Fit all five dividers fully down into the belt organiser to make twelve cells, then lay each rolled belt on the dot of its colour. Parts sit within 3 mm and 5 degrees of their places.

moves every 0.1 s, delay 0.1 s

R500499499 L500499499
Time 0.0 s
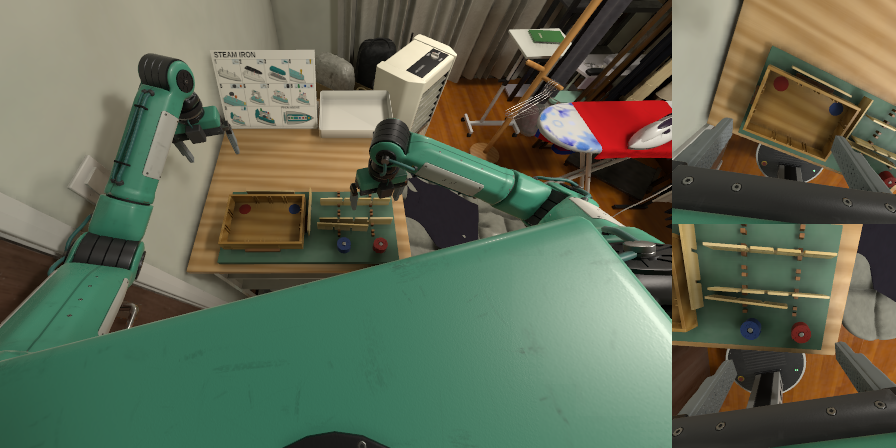C563 R528650345501600500597499525110e614613315 L418633371499600500597501525110e394614289

B499495494
B497484479
B494471462
B492462451
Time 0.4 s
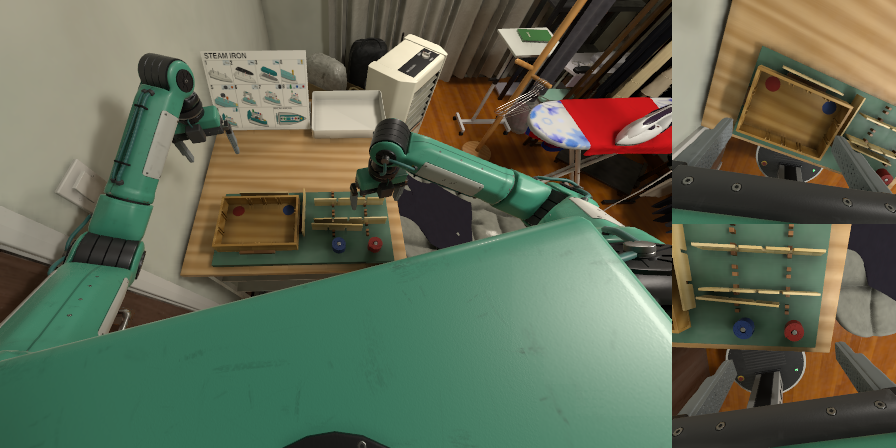C563 R530649345501600500597499525110e618613316 L419633372500600500597500525110e398614289

B491461449
L503498498 B493468458
B496482476
hold
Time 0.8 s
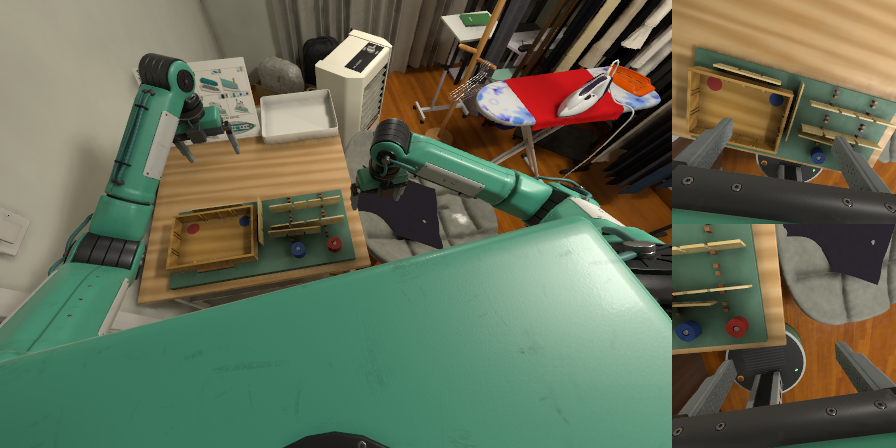C563 R527650344499600500597501525110e609613315 L416632371498600500597502525110e390614288

hold
hold
hold
hold
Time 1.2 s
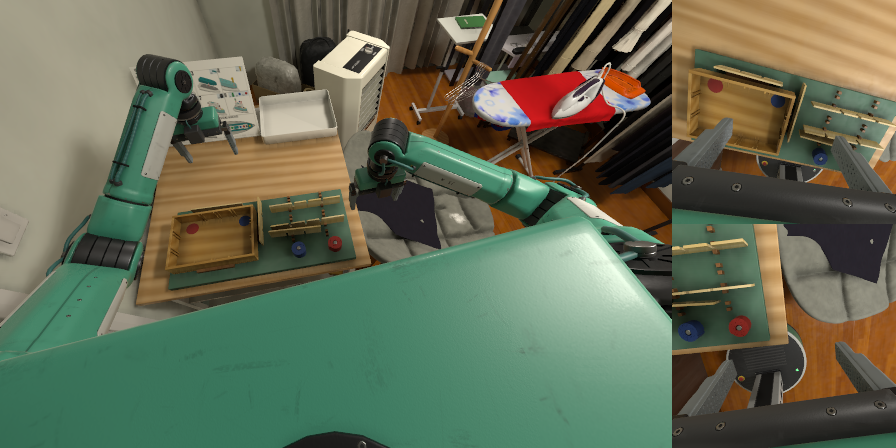C563 R529649345501600500597499525110e616613315 L418633371500600500597500525110e397614289

hold
hold
hold
hold
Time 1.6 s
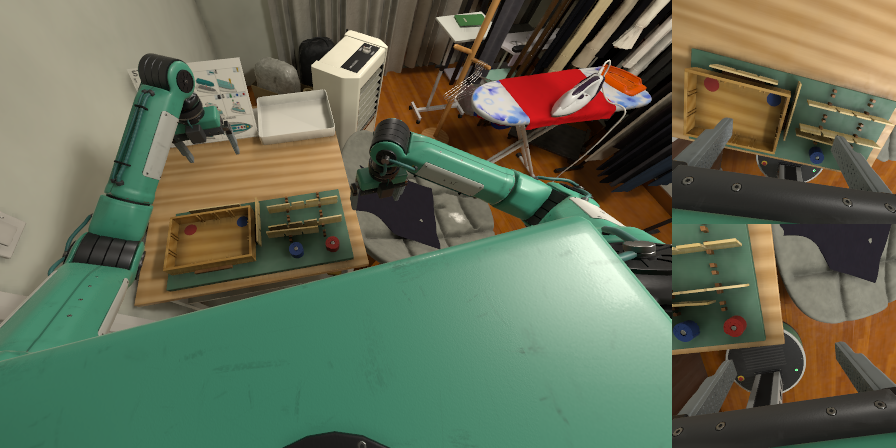C563 R528650345500600500597500525110e614613315 L417633371499600500597501525110e394614289

R500499499 L500500498500501500460
R508499499 L509504497500506500460e497497500
R517499500 L518511494500513500460e492495499
R531499502 L532522490501524500460e486491498
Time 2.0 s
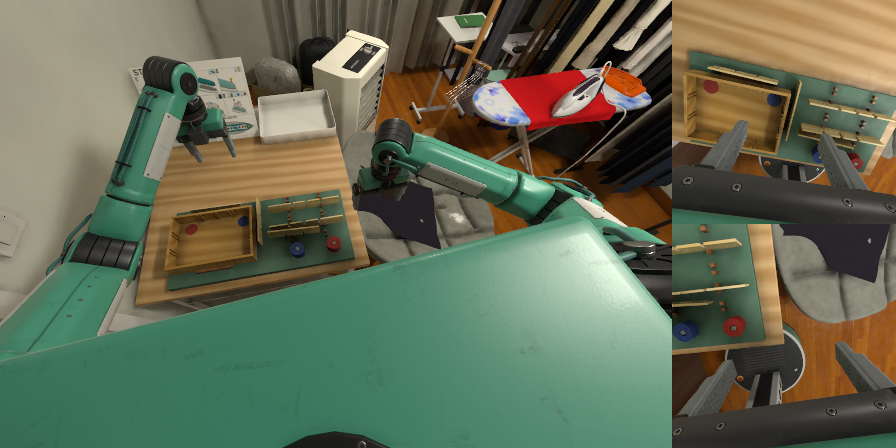C563 R532649345501600500597499525110e617611314 L421635370499600500599501516060e393613288

R542500503 L544534486500534500460e489491500
R547500503 L552541484500541500476e502500501
R546499503 L557543483500544499500
R535499502 L558544483500545499500
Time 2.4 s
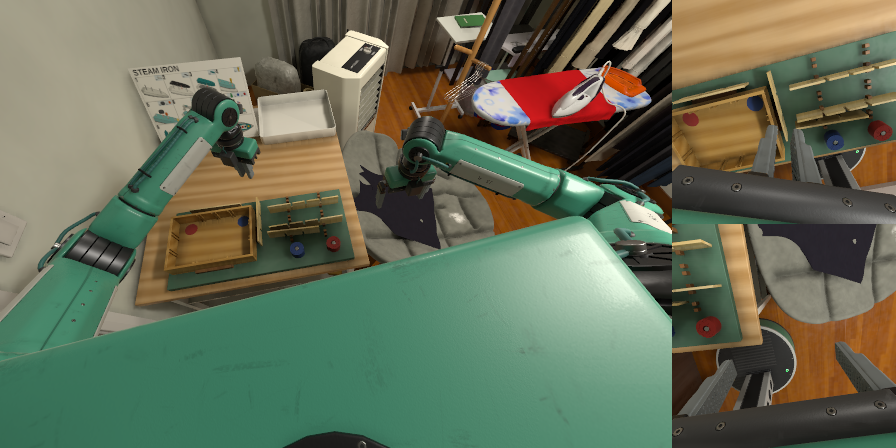C563 R550650347501600500597499525110e633601305 L442652365499600500592501460016e392613288

R522499501 L557544483500544499500
R509499500 L555544483500544499500
R502499499 L553544483500543500500
L547542485500538500500
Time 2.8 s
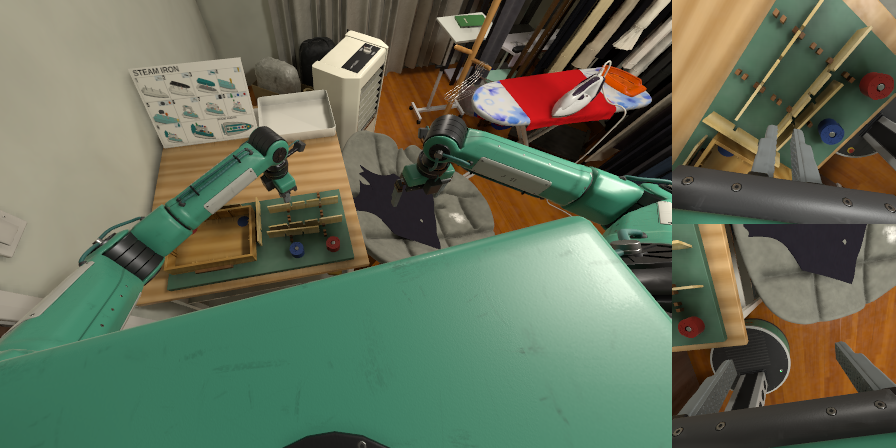C563 R556650347500600500597500525110e637597302 L466672358499600500548500412016e403618290

L538537488501530499500e527512502
L522527493501518499500
L510517495500508500500
L502507498500503500500
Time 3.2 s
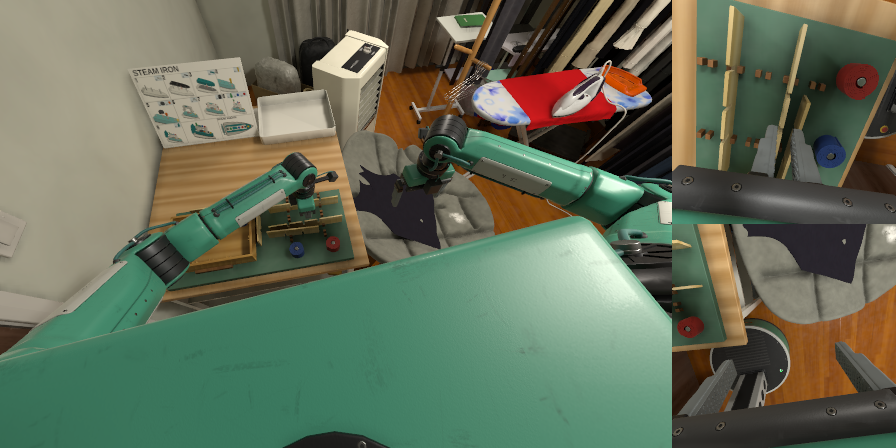C563 R556650347501600500597499525110e637597303 L477685355499600500519500402016e411622291

hold
hold
hold
hold
hold
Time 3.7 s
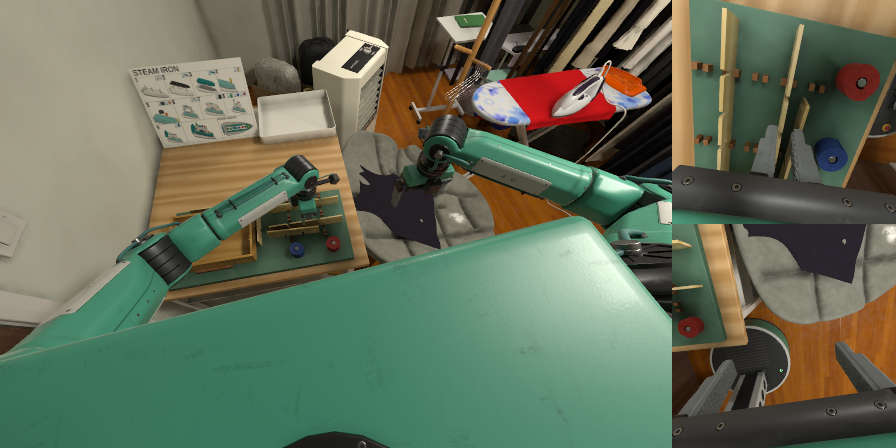C563 R556650347501600500597499525110e637597303 L477685355499600500518500402016e411622291

R499499498 L499498498
R499498497
hold
hold
hold
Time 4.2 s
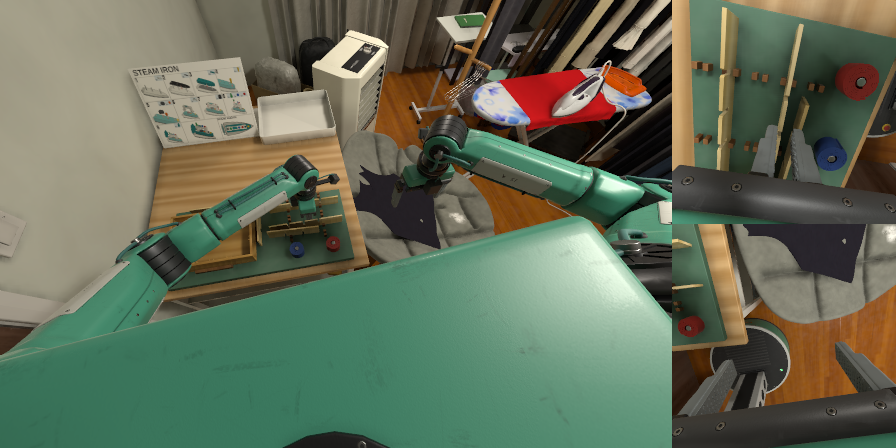C563 R556649347501600500597499525110e637597302 L477685355499600500518500402016e411622291

L500503499
L501507499
L501515500
L501521500501500500500
L501524499
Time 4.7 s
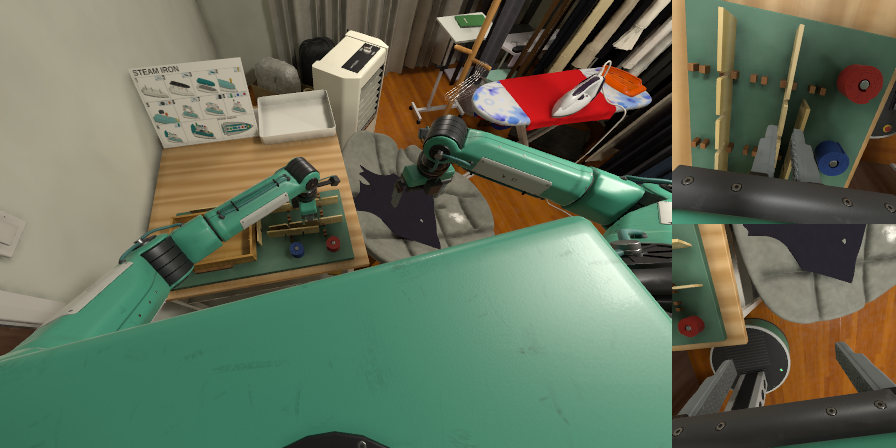C563 R556649347501600500597499525110e637597302 L478690355499600500518500402016e413624290

L501523499
L499517499
L499511499
hold
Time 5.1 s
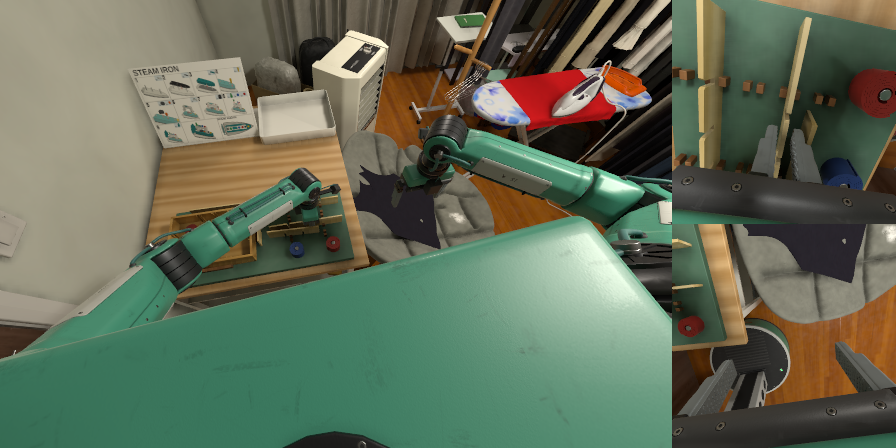C563 R556649347501600500597499525110e637597302 L478699355499600501518501402016e416626289

hold
hold
L499499498500500500484
hold
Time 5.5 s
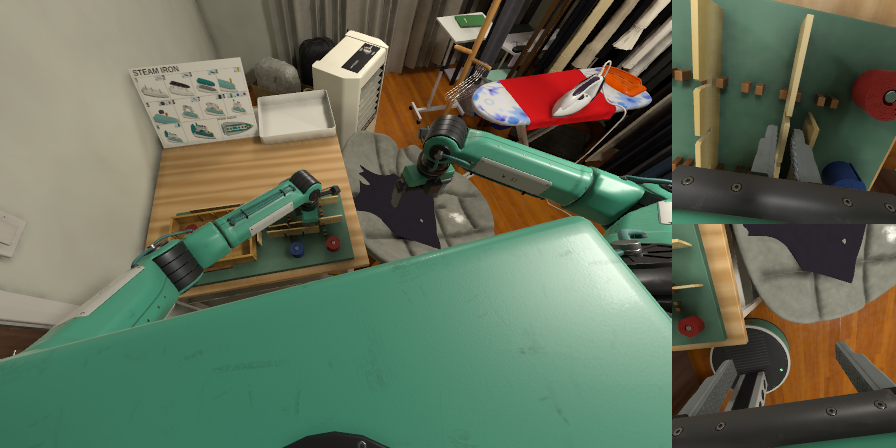C563 R556649347501600500597499525110e637597302 L478699355499600501518501402010e416626289

hold
hold
L500496499
L500490499
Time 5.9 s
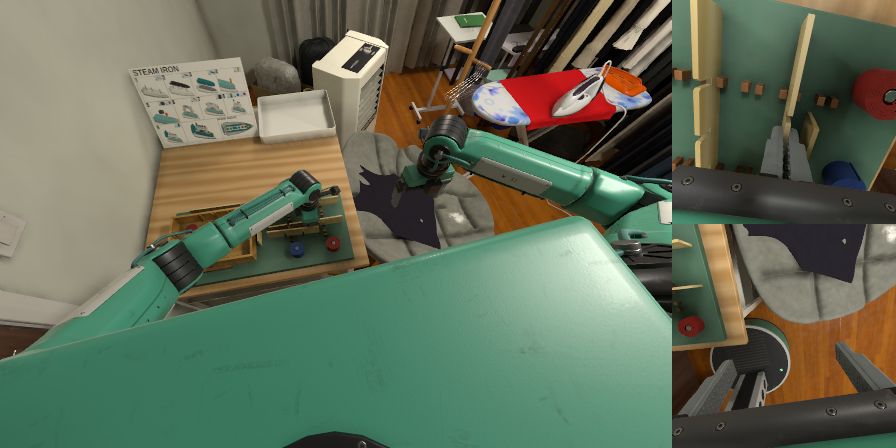C563 R556649347501600500597499525110e637597302 L478699355499600501518501402004e416626289

L499478499
L499465499
L499459499
L498462499500499500500
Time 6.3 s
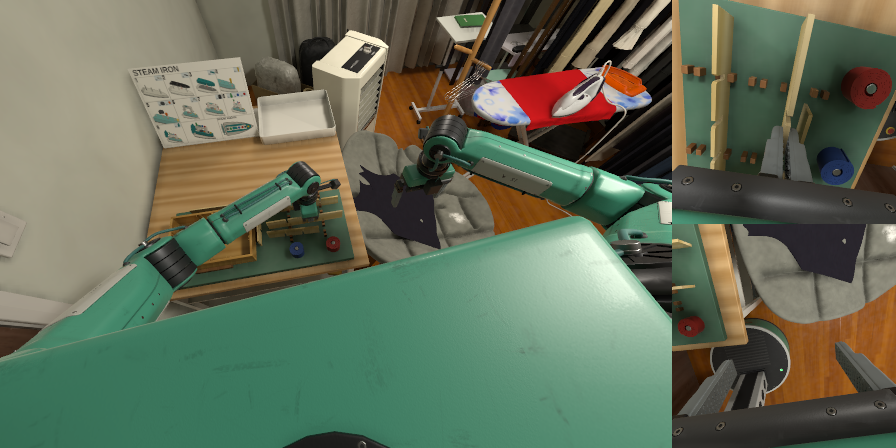C563 R556649347501600500597499525110e637597302 L478686355499600501518501402004e412623290

L492473497500493500500
L483484495500483499500
L472494491500471499500
L461498488500461499500
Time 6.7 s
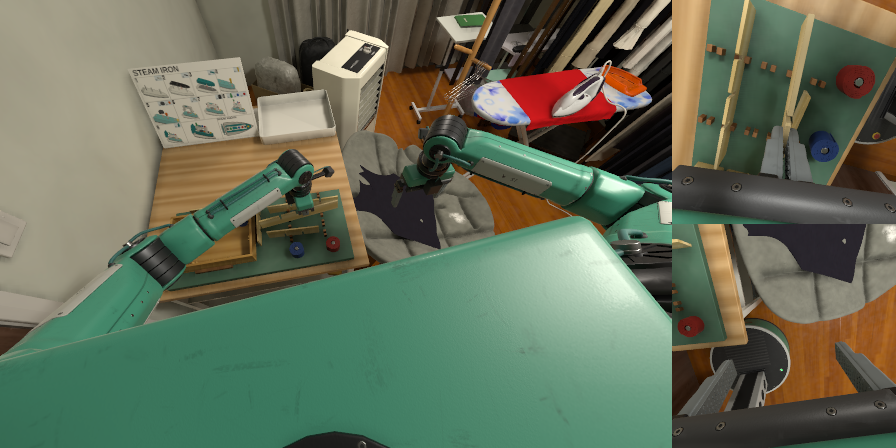C563 R556649347501600500597500525110e637597302 L471679353500600501542501409004e406623287

L455500486500455499500
L454500486500453499500e476511471
L454500486500452499500
L454499487500452500500
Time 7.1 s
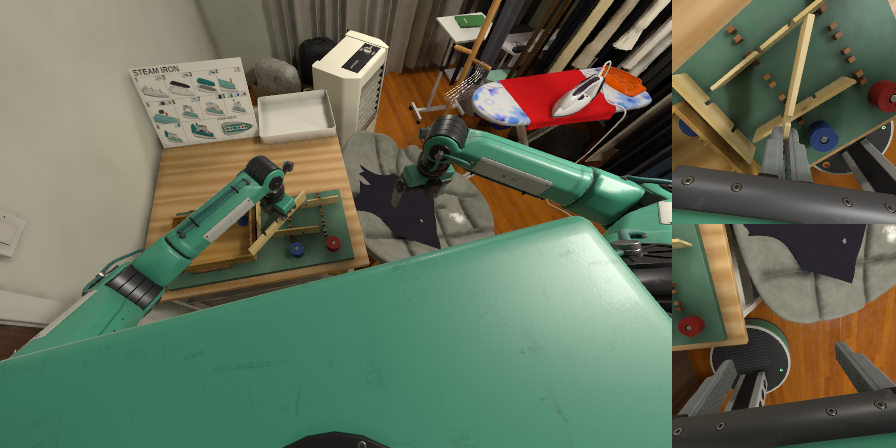C563 R556649347501600500597499525110e637596303 L452679348501600502590500457004e396629273

L454500486500453500500
L454500486500453500500
L454501486500452500500
L454501487501452501500
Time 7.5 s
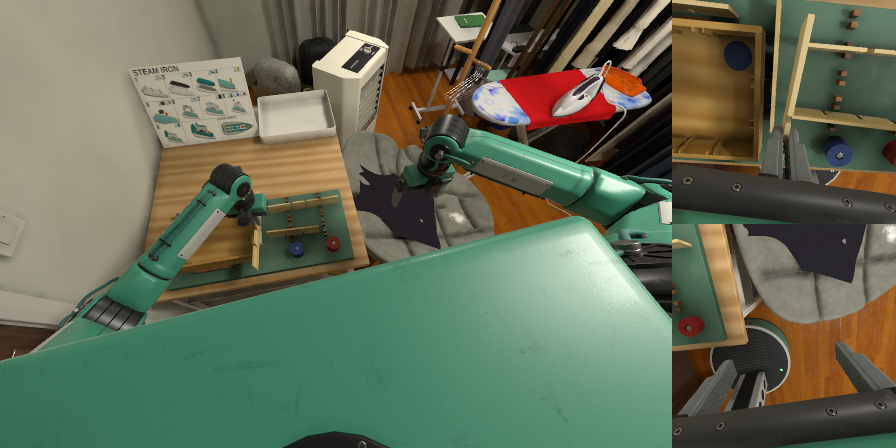C563 R556649347501600500597499525110e637596303 L433679343500600502597500526004e390633259

L453502487501452501500
L454503486501453501500
L453505486500453501500
L454505486500452501500e499505479
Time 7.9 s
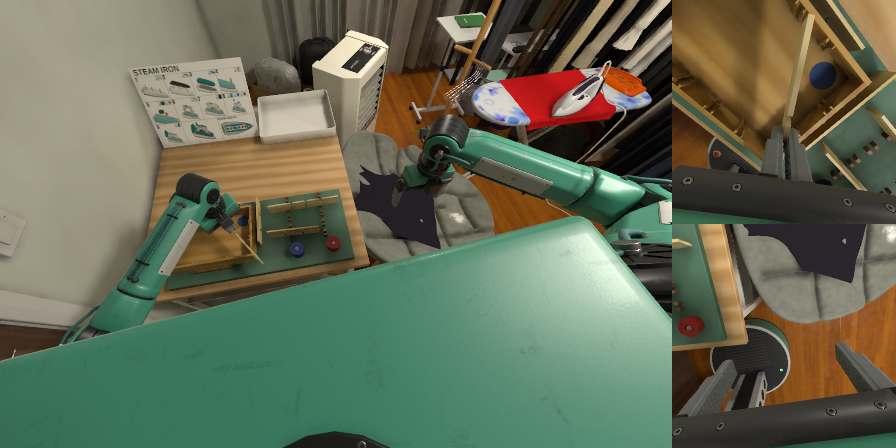C563 R556649347501600500597499525110e638597303 L413680337497600503556500583004e388637247

L455504486500453501500
L456504486500455501500
L464504488500463501500
L475502492500474501500
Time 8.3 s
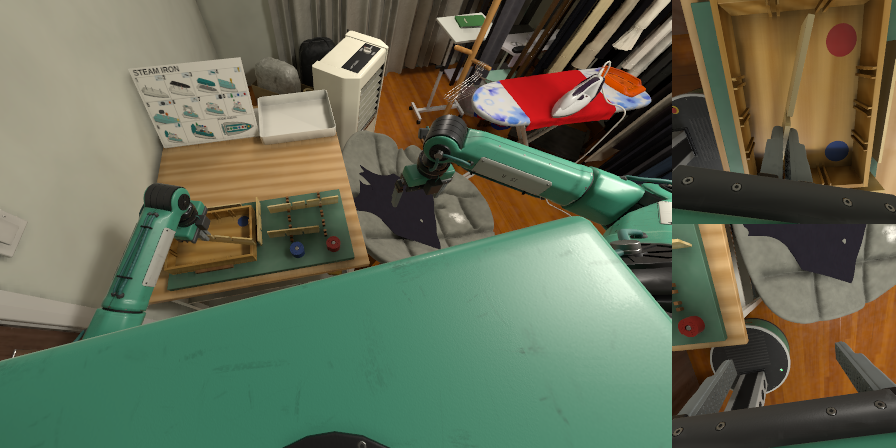C563 R556649347501600500597499525110e638597303 L395682332495600500495500600004e389639240

L486501495500485501500
hold
hold
hold
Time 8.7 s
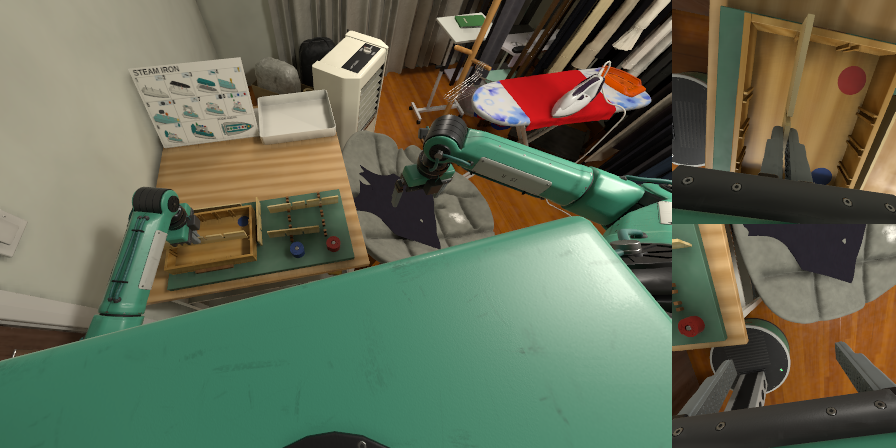C563 R556649347501600500597499525110e637597303 L391683331494600500482499598004e390640239

R500499499
hold
L501499500500500500500
hold
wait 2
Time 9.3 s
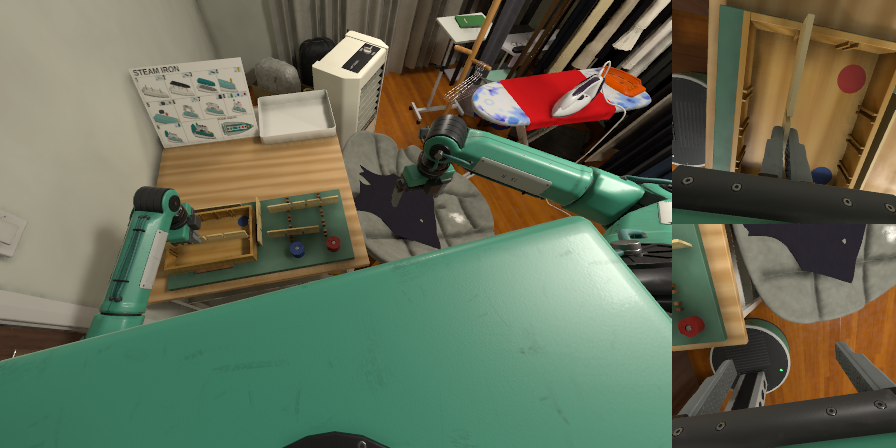C563 R556649347501600500597499525110e637597303 L392683331494600499482500598004e390640239

L500503499
L500507499
L500507499
L501505499
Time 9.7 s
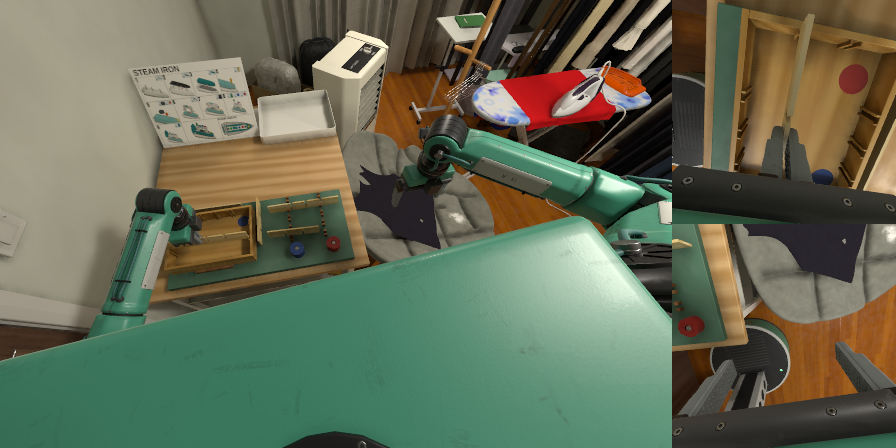C563 R557649347501600500597499525110e638597303 L392685331494600499482500598004e391640239

L502504499
L503504499
L502505499
L501507499
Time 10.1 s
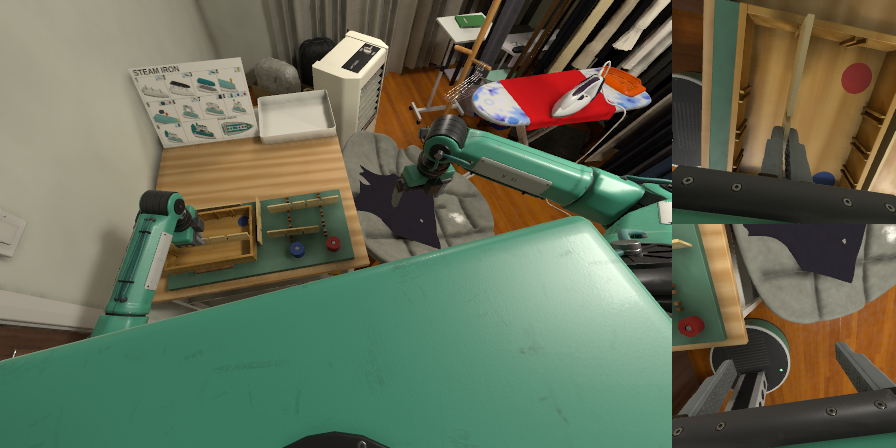C563 R557649347501600500597499525110e638597303 L392687331494600499482499598004e392641239

L500509499500500499500
L499510499500500498500
L499513498501500497500
L498514498501500497500
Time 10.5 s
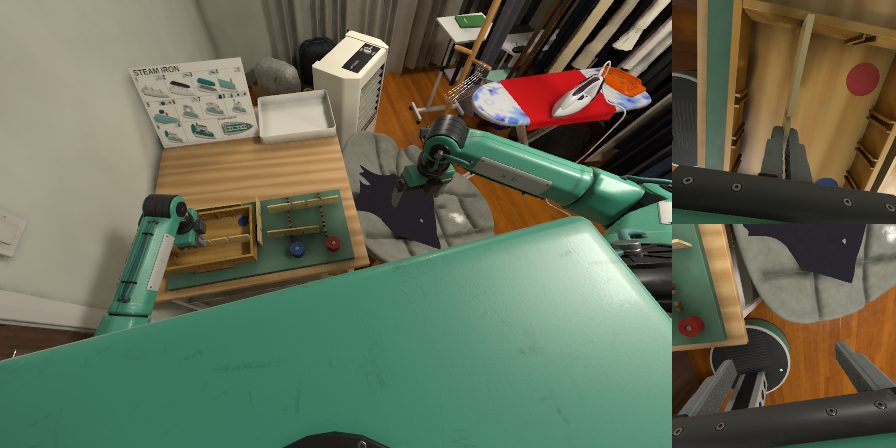C563 R556649347501600500597499525110e637597303 L392692331497600500482500598004e392641238

L499513498
L499511499500500499500
L500509499500500499500
L500506499
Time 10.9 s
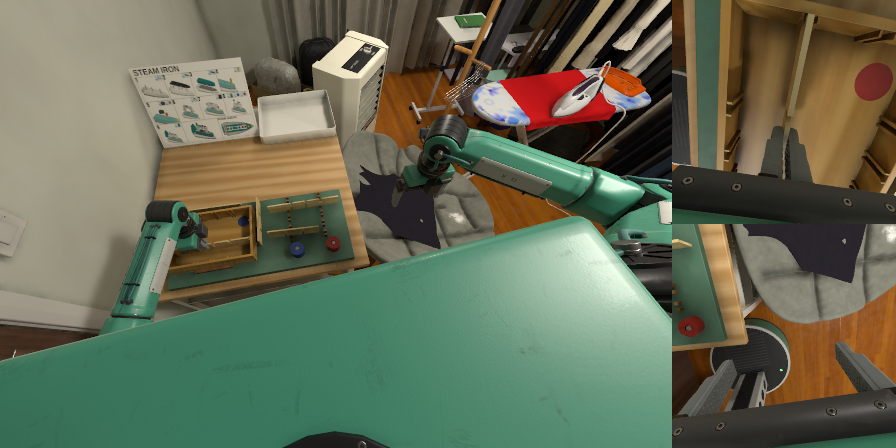C563 R556649347501600500597499525110e638597303 L392697331499600500482500598004e393642238

hold
hold
hold
L500502499500500500518
hold
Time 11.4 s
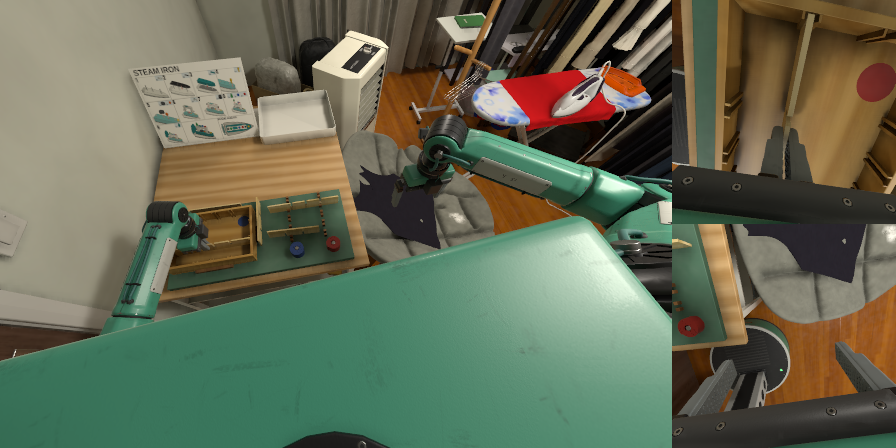C563 R556649348501600500597499525110e637597303 L392698331499600500482500598005e393642238

hold
L499499499
L499496499
L499490499
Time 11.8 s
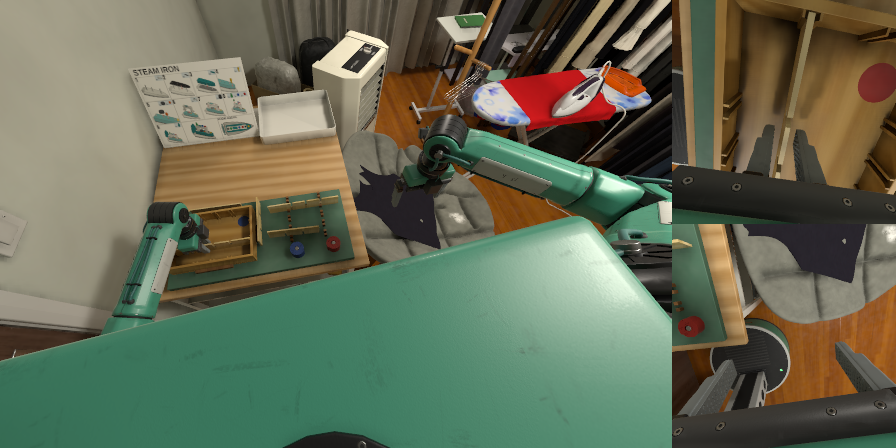C563 R556649347501600500597499525110e638597303 L392698331499600500482500598022e394642238

L500481499e493496502
L500471499
L505469503
L515474508
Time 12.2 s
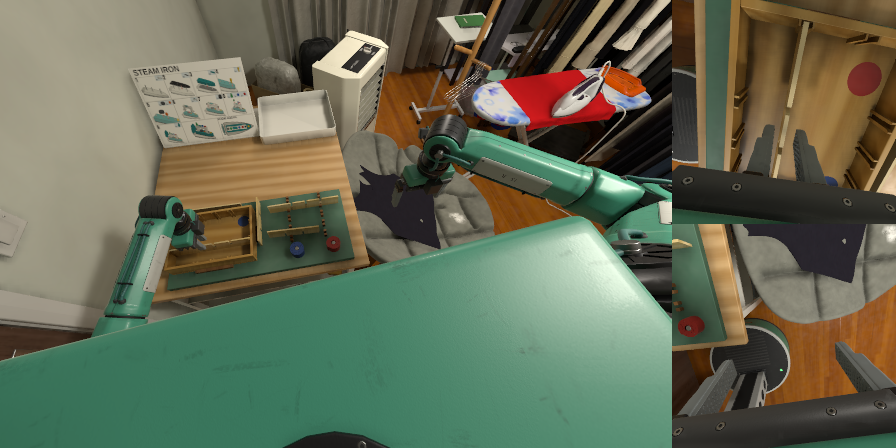C563 R557649347501600500597499525110e638597303 L393688332499600501482499598022e391641239

L528484515
L540492522
L549497527
L552499529
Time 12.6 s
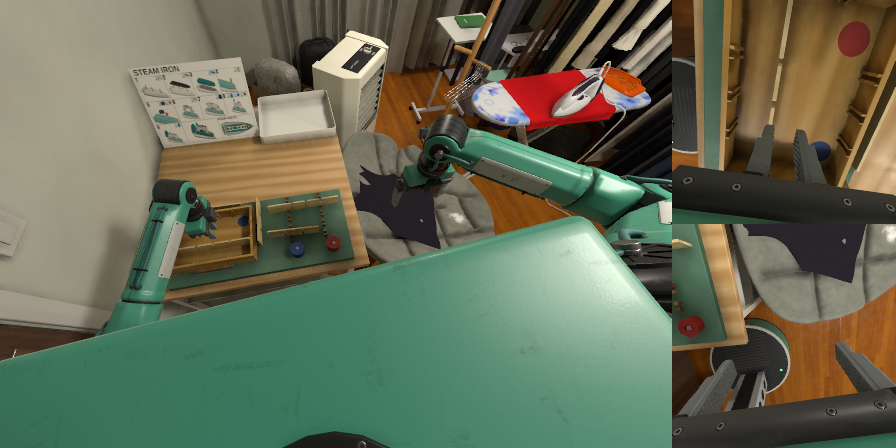C563 R557649347501600500597499525110e637597303 L408683341499600500482500598022e399642249

L553499529e530500535
L552499529e530498535
L551499528e532496534
L552500528e534494534
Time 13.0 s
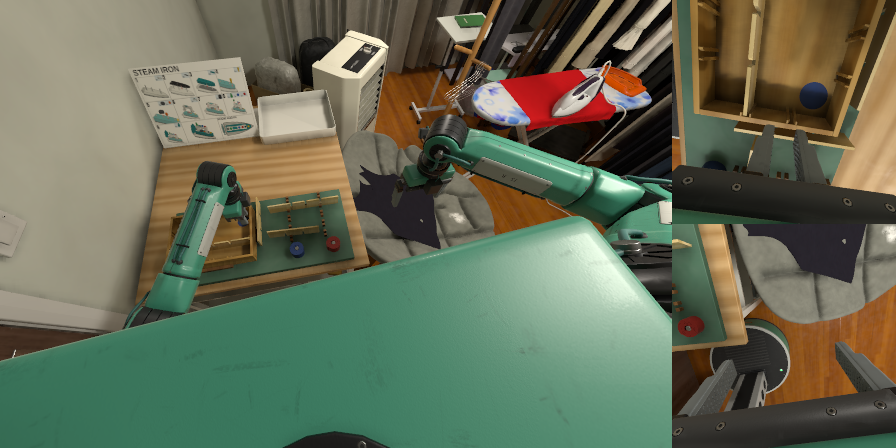C563 R556649347501600500597499525110e637597303 L430684354499600500482500598022e413642263

L552500529
L552502529
L550502527
L547502525
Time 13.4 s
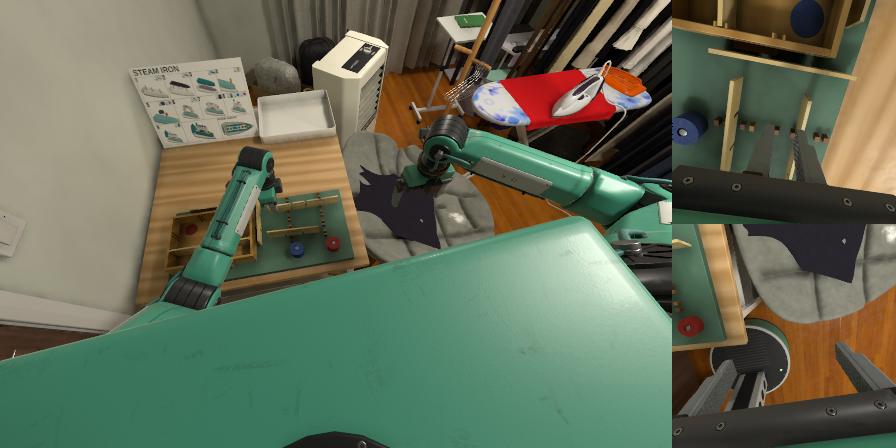C563 R556649347501600500597499525110e637597302 L453685366499600500482500598022e428638277

L539501521
L526500514
L513500507
L505500502
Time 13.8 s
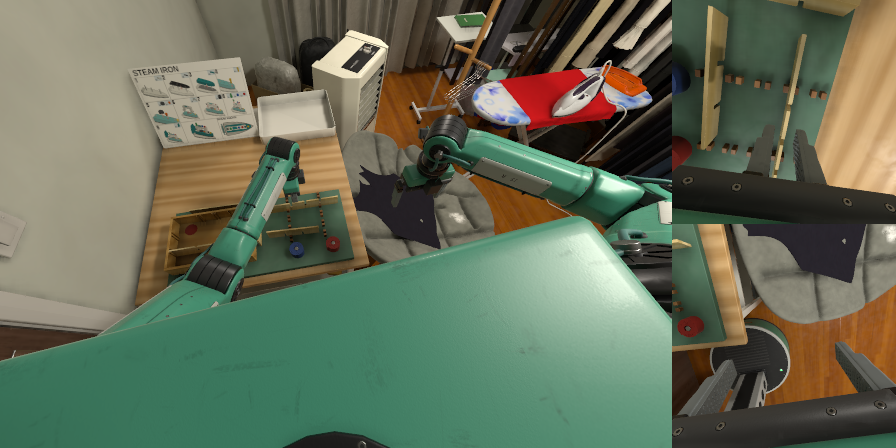C563 R556649347501600500597499525110e637597302 L465686374499600500482500598022e437633284

hold
hold
hold
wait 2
L498499498
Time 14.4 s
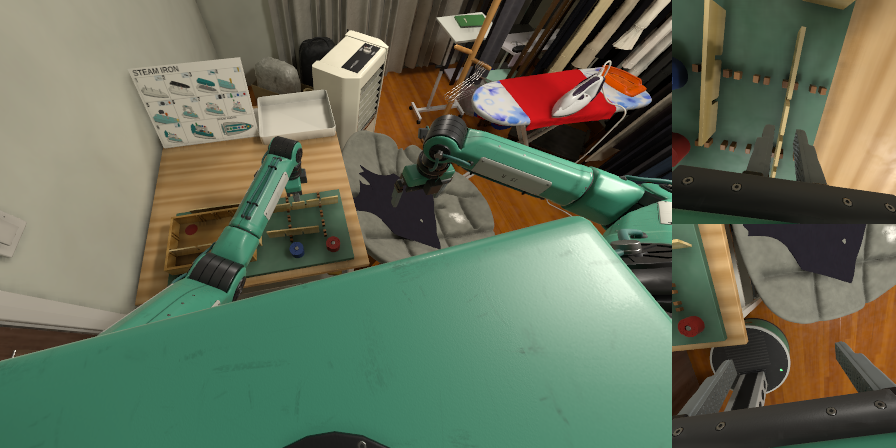C563 R556649347501600500597499525110e637597302 L465686374500600500482500598022e438633284

hold
hold
hold
L500502499
L500507499
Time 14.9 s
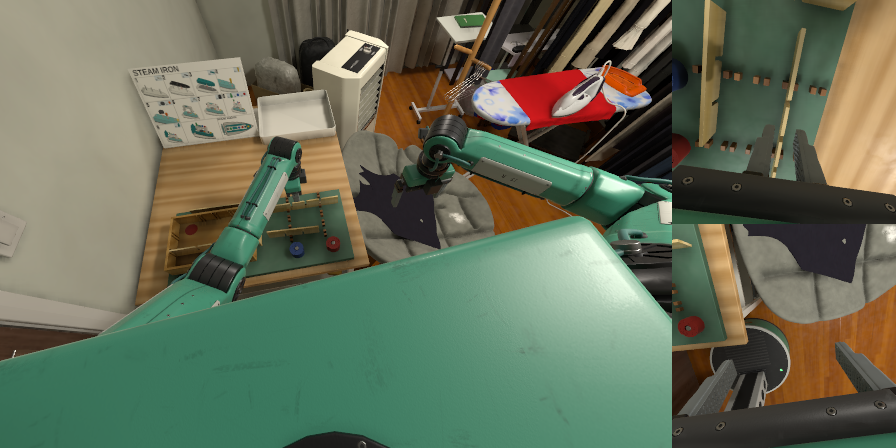C563 R556649347501600500597499525110e637597302 L465686374500600500482500598022e438633284

L499515499
L499521499e501498503
L499523499e501497504
L499522499
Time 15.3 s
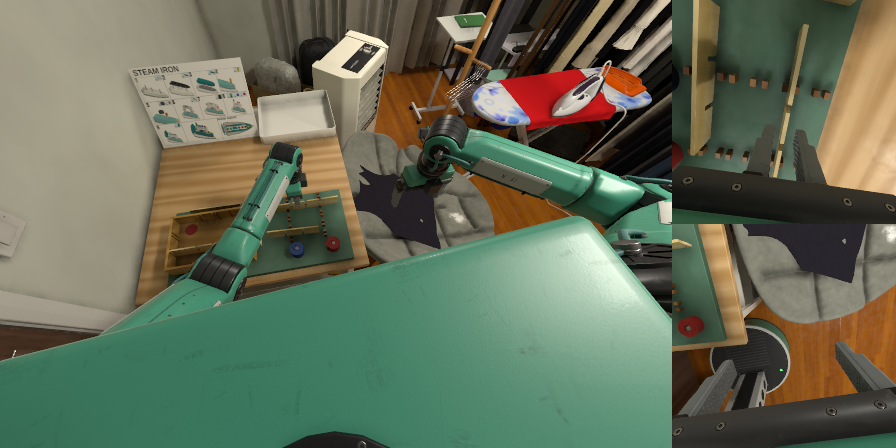C563 R556649347501600500597499525110e637597302 L465693374499600500482500598022e438633285

L500516498
L500510498
L500504499
hold
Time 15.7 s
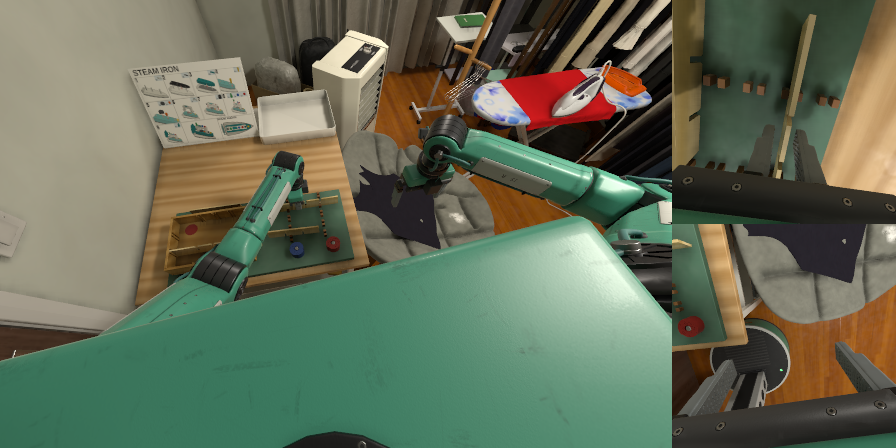C563 R556649347501600500597499525110e637597302 L465700374499600500482500598022e439633285

hold
hold
L499499499500500500478
hold
hold
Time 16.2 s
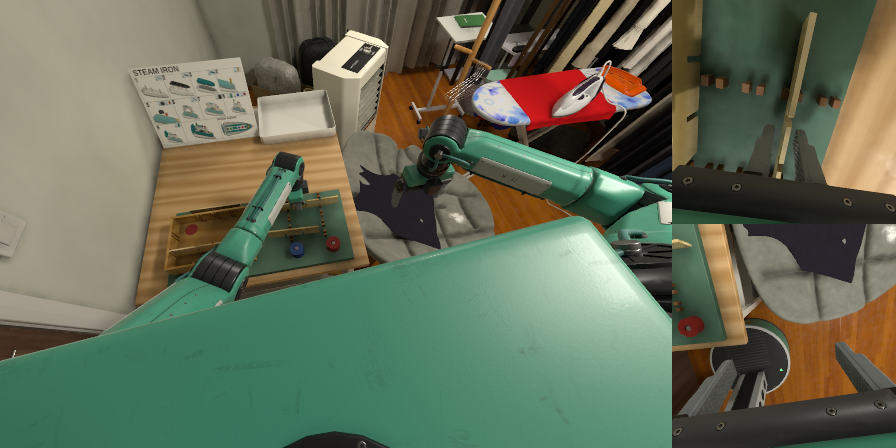C563 R556649347501600500597499525110e637597302 L465700374499600500482500598005e439633285

L499499498
L499495498
L499489499
L499478499
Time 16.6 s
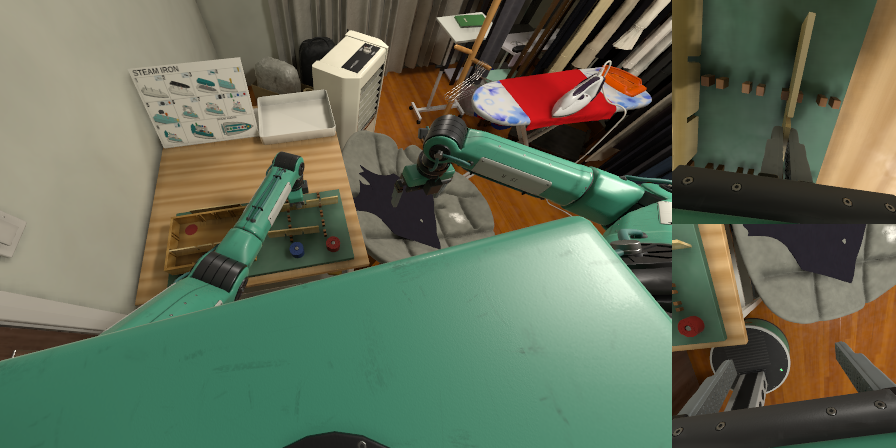C563 R556649347501600500597499525110e637597302 L465699374499600500482500598004e439633284

L499465499
L499459498
L498462498
L489473495
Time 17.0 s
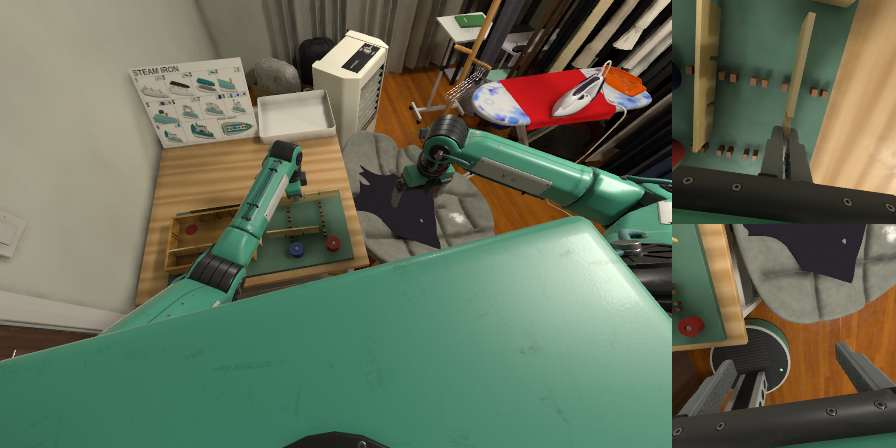C563 R556649347501600500597499525110e637597302 L465685374500600501482499598004e437633284

L476485491500500501500e481502496
L461495486
L447499481
L439500477499500501500
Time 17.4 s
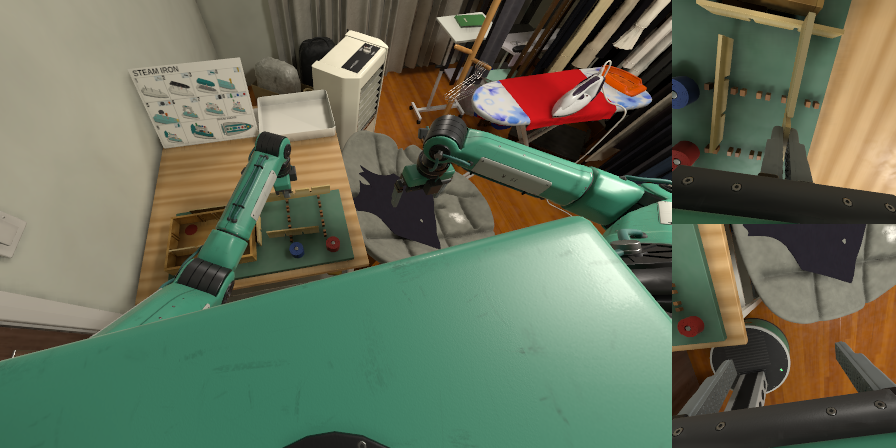C563 R556649347501600500597500525110e637597302 L453680369499600501482499598004e426636278

L438499477
L438499478e461504478
L439501477500500501500e461502477
L438502477500500502500e463500476
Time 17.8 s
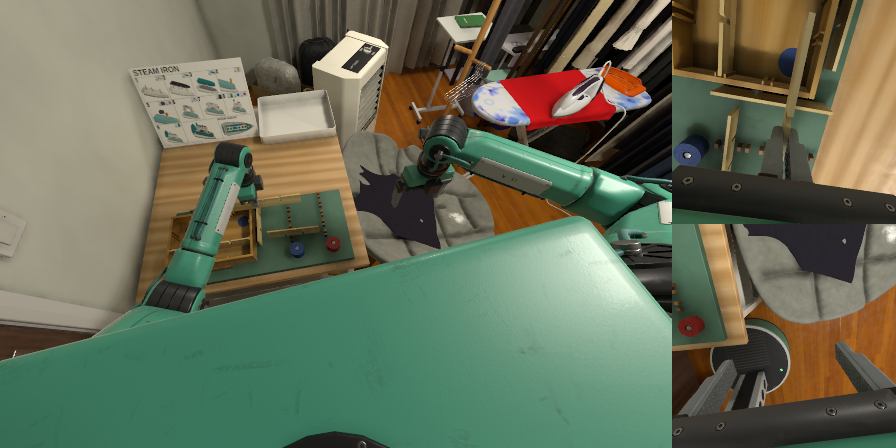C563 R556649347501600500597499525110e637596302 L427679360497600500482499598004e410639268

L438505477e466498477
L439506477
L441507478500500501500
L451506482
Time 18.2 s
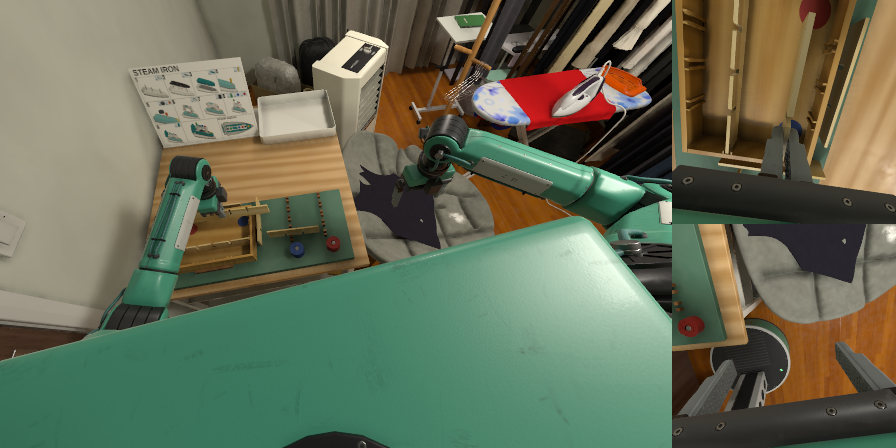C563 R557649347501600500597499525110e638596303 L401682351496600500482499598004e396638257

L466504487499500501500
L482502493
L493500496
hold
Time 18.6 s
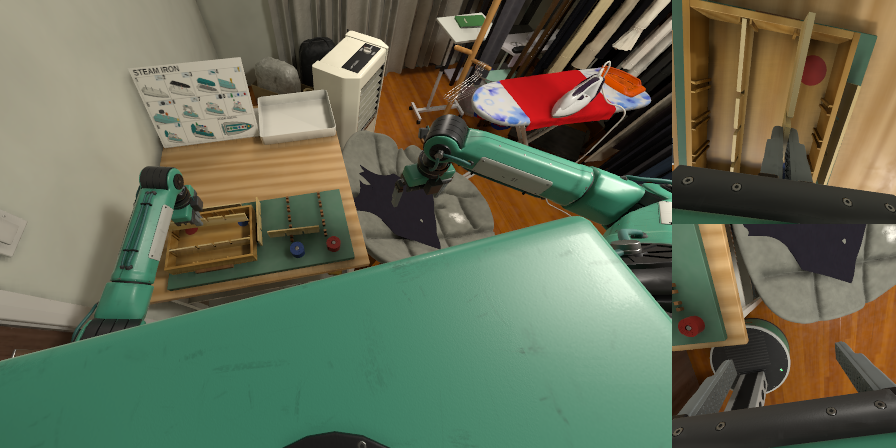C563 R557649347501600500597499525110e638596303 L388683346495600499482500598004e392637254

L500499499
hold
L500500499
L501501499
L502503499
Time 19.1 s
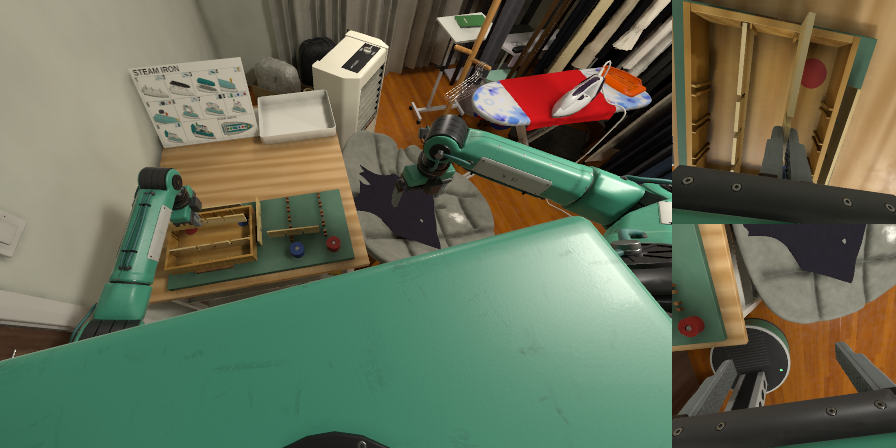C563 R557649347501600500597499525110e638596303 L388684346494600499482500598004e392637254

L501505499
L500506499
L500505499501500500500
L502504499
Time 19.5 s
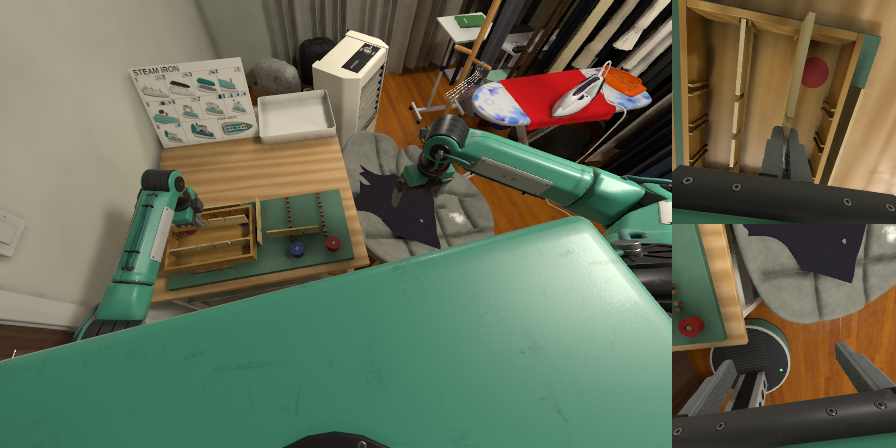C563 R556649347501600500597499525110e638596303 L389686346495600499482500598004e393637253

L503504499
L502504499
L501505499
L500507499
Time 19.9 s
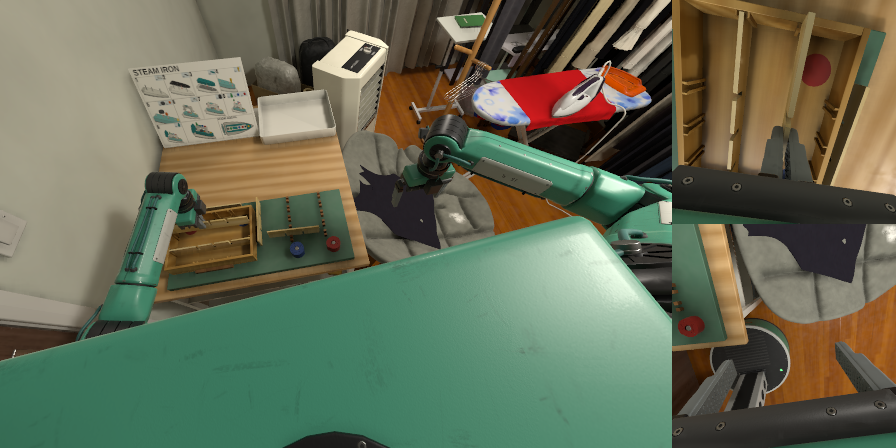C563 R557649347501600500597499525110e638596303 L389688346494600500482499598004e394638253

L499510499500500498500
L499512498500500497500
L498513498501500497500
L498513498501500497500
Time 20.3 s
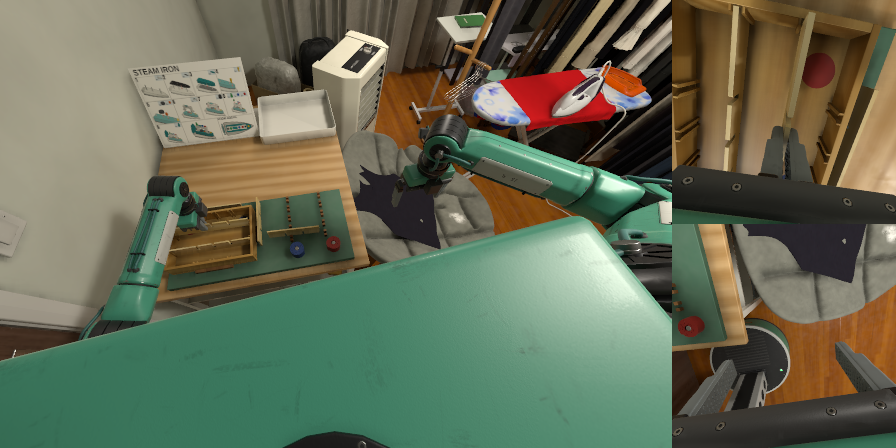C563 R557649347501600500597499525110e638596303 L389693346497600500482500598004e395639253

L499512498e500499502
L500510498e500498503
L500508498e501499503
L500505499
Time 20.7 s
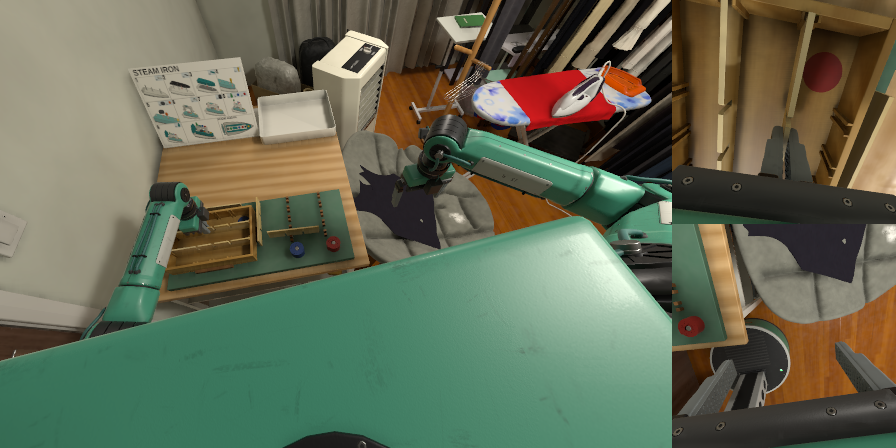C563 R557649347501600500597499525110e638597302 L389698346499600501482499598004e395639253

hold
hold
hold
L500503498500500500512
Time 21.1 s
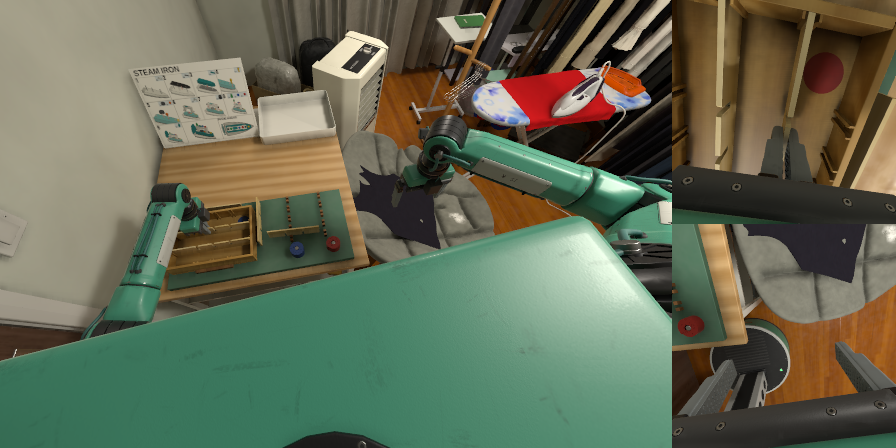C563 R556650347501600500597499525110e637597303 L388698347499600501482499598004e395639253

hold
L500501499
hold
L500494499
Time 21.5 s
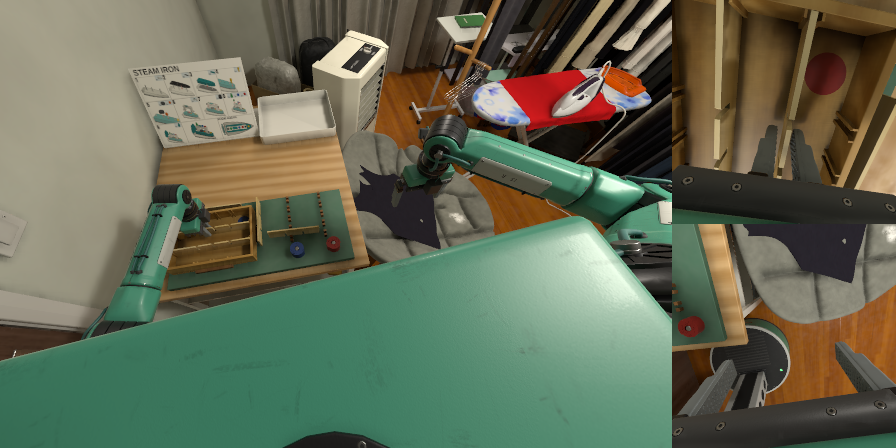C563 R557649347501600500597499525110e638597302 L389699346499600500482499598016e395639253

L500488499
L499478499
L499467500
L502465506
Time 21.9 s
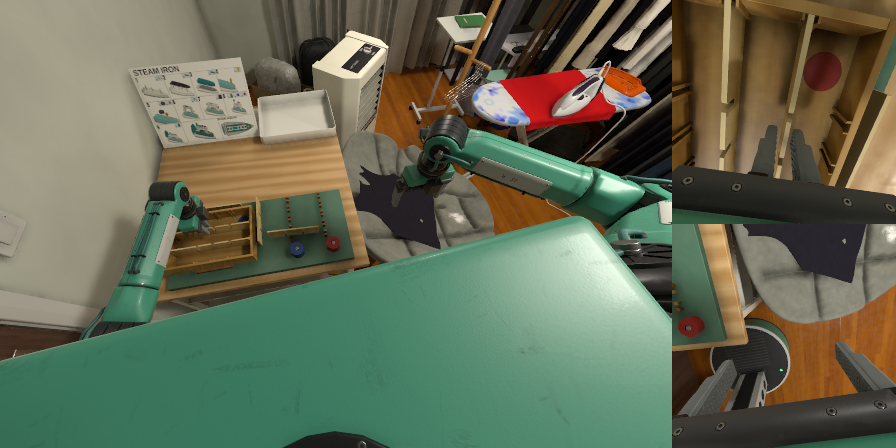C563 R557649347501600500597499525110e638597303 L389693346499600501482499598016e393638252

L506473517
L512485532
L517494546499501500500
L518498546
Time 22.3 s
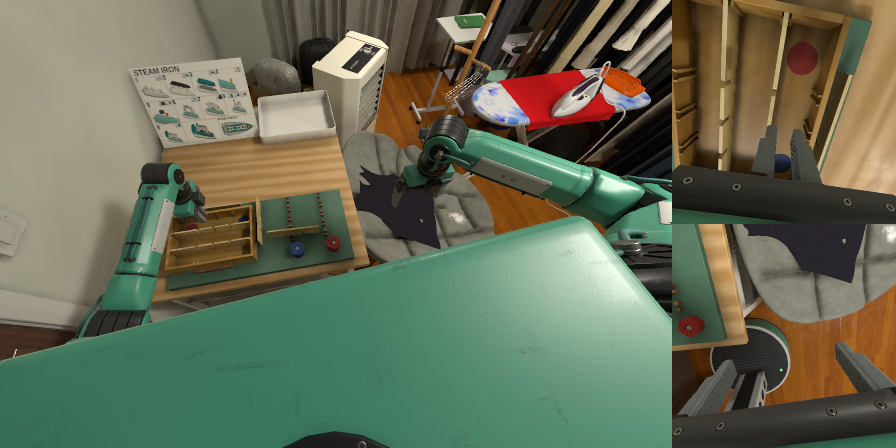C563 R557649347501600500597499525110e638597303 L392683357500600500482499598016e397634267

L514499534
L507499518501501500500
L502499505
hold
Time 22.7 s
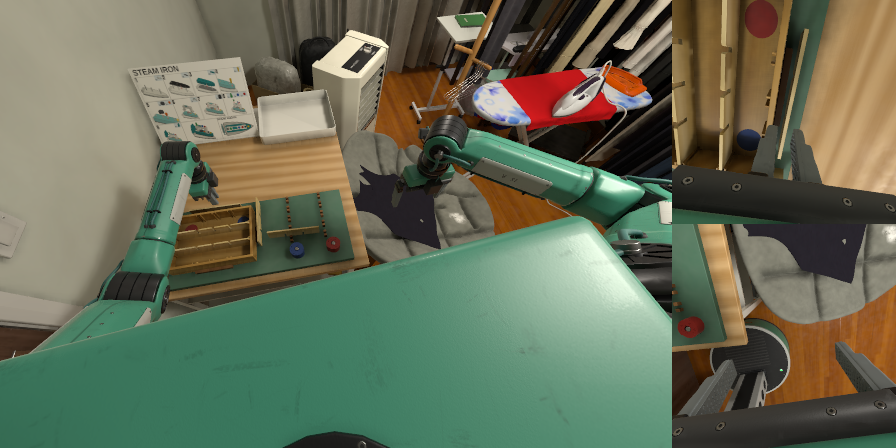C563 R556650347501600500597499525110e637596302 L397683369499600500484500599016e401630275

hold
hold
hold
hold
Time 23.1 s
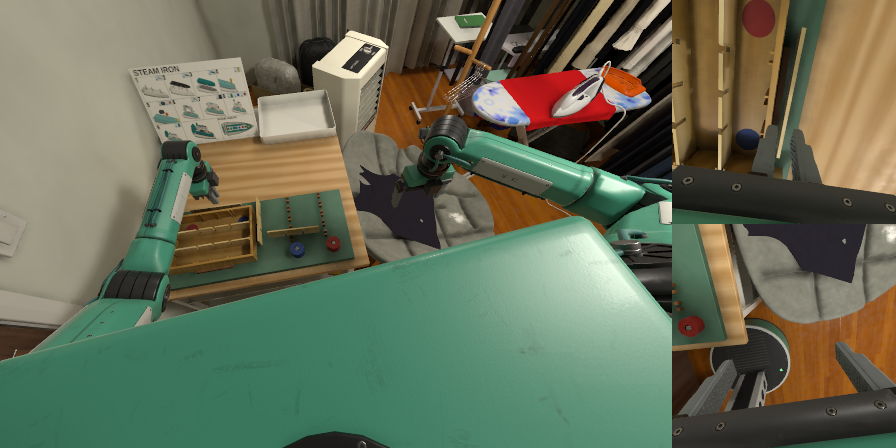C563 R557649347501600500597499525110e638597302 L397683369500600500484500599016e402630276

L500500499
L500500499
hold
hold
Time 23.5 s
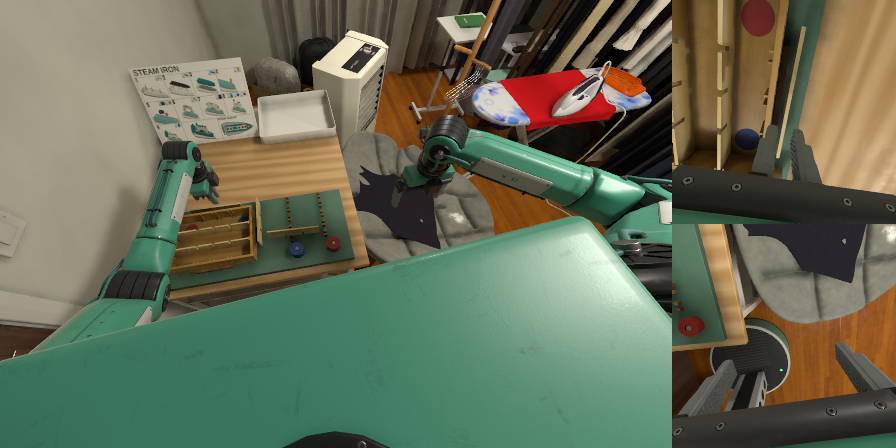C563 R557649347501600500597499525110e638596302 L397684369500600500484500599016e402630276

L497503499
L494507499
L492514499
L492520499501500501500
L495524498
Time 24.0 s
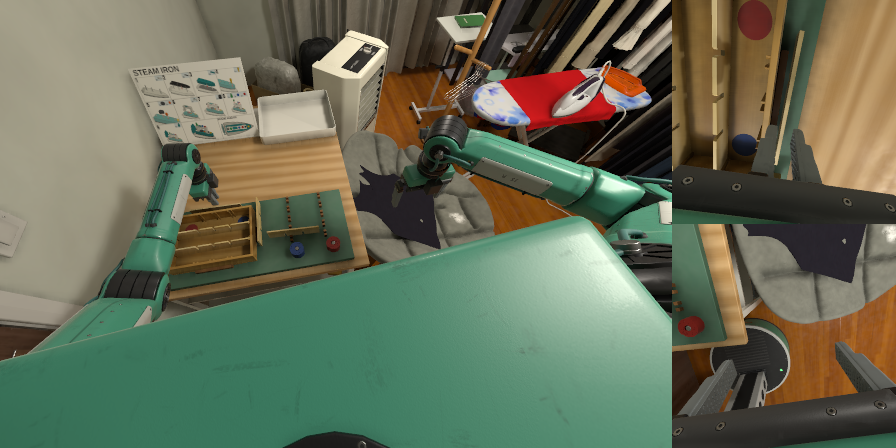C563 R557649347501600500597499525110e638596302 L395688370500600500483500599016e402630276

L498523498
L499517499
L499510499
hold
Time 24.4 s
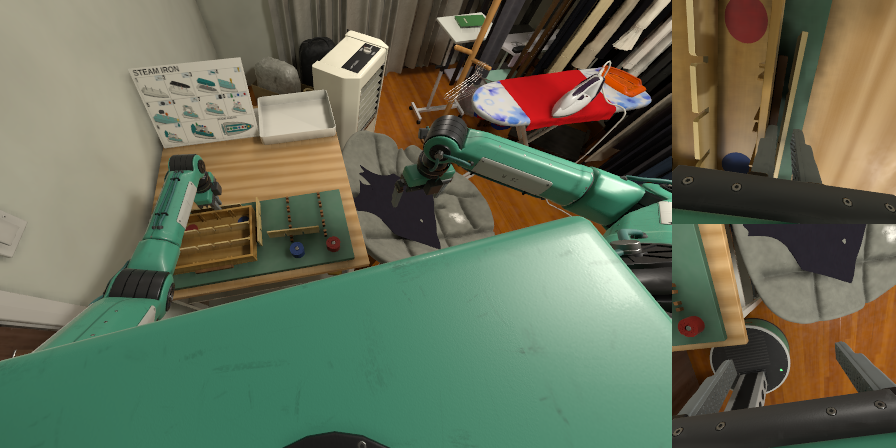C563 R557649347501600500597499525110e638596302 L394697369499600501484499599016e404631277

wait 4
L499499499
hold
hold
hold
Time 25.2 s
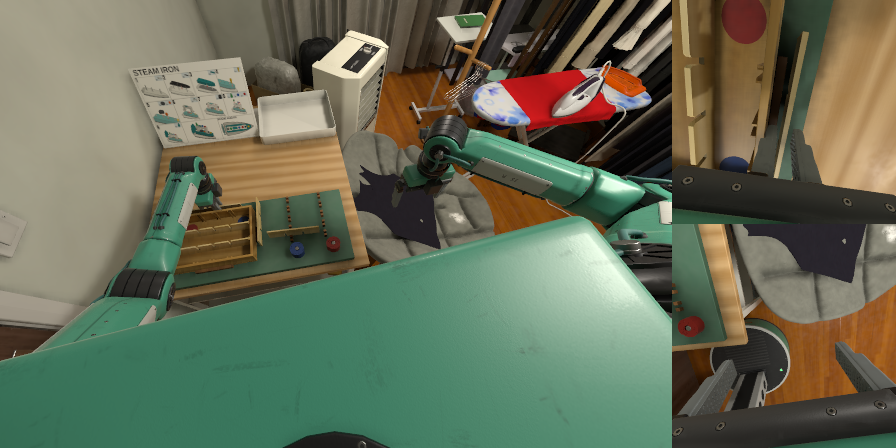C563 R557649347501600500597499525110e638596302 L394698369499600501484499599016e404631277

L500499499500500500484
hold
hold
hold
L499496498e496498502
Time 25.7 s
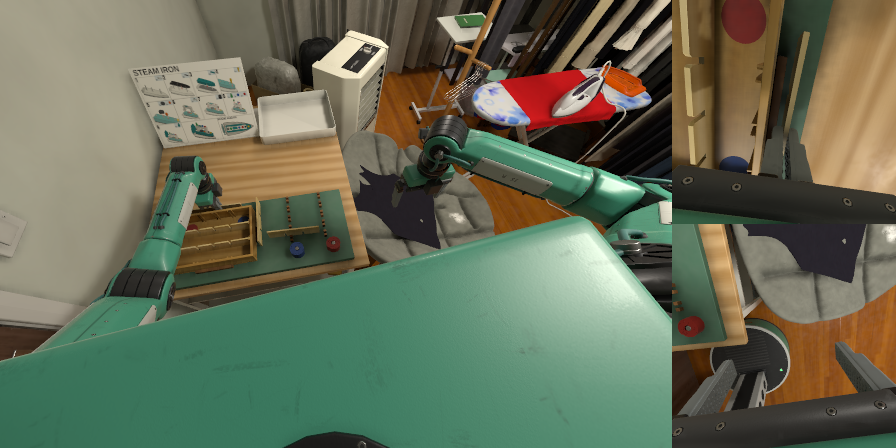C563 R557649347501600500597499525110e638596302 L394698369499600501484499599004e404631277

L499490498
L499480499
L500469499
L500463499500499499500
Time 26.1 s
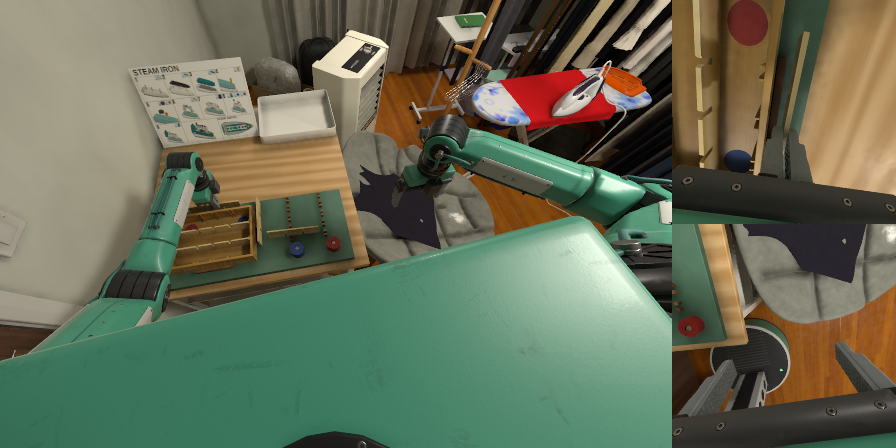C563 R557649347501600500597499525110e638596302 L394690369499600501484499599004e401630275

L499463498500498499500
L497470494500493500500
L495481488499484501500
L493491481499473501500
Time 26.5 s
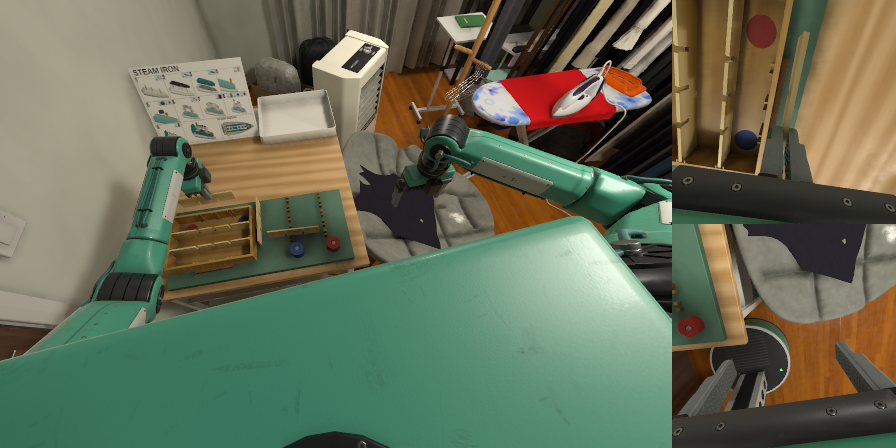C563 R557649347501600500597499525110e638596302 L393677367498600501472499596004e399630274

L491496476499464501500e504511485
L490499472498458502500e506513483
L489500471498456502500e509513484
L490502471498456501500
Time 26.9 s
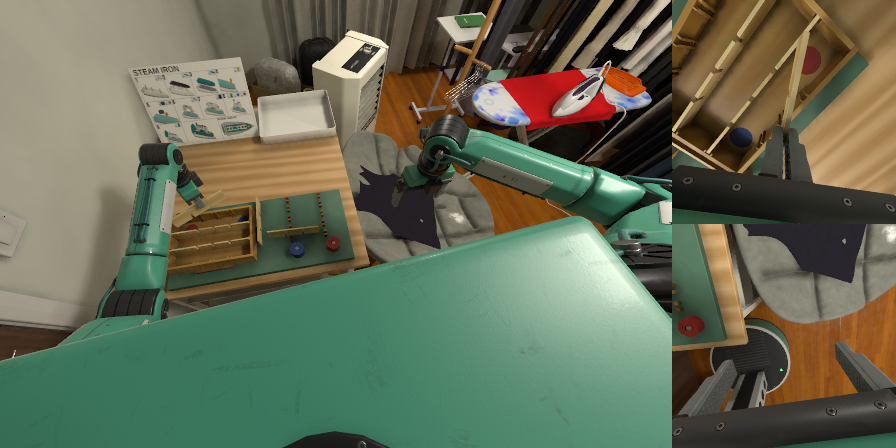C563 R557649347501600500597499525110e638596302 L389677356497600498423499564004e402636266

L489504471498456501500
L490507471497457501500
L491509473497459501500
L493508478498466500500e529511497
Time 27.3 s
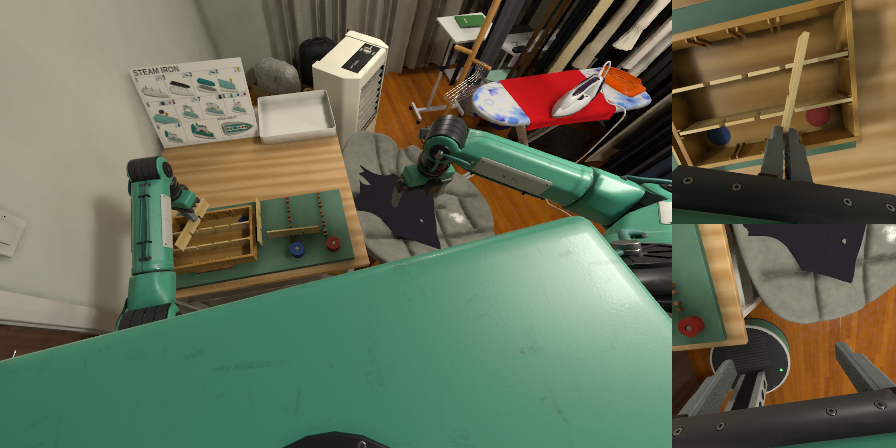C563 R557649347501600500597499525110e638597303 L385680345499600494400499505004e409642260

L495507484499477500500e532509503
L498504491499487500500e522504505
L499501496
hold
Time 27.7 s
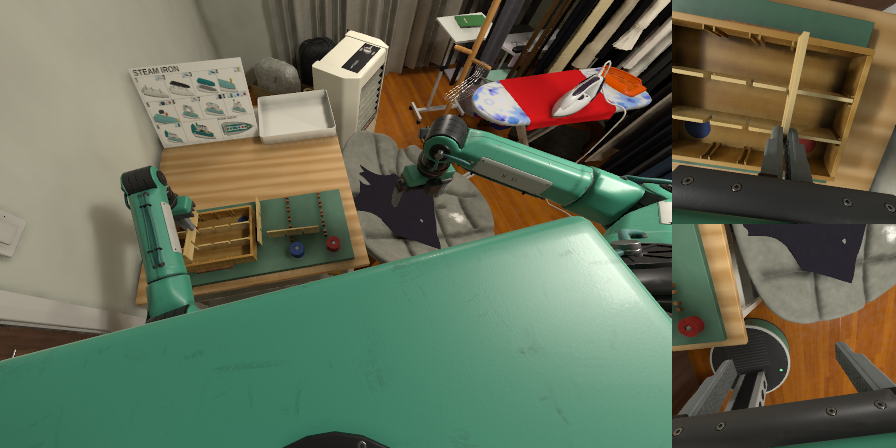C563 R556649347501600500597499525110e637597303 L383682340501600492402500481004e418645260

hold
L499504499e504500503
L500508499500500501500e508500503
L501508499e508500504
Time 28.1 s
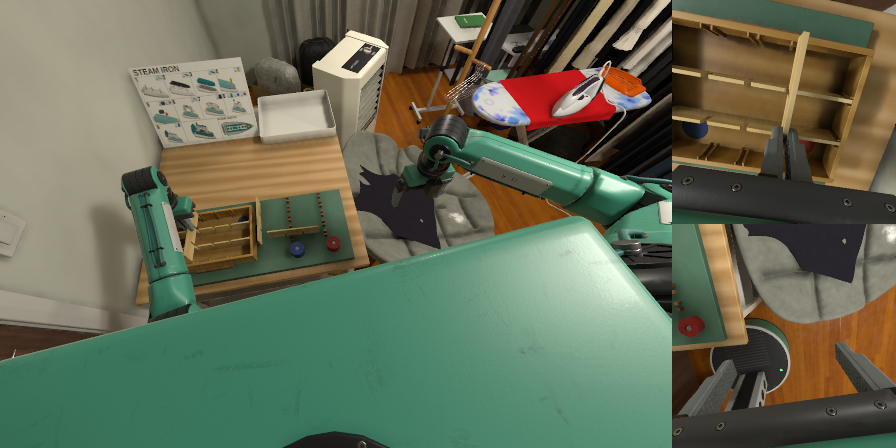C563 R557649347501600500597499525110e638597303 L383684340501600492402499482004e420645260

L500506500e507499505
L499504501e507499507
L499504502e507498508
L499505501e507499507
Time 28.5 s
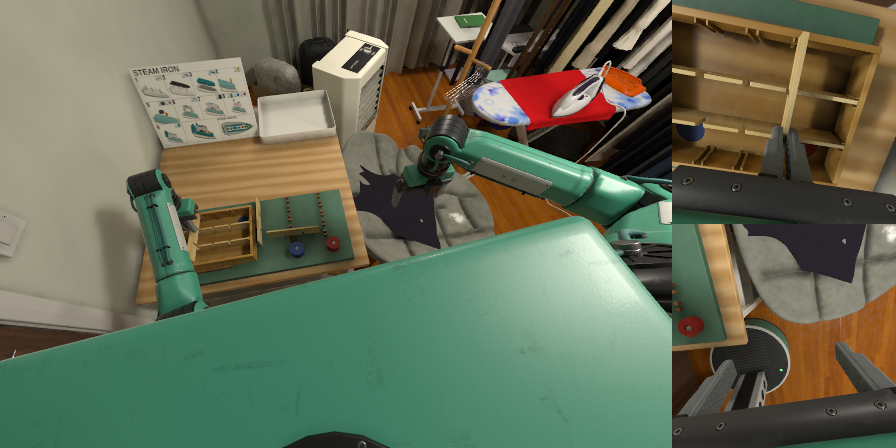C563 R556649347501600500597499525110e637597303 L383686341500600492402499482004e423645262

L499506500e508499505
L500508499502500500500e509501501
L500510498504500501500e511502498
L500512497505500501500e515503497
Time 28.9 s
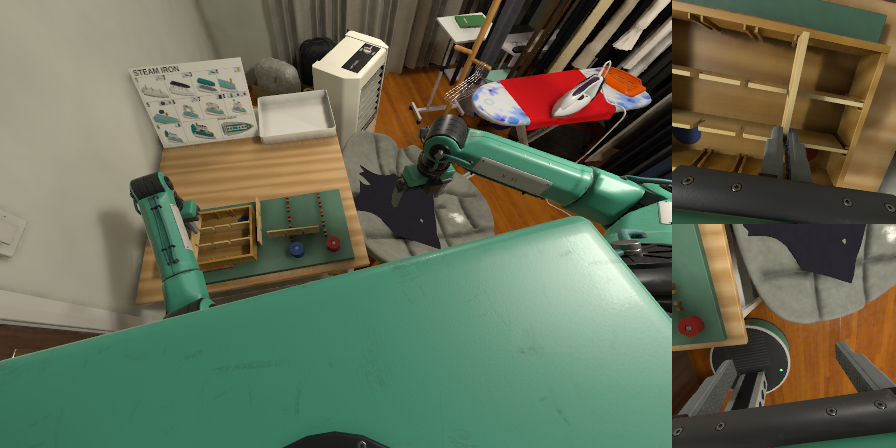C563 R556649347501600500597499525110e637597303 L383690341500600494402499482004e427646262

L500513497505500501500e518503499
L500512497e515502501
L500511498502500500500e510500502
L500509498
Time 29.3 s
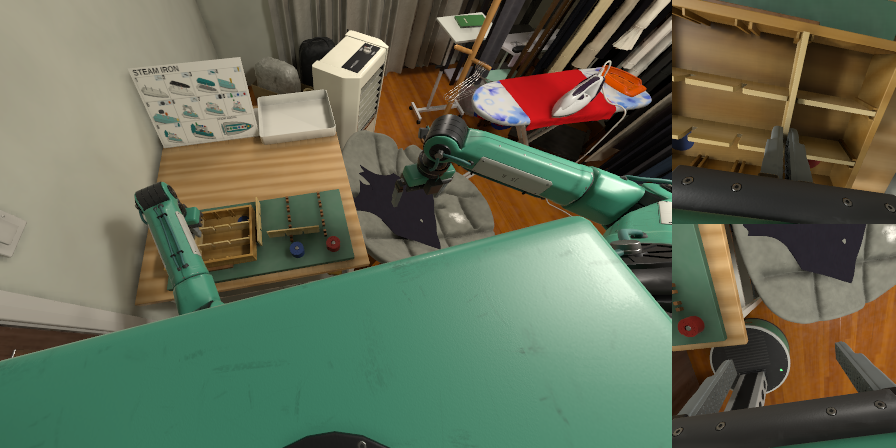C563 R556649347501600500597499525110e637596303 L383695340499600499402499482004e434646262

L500507498
hold
hold
L500503499500500500500
hold
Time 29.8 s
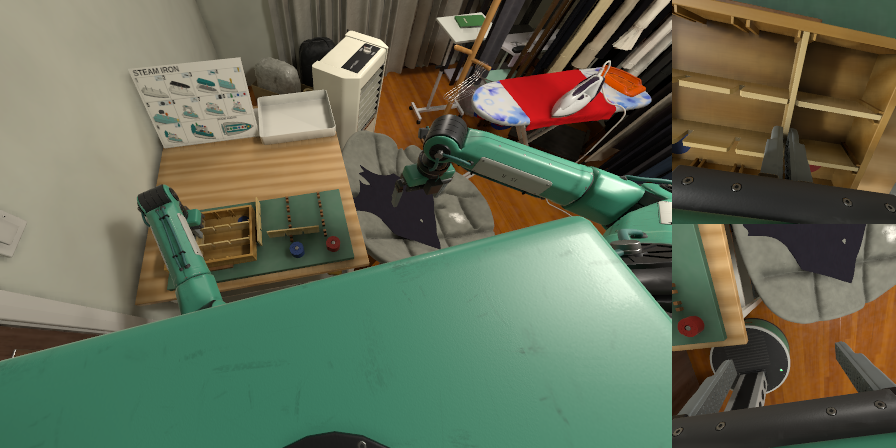C563 R556649347501600500597499525110e637597303 L383696340499600500402499482004e434646262

L500503499500500500518
hold
hold
hold
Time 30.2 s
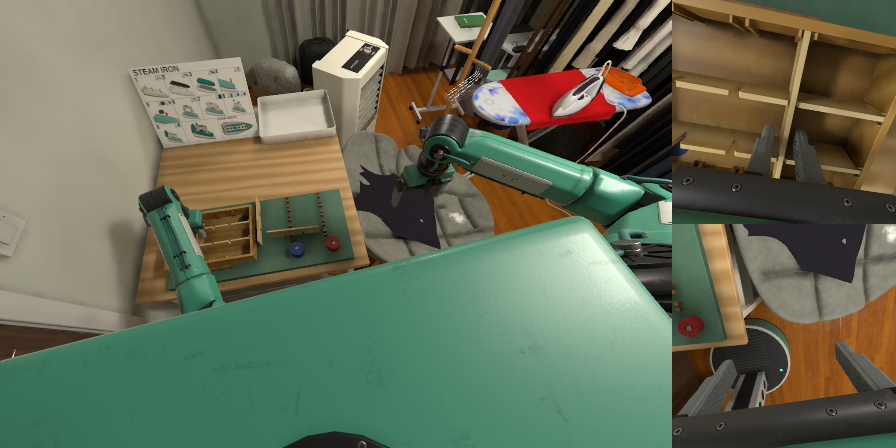C563 R556649347501600500597499525110e637597302 L383697340499600499402499482022e434646262

L500497498
L499493498
L499487499
L500477500e509496510
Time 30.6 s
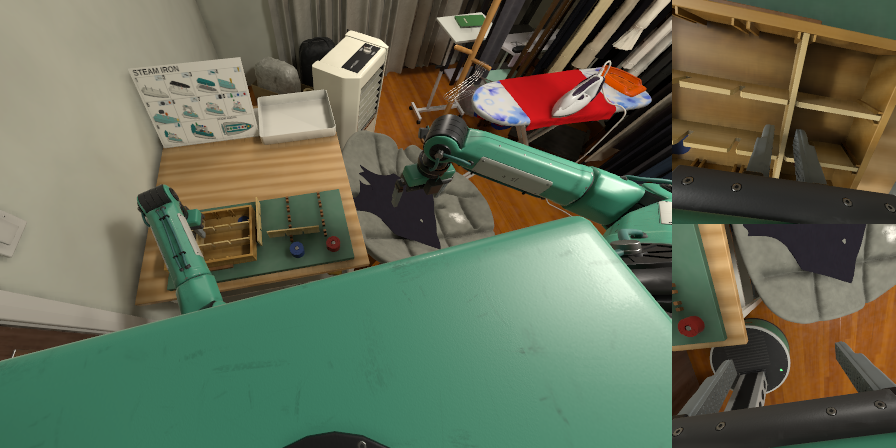C563 R556649347501600500597499525110e637596303 L383694340499600500402499482022e434646262

L502470500500502500500e513495513
L511472500500507500500e511497507
L523481500500513500500e509500498
L539491501500521500500e513503492
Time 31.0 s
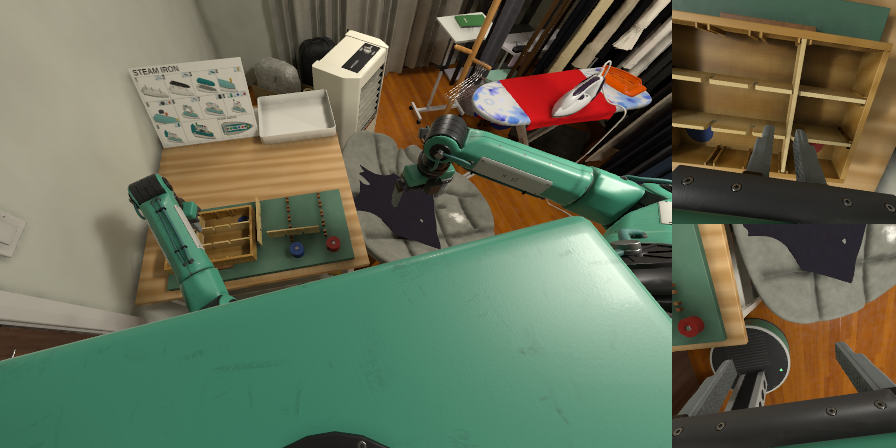C563 R556649347501600500597499525110e637596302 L388684340499600500400499492022e440646263

L551496503500528500500e516505488
L558499504500532500500e512506486
L559499504500532499500e507505486
L559500503500532499500e507503489
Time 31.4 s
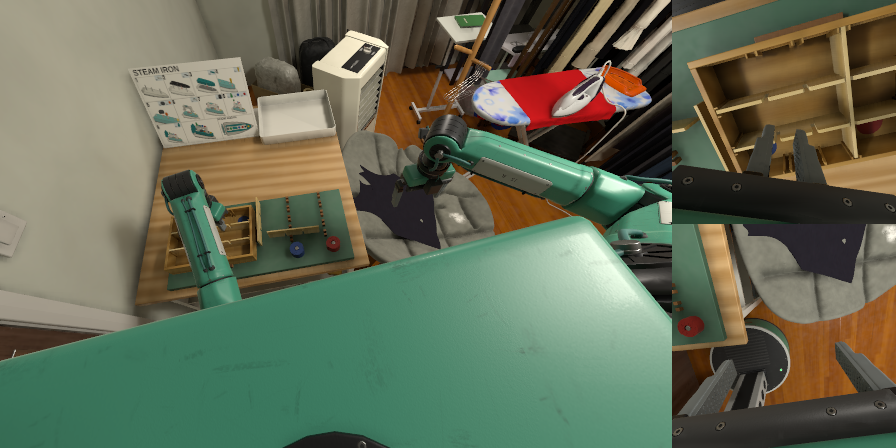C563 R556649347501600500597499525110e637597303 L412683343498600500407498536022e445648257

L559500503500533499500e509502492
L560500504500533499500e509501496
L559500504500532499500e502501498
L559501504500533499500e501500501
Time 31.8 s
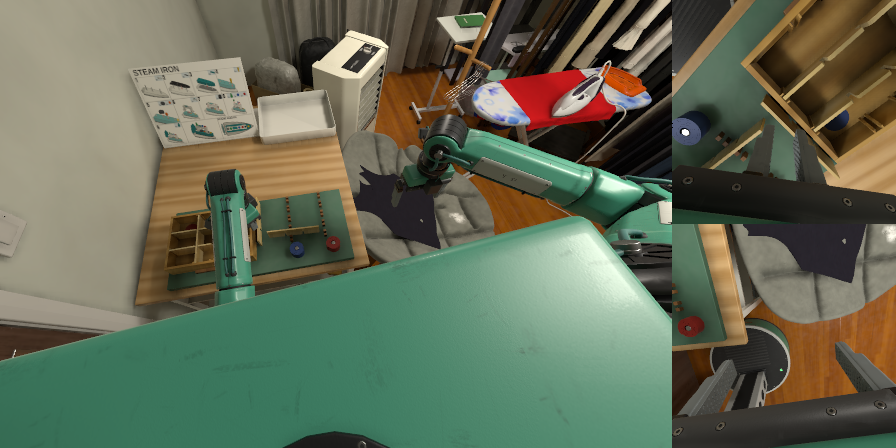C563 R556649347501600500597499525110e637597303 L438683345499600500435499576022e448649254

L558503504500533499500e496499505
L556503504500531499500e493497509
L551503502500528500500e497496510
L537502501500520499500e502496509
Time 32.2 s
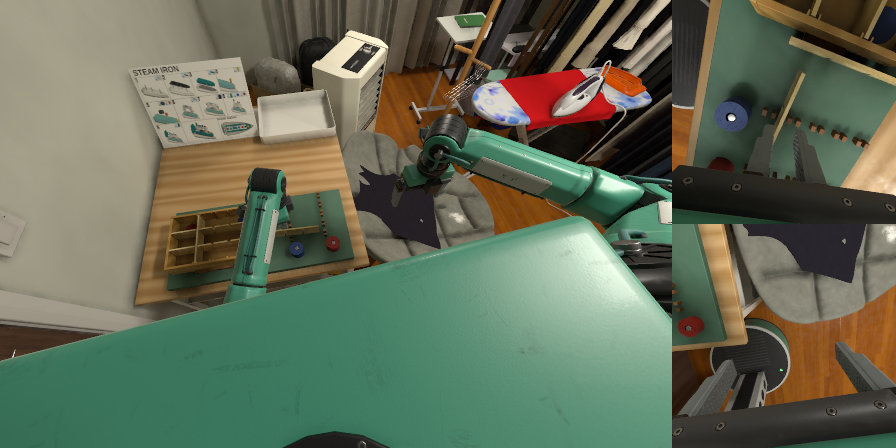C563 R556649347501600500597499525110e637597303 L462685347498600500476500597022e447648257

L523500501501513499500
L510499501501506499500
hold
hold
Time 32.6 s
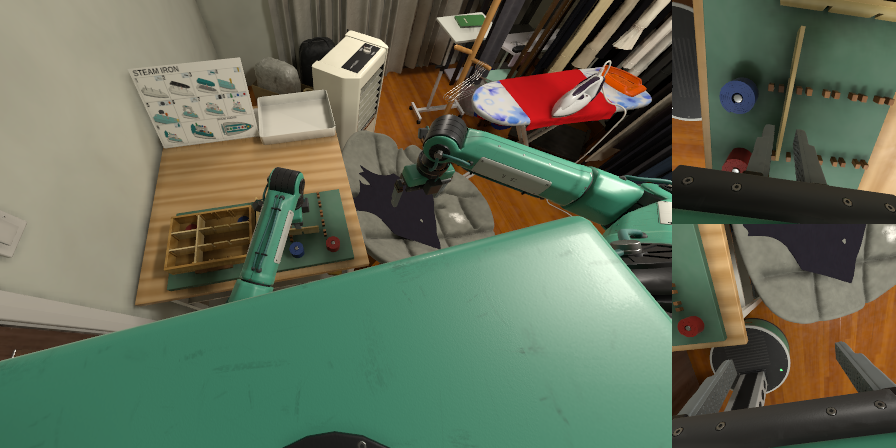C563 R556649347501600500597499525110e637597303 L469685347499600501488499599022e448648258

hold
L499499499500500500500
L498501498
L496505498
L493512498
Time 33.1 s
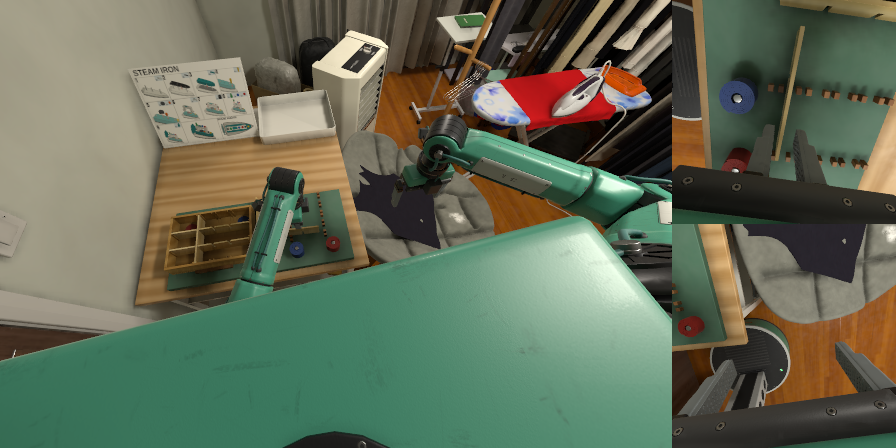C563 R556649347501600500597499525110e637597303 L468686347499600500487499599022e447648258

L491519498
L492524498
L495526499
L498521499
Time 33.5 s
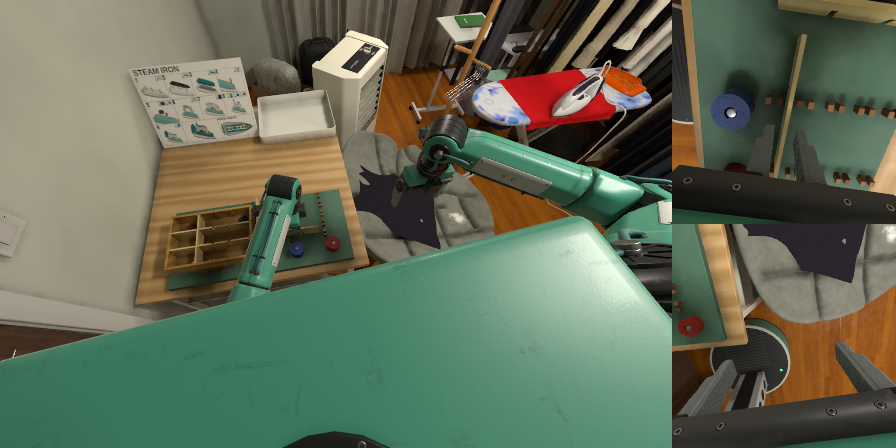C563 R556649347501600500597499525110e637597303 L465695347499600500487500599022e446649256

L500514499
L500508499
hold
hold
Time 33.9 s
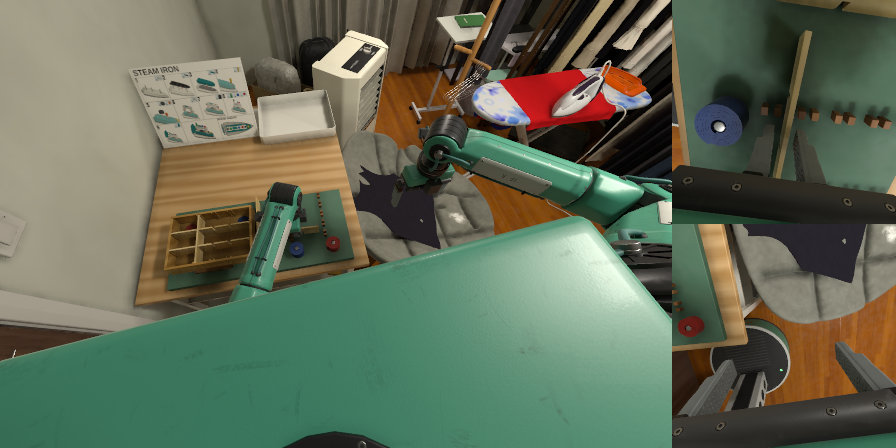C563 R556649347501600500597499525110e637597303 L465701347499600500487500599022e446649256

hold
L499499498500500500478
hold
hold
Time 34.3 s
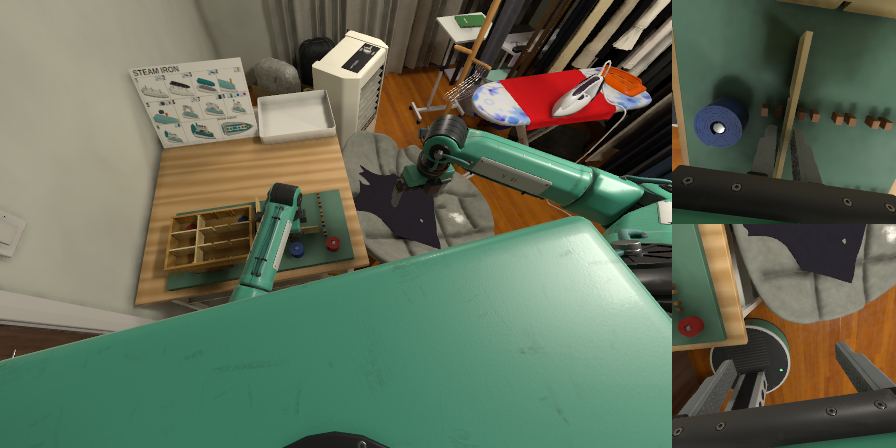C563 R556649347501600500597499525110e637597303 L465701347499600500487500599004e446649255

hold
L500495499
L500489499
L499477500
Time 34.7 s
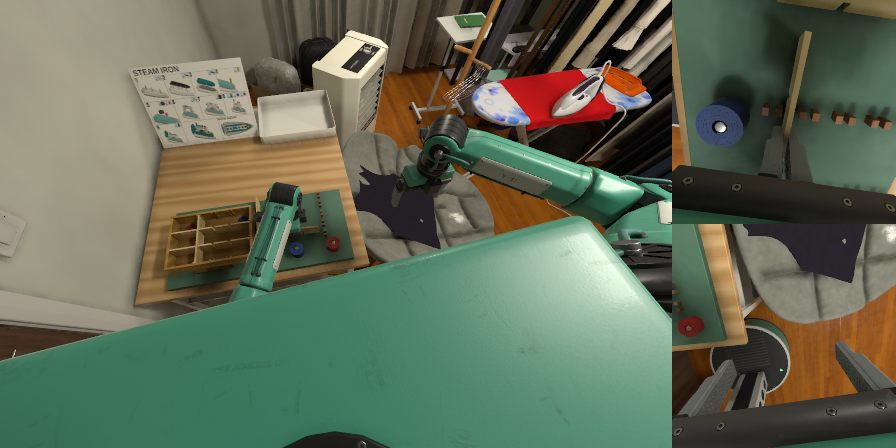C563 R556649347501600500597499525110e637597303 L465699347499600500487500599004e446649255

L499465499e498498506
L498459499e497498508
L497462499500501500500
L488473498500507501500
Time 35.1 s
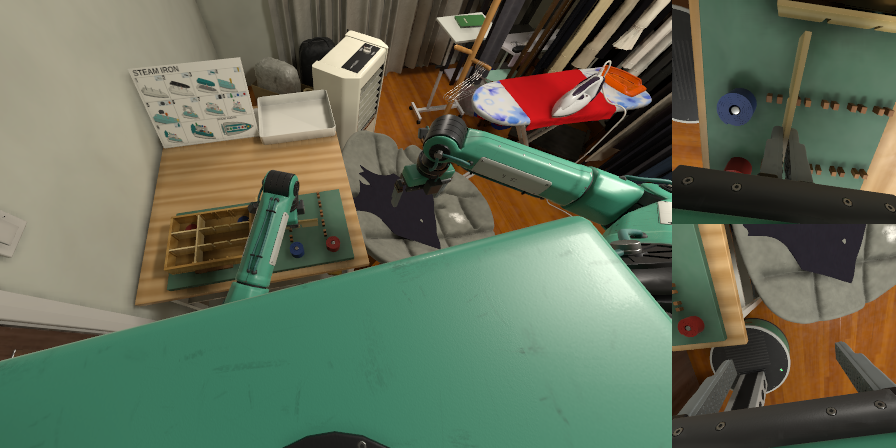C563 R556649347501600500597499525110e637597303 L465683347499600501488499599004e445648258

L474486495500516501500
L457495493500526501500
L442499491500535501500
L435500490500540502500e433494491
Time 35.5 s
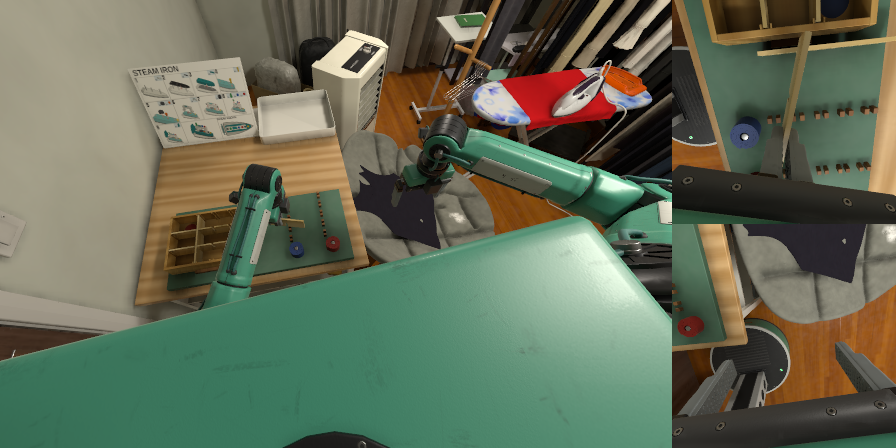C563 R556649347501600500597500525110e637597303 L448680344497600501524499597004e429648256

L434500490501541502500e431489489
L434501490501541502500e433486486
L435503489501541501500e437482483
L436505490502541501500
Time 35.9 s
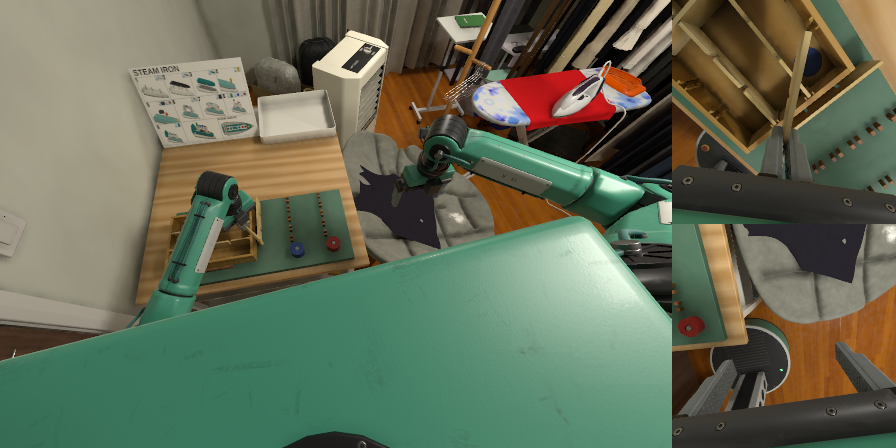C563 R556649347501600500597499525110e637596303 L421681340496600504576500565004e401643249

L438507491502539501500
L448507492502533501500
L464505494501523501500
L480503496501513501500
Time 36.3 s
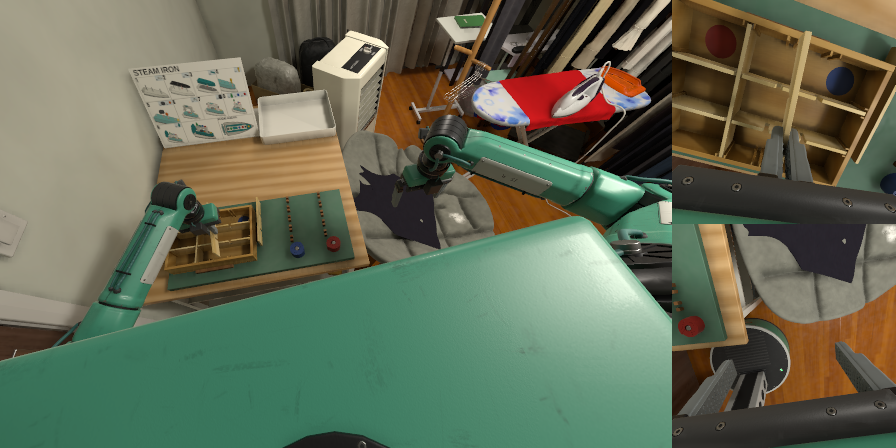C563 R557649347501600500597499525110e638597303 L399684338498600508597500523004e383634242

L493500498
L499499499500501500500
hold
hold
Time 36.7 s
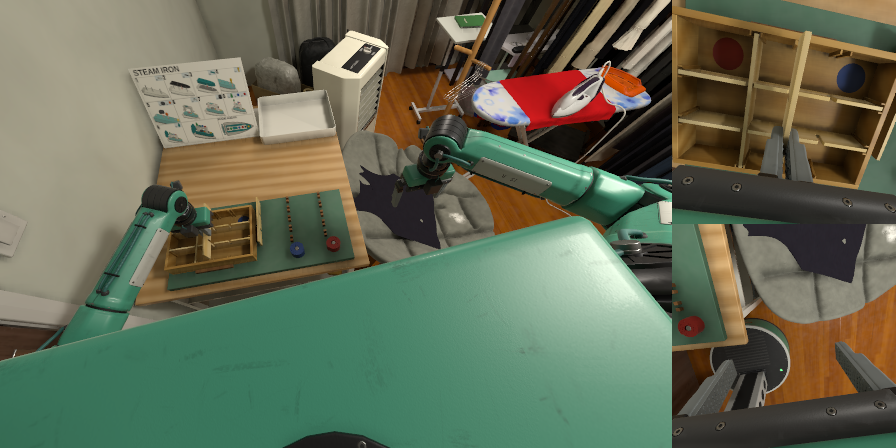C563 R557649347501600500597499525110e638597303 L397684337498600508598501518004e381634241

hold
L501499500
L502499501500501500500
L501501501
L500503500
L500505499
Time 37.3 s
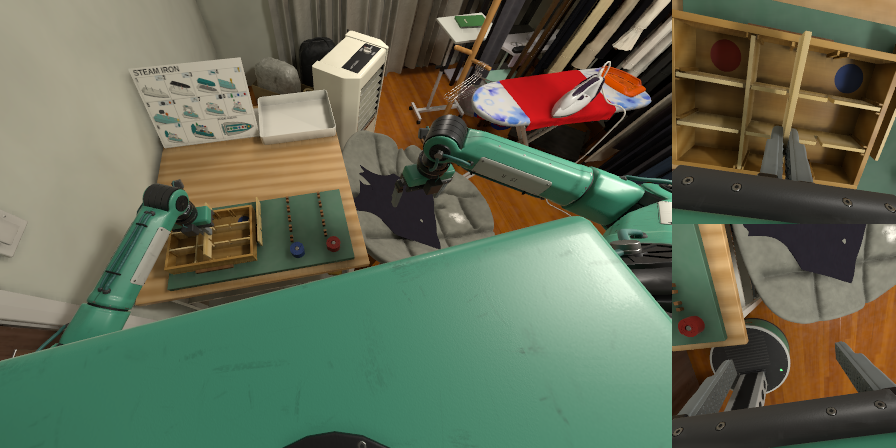C563 R556649347501600500597499525110e637597303 L397684338498600508598501518004e382634242

L500507498
L500506498
L500504498
L500504497
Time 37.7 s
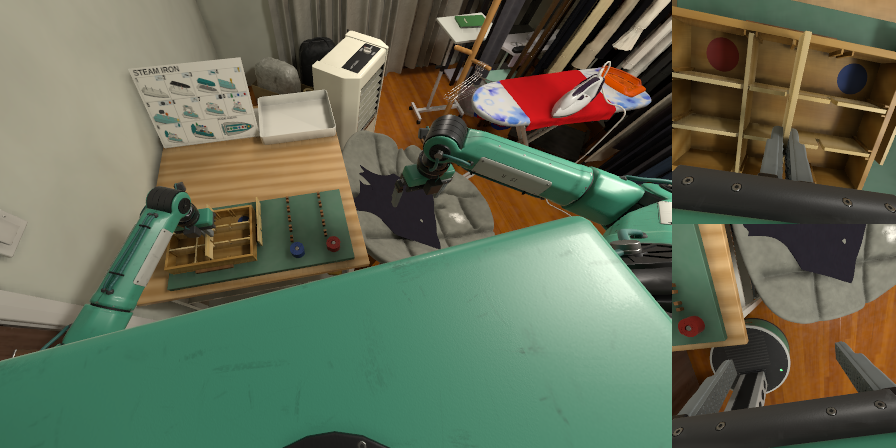C563 R557649347501600500597499525110e638597303 L397687338498600508598501518004e382634242

L500504496
L500505497
L500506498
L500509498498500500500
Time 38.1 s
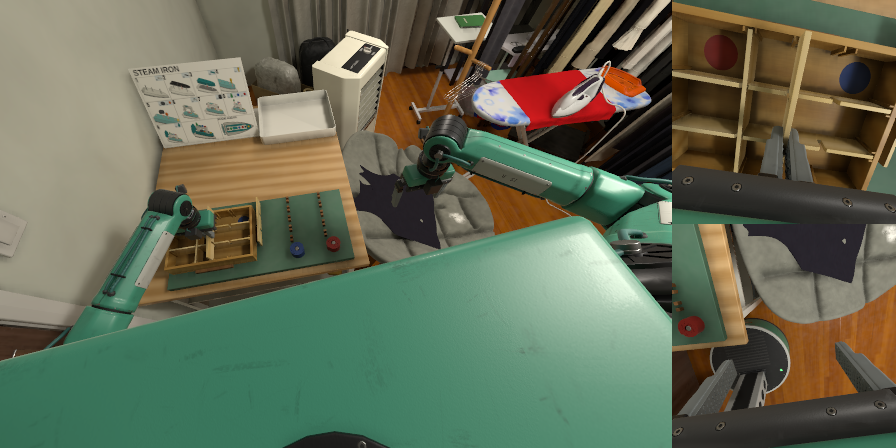C563 R557649347501600500597499525110e638597303 L397689337498600508598501518004e383635241

L500510499496500499500
L500512500495500499500
L500513500495500499500
L500513500
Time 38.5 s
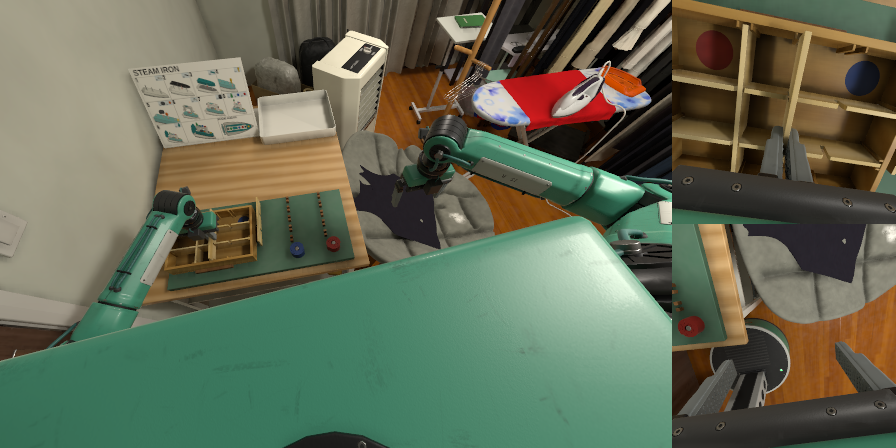C563 R557649347501600500597499525110e638597303 L397694338499600502598501518004e385635245

L500511499499500500500
L500508499
L500506499
hold
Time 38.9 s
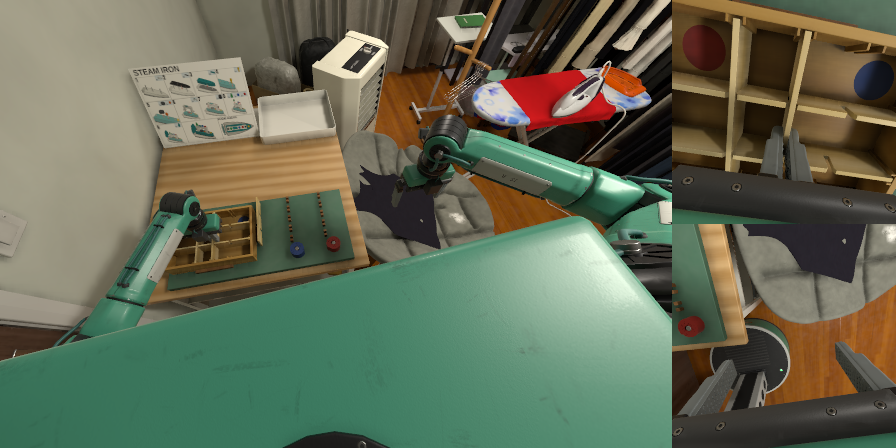C563 R557649347501600500597499525110e638597303 L397699338499600500598501518004e386636245

L500502499
hold
hold
L500502499500500500512
hold
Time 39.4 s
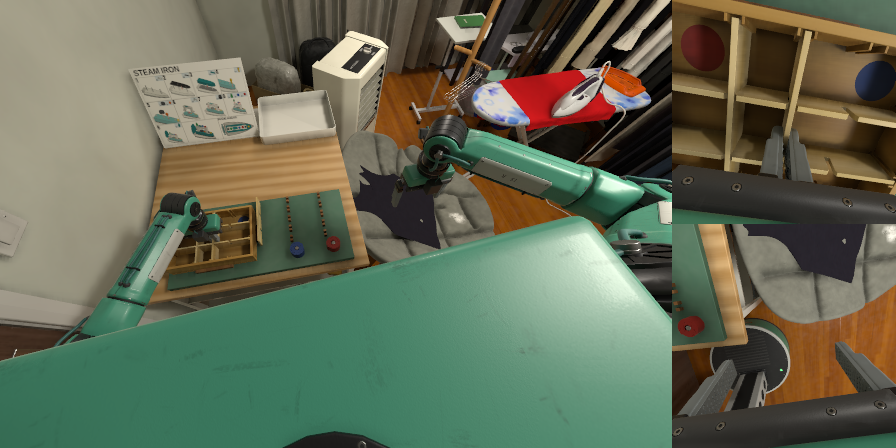C563 R556649348501600500597499525110e637597303 L397699338499600500598501518006e386636246

hold
hold
L500495499
L500489499
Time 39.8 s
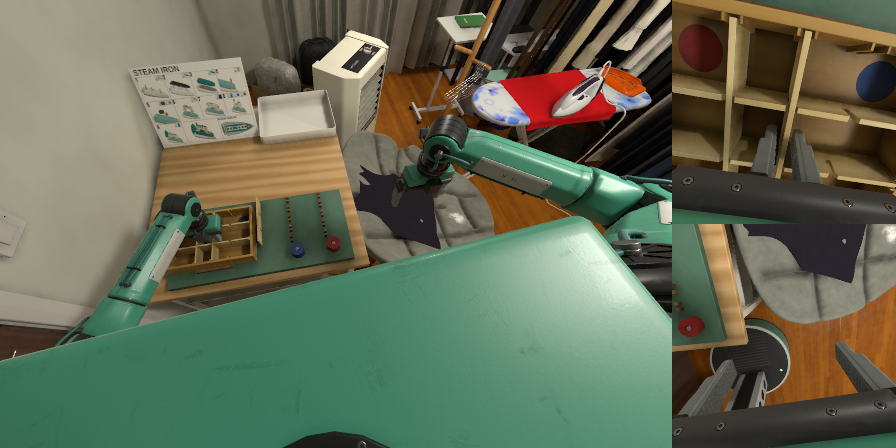C563 R557649347501600500597499525110e638597303 L397700338499600500598501518016e386636245

L500479499
L500468500
L506465502
L517472506
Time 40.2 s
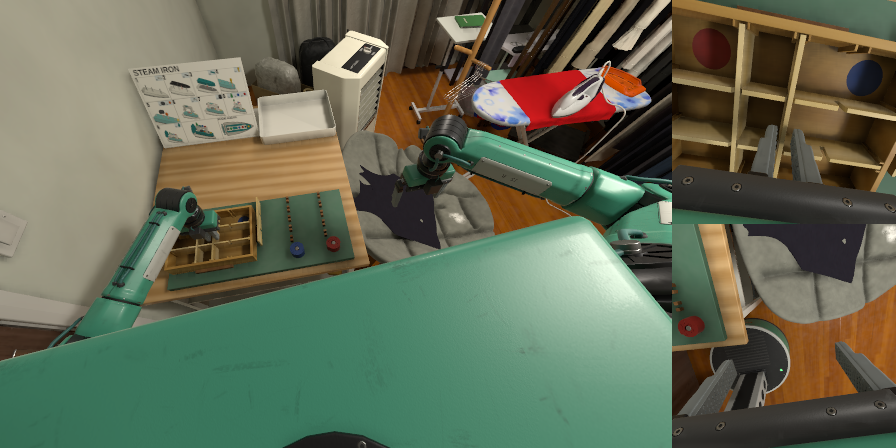C563 R557649347501600500597499525110e638597303 L398689338499600500598501518016e384634246

L533483511
L547492517
L555497521
L556499521
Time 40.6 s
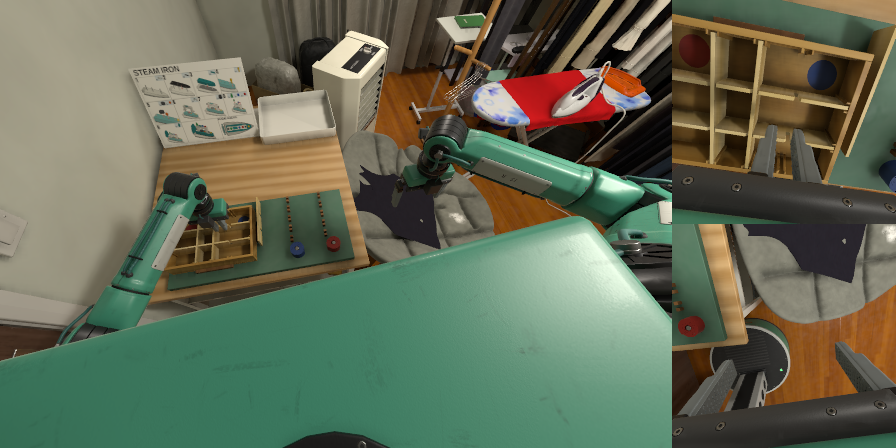C563 R557649347501600500597499525110e638597303 L414683344499600500598501518016e393637256

L547500517
L532500511
L517499505
L506499501
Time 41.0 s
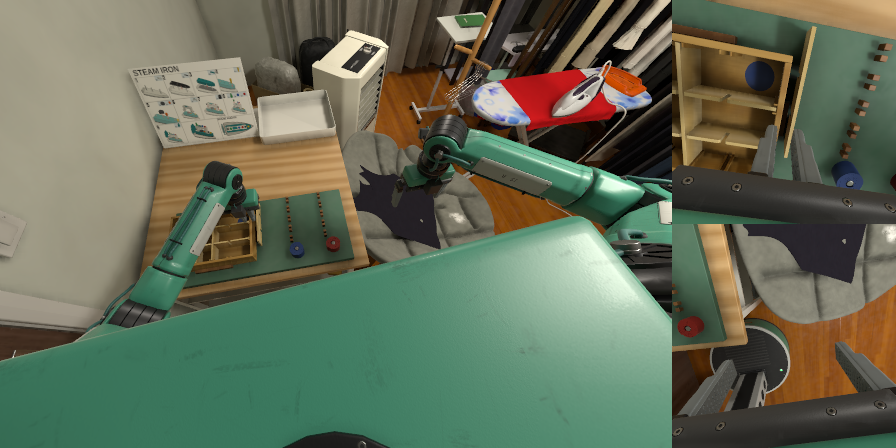C563 R556649347501600500597499525110e637597302 L431684351499600500598501518016e402638263

hold
hold
hold
L500503501
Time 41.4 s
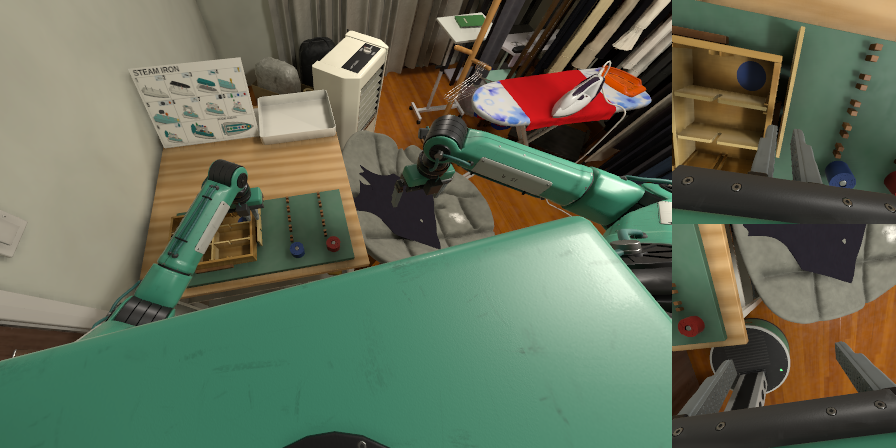C563 R556649347501600500597499525110e637597303 L432684351499600500598501518016e403638263

L500509504
L500516507
L499521508
L499524504
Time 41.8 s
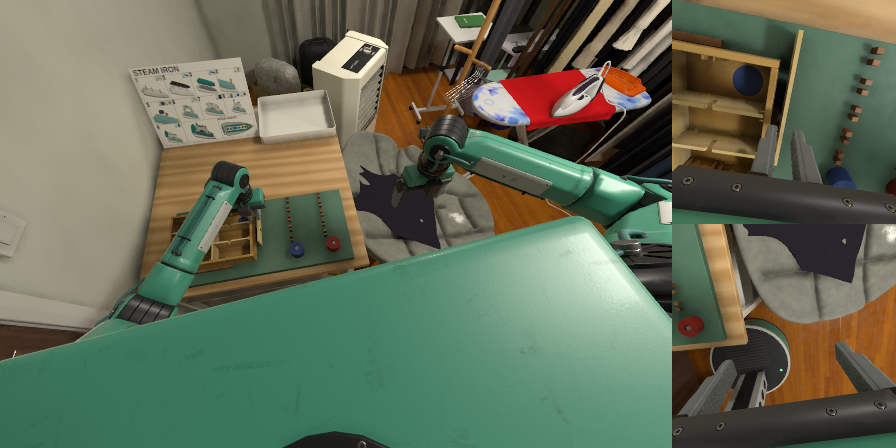C563 R556649347501600500597499525110e637597303 L432689354499600500598501518016e405638265

L499524501
L500518499
L500511499
hold
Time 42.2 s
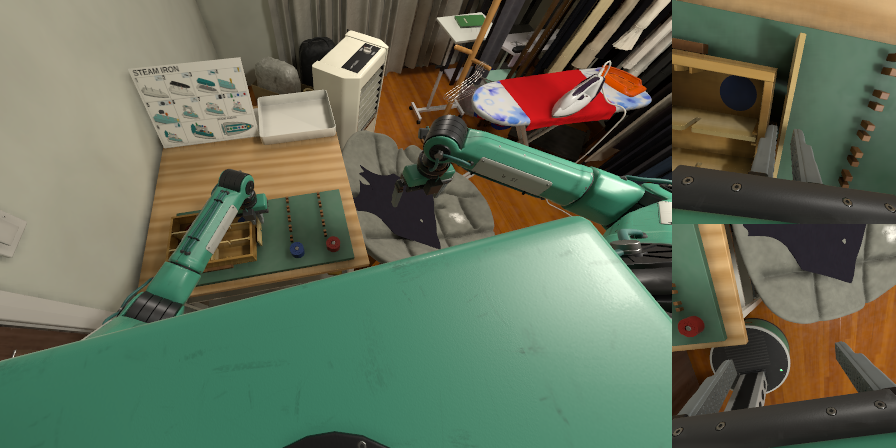C563 R556649347501600500597499525110e637597302 L432698355499600500598501518016e407639265

hold
hold
L499500498500500500484
hold
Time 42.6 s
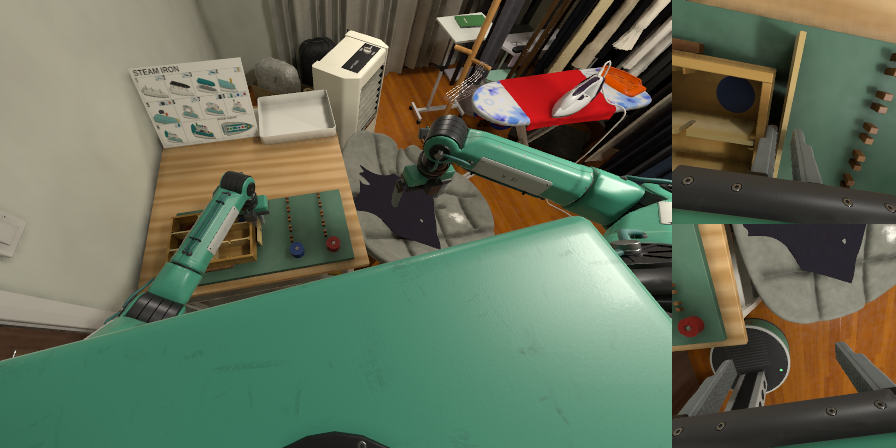C563 R556649347501600500597499525110e637597302 L432699355499600500598501518008e407639265

L499499499
hold
L499495499
L500489499
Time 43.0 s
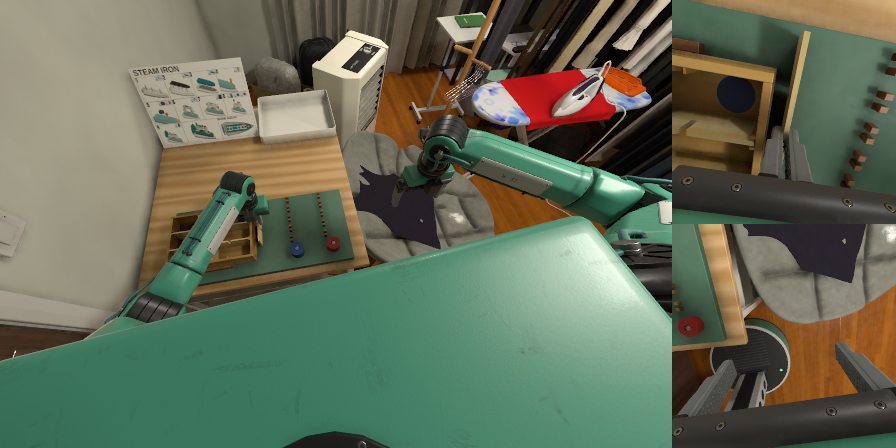C563 R556649347501600500597499525110e637597302 L432698355499600500598501518004e407639265

L499478499
L499465499e491494505
L499459499
L498462498
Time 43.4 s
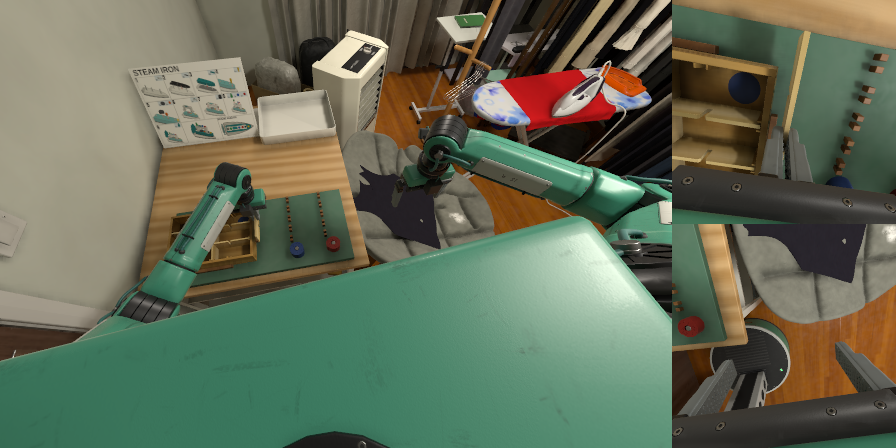C563 R556649347501600500597499525110e637597303 L432685355499600501598501518004e403637266

L490473493501500500500
L479486485502500500500
L467497476503500500500
L457503469504500500500
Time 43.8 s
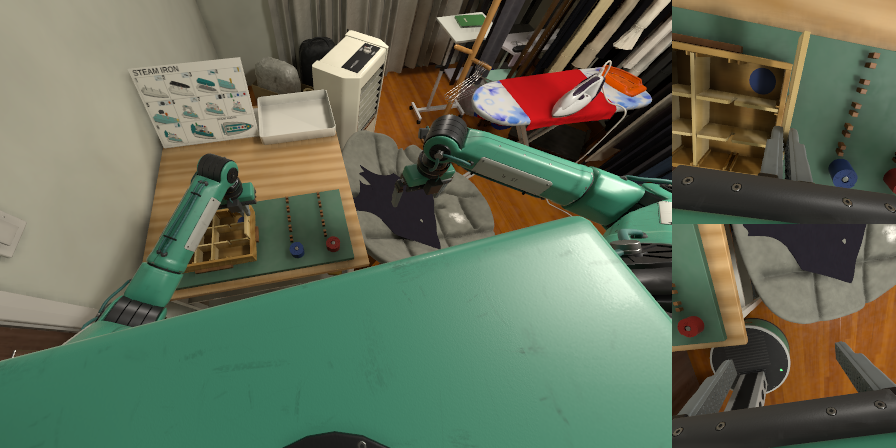C563 R556649347501600500597500525110e637596302 L424678349499600503598501518004e396637259

L458506471504500500500
L470509478503500501500
L484509488
hold
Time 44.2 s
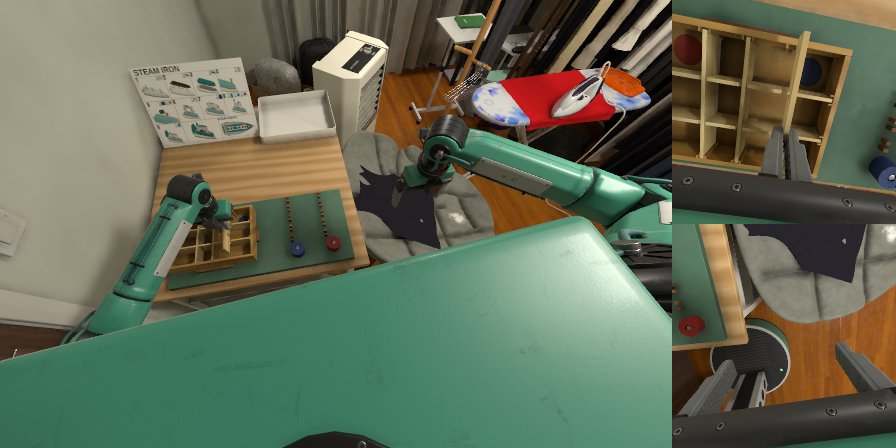C563 R557649347501600500597499525110e638597303 L411682340498600508598501518004e388637247

L499500499
L500499499
hold
hold
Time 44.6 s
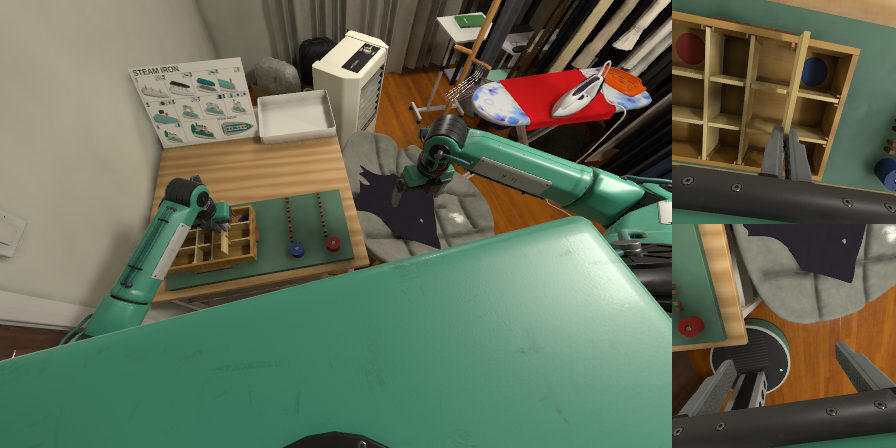C563 R556649347501600500597499525110e637597303 L410682340498600507598501518004e387636246

L500501498
L500503498
L500506498
L500507498
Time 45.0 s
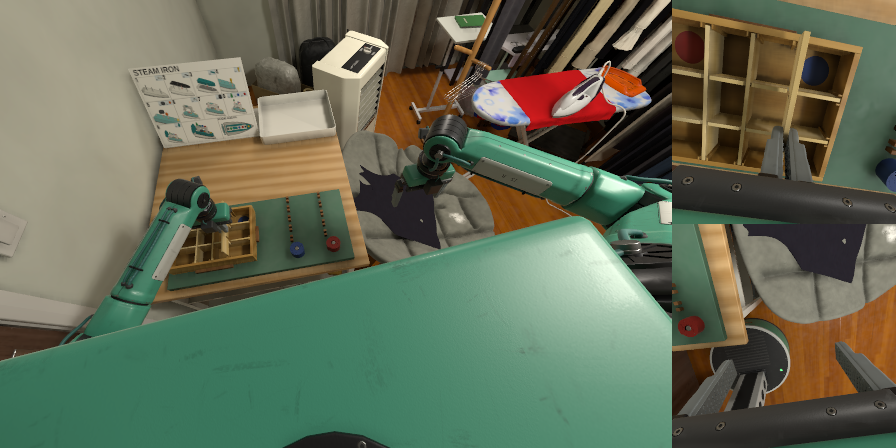C563 R556649347501600500597499525110e637597303 L411683340498600507598501518004e388637246

L500506498
L500504498
L500504497
L500504496
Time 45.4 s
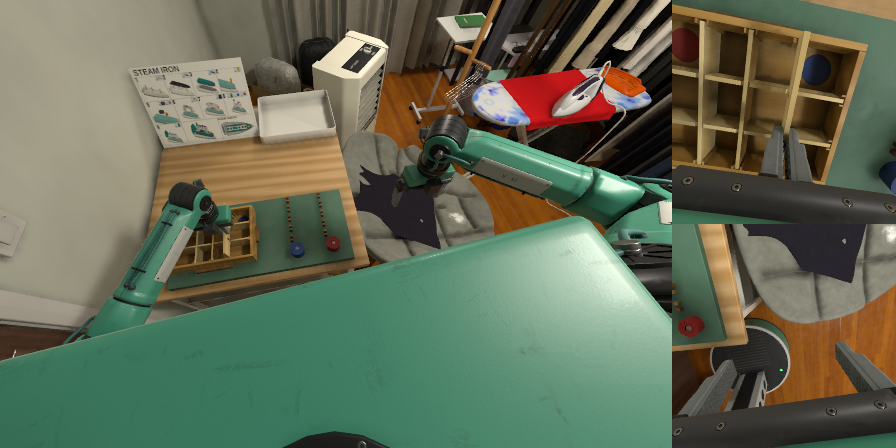C563 R556649347501600500597499525110e637597303 L411686339498600507598501518004e388637245

L500505497
L500506497
L500508498498500499500
L500510499496500499500
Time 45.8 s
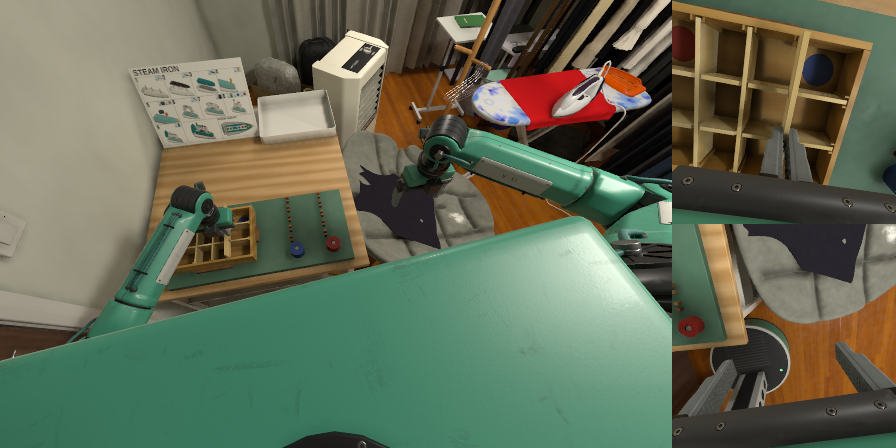C563 R556649347501600500597499525110e637597303 L411689339498600507598501518004e389638245

L500513500495500499500
L500514500496500499500
L500513500497500499500
L500510500
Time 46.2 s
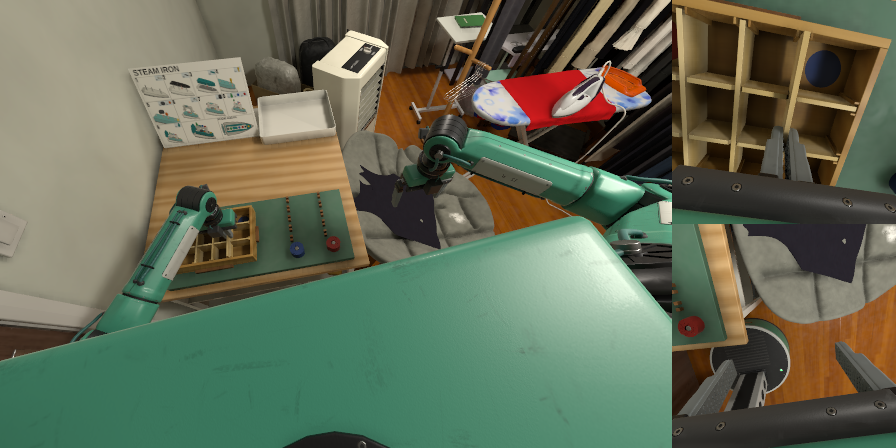C563 R556649347501600500597499525110e637597303 L411695340500600501598500518004e391638248

L500508499
L500506499
hold
L499501500500500500500
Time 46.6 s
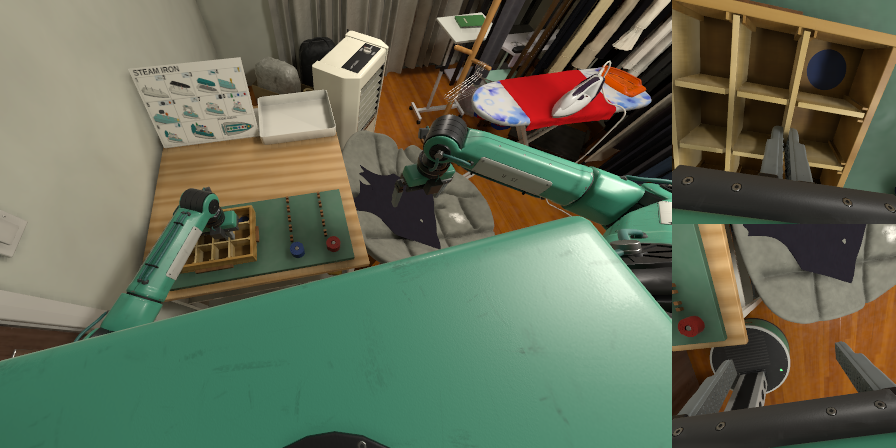C563 R556649347501600500597499525110e637597303 L411697340500600500598500518004e391638249

hold
hold
L500501499500500500540
L500501499500500500540
L500500499500500500540
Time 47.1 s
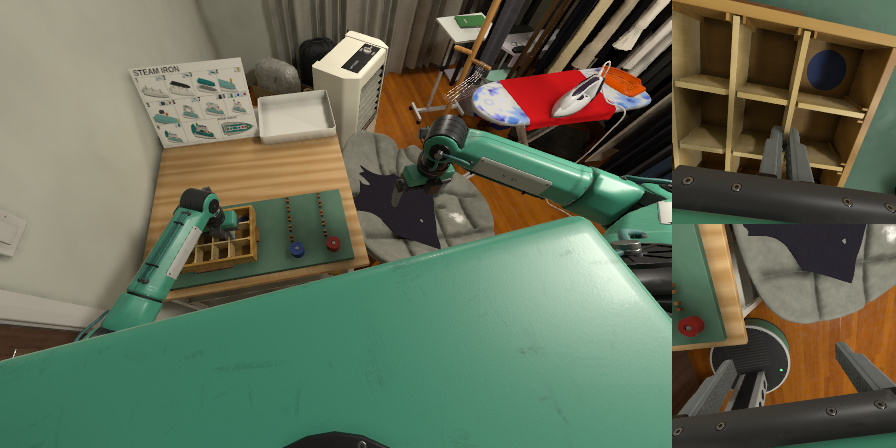C563 R556649347501600500597499525110e637597303 L411698340499600500598501518027e392638249

L499498499500500500522
hold
hold
hold
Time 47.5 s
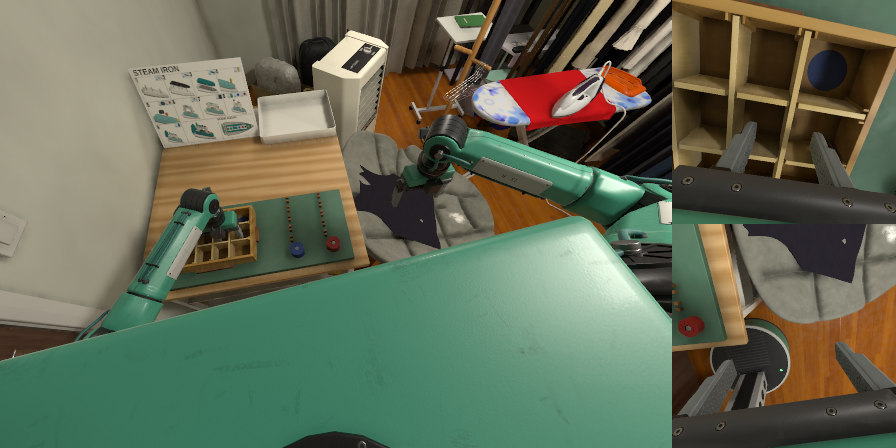C563 R556649347501600500597499525110e637597303 L410697340499600500598501518060e392638249

hold
L500499499
L500494499
L500487499
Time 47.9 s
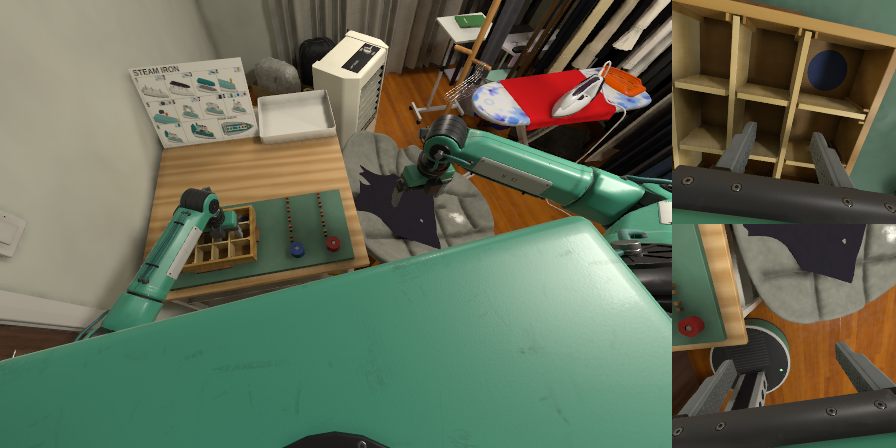C563 R557649347501600500597499525110e638597303 L411697340499600500598501518060e391638248

L501476499
L504469499
L514472498
L527481497
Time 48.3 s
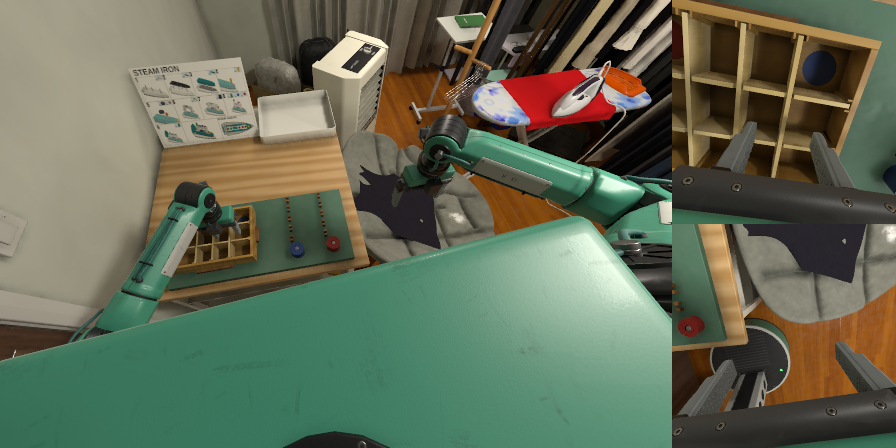C563 R557649347501600500597499525110e638597303 L412687340499600500598501518060e390637249

L543491497
L554496497
L560498496
L561499495e530509513
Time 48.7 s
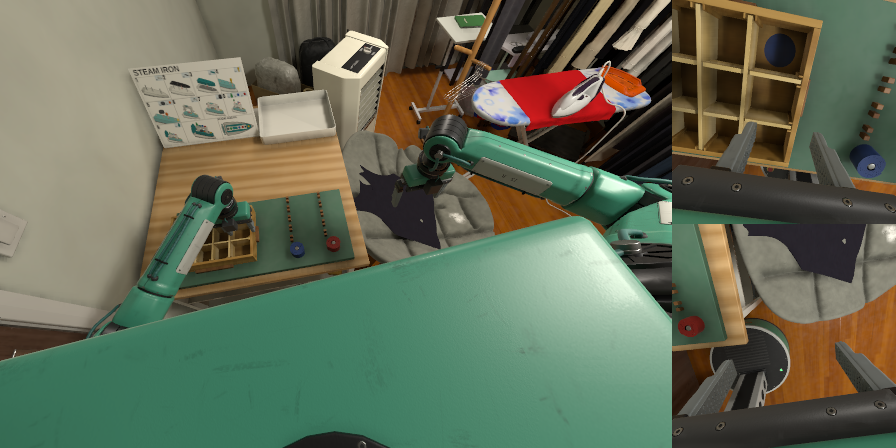C563 R556649347501600500597499525110e637597303 L431683339499600500598501518060e401641253

L560499495
L559499496
L559500496
L560502496
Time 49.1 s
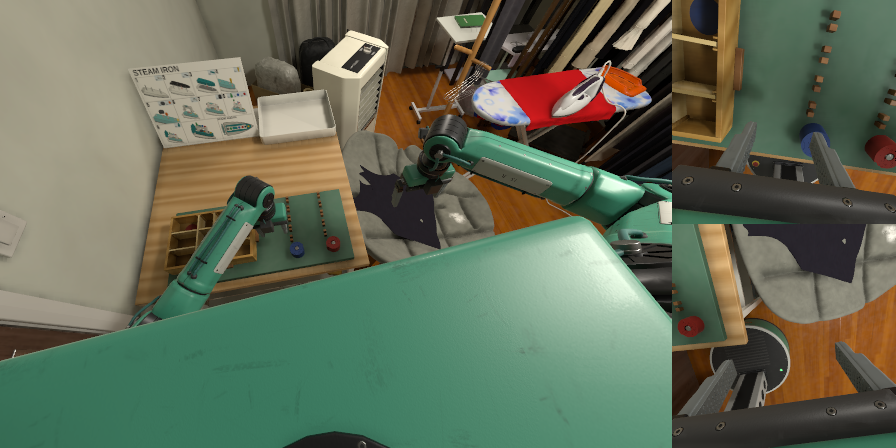C563 R556649347501600500597499525110e637597303 L457683338499600500598501518060e415645258

L560503495
L558504495
L556504496
L551504496
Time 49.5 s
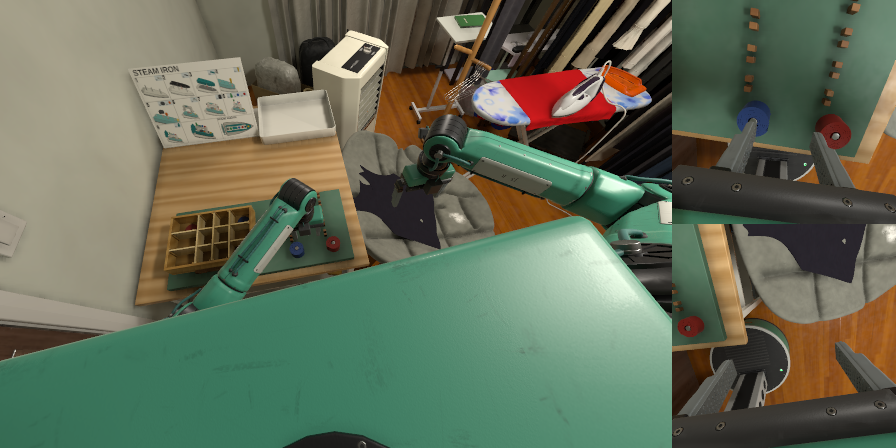C563 R556649347501600500597499525110e637597303 L483685336499600500598501518060e432646262

L538503497
L523501497
L510500498
hold
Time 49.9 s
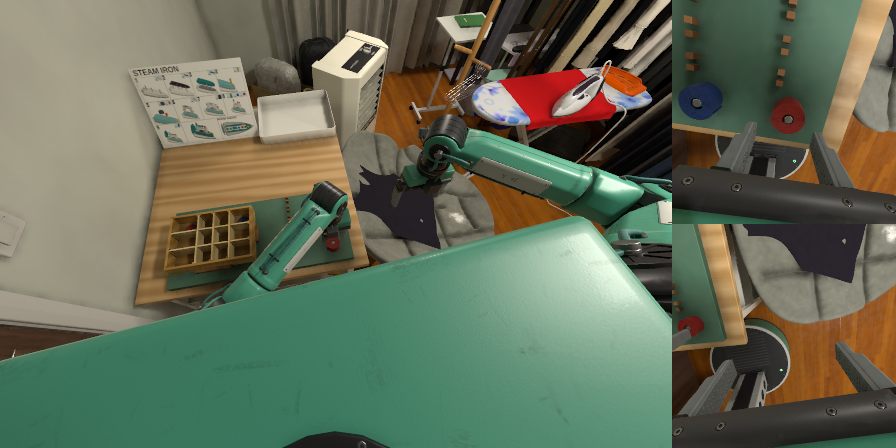C563 R556649347501600500597499525110e637597303 L497687335499600500598501518060e440646264

hold
hold
L499502499
L499507500
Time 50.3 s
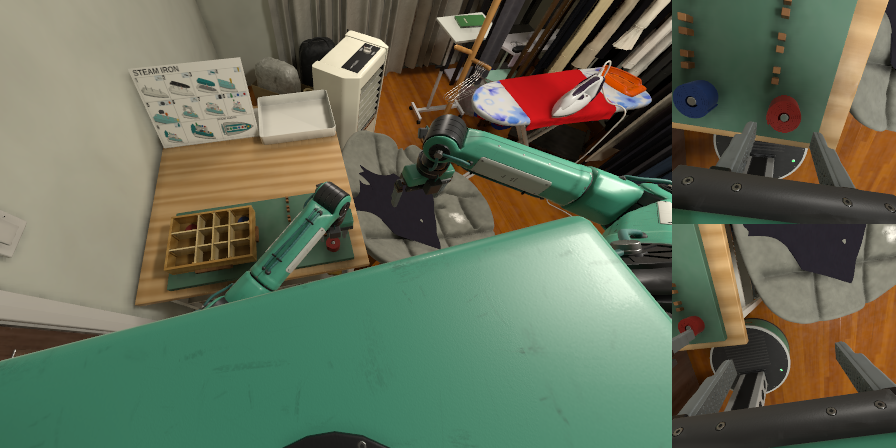C563 R556649347501600500597499525110e637597303 L498687336500600500598500518060e440646264

L499514500
L499519500
L499521499e499500500
L500520499e499500501
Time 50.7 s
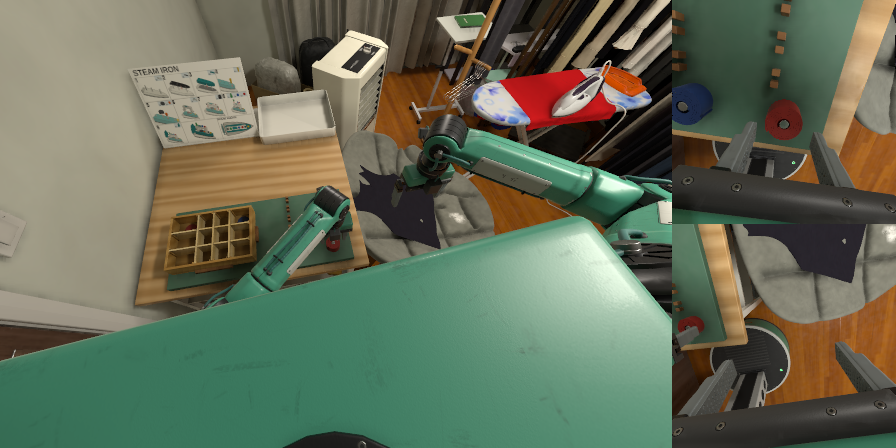C563 R556649347501600500597499525110e637597303 L497694336499600500598501518060e440646263

L500515499
L500509499
L499504499
hold
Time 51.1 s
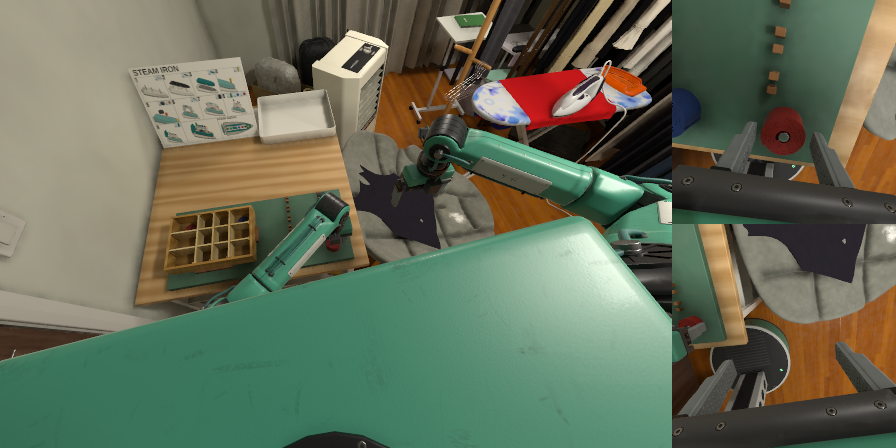C563 R556649347501600500597499525110e637597303 L498700336499600500598501518060e440646263

hold
hold
L500499499500500500460
L500499499500500500460
L500499499501500500460
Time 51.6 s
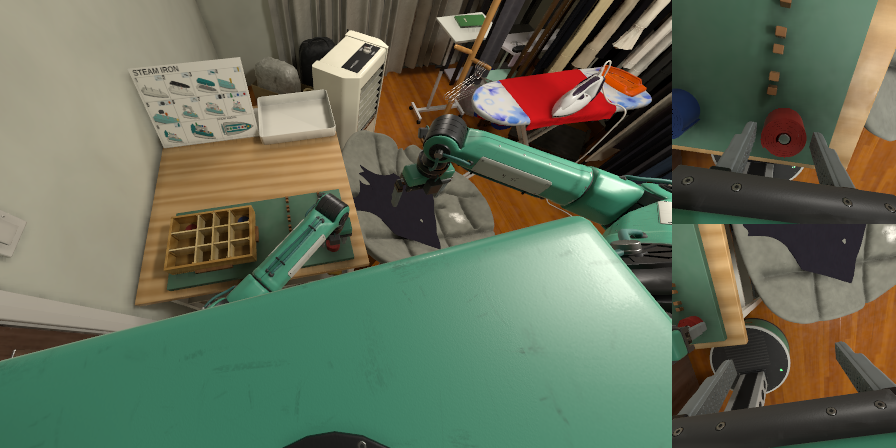C563 R556649347501600500597499525110e637597303 L498700336499600500598501518048e440646263

L499499499501500500490
L499496499500500500490
L499490499500500500490
L500479499
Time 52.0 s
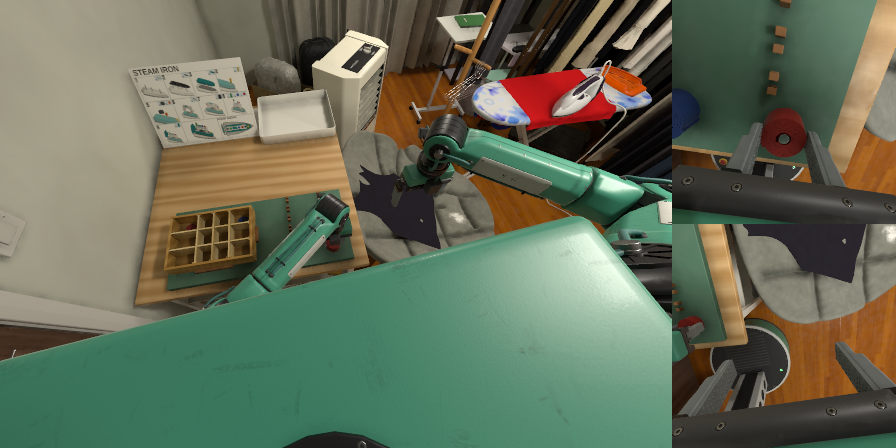C563 R556649347501600500597499525110e637597303 L497699336499600500598501518047e440646263

L499468499
L499462499
L498462499
L490470500
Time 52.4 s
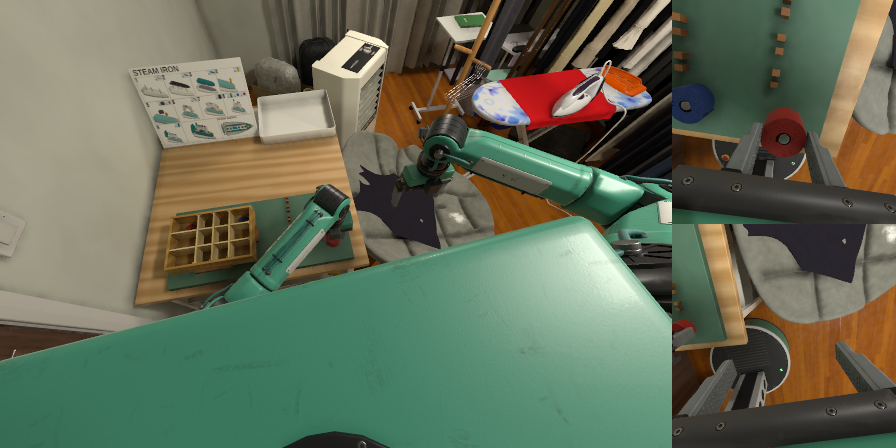C563 R556649347501600500597499525110e637597303 L497686336499600501598500518047e440645265

L478482502
L463493503
L450498505
L441499506e461497496
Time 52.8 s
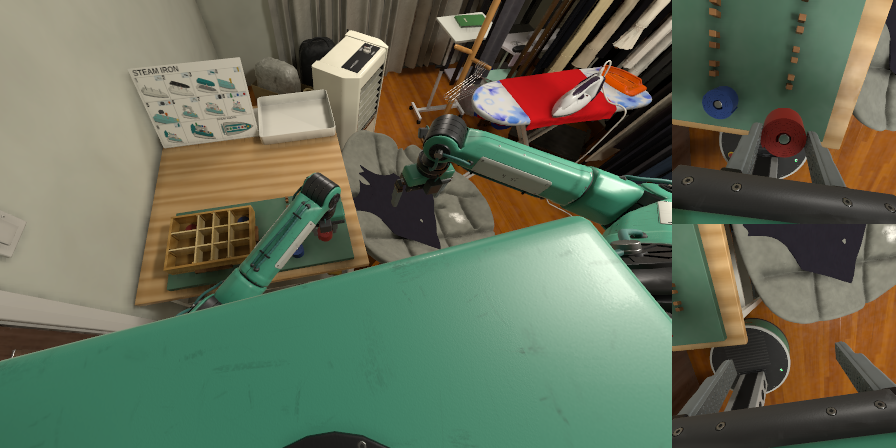C563 R556649347501600500597500525110e637597303 L486679337499600501598500518047e430645264

L439499506e460495496
L438500507e461494495
L440500506
L439500506
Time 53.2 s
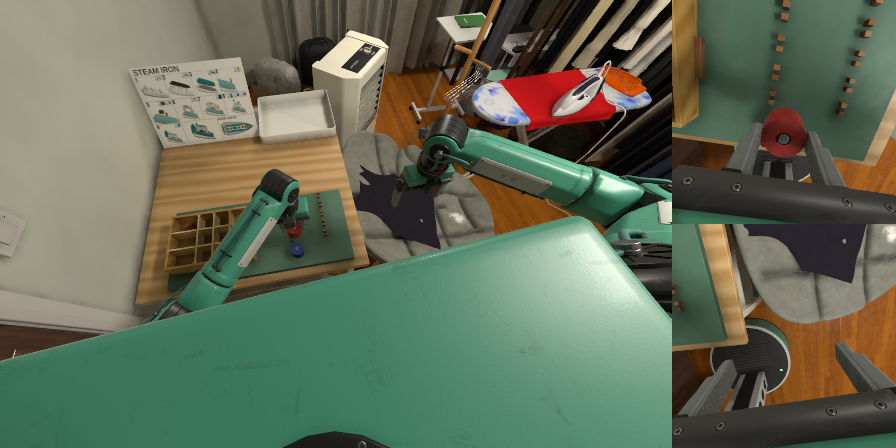C563 R556649347501600500597499525110e637597303 L460679341499600501598500518047e413643261

L439500506
L439500506
L439500507
L438501507
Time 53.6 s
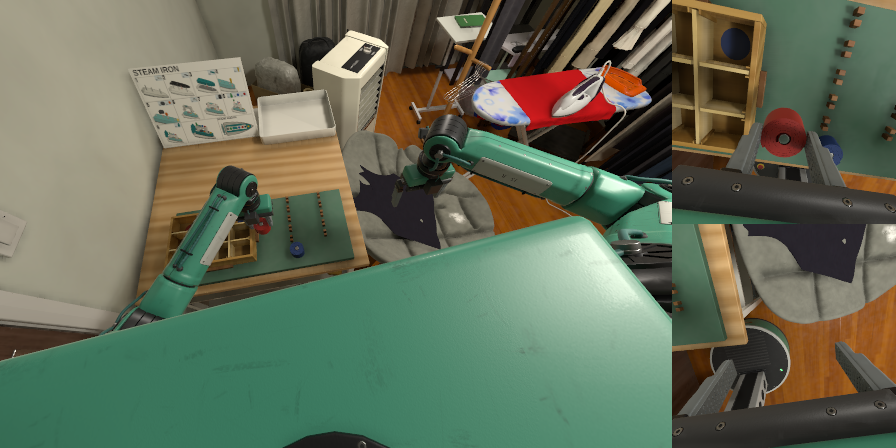C563 R556649347501600500597499525110e637597303 L434680343499600500598500518047e399639257

L439502506
L439504506
L439505506
L439505506
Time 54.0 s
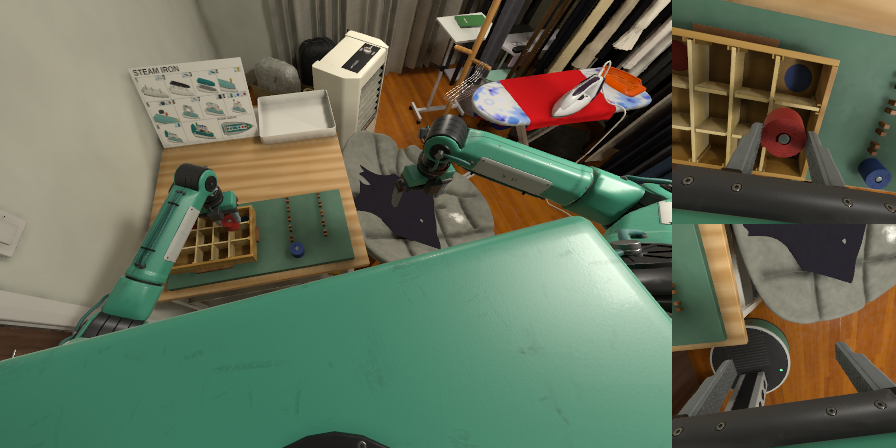C563 R557649347501600500597499525110e638596303 L408681347499600500598500518047e389634255

L440505507
L441505506
L443505505
L453503505
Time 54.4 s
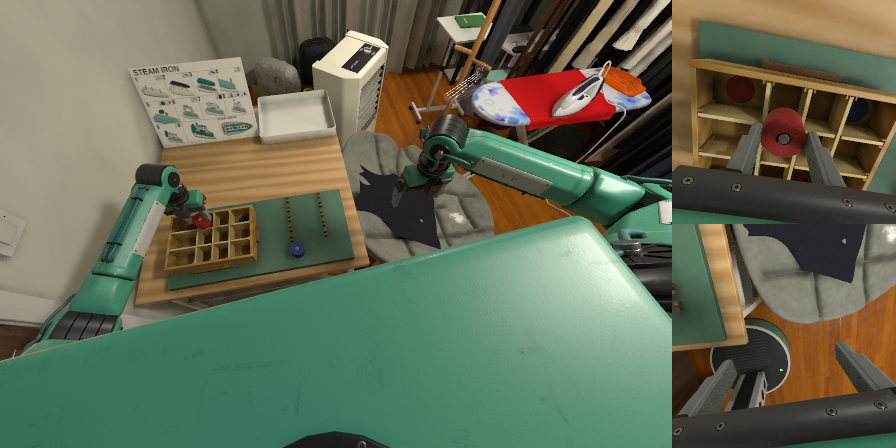C563 R557649347501600500597499525110e638596303 L383684350500600500598500518047e381628256

L468502503
L483500501
hold
L499498499
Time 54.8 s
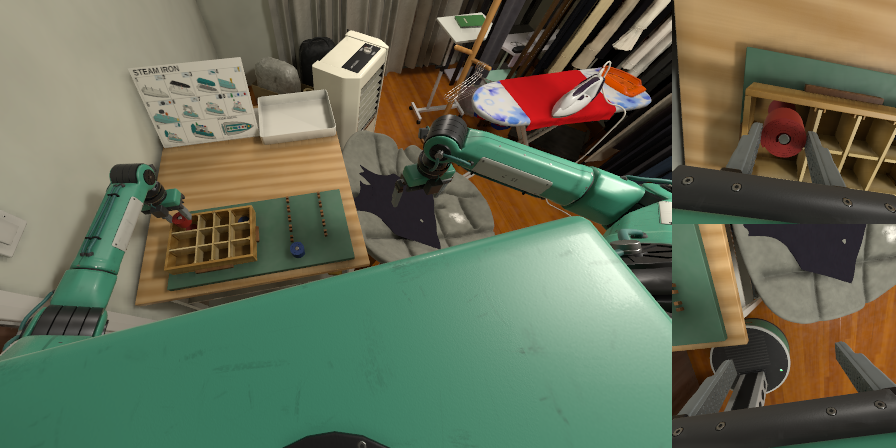C563 R557649347501600500597499525110e638596302 L371685351499600500598501518047e379626258

hold
hold
L500502499
L501505498
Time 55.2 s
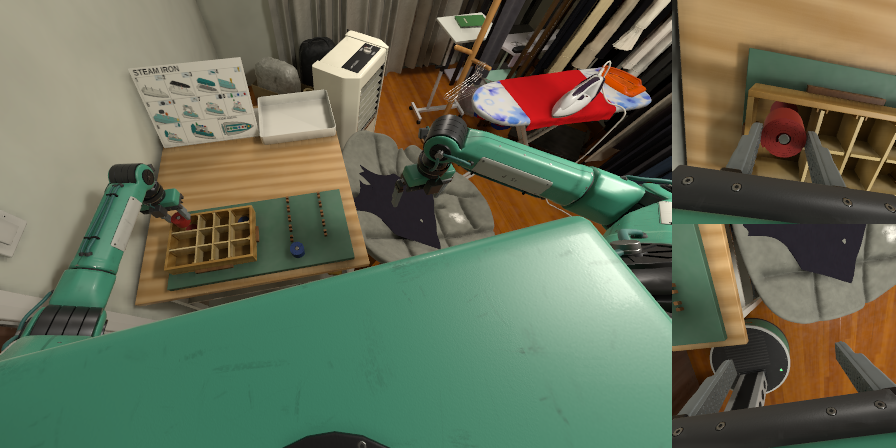C563 R557649347501600500597499525110e638596303 L370685351499600500598501518047e379626258

L501509498
L501513498
L500516498
L500516498
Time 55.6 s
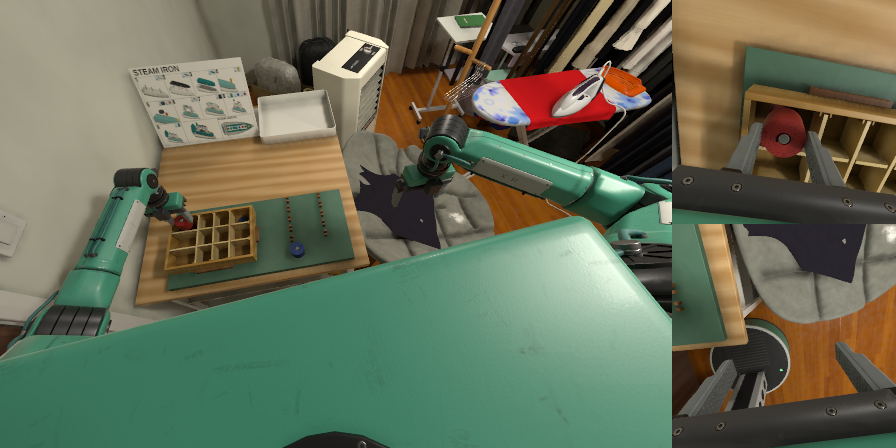C563 R557649347501600500597499525110e638596303 L371691351499600500598501518047e381627258

L500516499
L500515499
L500511499
L501506499
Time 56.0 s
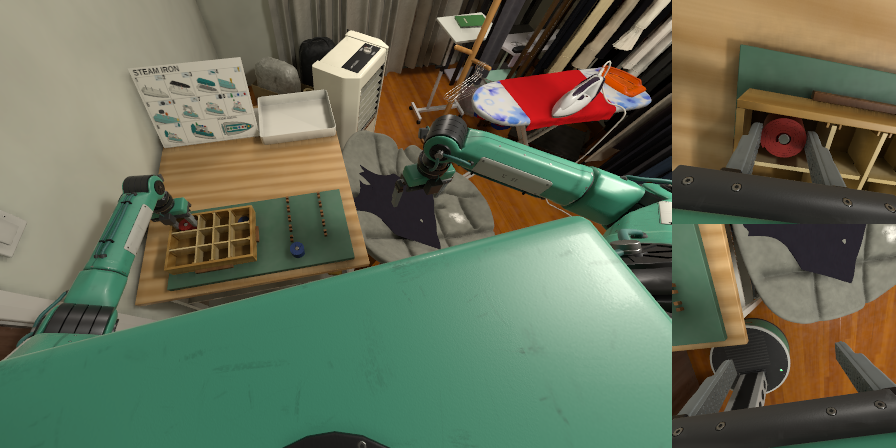C563 R557649347501600500597499525110e638596302 L370697351499600500598501518047e383628259

L501502499
hold
hold
L500500499500500500510
L500500499500500500507
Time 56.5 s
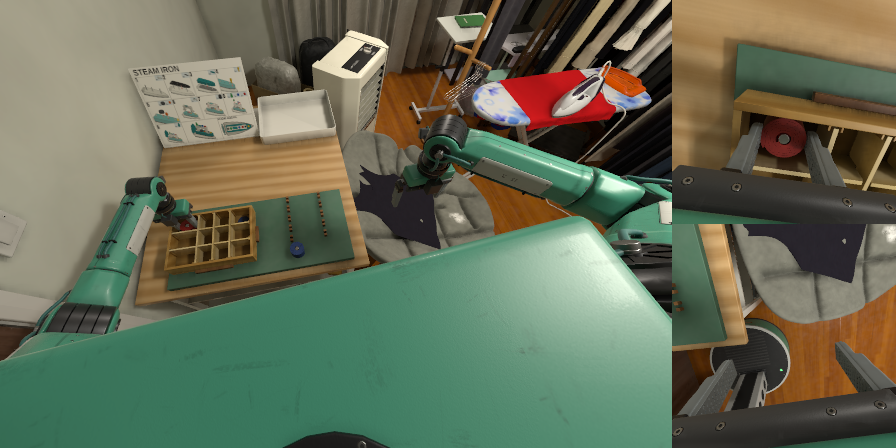C563 R557649347501600500597499525110e638596303 L371698351499600500598501518047e383628259

hold
hold
L500496499
L500490499
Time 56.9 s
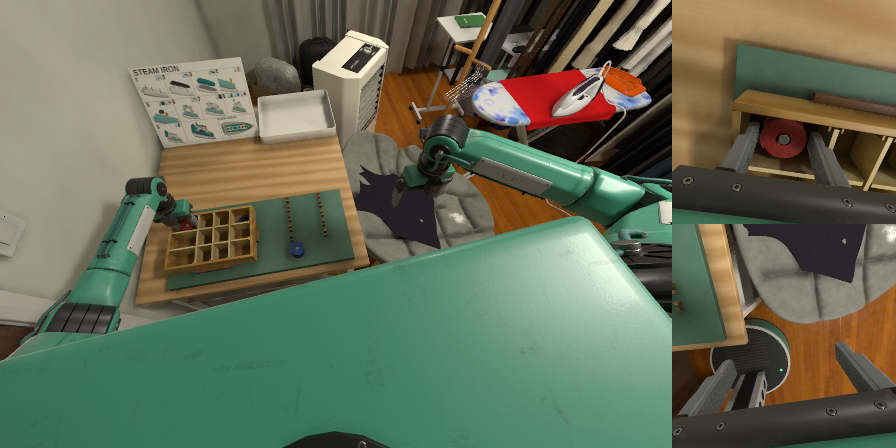C563 R557649347501600500597499525110e638596302 L371698351499600500598501517054e383628259

L500481499
L500471498
L506469497
L517475495500499500500
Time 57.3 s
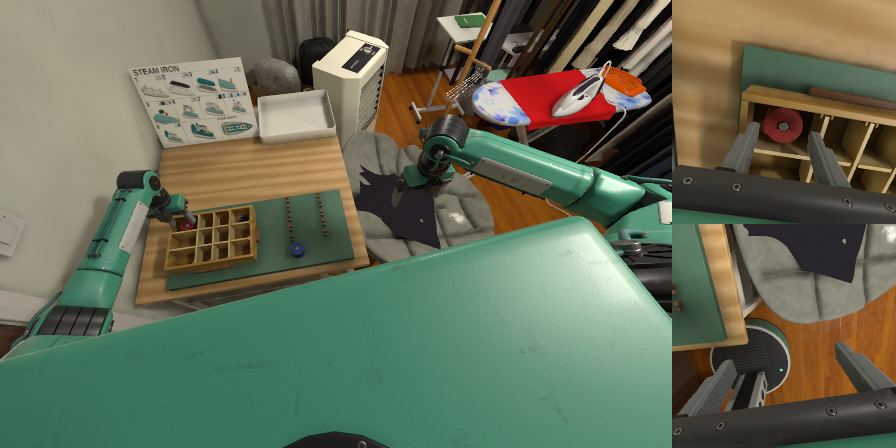C563 R557649347501600500597499525110e638596303 L372687350499600501598501518054e380627257

L532485493500498500500e502504495
L545493490500497500500
L554498487500496500500
L559499486500496499500
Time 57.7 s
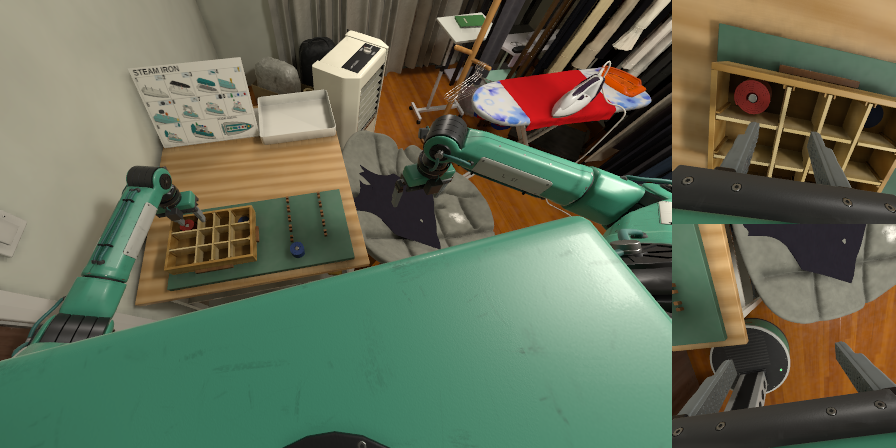C563 R557649347501600500597499525110e638596303 L389684347499600501598501522054e383631253

L559499487499496499500
L559499487499497500500
L558499487500497500500
L558499486500496500500
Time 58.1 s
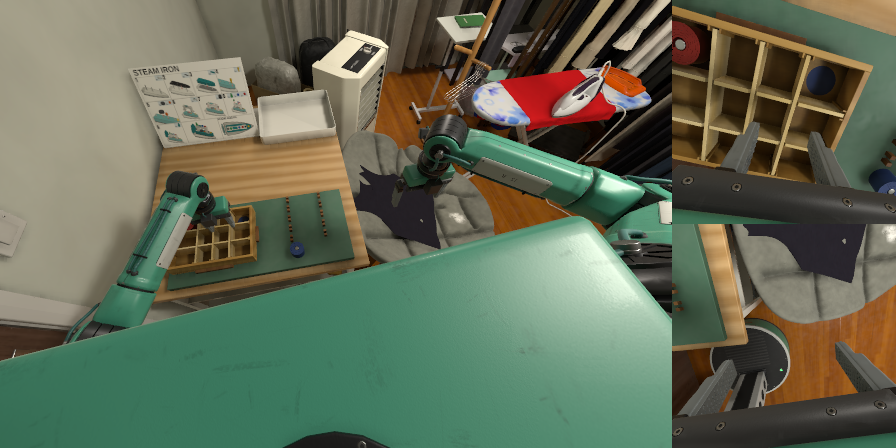C563 R556649347501600500597499525110e637597303 L415684342499600500596501527054e392638251

L559500486500496499500
L559501486500496499500
L558503486500496500500
L559503487500497500500
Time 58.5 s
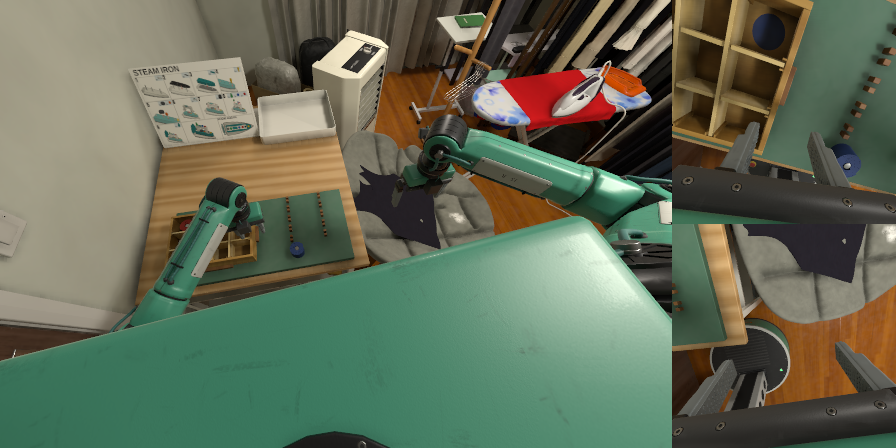C563 R556649347501600500597499525110e637597303 L440684336499600500594501533054e405644251

L557503487500497500500
L553503487500497500500
L544503489500497499500
L530501492500498499500
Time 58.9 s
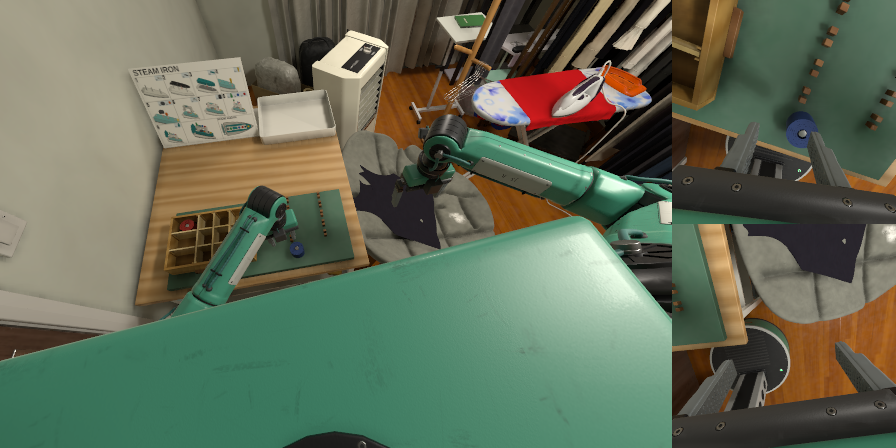C563 R556649347501600500597499525110e637597303 L462686331499600500593501537054e419648251

L515500495
L505500497
L500500499
hold
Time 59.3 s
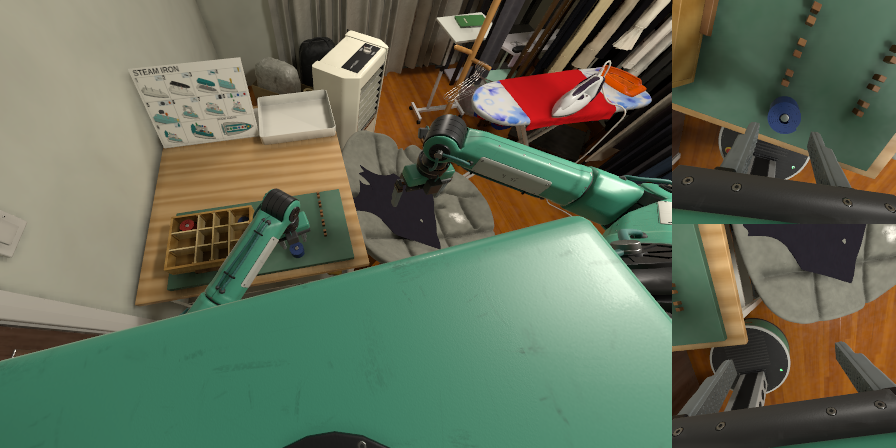C563 R556649347501600500597499525110e637597303 L467687330499600500593501538054e422649251

hold
L500502499500500500508
L500507499
L500514499
L499519500500499500500
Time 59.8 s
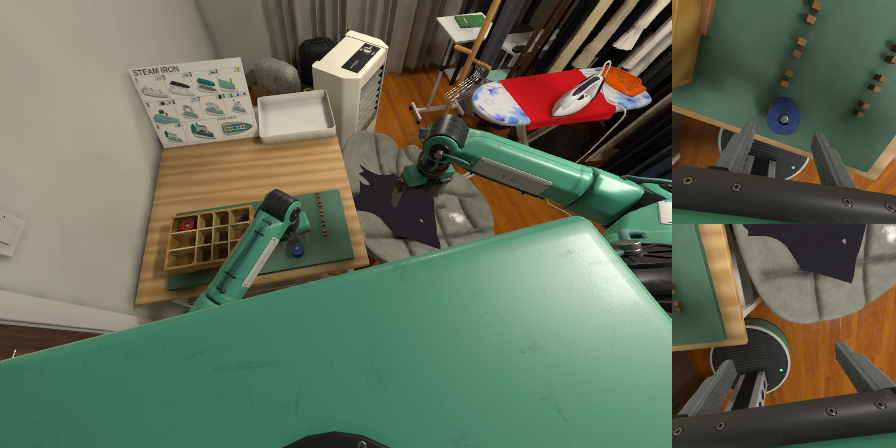C563 R556649347501600500597499525110e637597303 L467689331499600500593501538062e422649251

L499521499
L500520499e499500500
L500515499
L499509499
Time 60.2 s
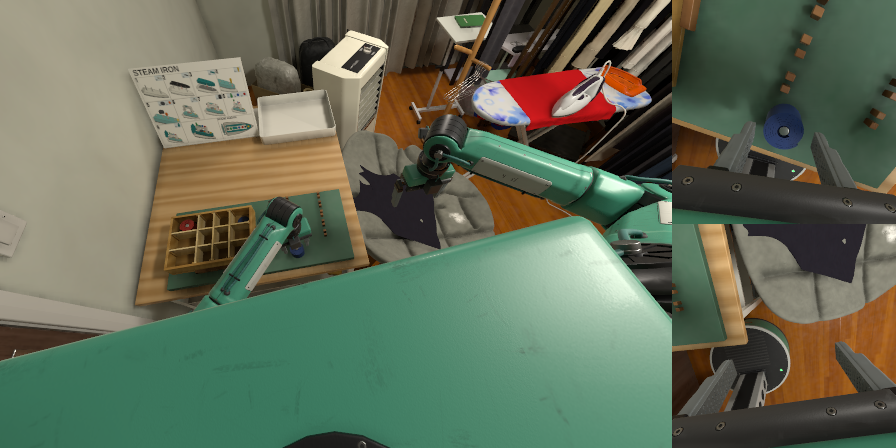C563 R556649347501600500597499525110e637597303 L467698331499600500592501539062e422649250

L499504499
hold
hold
L500499499500500500460
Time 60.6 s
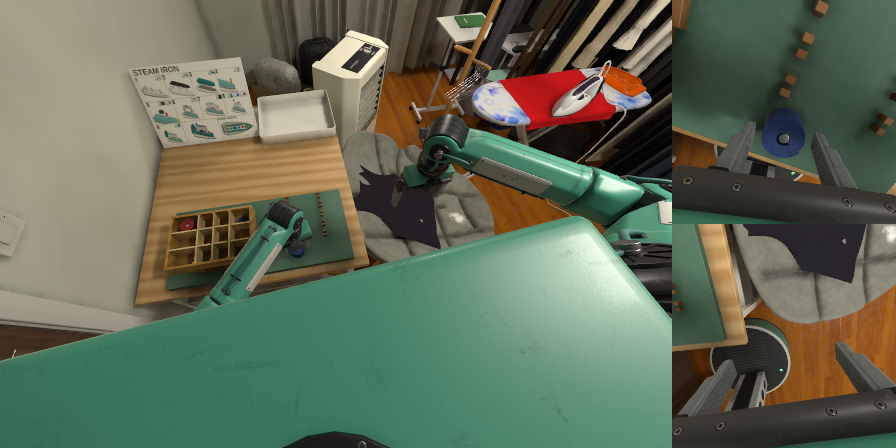C563 R556649347501600500597499525110e637597303 L467700331499600500592501539062e422649250

L500499499500500500460
L500499499501500500460
L499499499501500500490
L499498498500500500490
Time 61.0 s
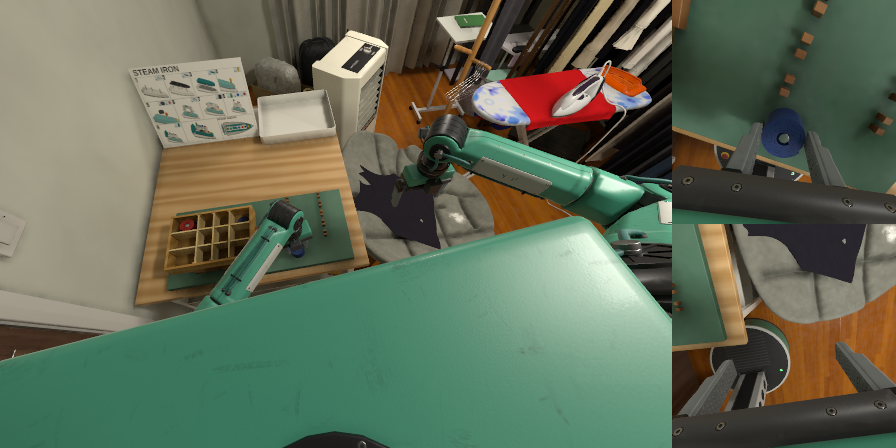C563 R556649347501600500597499525110e637597303 L467700331499600500592501539047e422649249

L499494499500500500490
L499487499
L499475499
L499465499
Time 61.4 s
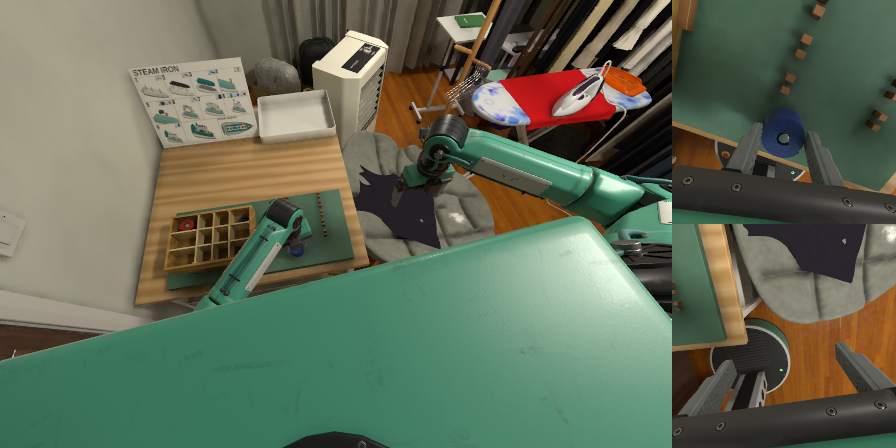C563 R556649347501600500597499525110e637597303 L467694331499600501592501539047e422649250

L499462500
L497466501
L489475505499498500500
L479486510500495500500
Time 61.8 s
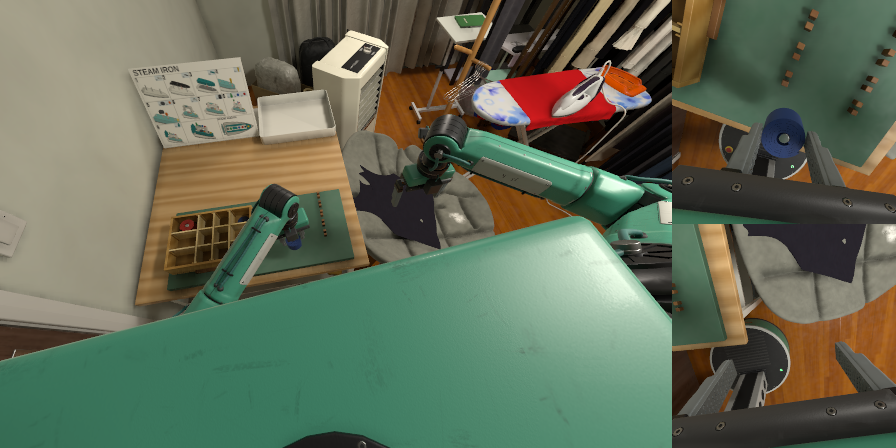C563 R556649347501600500597499525110e637597303 L465680332499600500592501540047e421648254

L465494518500491500500
L454498524500489500500
L449500527500488500500
L449501527501488500500
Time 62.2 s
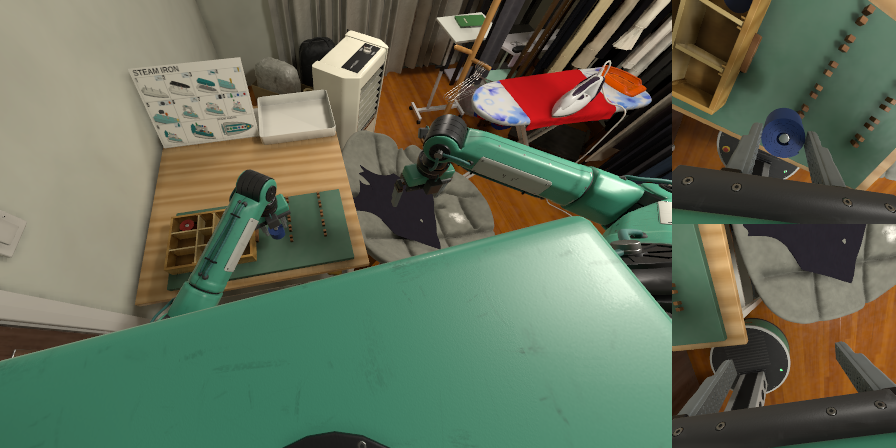C563 R556649347501600500597499525110e637597303 L448679342499600500585501553047e416645257

L448502528501487500500
L448504527500487500500e483488516
L451508526500488501500
L455510524501489501500
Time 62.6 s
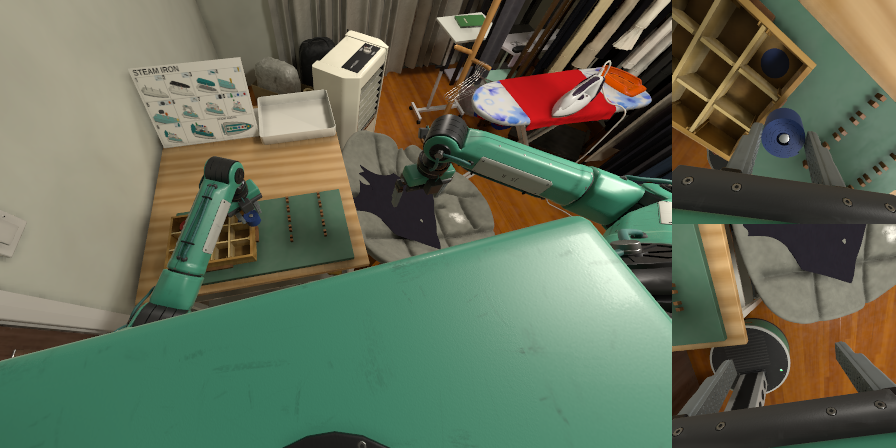C563 R556649347501600500597499525110e637596303 L426681354499600499573501568047e409641263

L467509517501492500500
L479505510501495500500
L491502503
L497499500
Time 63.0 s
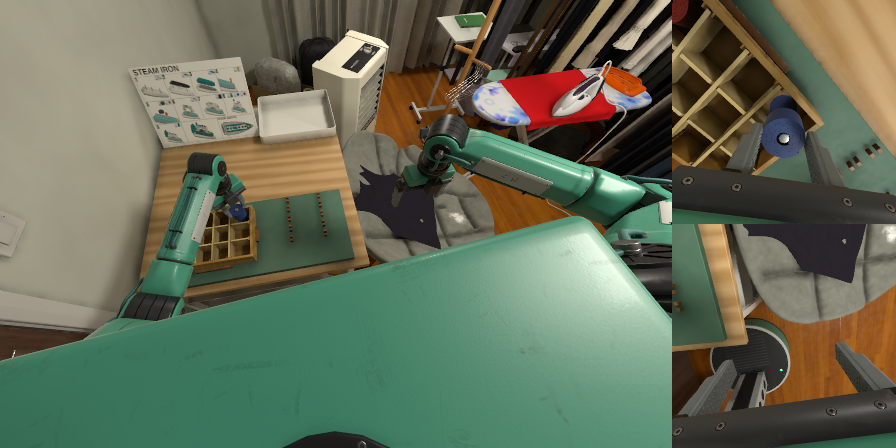C563 R557649347501600500597499525110e638596302 L416684359499600500567500574047e407638266

hold
hold
L500501499
L500503499
L500506498
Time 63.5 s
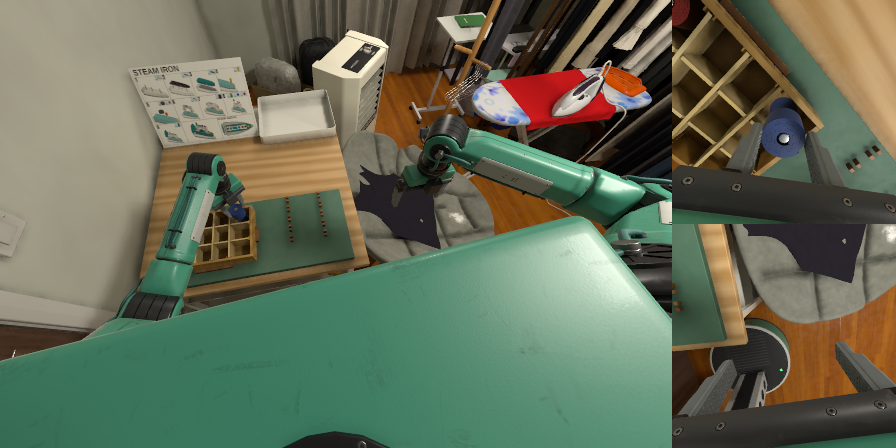C563 R556649347501600500597499525110e637596302 L416685359499600500567500574047e407638266

L500508498
L500511499503500498500
L500511501505500496500
L500509500505500495500
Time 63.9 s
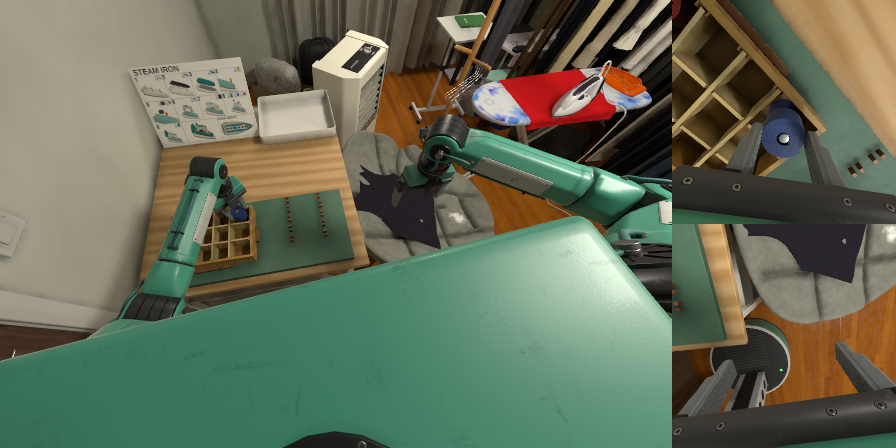C563 R556649347501600500597499525110e637596302 L416689359501600503567497574047e408640264

L500506500504500496500
hold
L499500499
hold
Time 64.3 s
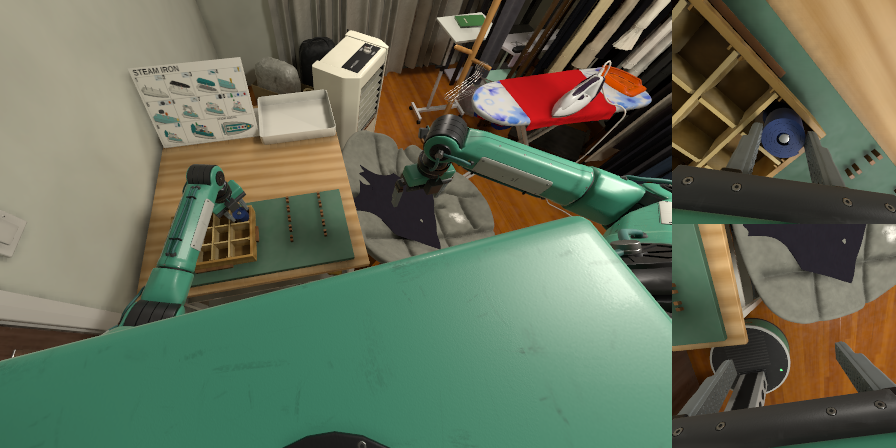C563 R556649347501600500597499525110e637596303 L416691360505600507567491574047e408640263

hold
L500501499
L500503499
L499503499
L499502498
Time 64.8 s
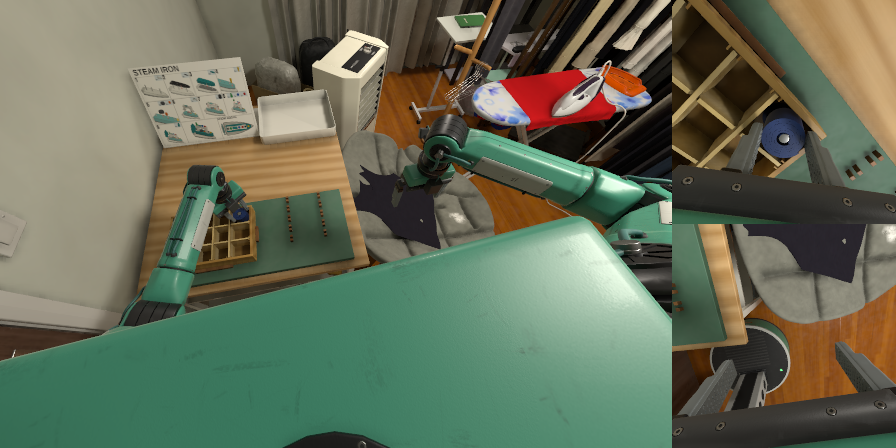C563 R556649347501600500597499525110e637596303 L416692360505600507567491574047e408641263

L498501496
L496501494
L497502496500500501500
L498503498498500502500
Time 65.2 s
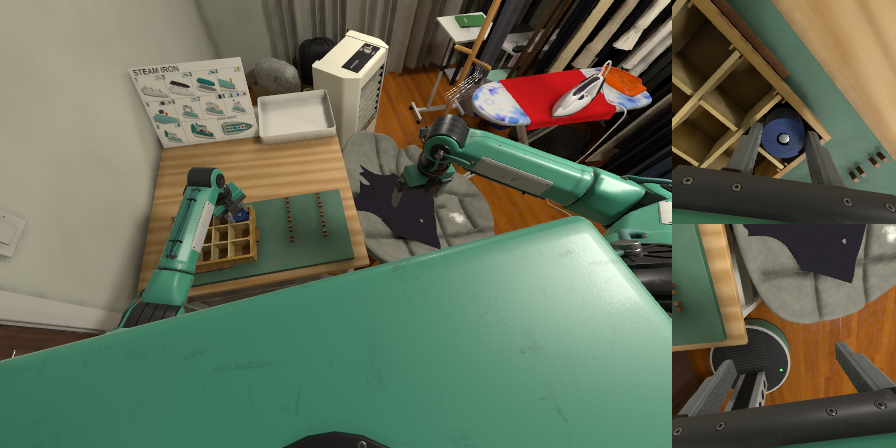C563 R556649347501600500597499525110e637596302 L415693359505600507567491573047e407641261

L499506499496500503500
L500507500495500504500
L500505500496500504500
L500501500
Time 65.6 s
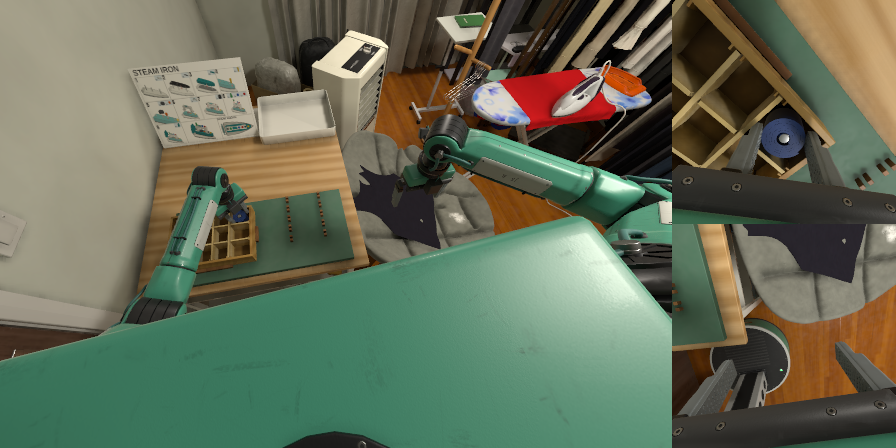C563 R556649347501600500597499525110e637596303 L416696359500600501568499574047e409640265

hold
L500499499500500500500
hold
hold
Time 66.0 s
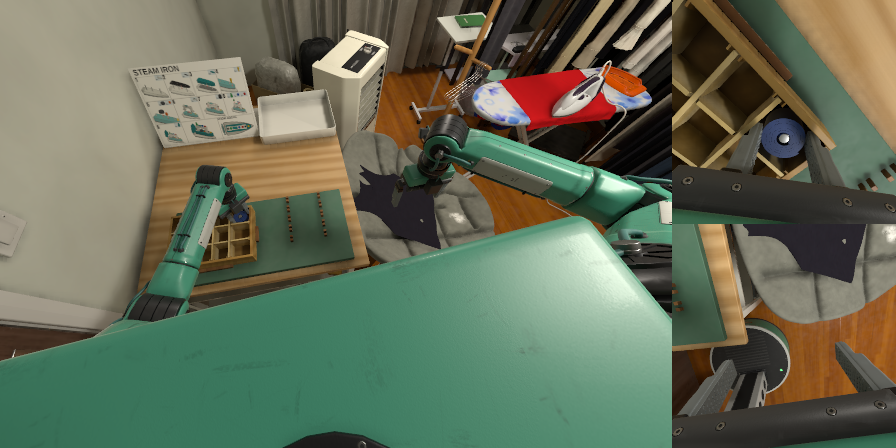C563 R556649347501600500597499525110e637596303 L416696359499600500567501574047e409639266

hold
hold
hold
hold
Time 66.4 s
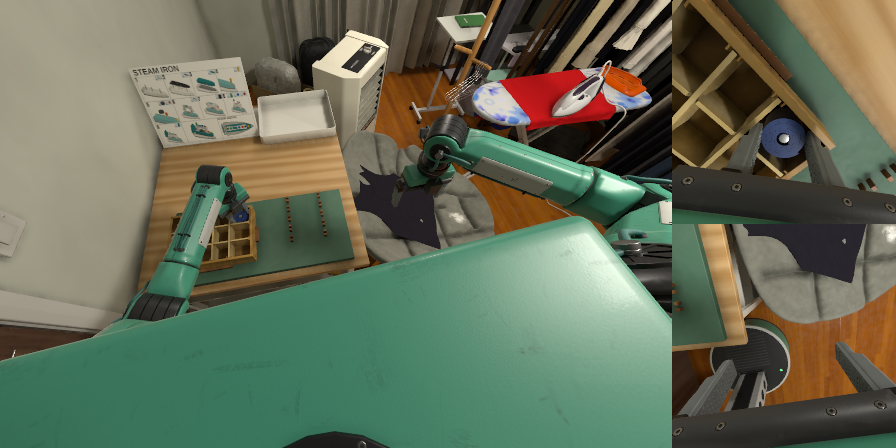C563 R556649347501600500597499525110e637596303 L416696359499600500567501574047e409639266

L500499499500500500510
L500499499500500500506
hold
hold
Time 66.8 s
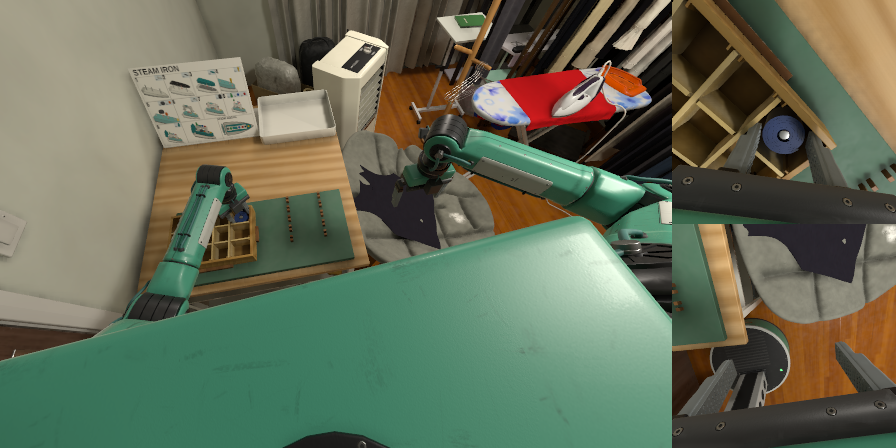C563 R556649347501600500597499525110e638596303 L416696359499600500568501574050e409639266

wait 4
L500499499500500500493
hold
hold
hold
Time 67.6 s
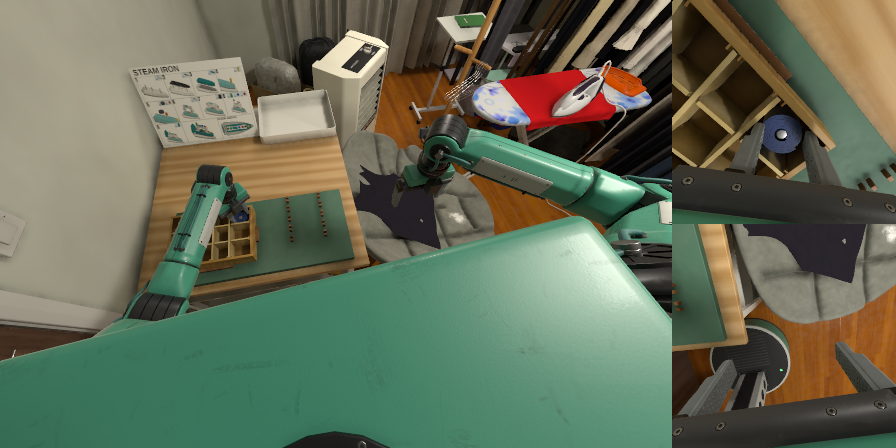C563 R556649347501600500597499525110e637596302 L416696359499600500568501574043e409639266

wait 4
L499496499
L499491499
L499482498
L498472496
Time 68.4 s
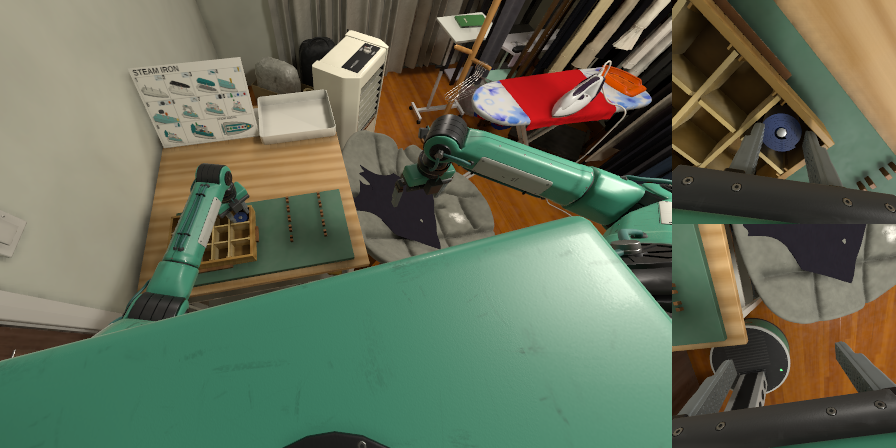C563 R556649347501600500597499525110e637596302 L416693359498600500568501574043e409639266

L495465490
L491462481500500499500
L487461471
L484461464e478500477
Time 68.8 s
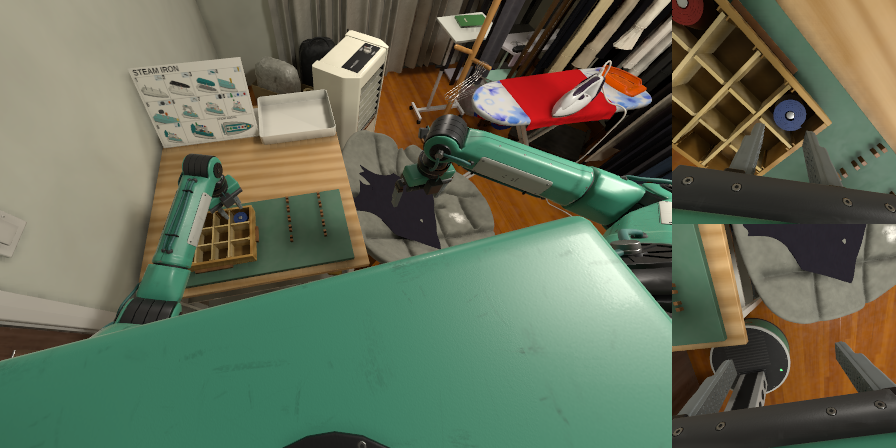C563 R556649347501600500597500525110e637596302 L413679353499600500568500574043e403640260

L482464460
L482472461500500499500e473496473
L486482468e470492477
L490491477499500499500e475491484
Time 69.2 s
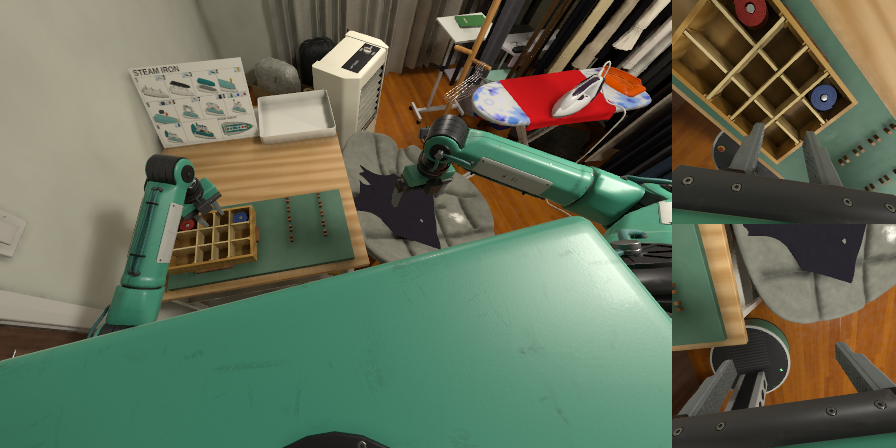C563 R556649347501600500597499525110e637597303 L407665338500600501567500574043e392638249

L494497487e486495492
Le495498498
L500500498
hold
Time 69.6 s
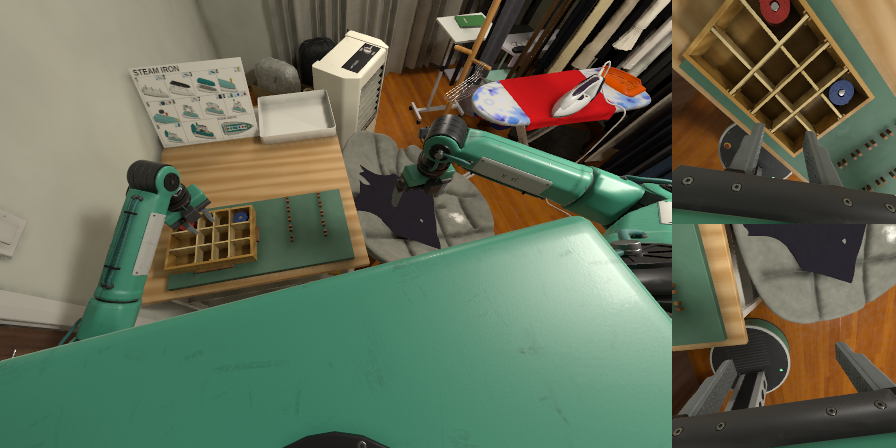C563 R557649347501600500597499525110e638596303 L405664334500600500568500574043e388637246

hold
hold
L502504505500500500471e496496507
L506510513e495492513
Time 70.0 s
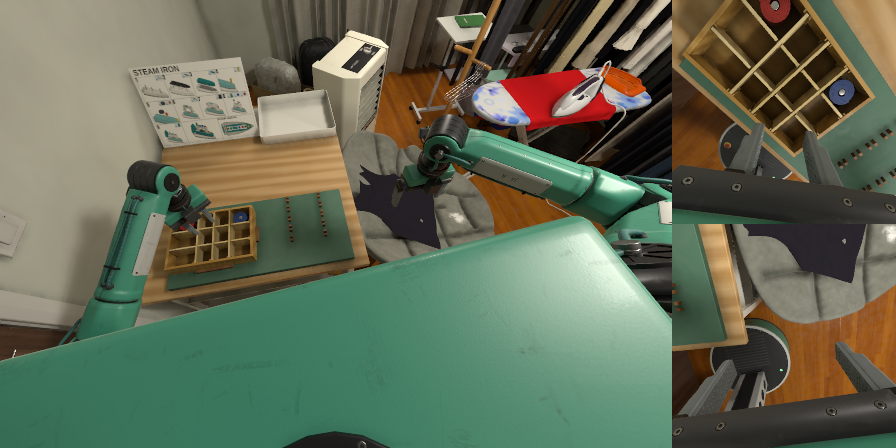C563 R556649347501600500597499525110e638597303 L405664335500600500568500574043e387636247

L510519525e504495522
L515528534
L519533540
L519532541501501501500
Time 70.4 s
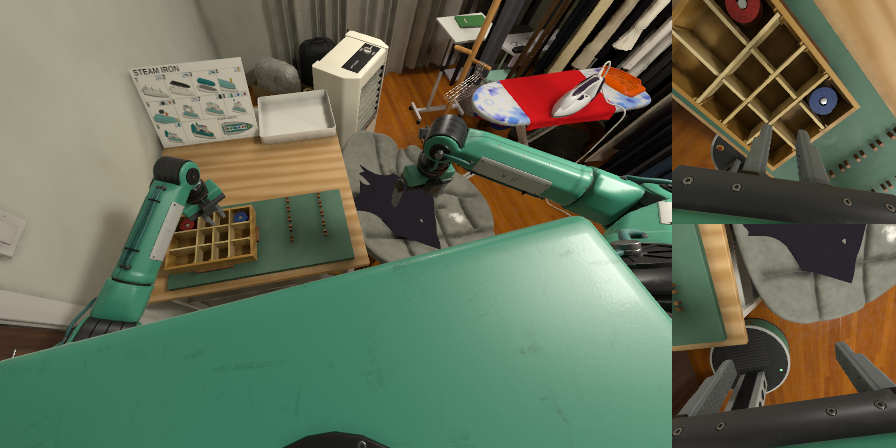C563 R556649347501600500597499525110e638597303 L411676348500600499568500574014e393635258

L514530532
L509526520501500501500
L504519509
L501512502
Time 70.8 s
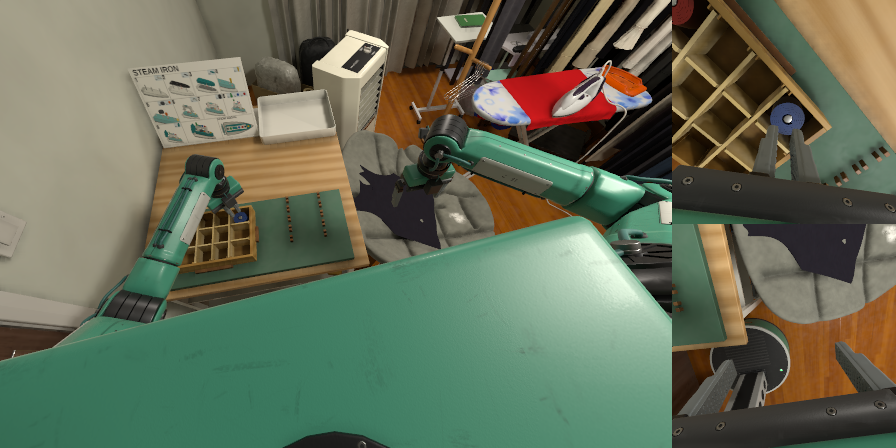C563 R556649347501600500597499525110e637596302 L415687358499600499568501573014e400635266

L499506499
hold
hold
L500505499
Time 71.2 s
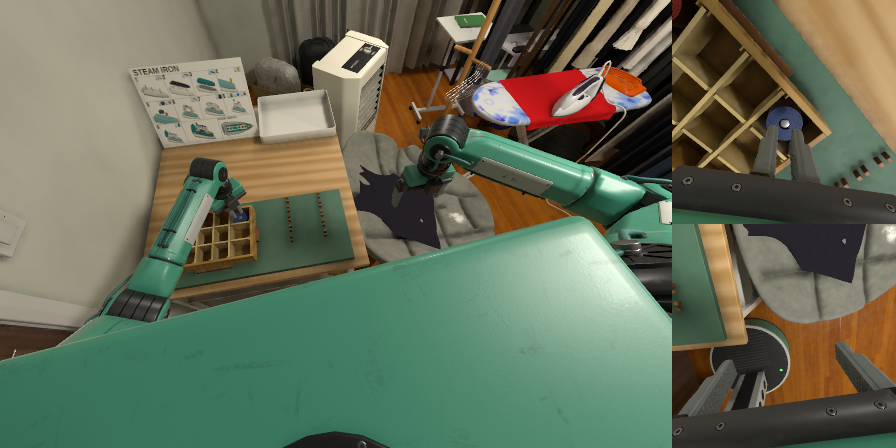C563 R557649347501600500597499525110e638596303 L415689358499600500568501573014e401636267

L500512500501500500500
L500514499
L500512499
L500510499
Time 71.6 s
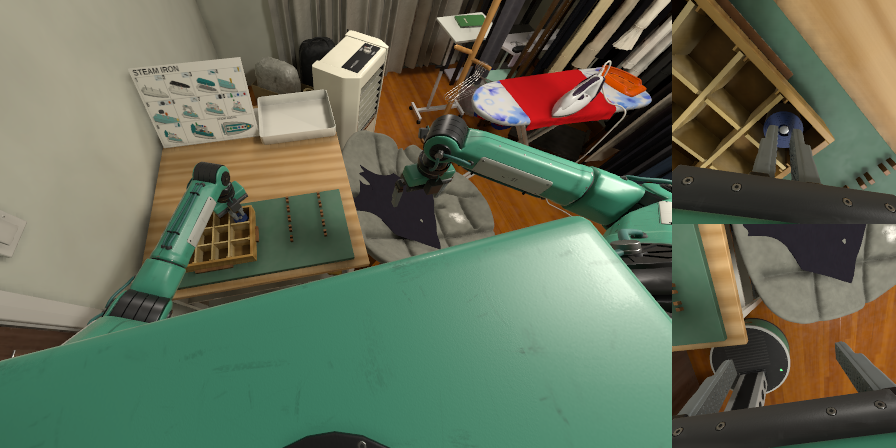C563 R556649347501600500597499525110e637596302 L415694359499600500568500573014e402636266

L500507499
hold
L499502499
L500502499
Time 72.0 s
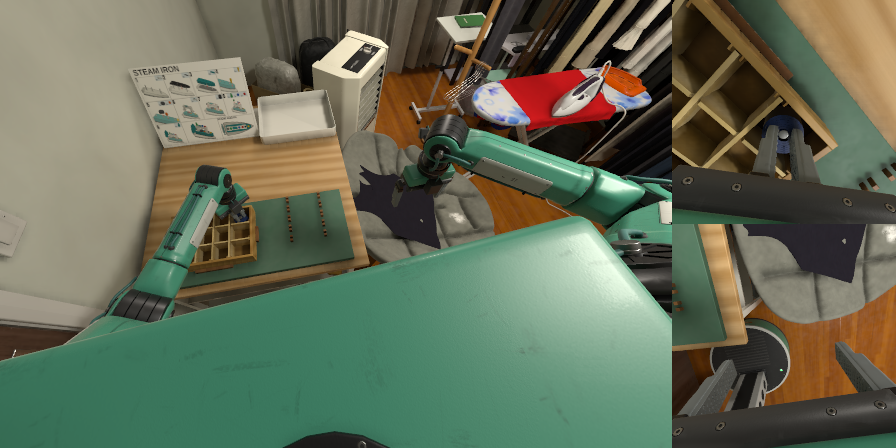C563 R556649347501600500597499525110e637597303 L415696359499600501568500573014e402636267

hold
hold
L500502500
L501502500
L501502500
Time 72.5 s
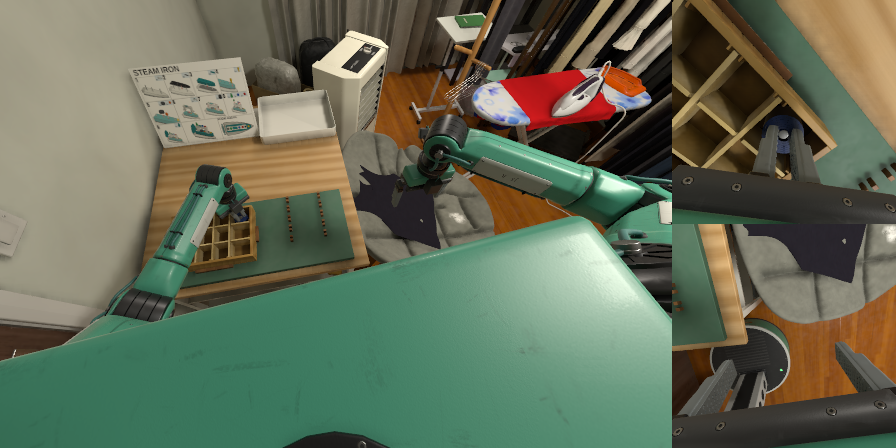C563 R556649347501600500597499525110e637597303 L416696359499600500568500573014e403636267

hold
hold
L500501499
L500499499
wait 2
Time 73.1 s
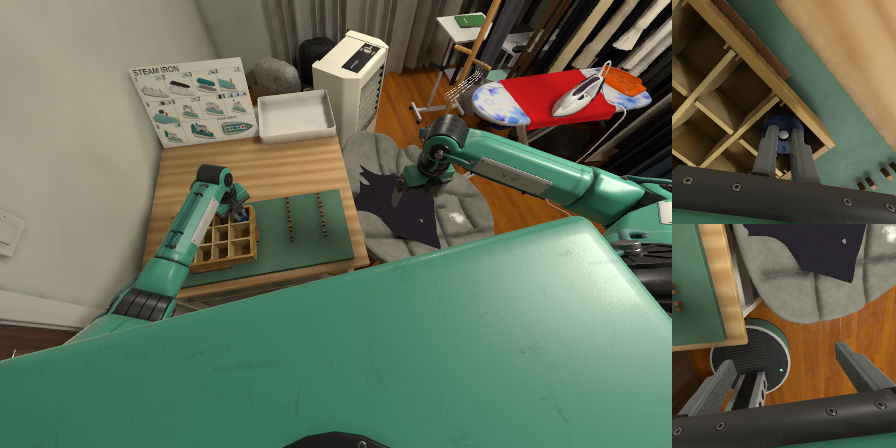C563 R556649347501600500597499525110e637596303 L416696359499600500568500573014e403636267

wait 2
L499498499
L499493499
L499486499
L497475498
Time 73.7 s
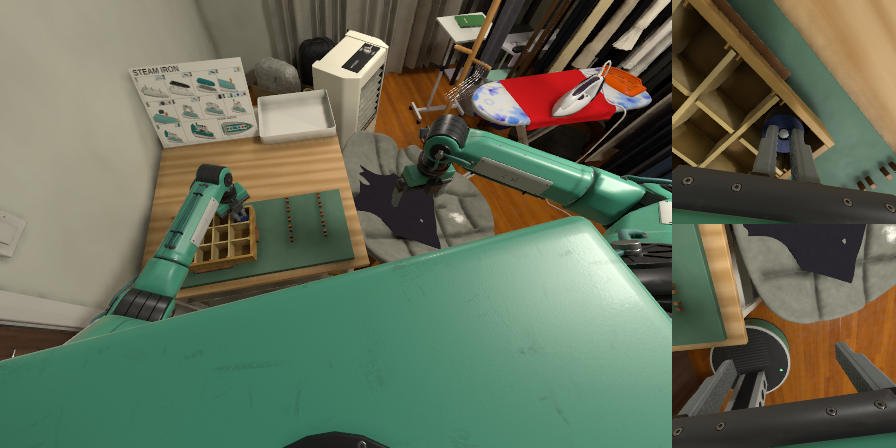C563 R556649347501600500597499525110e637596302 L416694359499600500568500573014e402636267

L494465498
L484459496
L473458493499500499500e477488499
L468459491e475486498
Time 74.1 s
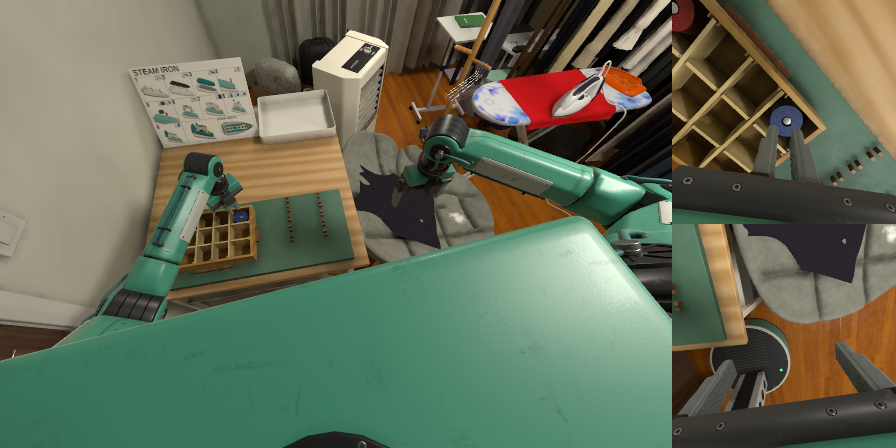C563 R556649347501600500597500525110e637596302 L411679358499600501568500573014e395633266

L469462491
L479471494500500499500
L490481497
L498491498
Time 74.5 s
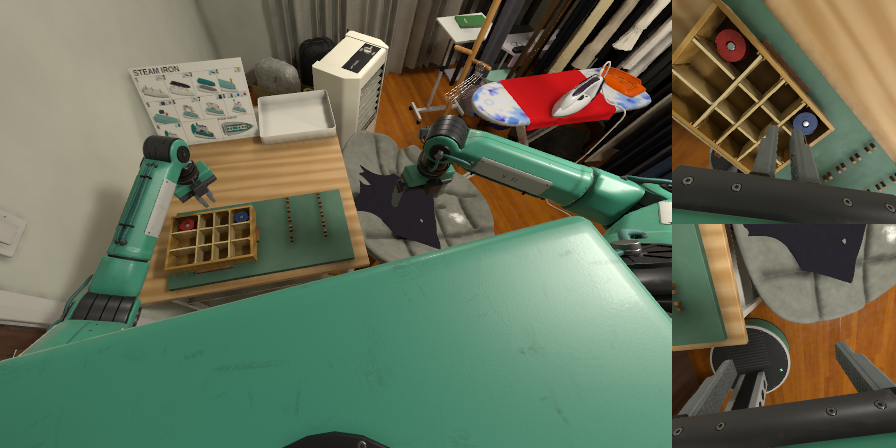C563 R557649347501600500597499525110e638597303 L401665356500600500568499573014e389630265

L500497499
hold
hold
L500499499500500500540
L500499499500500500540
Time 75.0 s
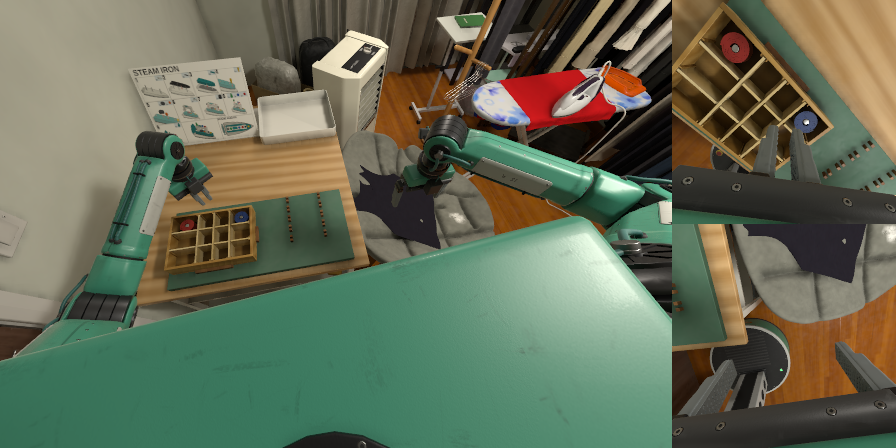C563 R557649347501600500597499525110e638597302 L401664355500600500568500573014e389629265

L500499499500500500540
L500500498500500500535
hold
L499499499
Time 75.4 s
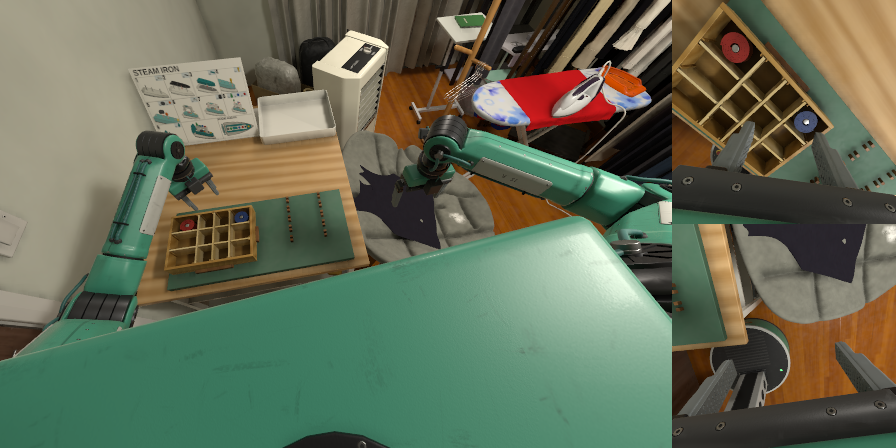C563 R556649347501600500597499525110e638597302 L401664355500600500568500573070e389629265

L499499499
hold
hold
hold
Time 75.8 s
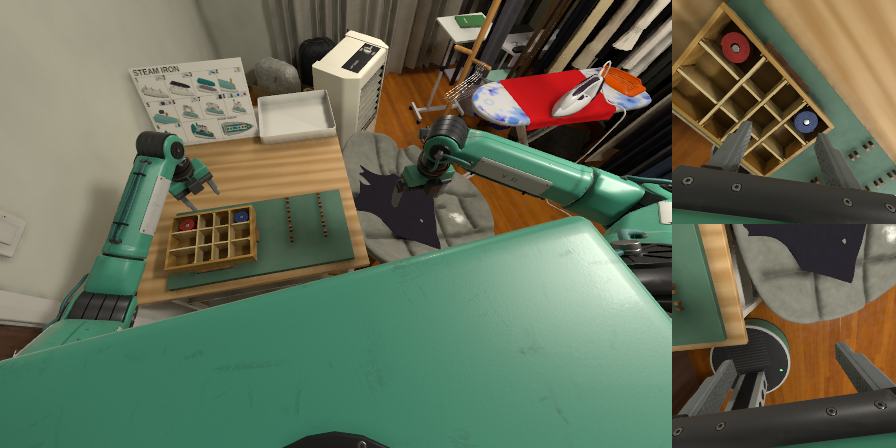C563 R557649347501600500597499525110e638597302 L401664355500600500568500573070e389629265

hold
hold
hold
hold
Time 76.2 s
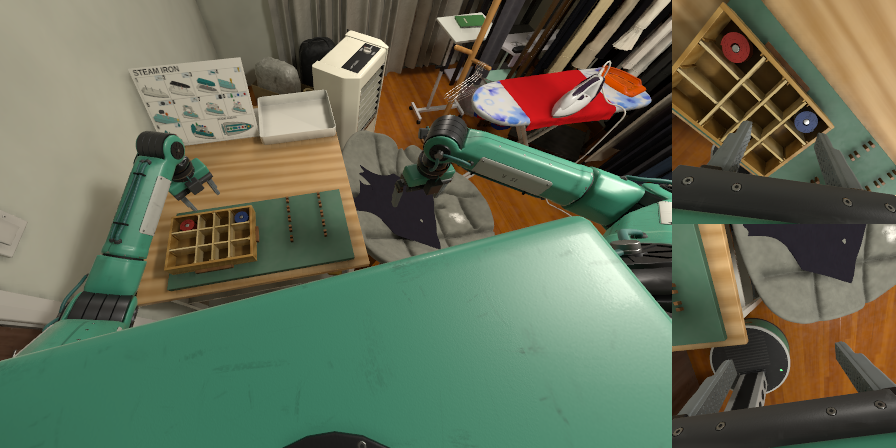C563 R557649347501600500597499525110e638597302 L401664355500600500568500573070e389629265

done
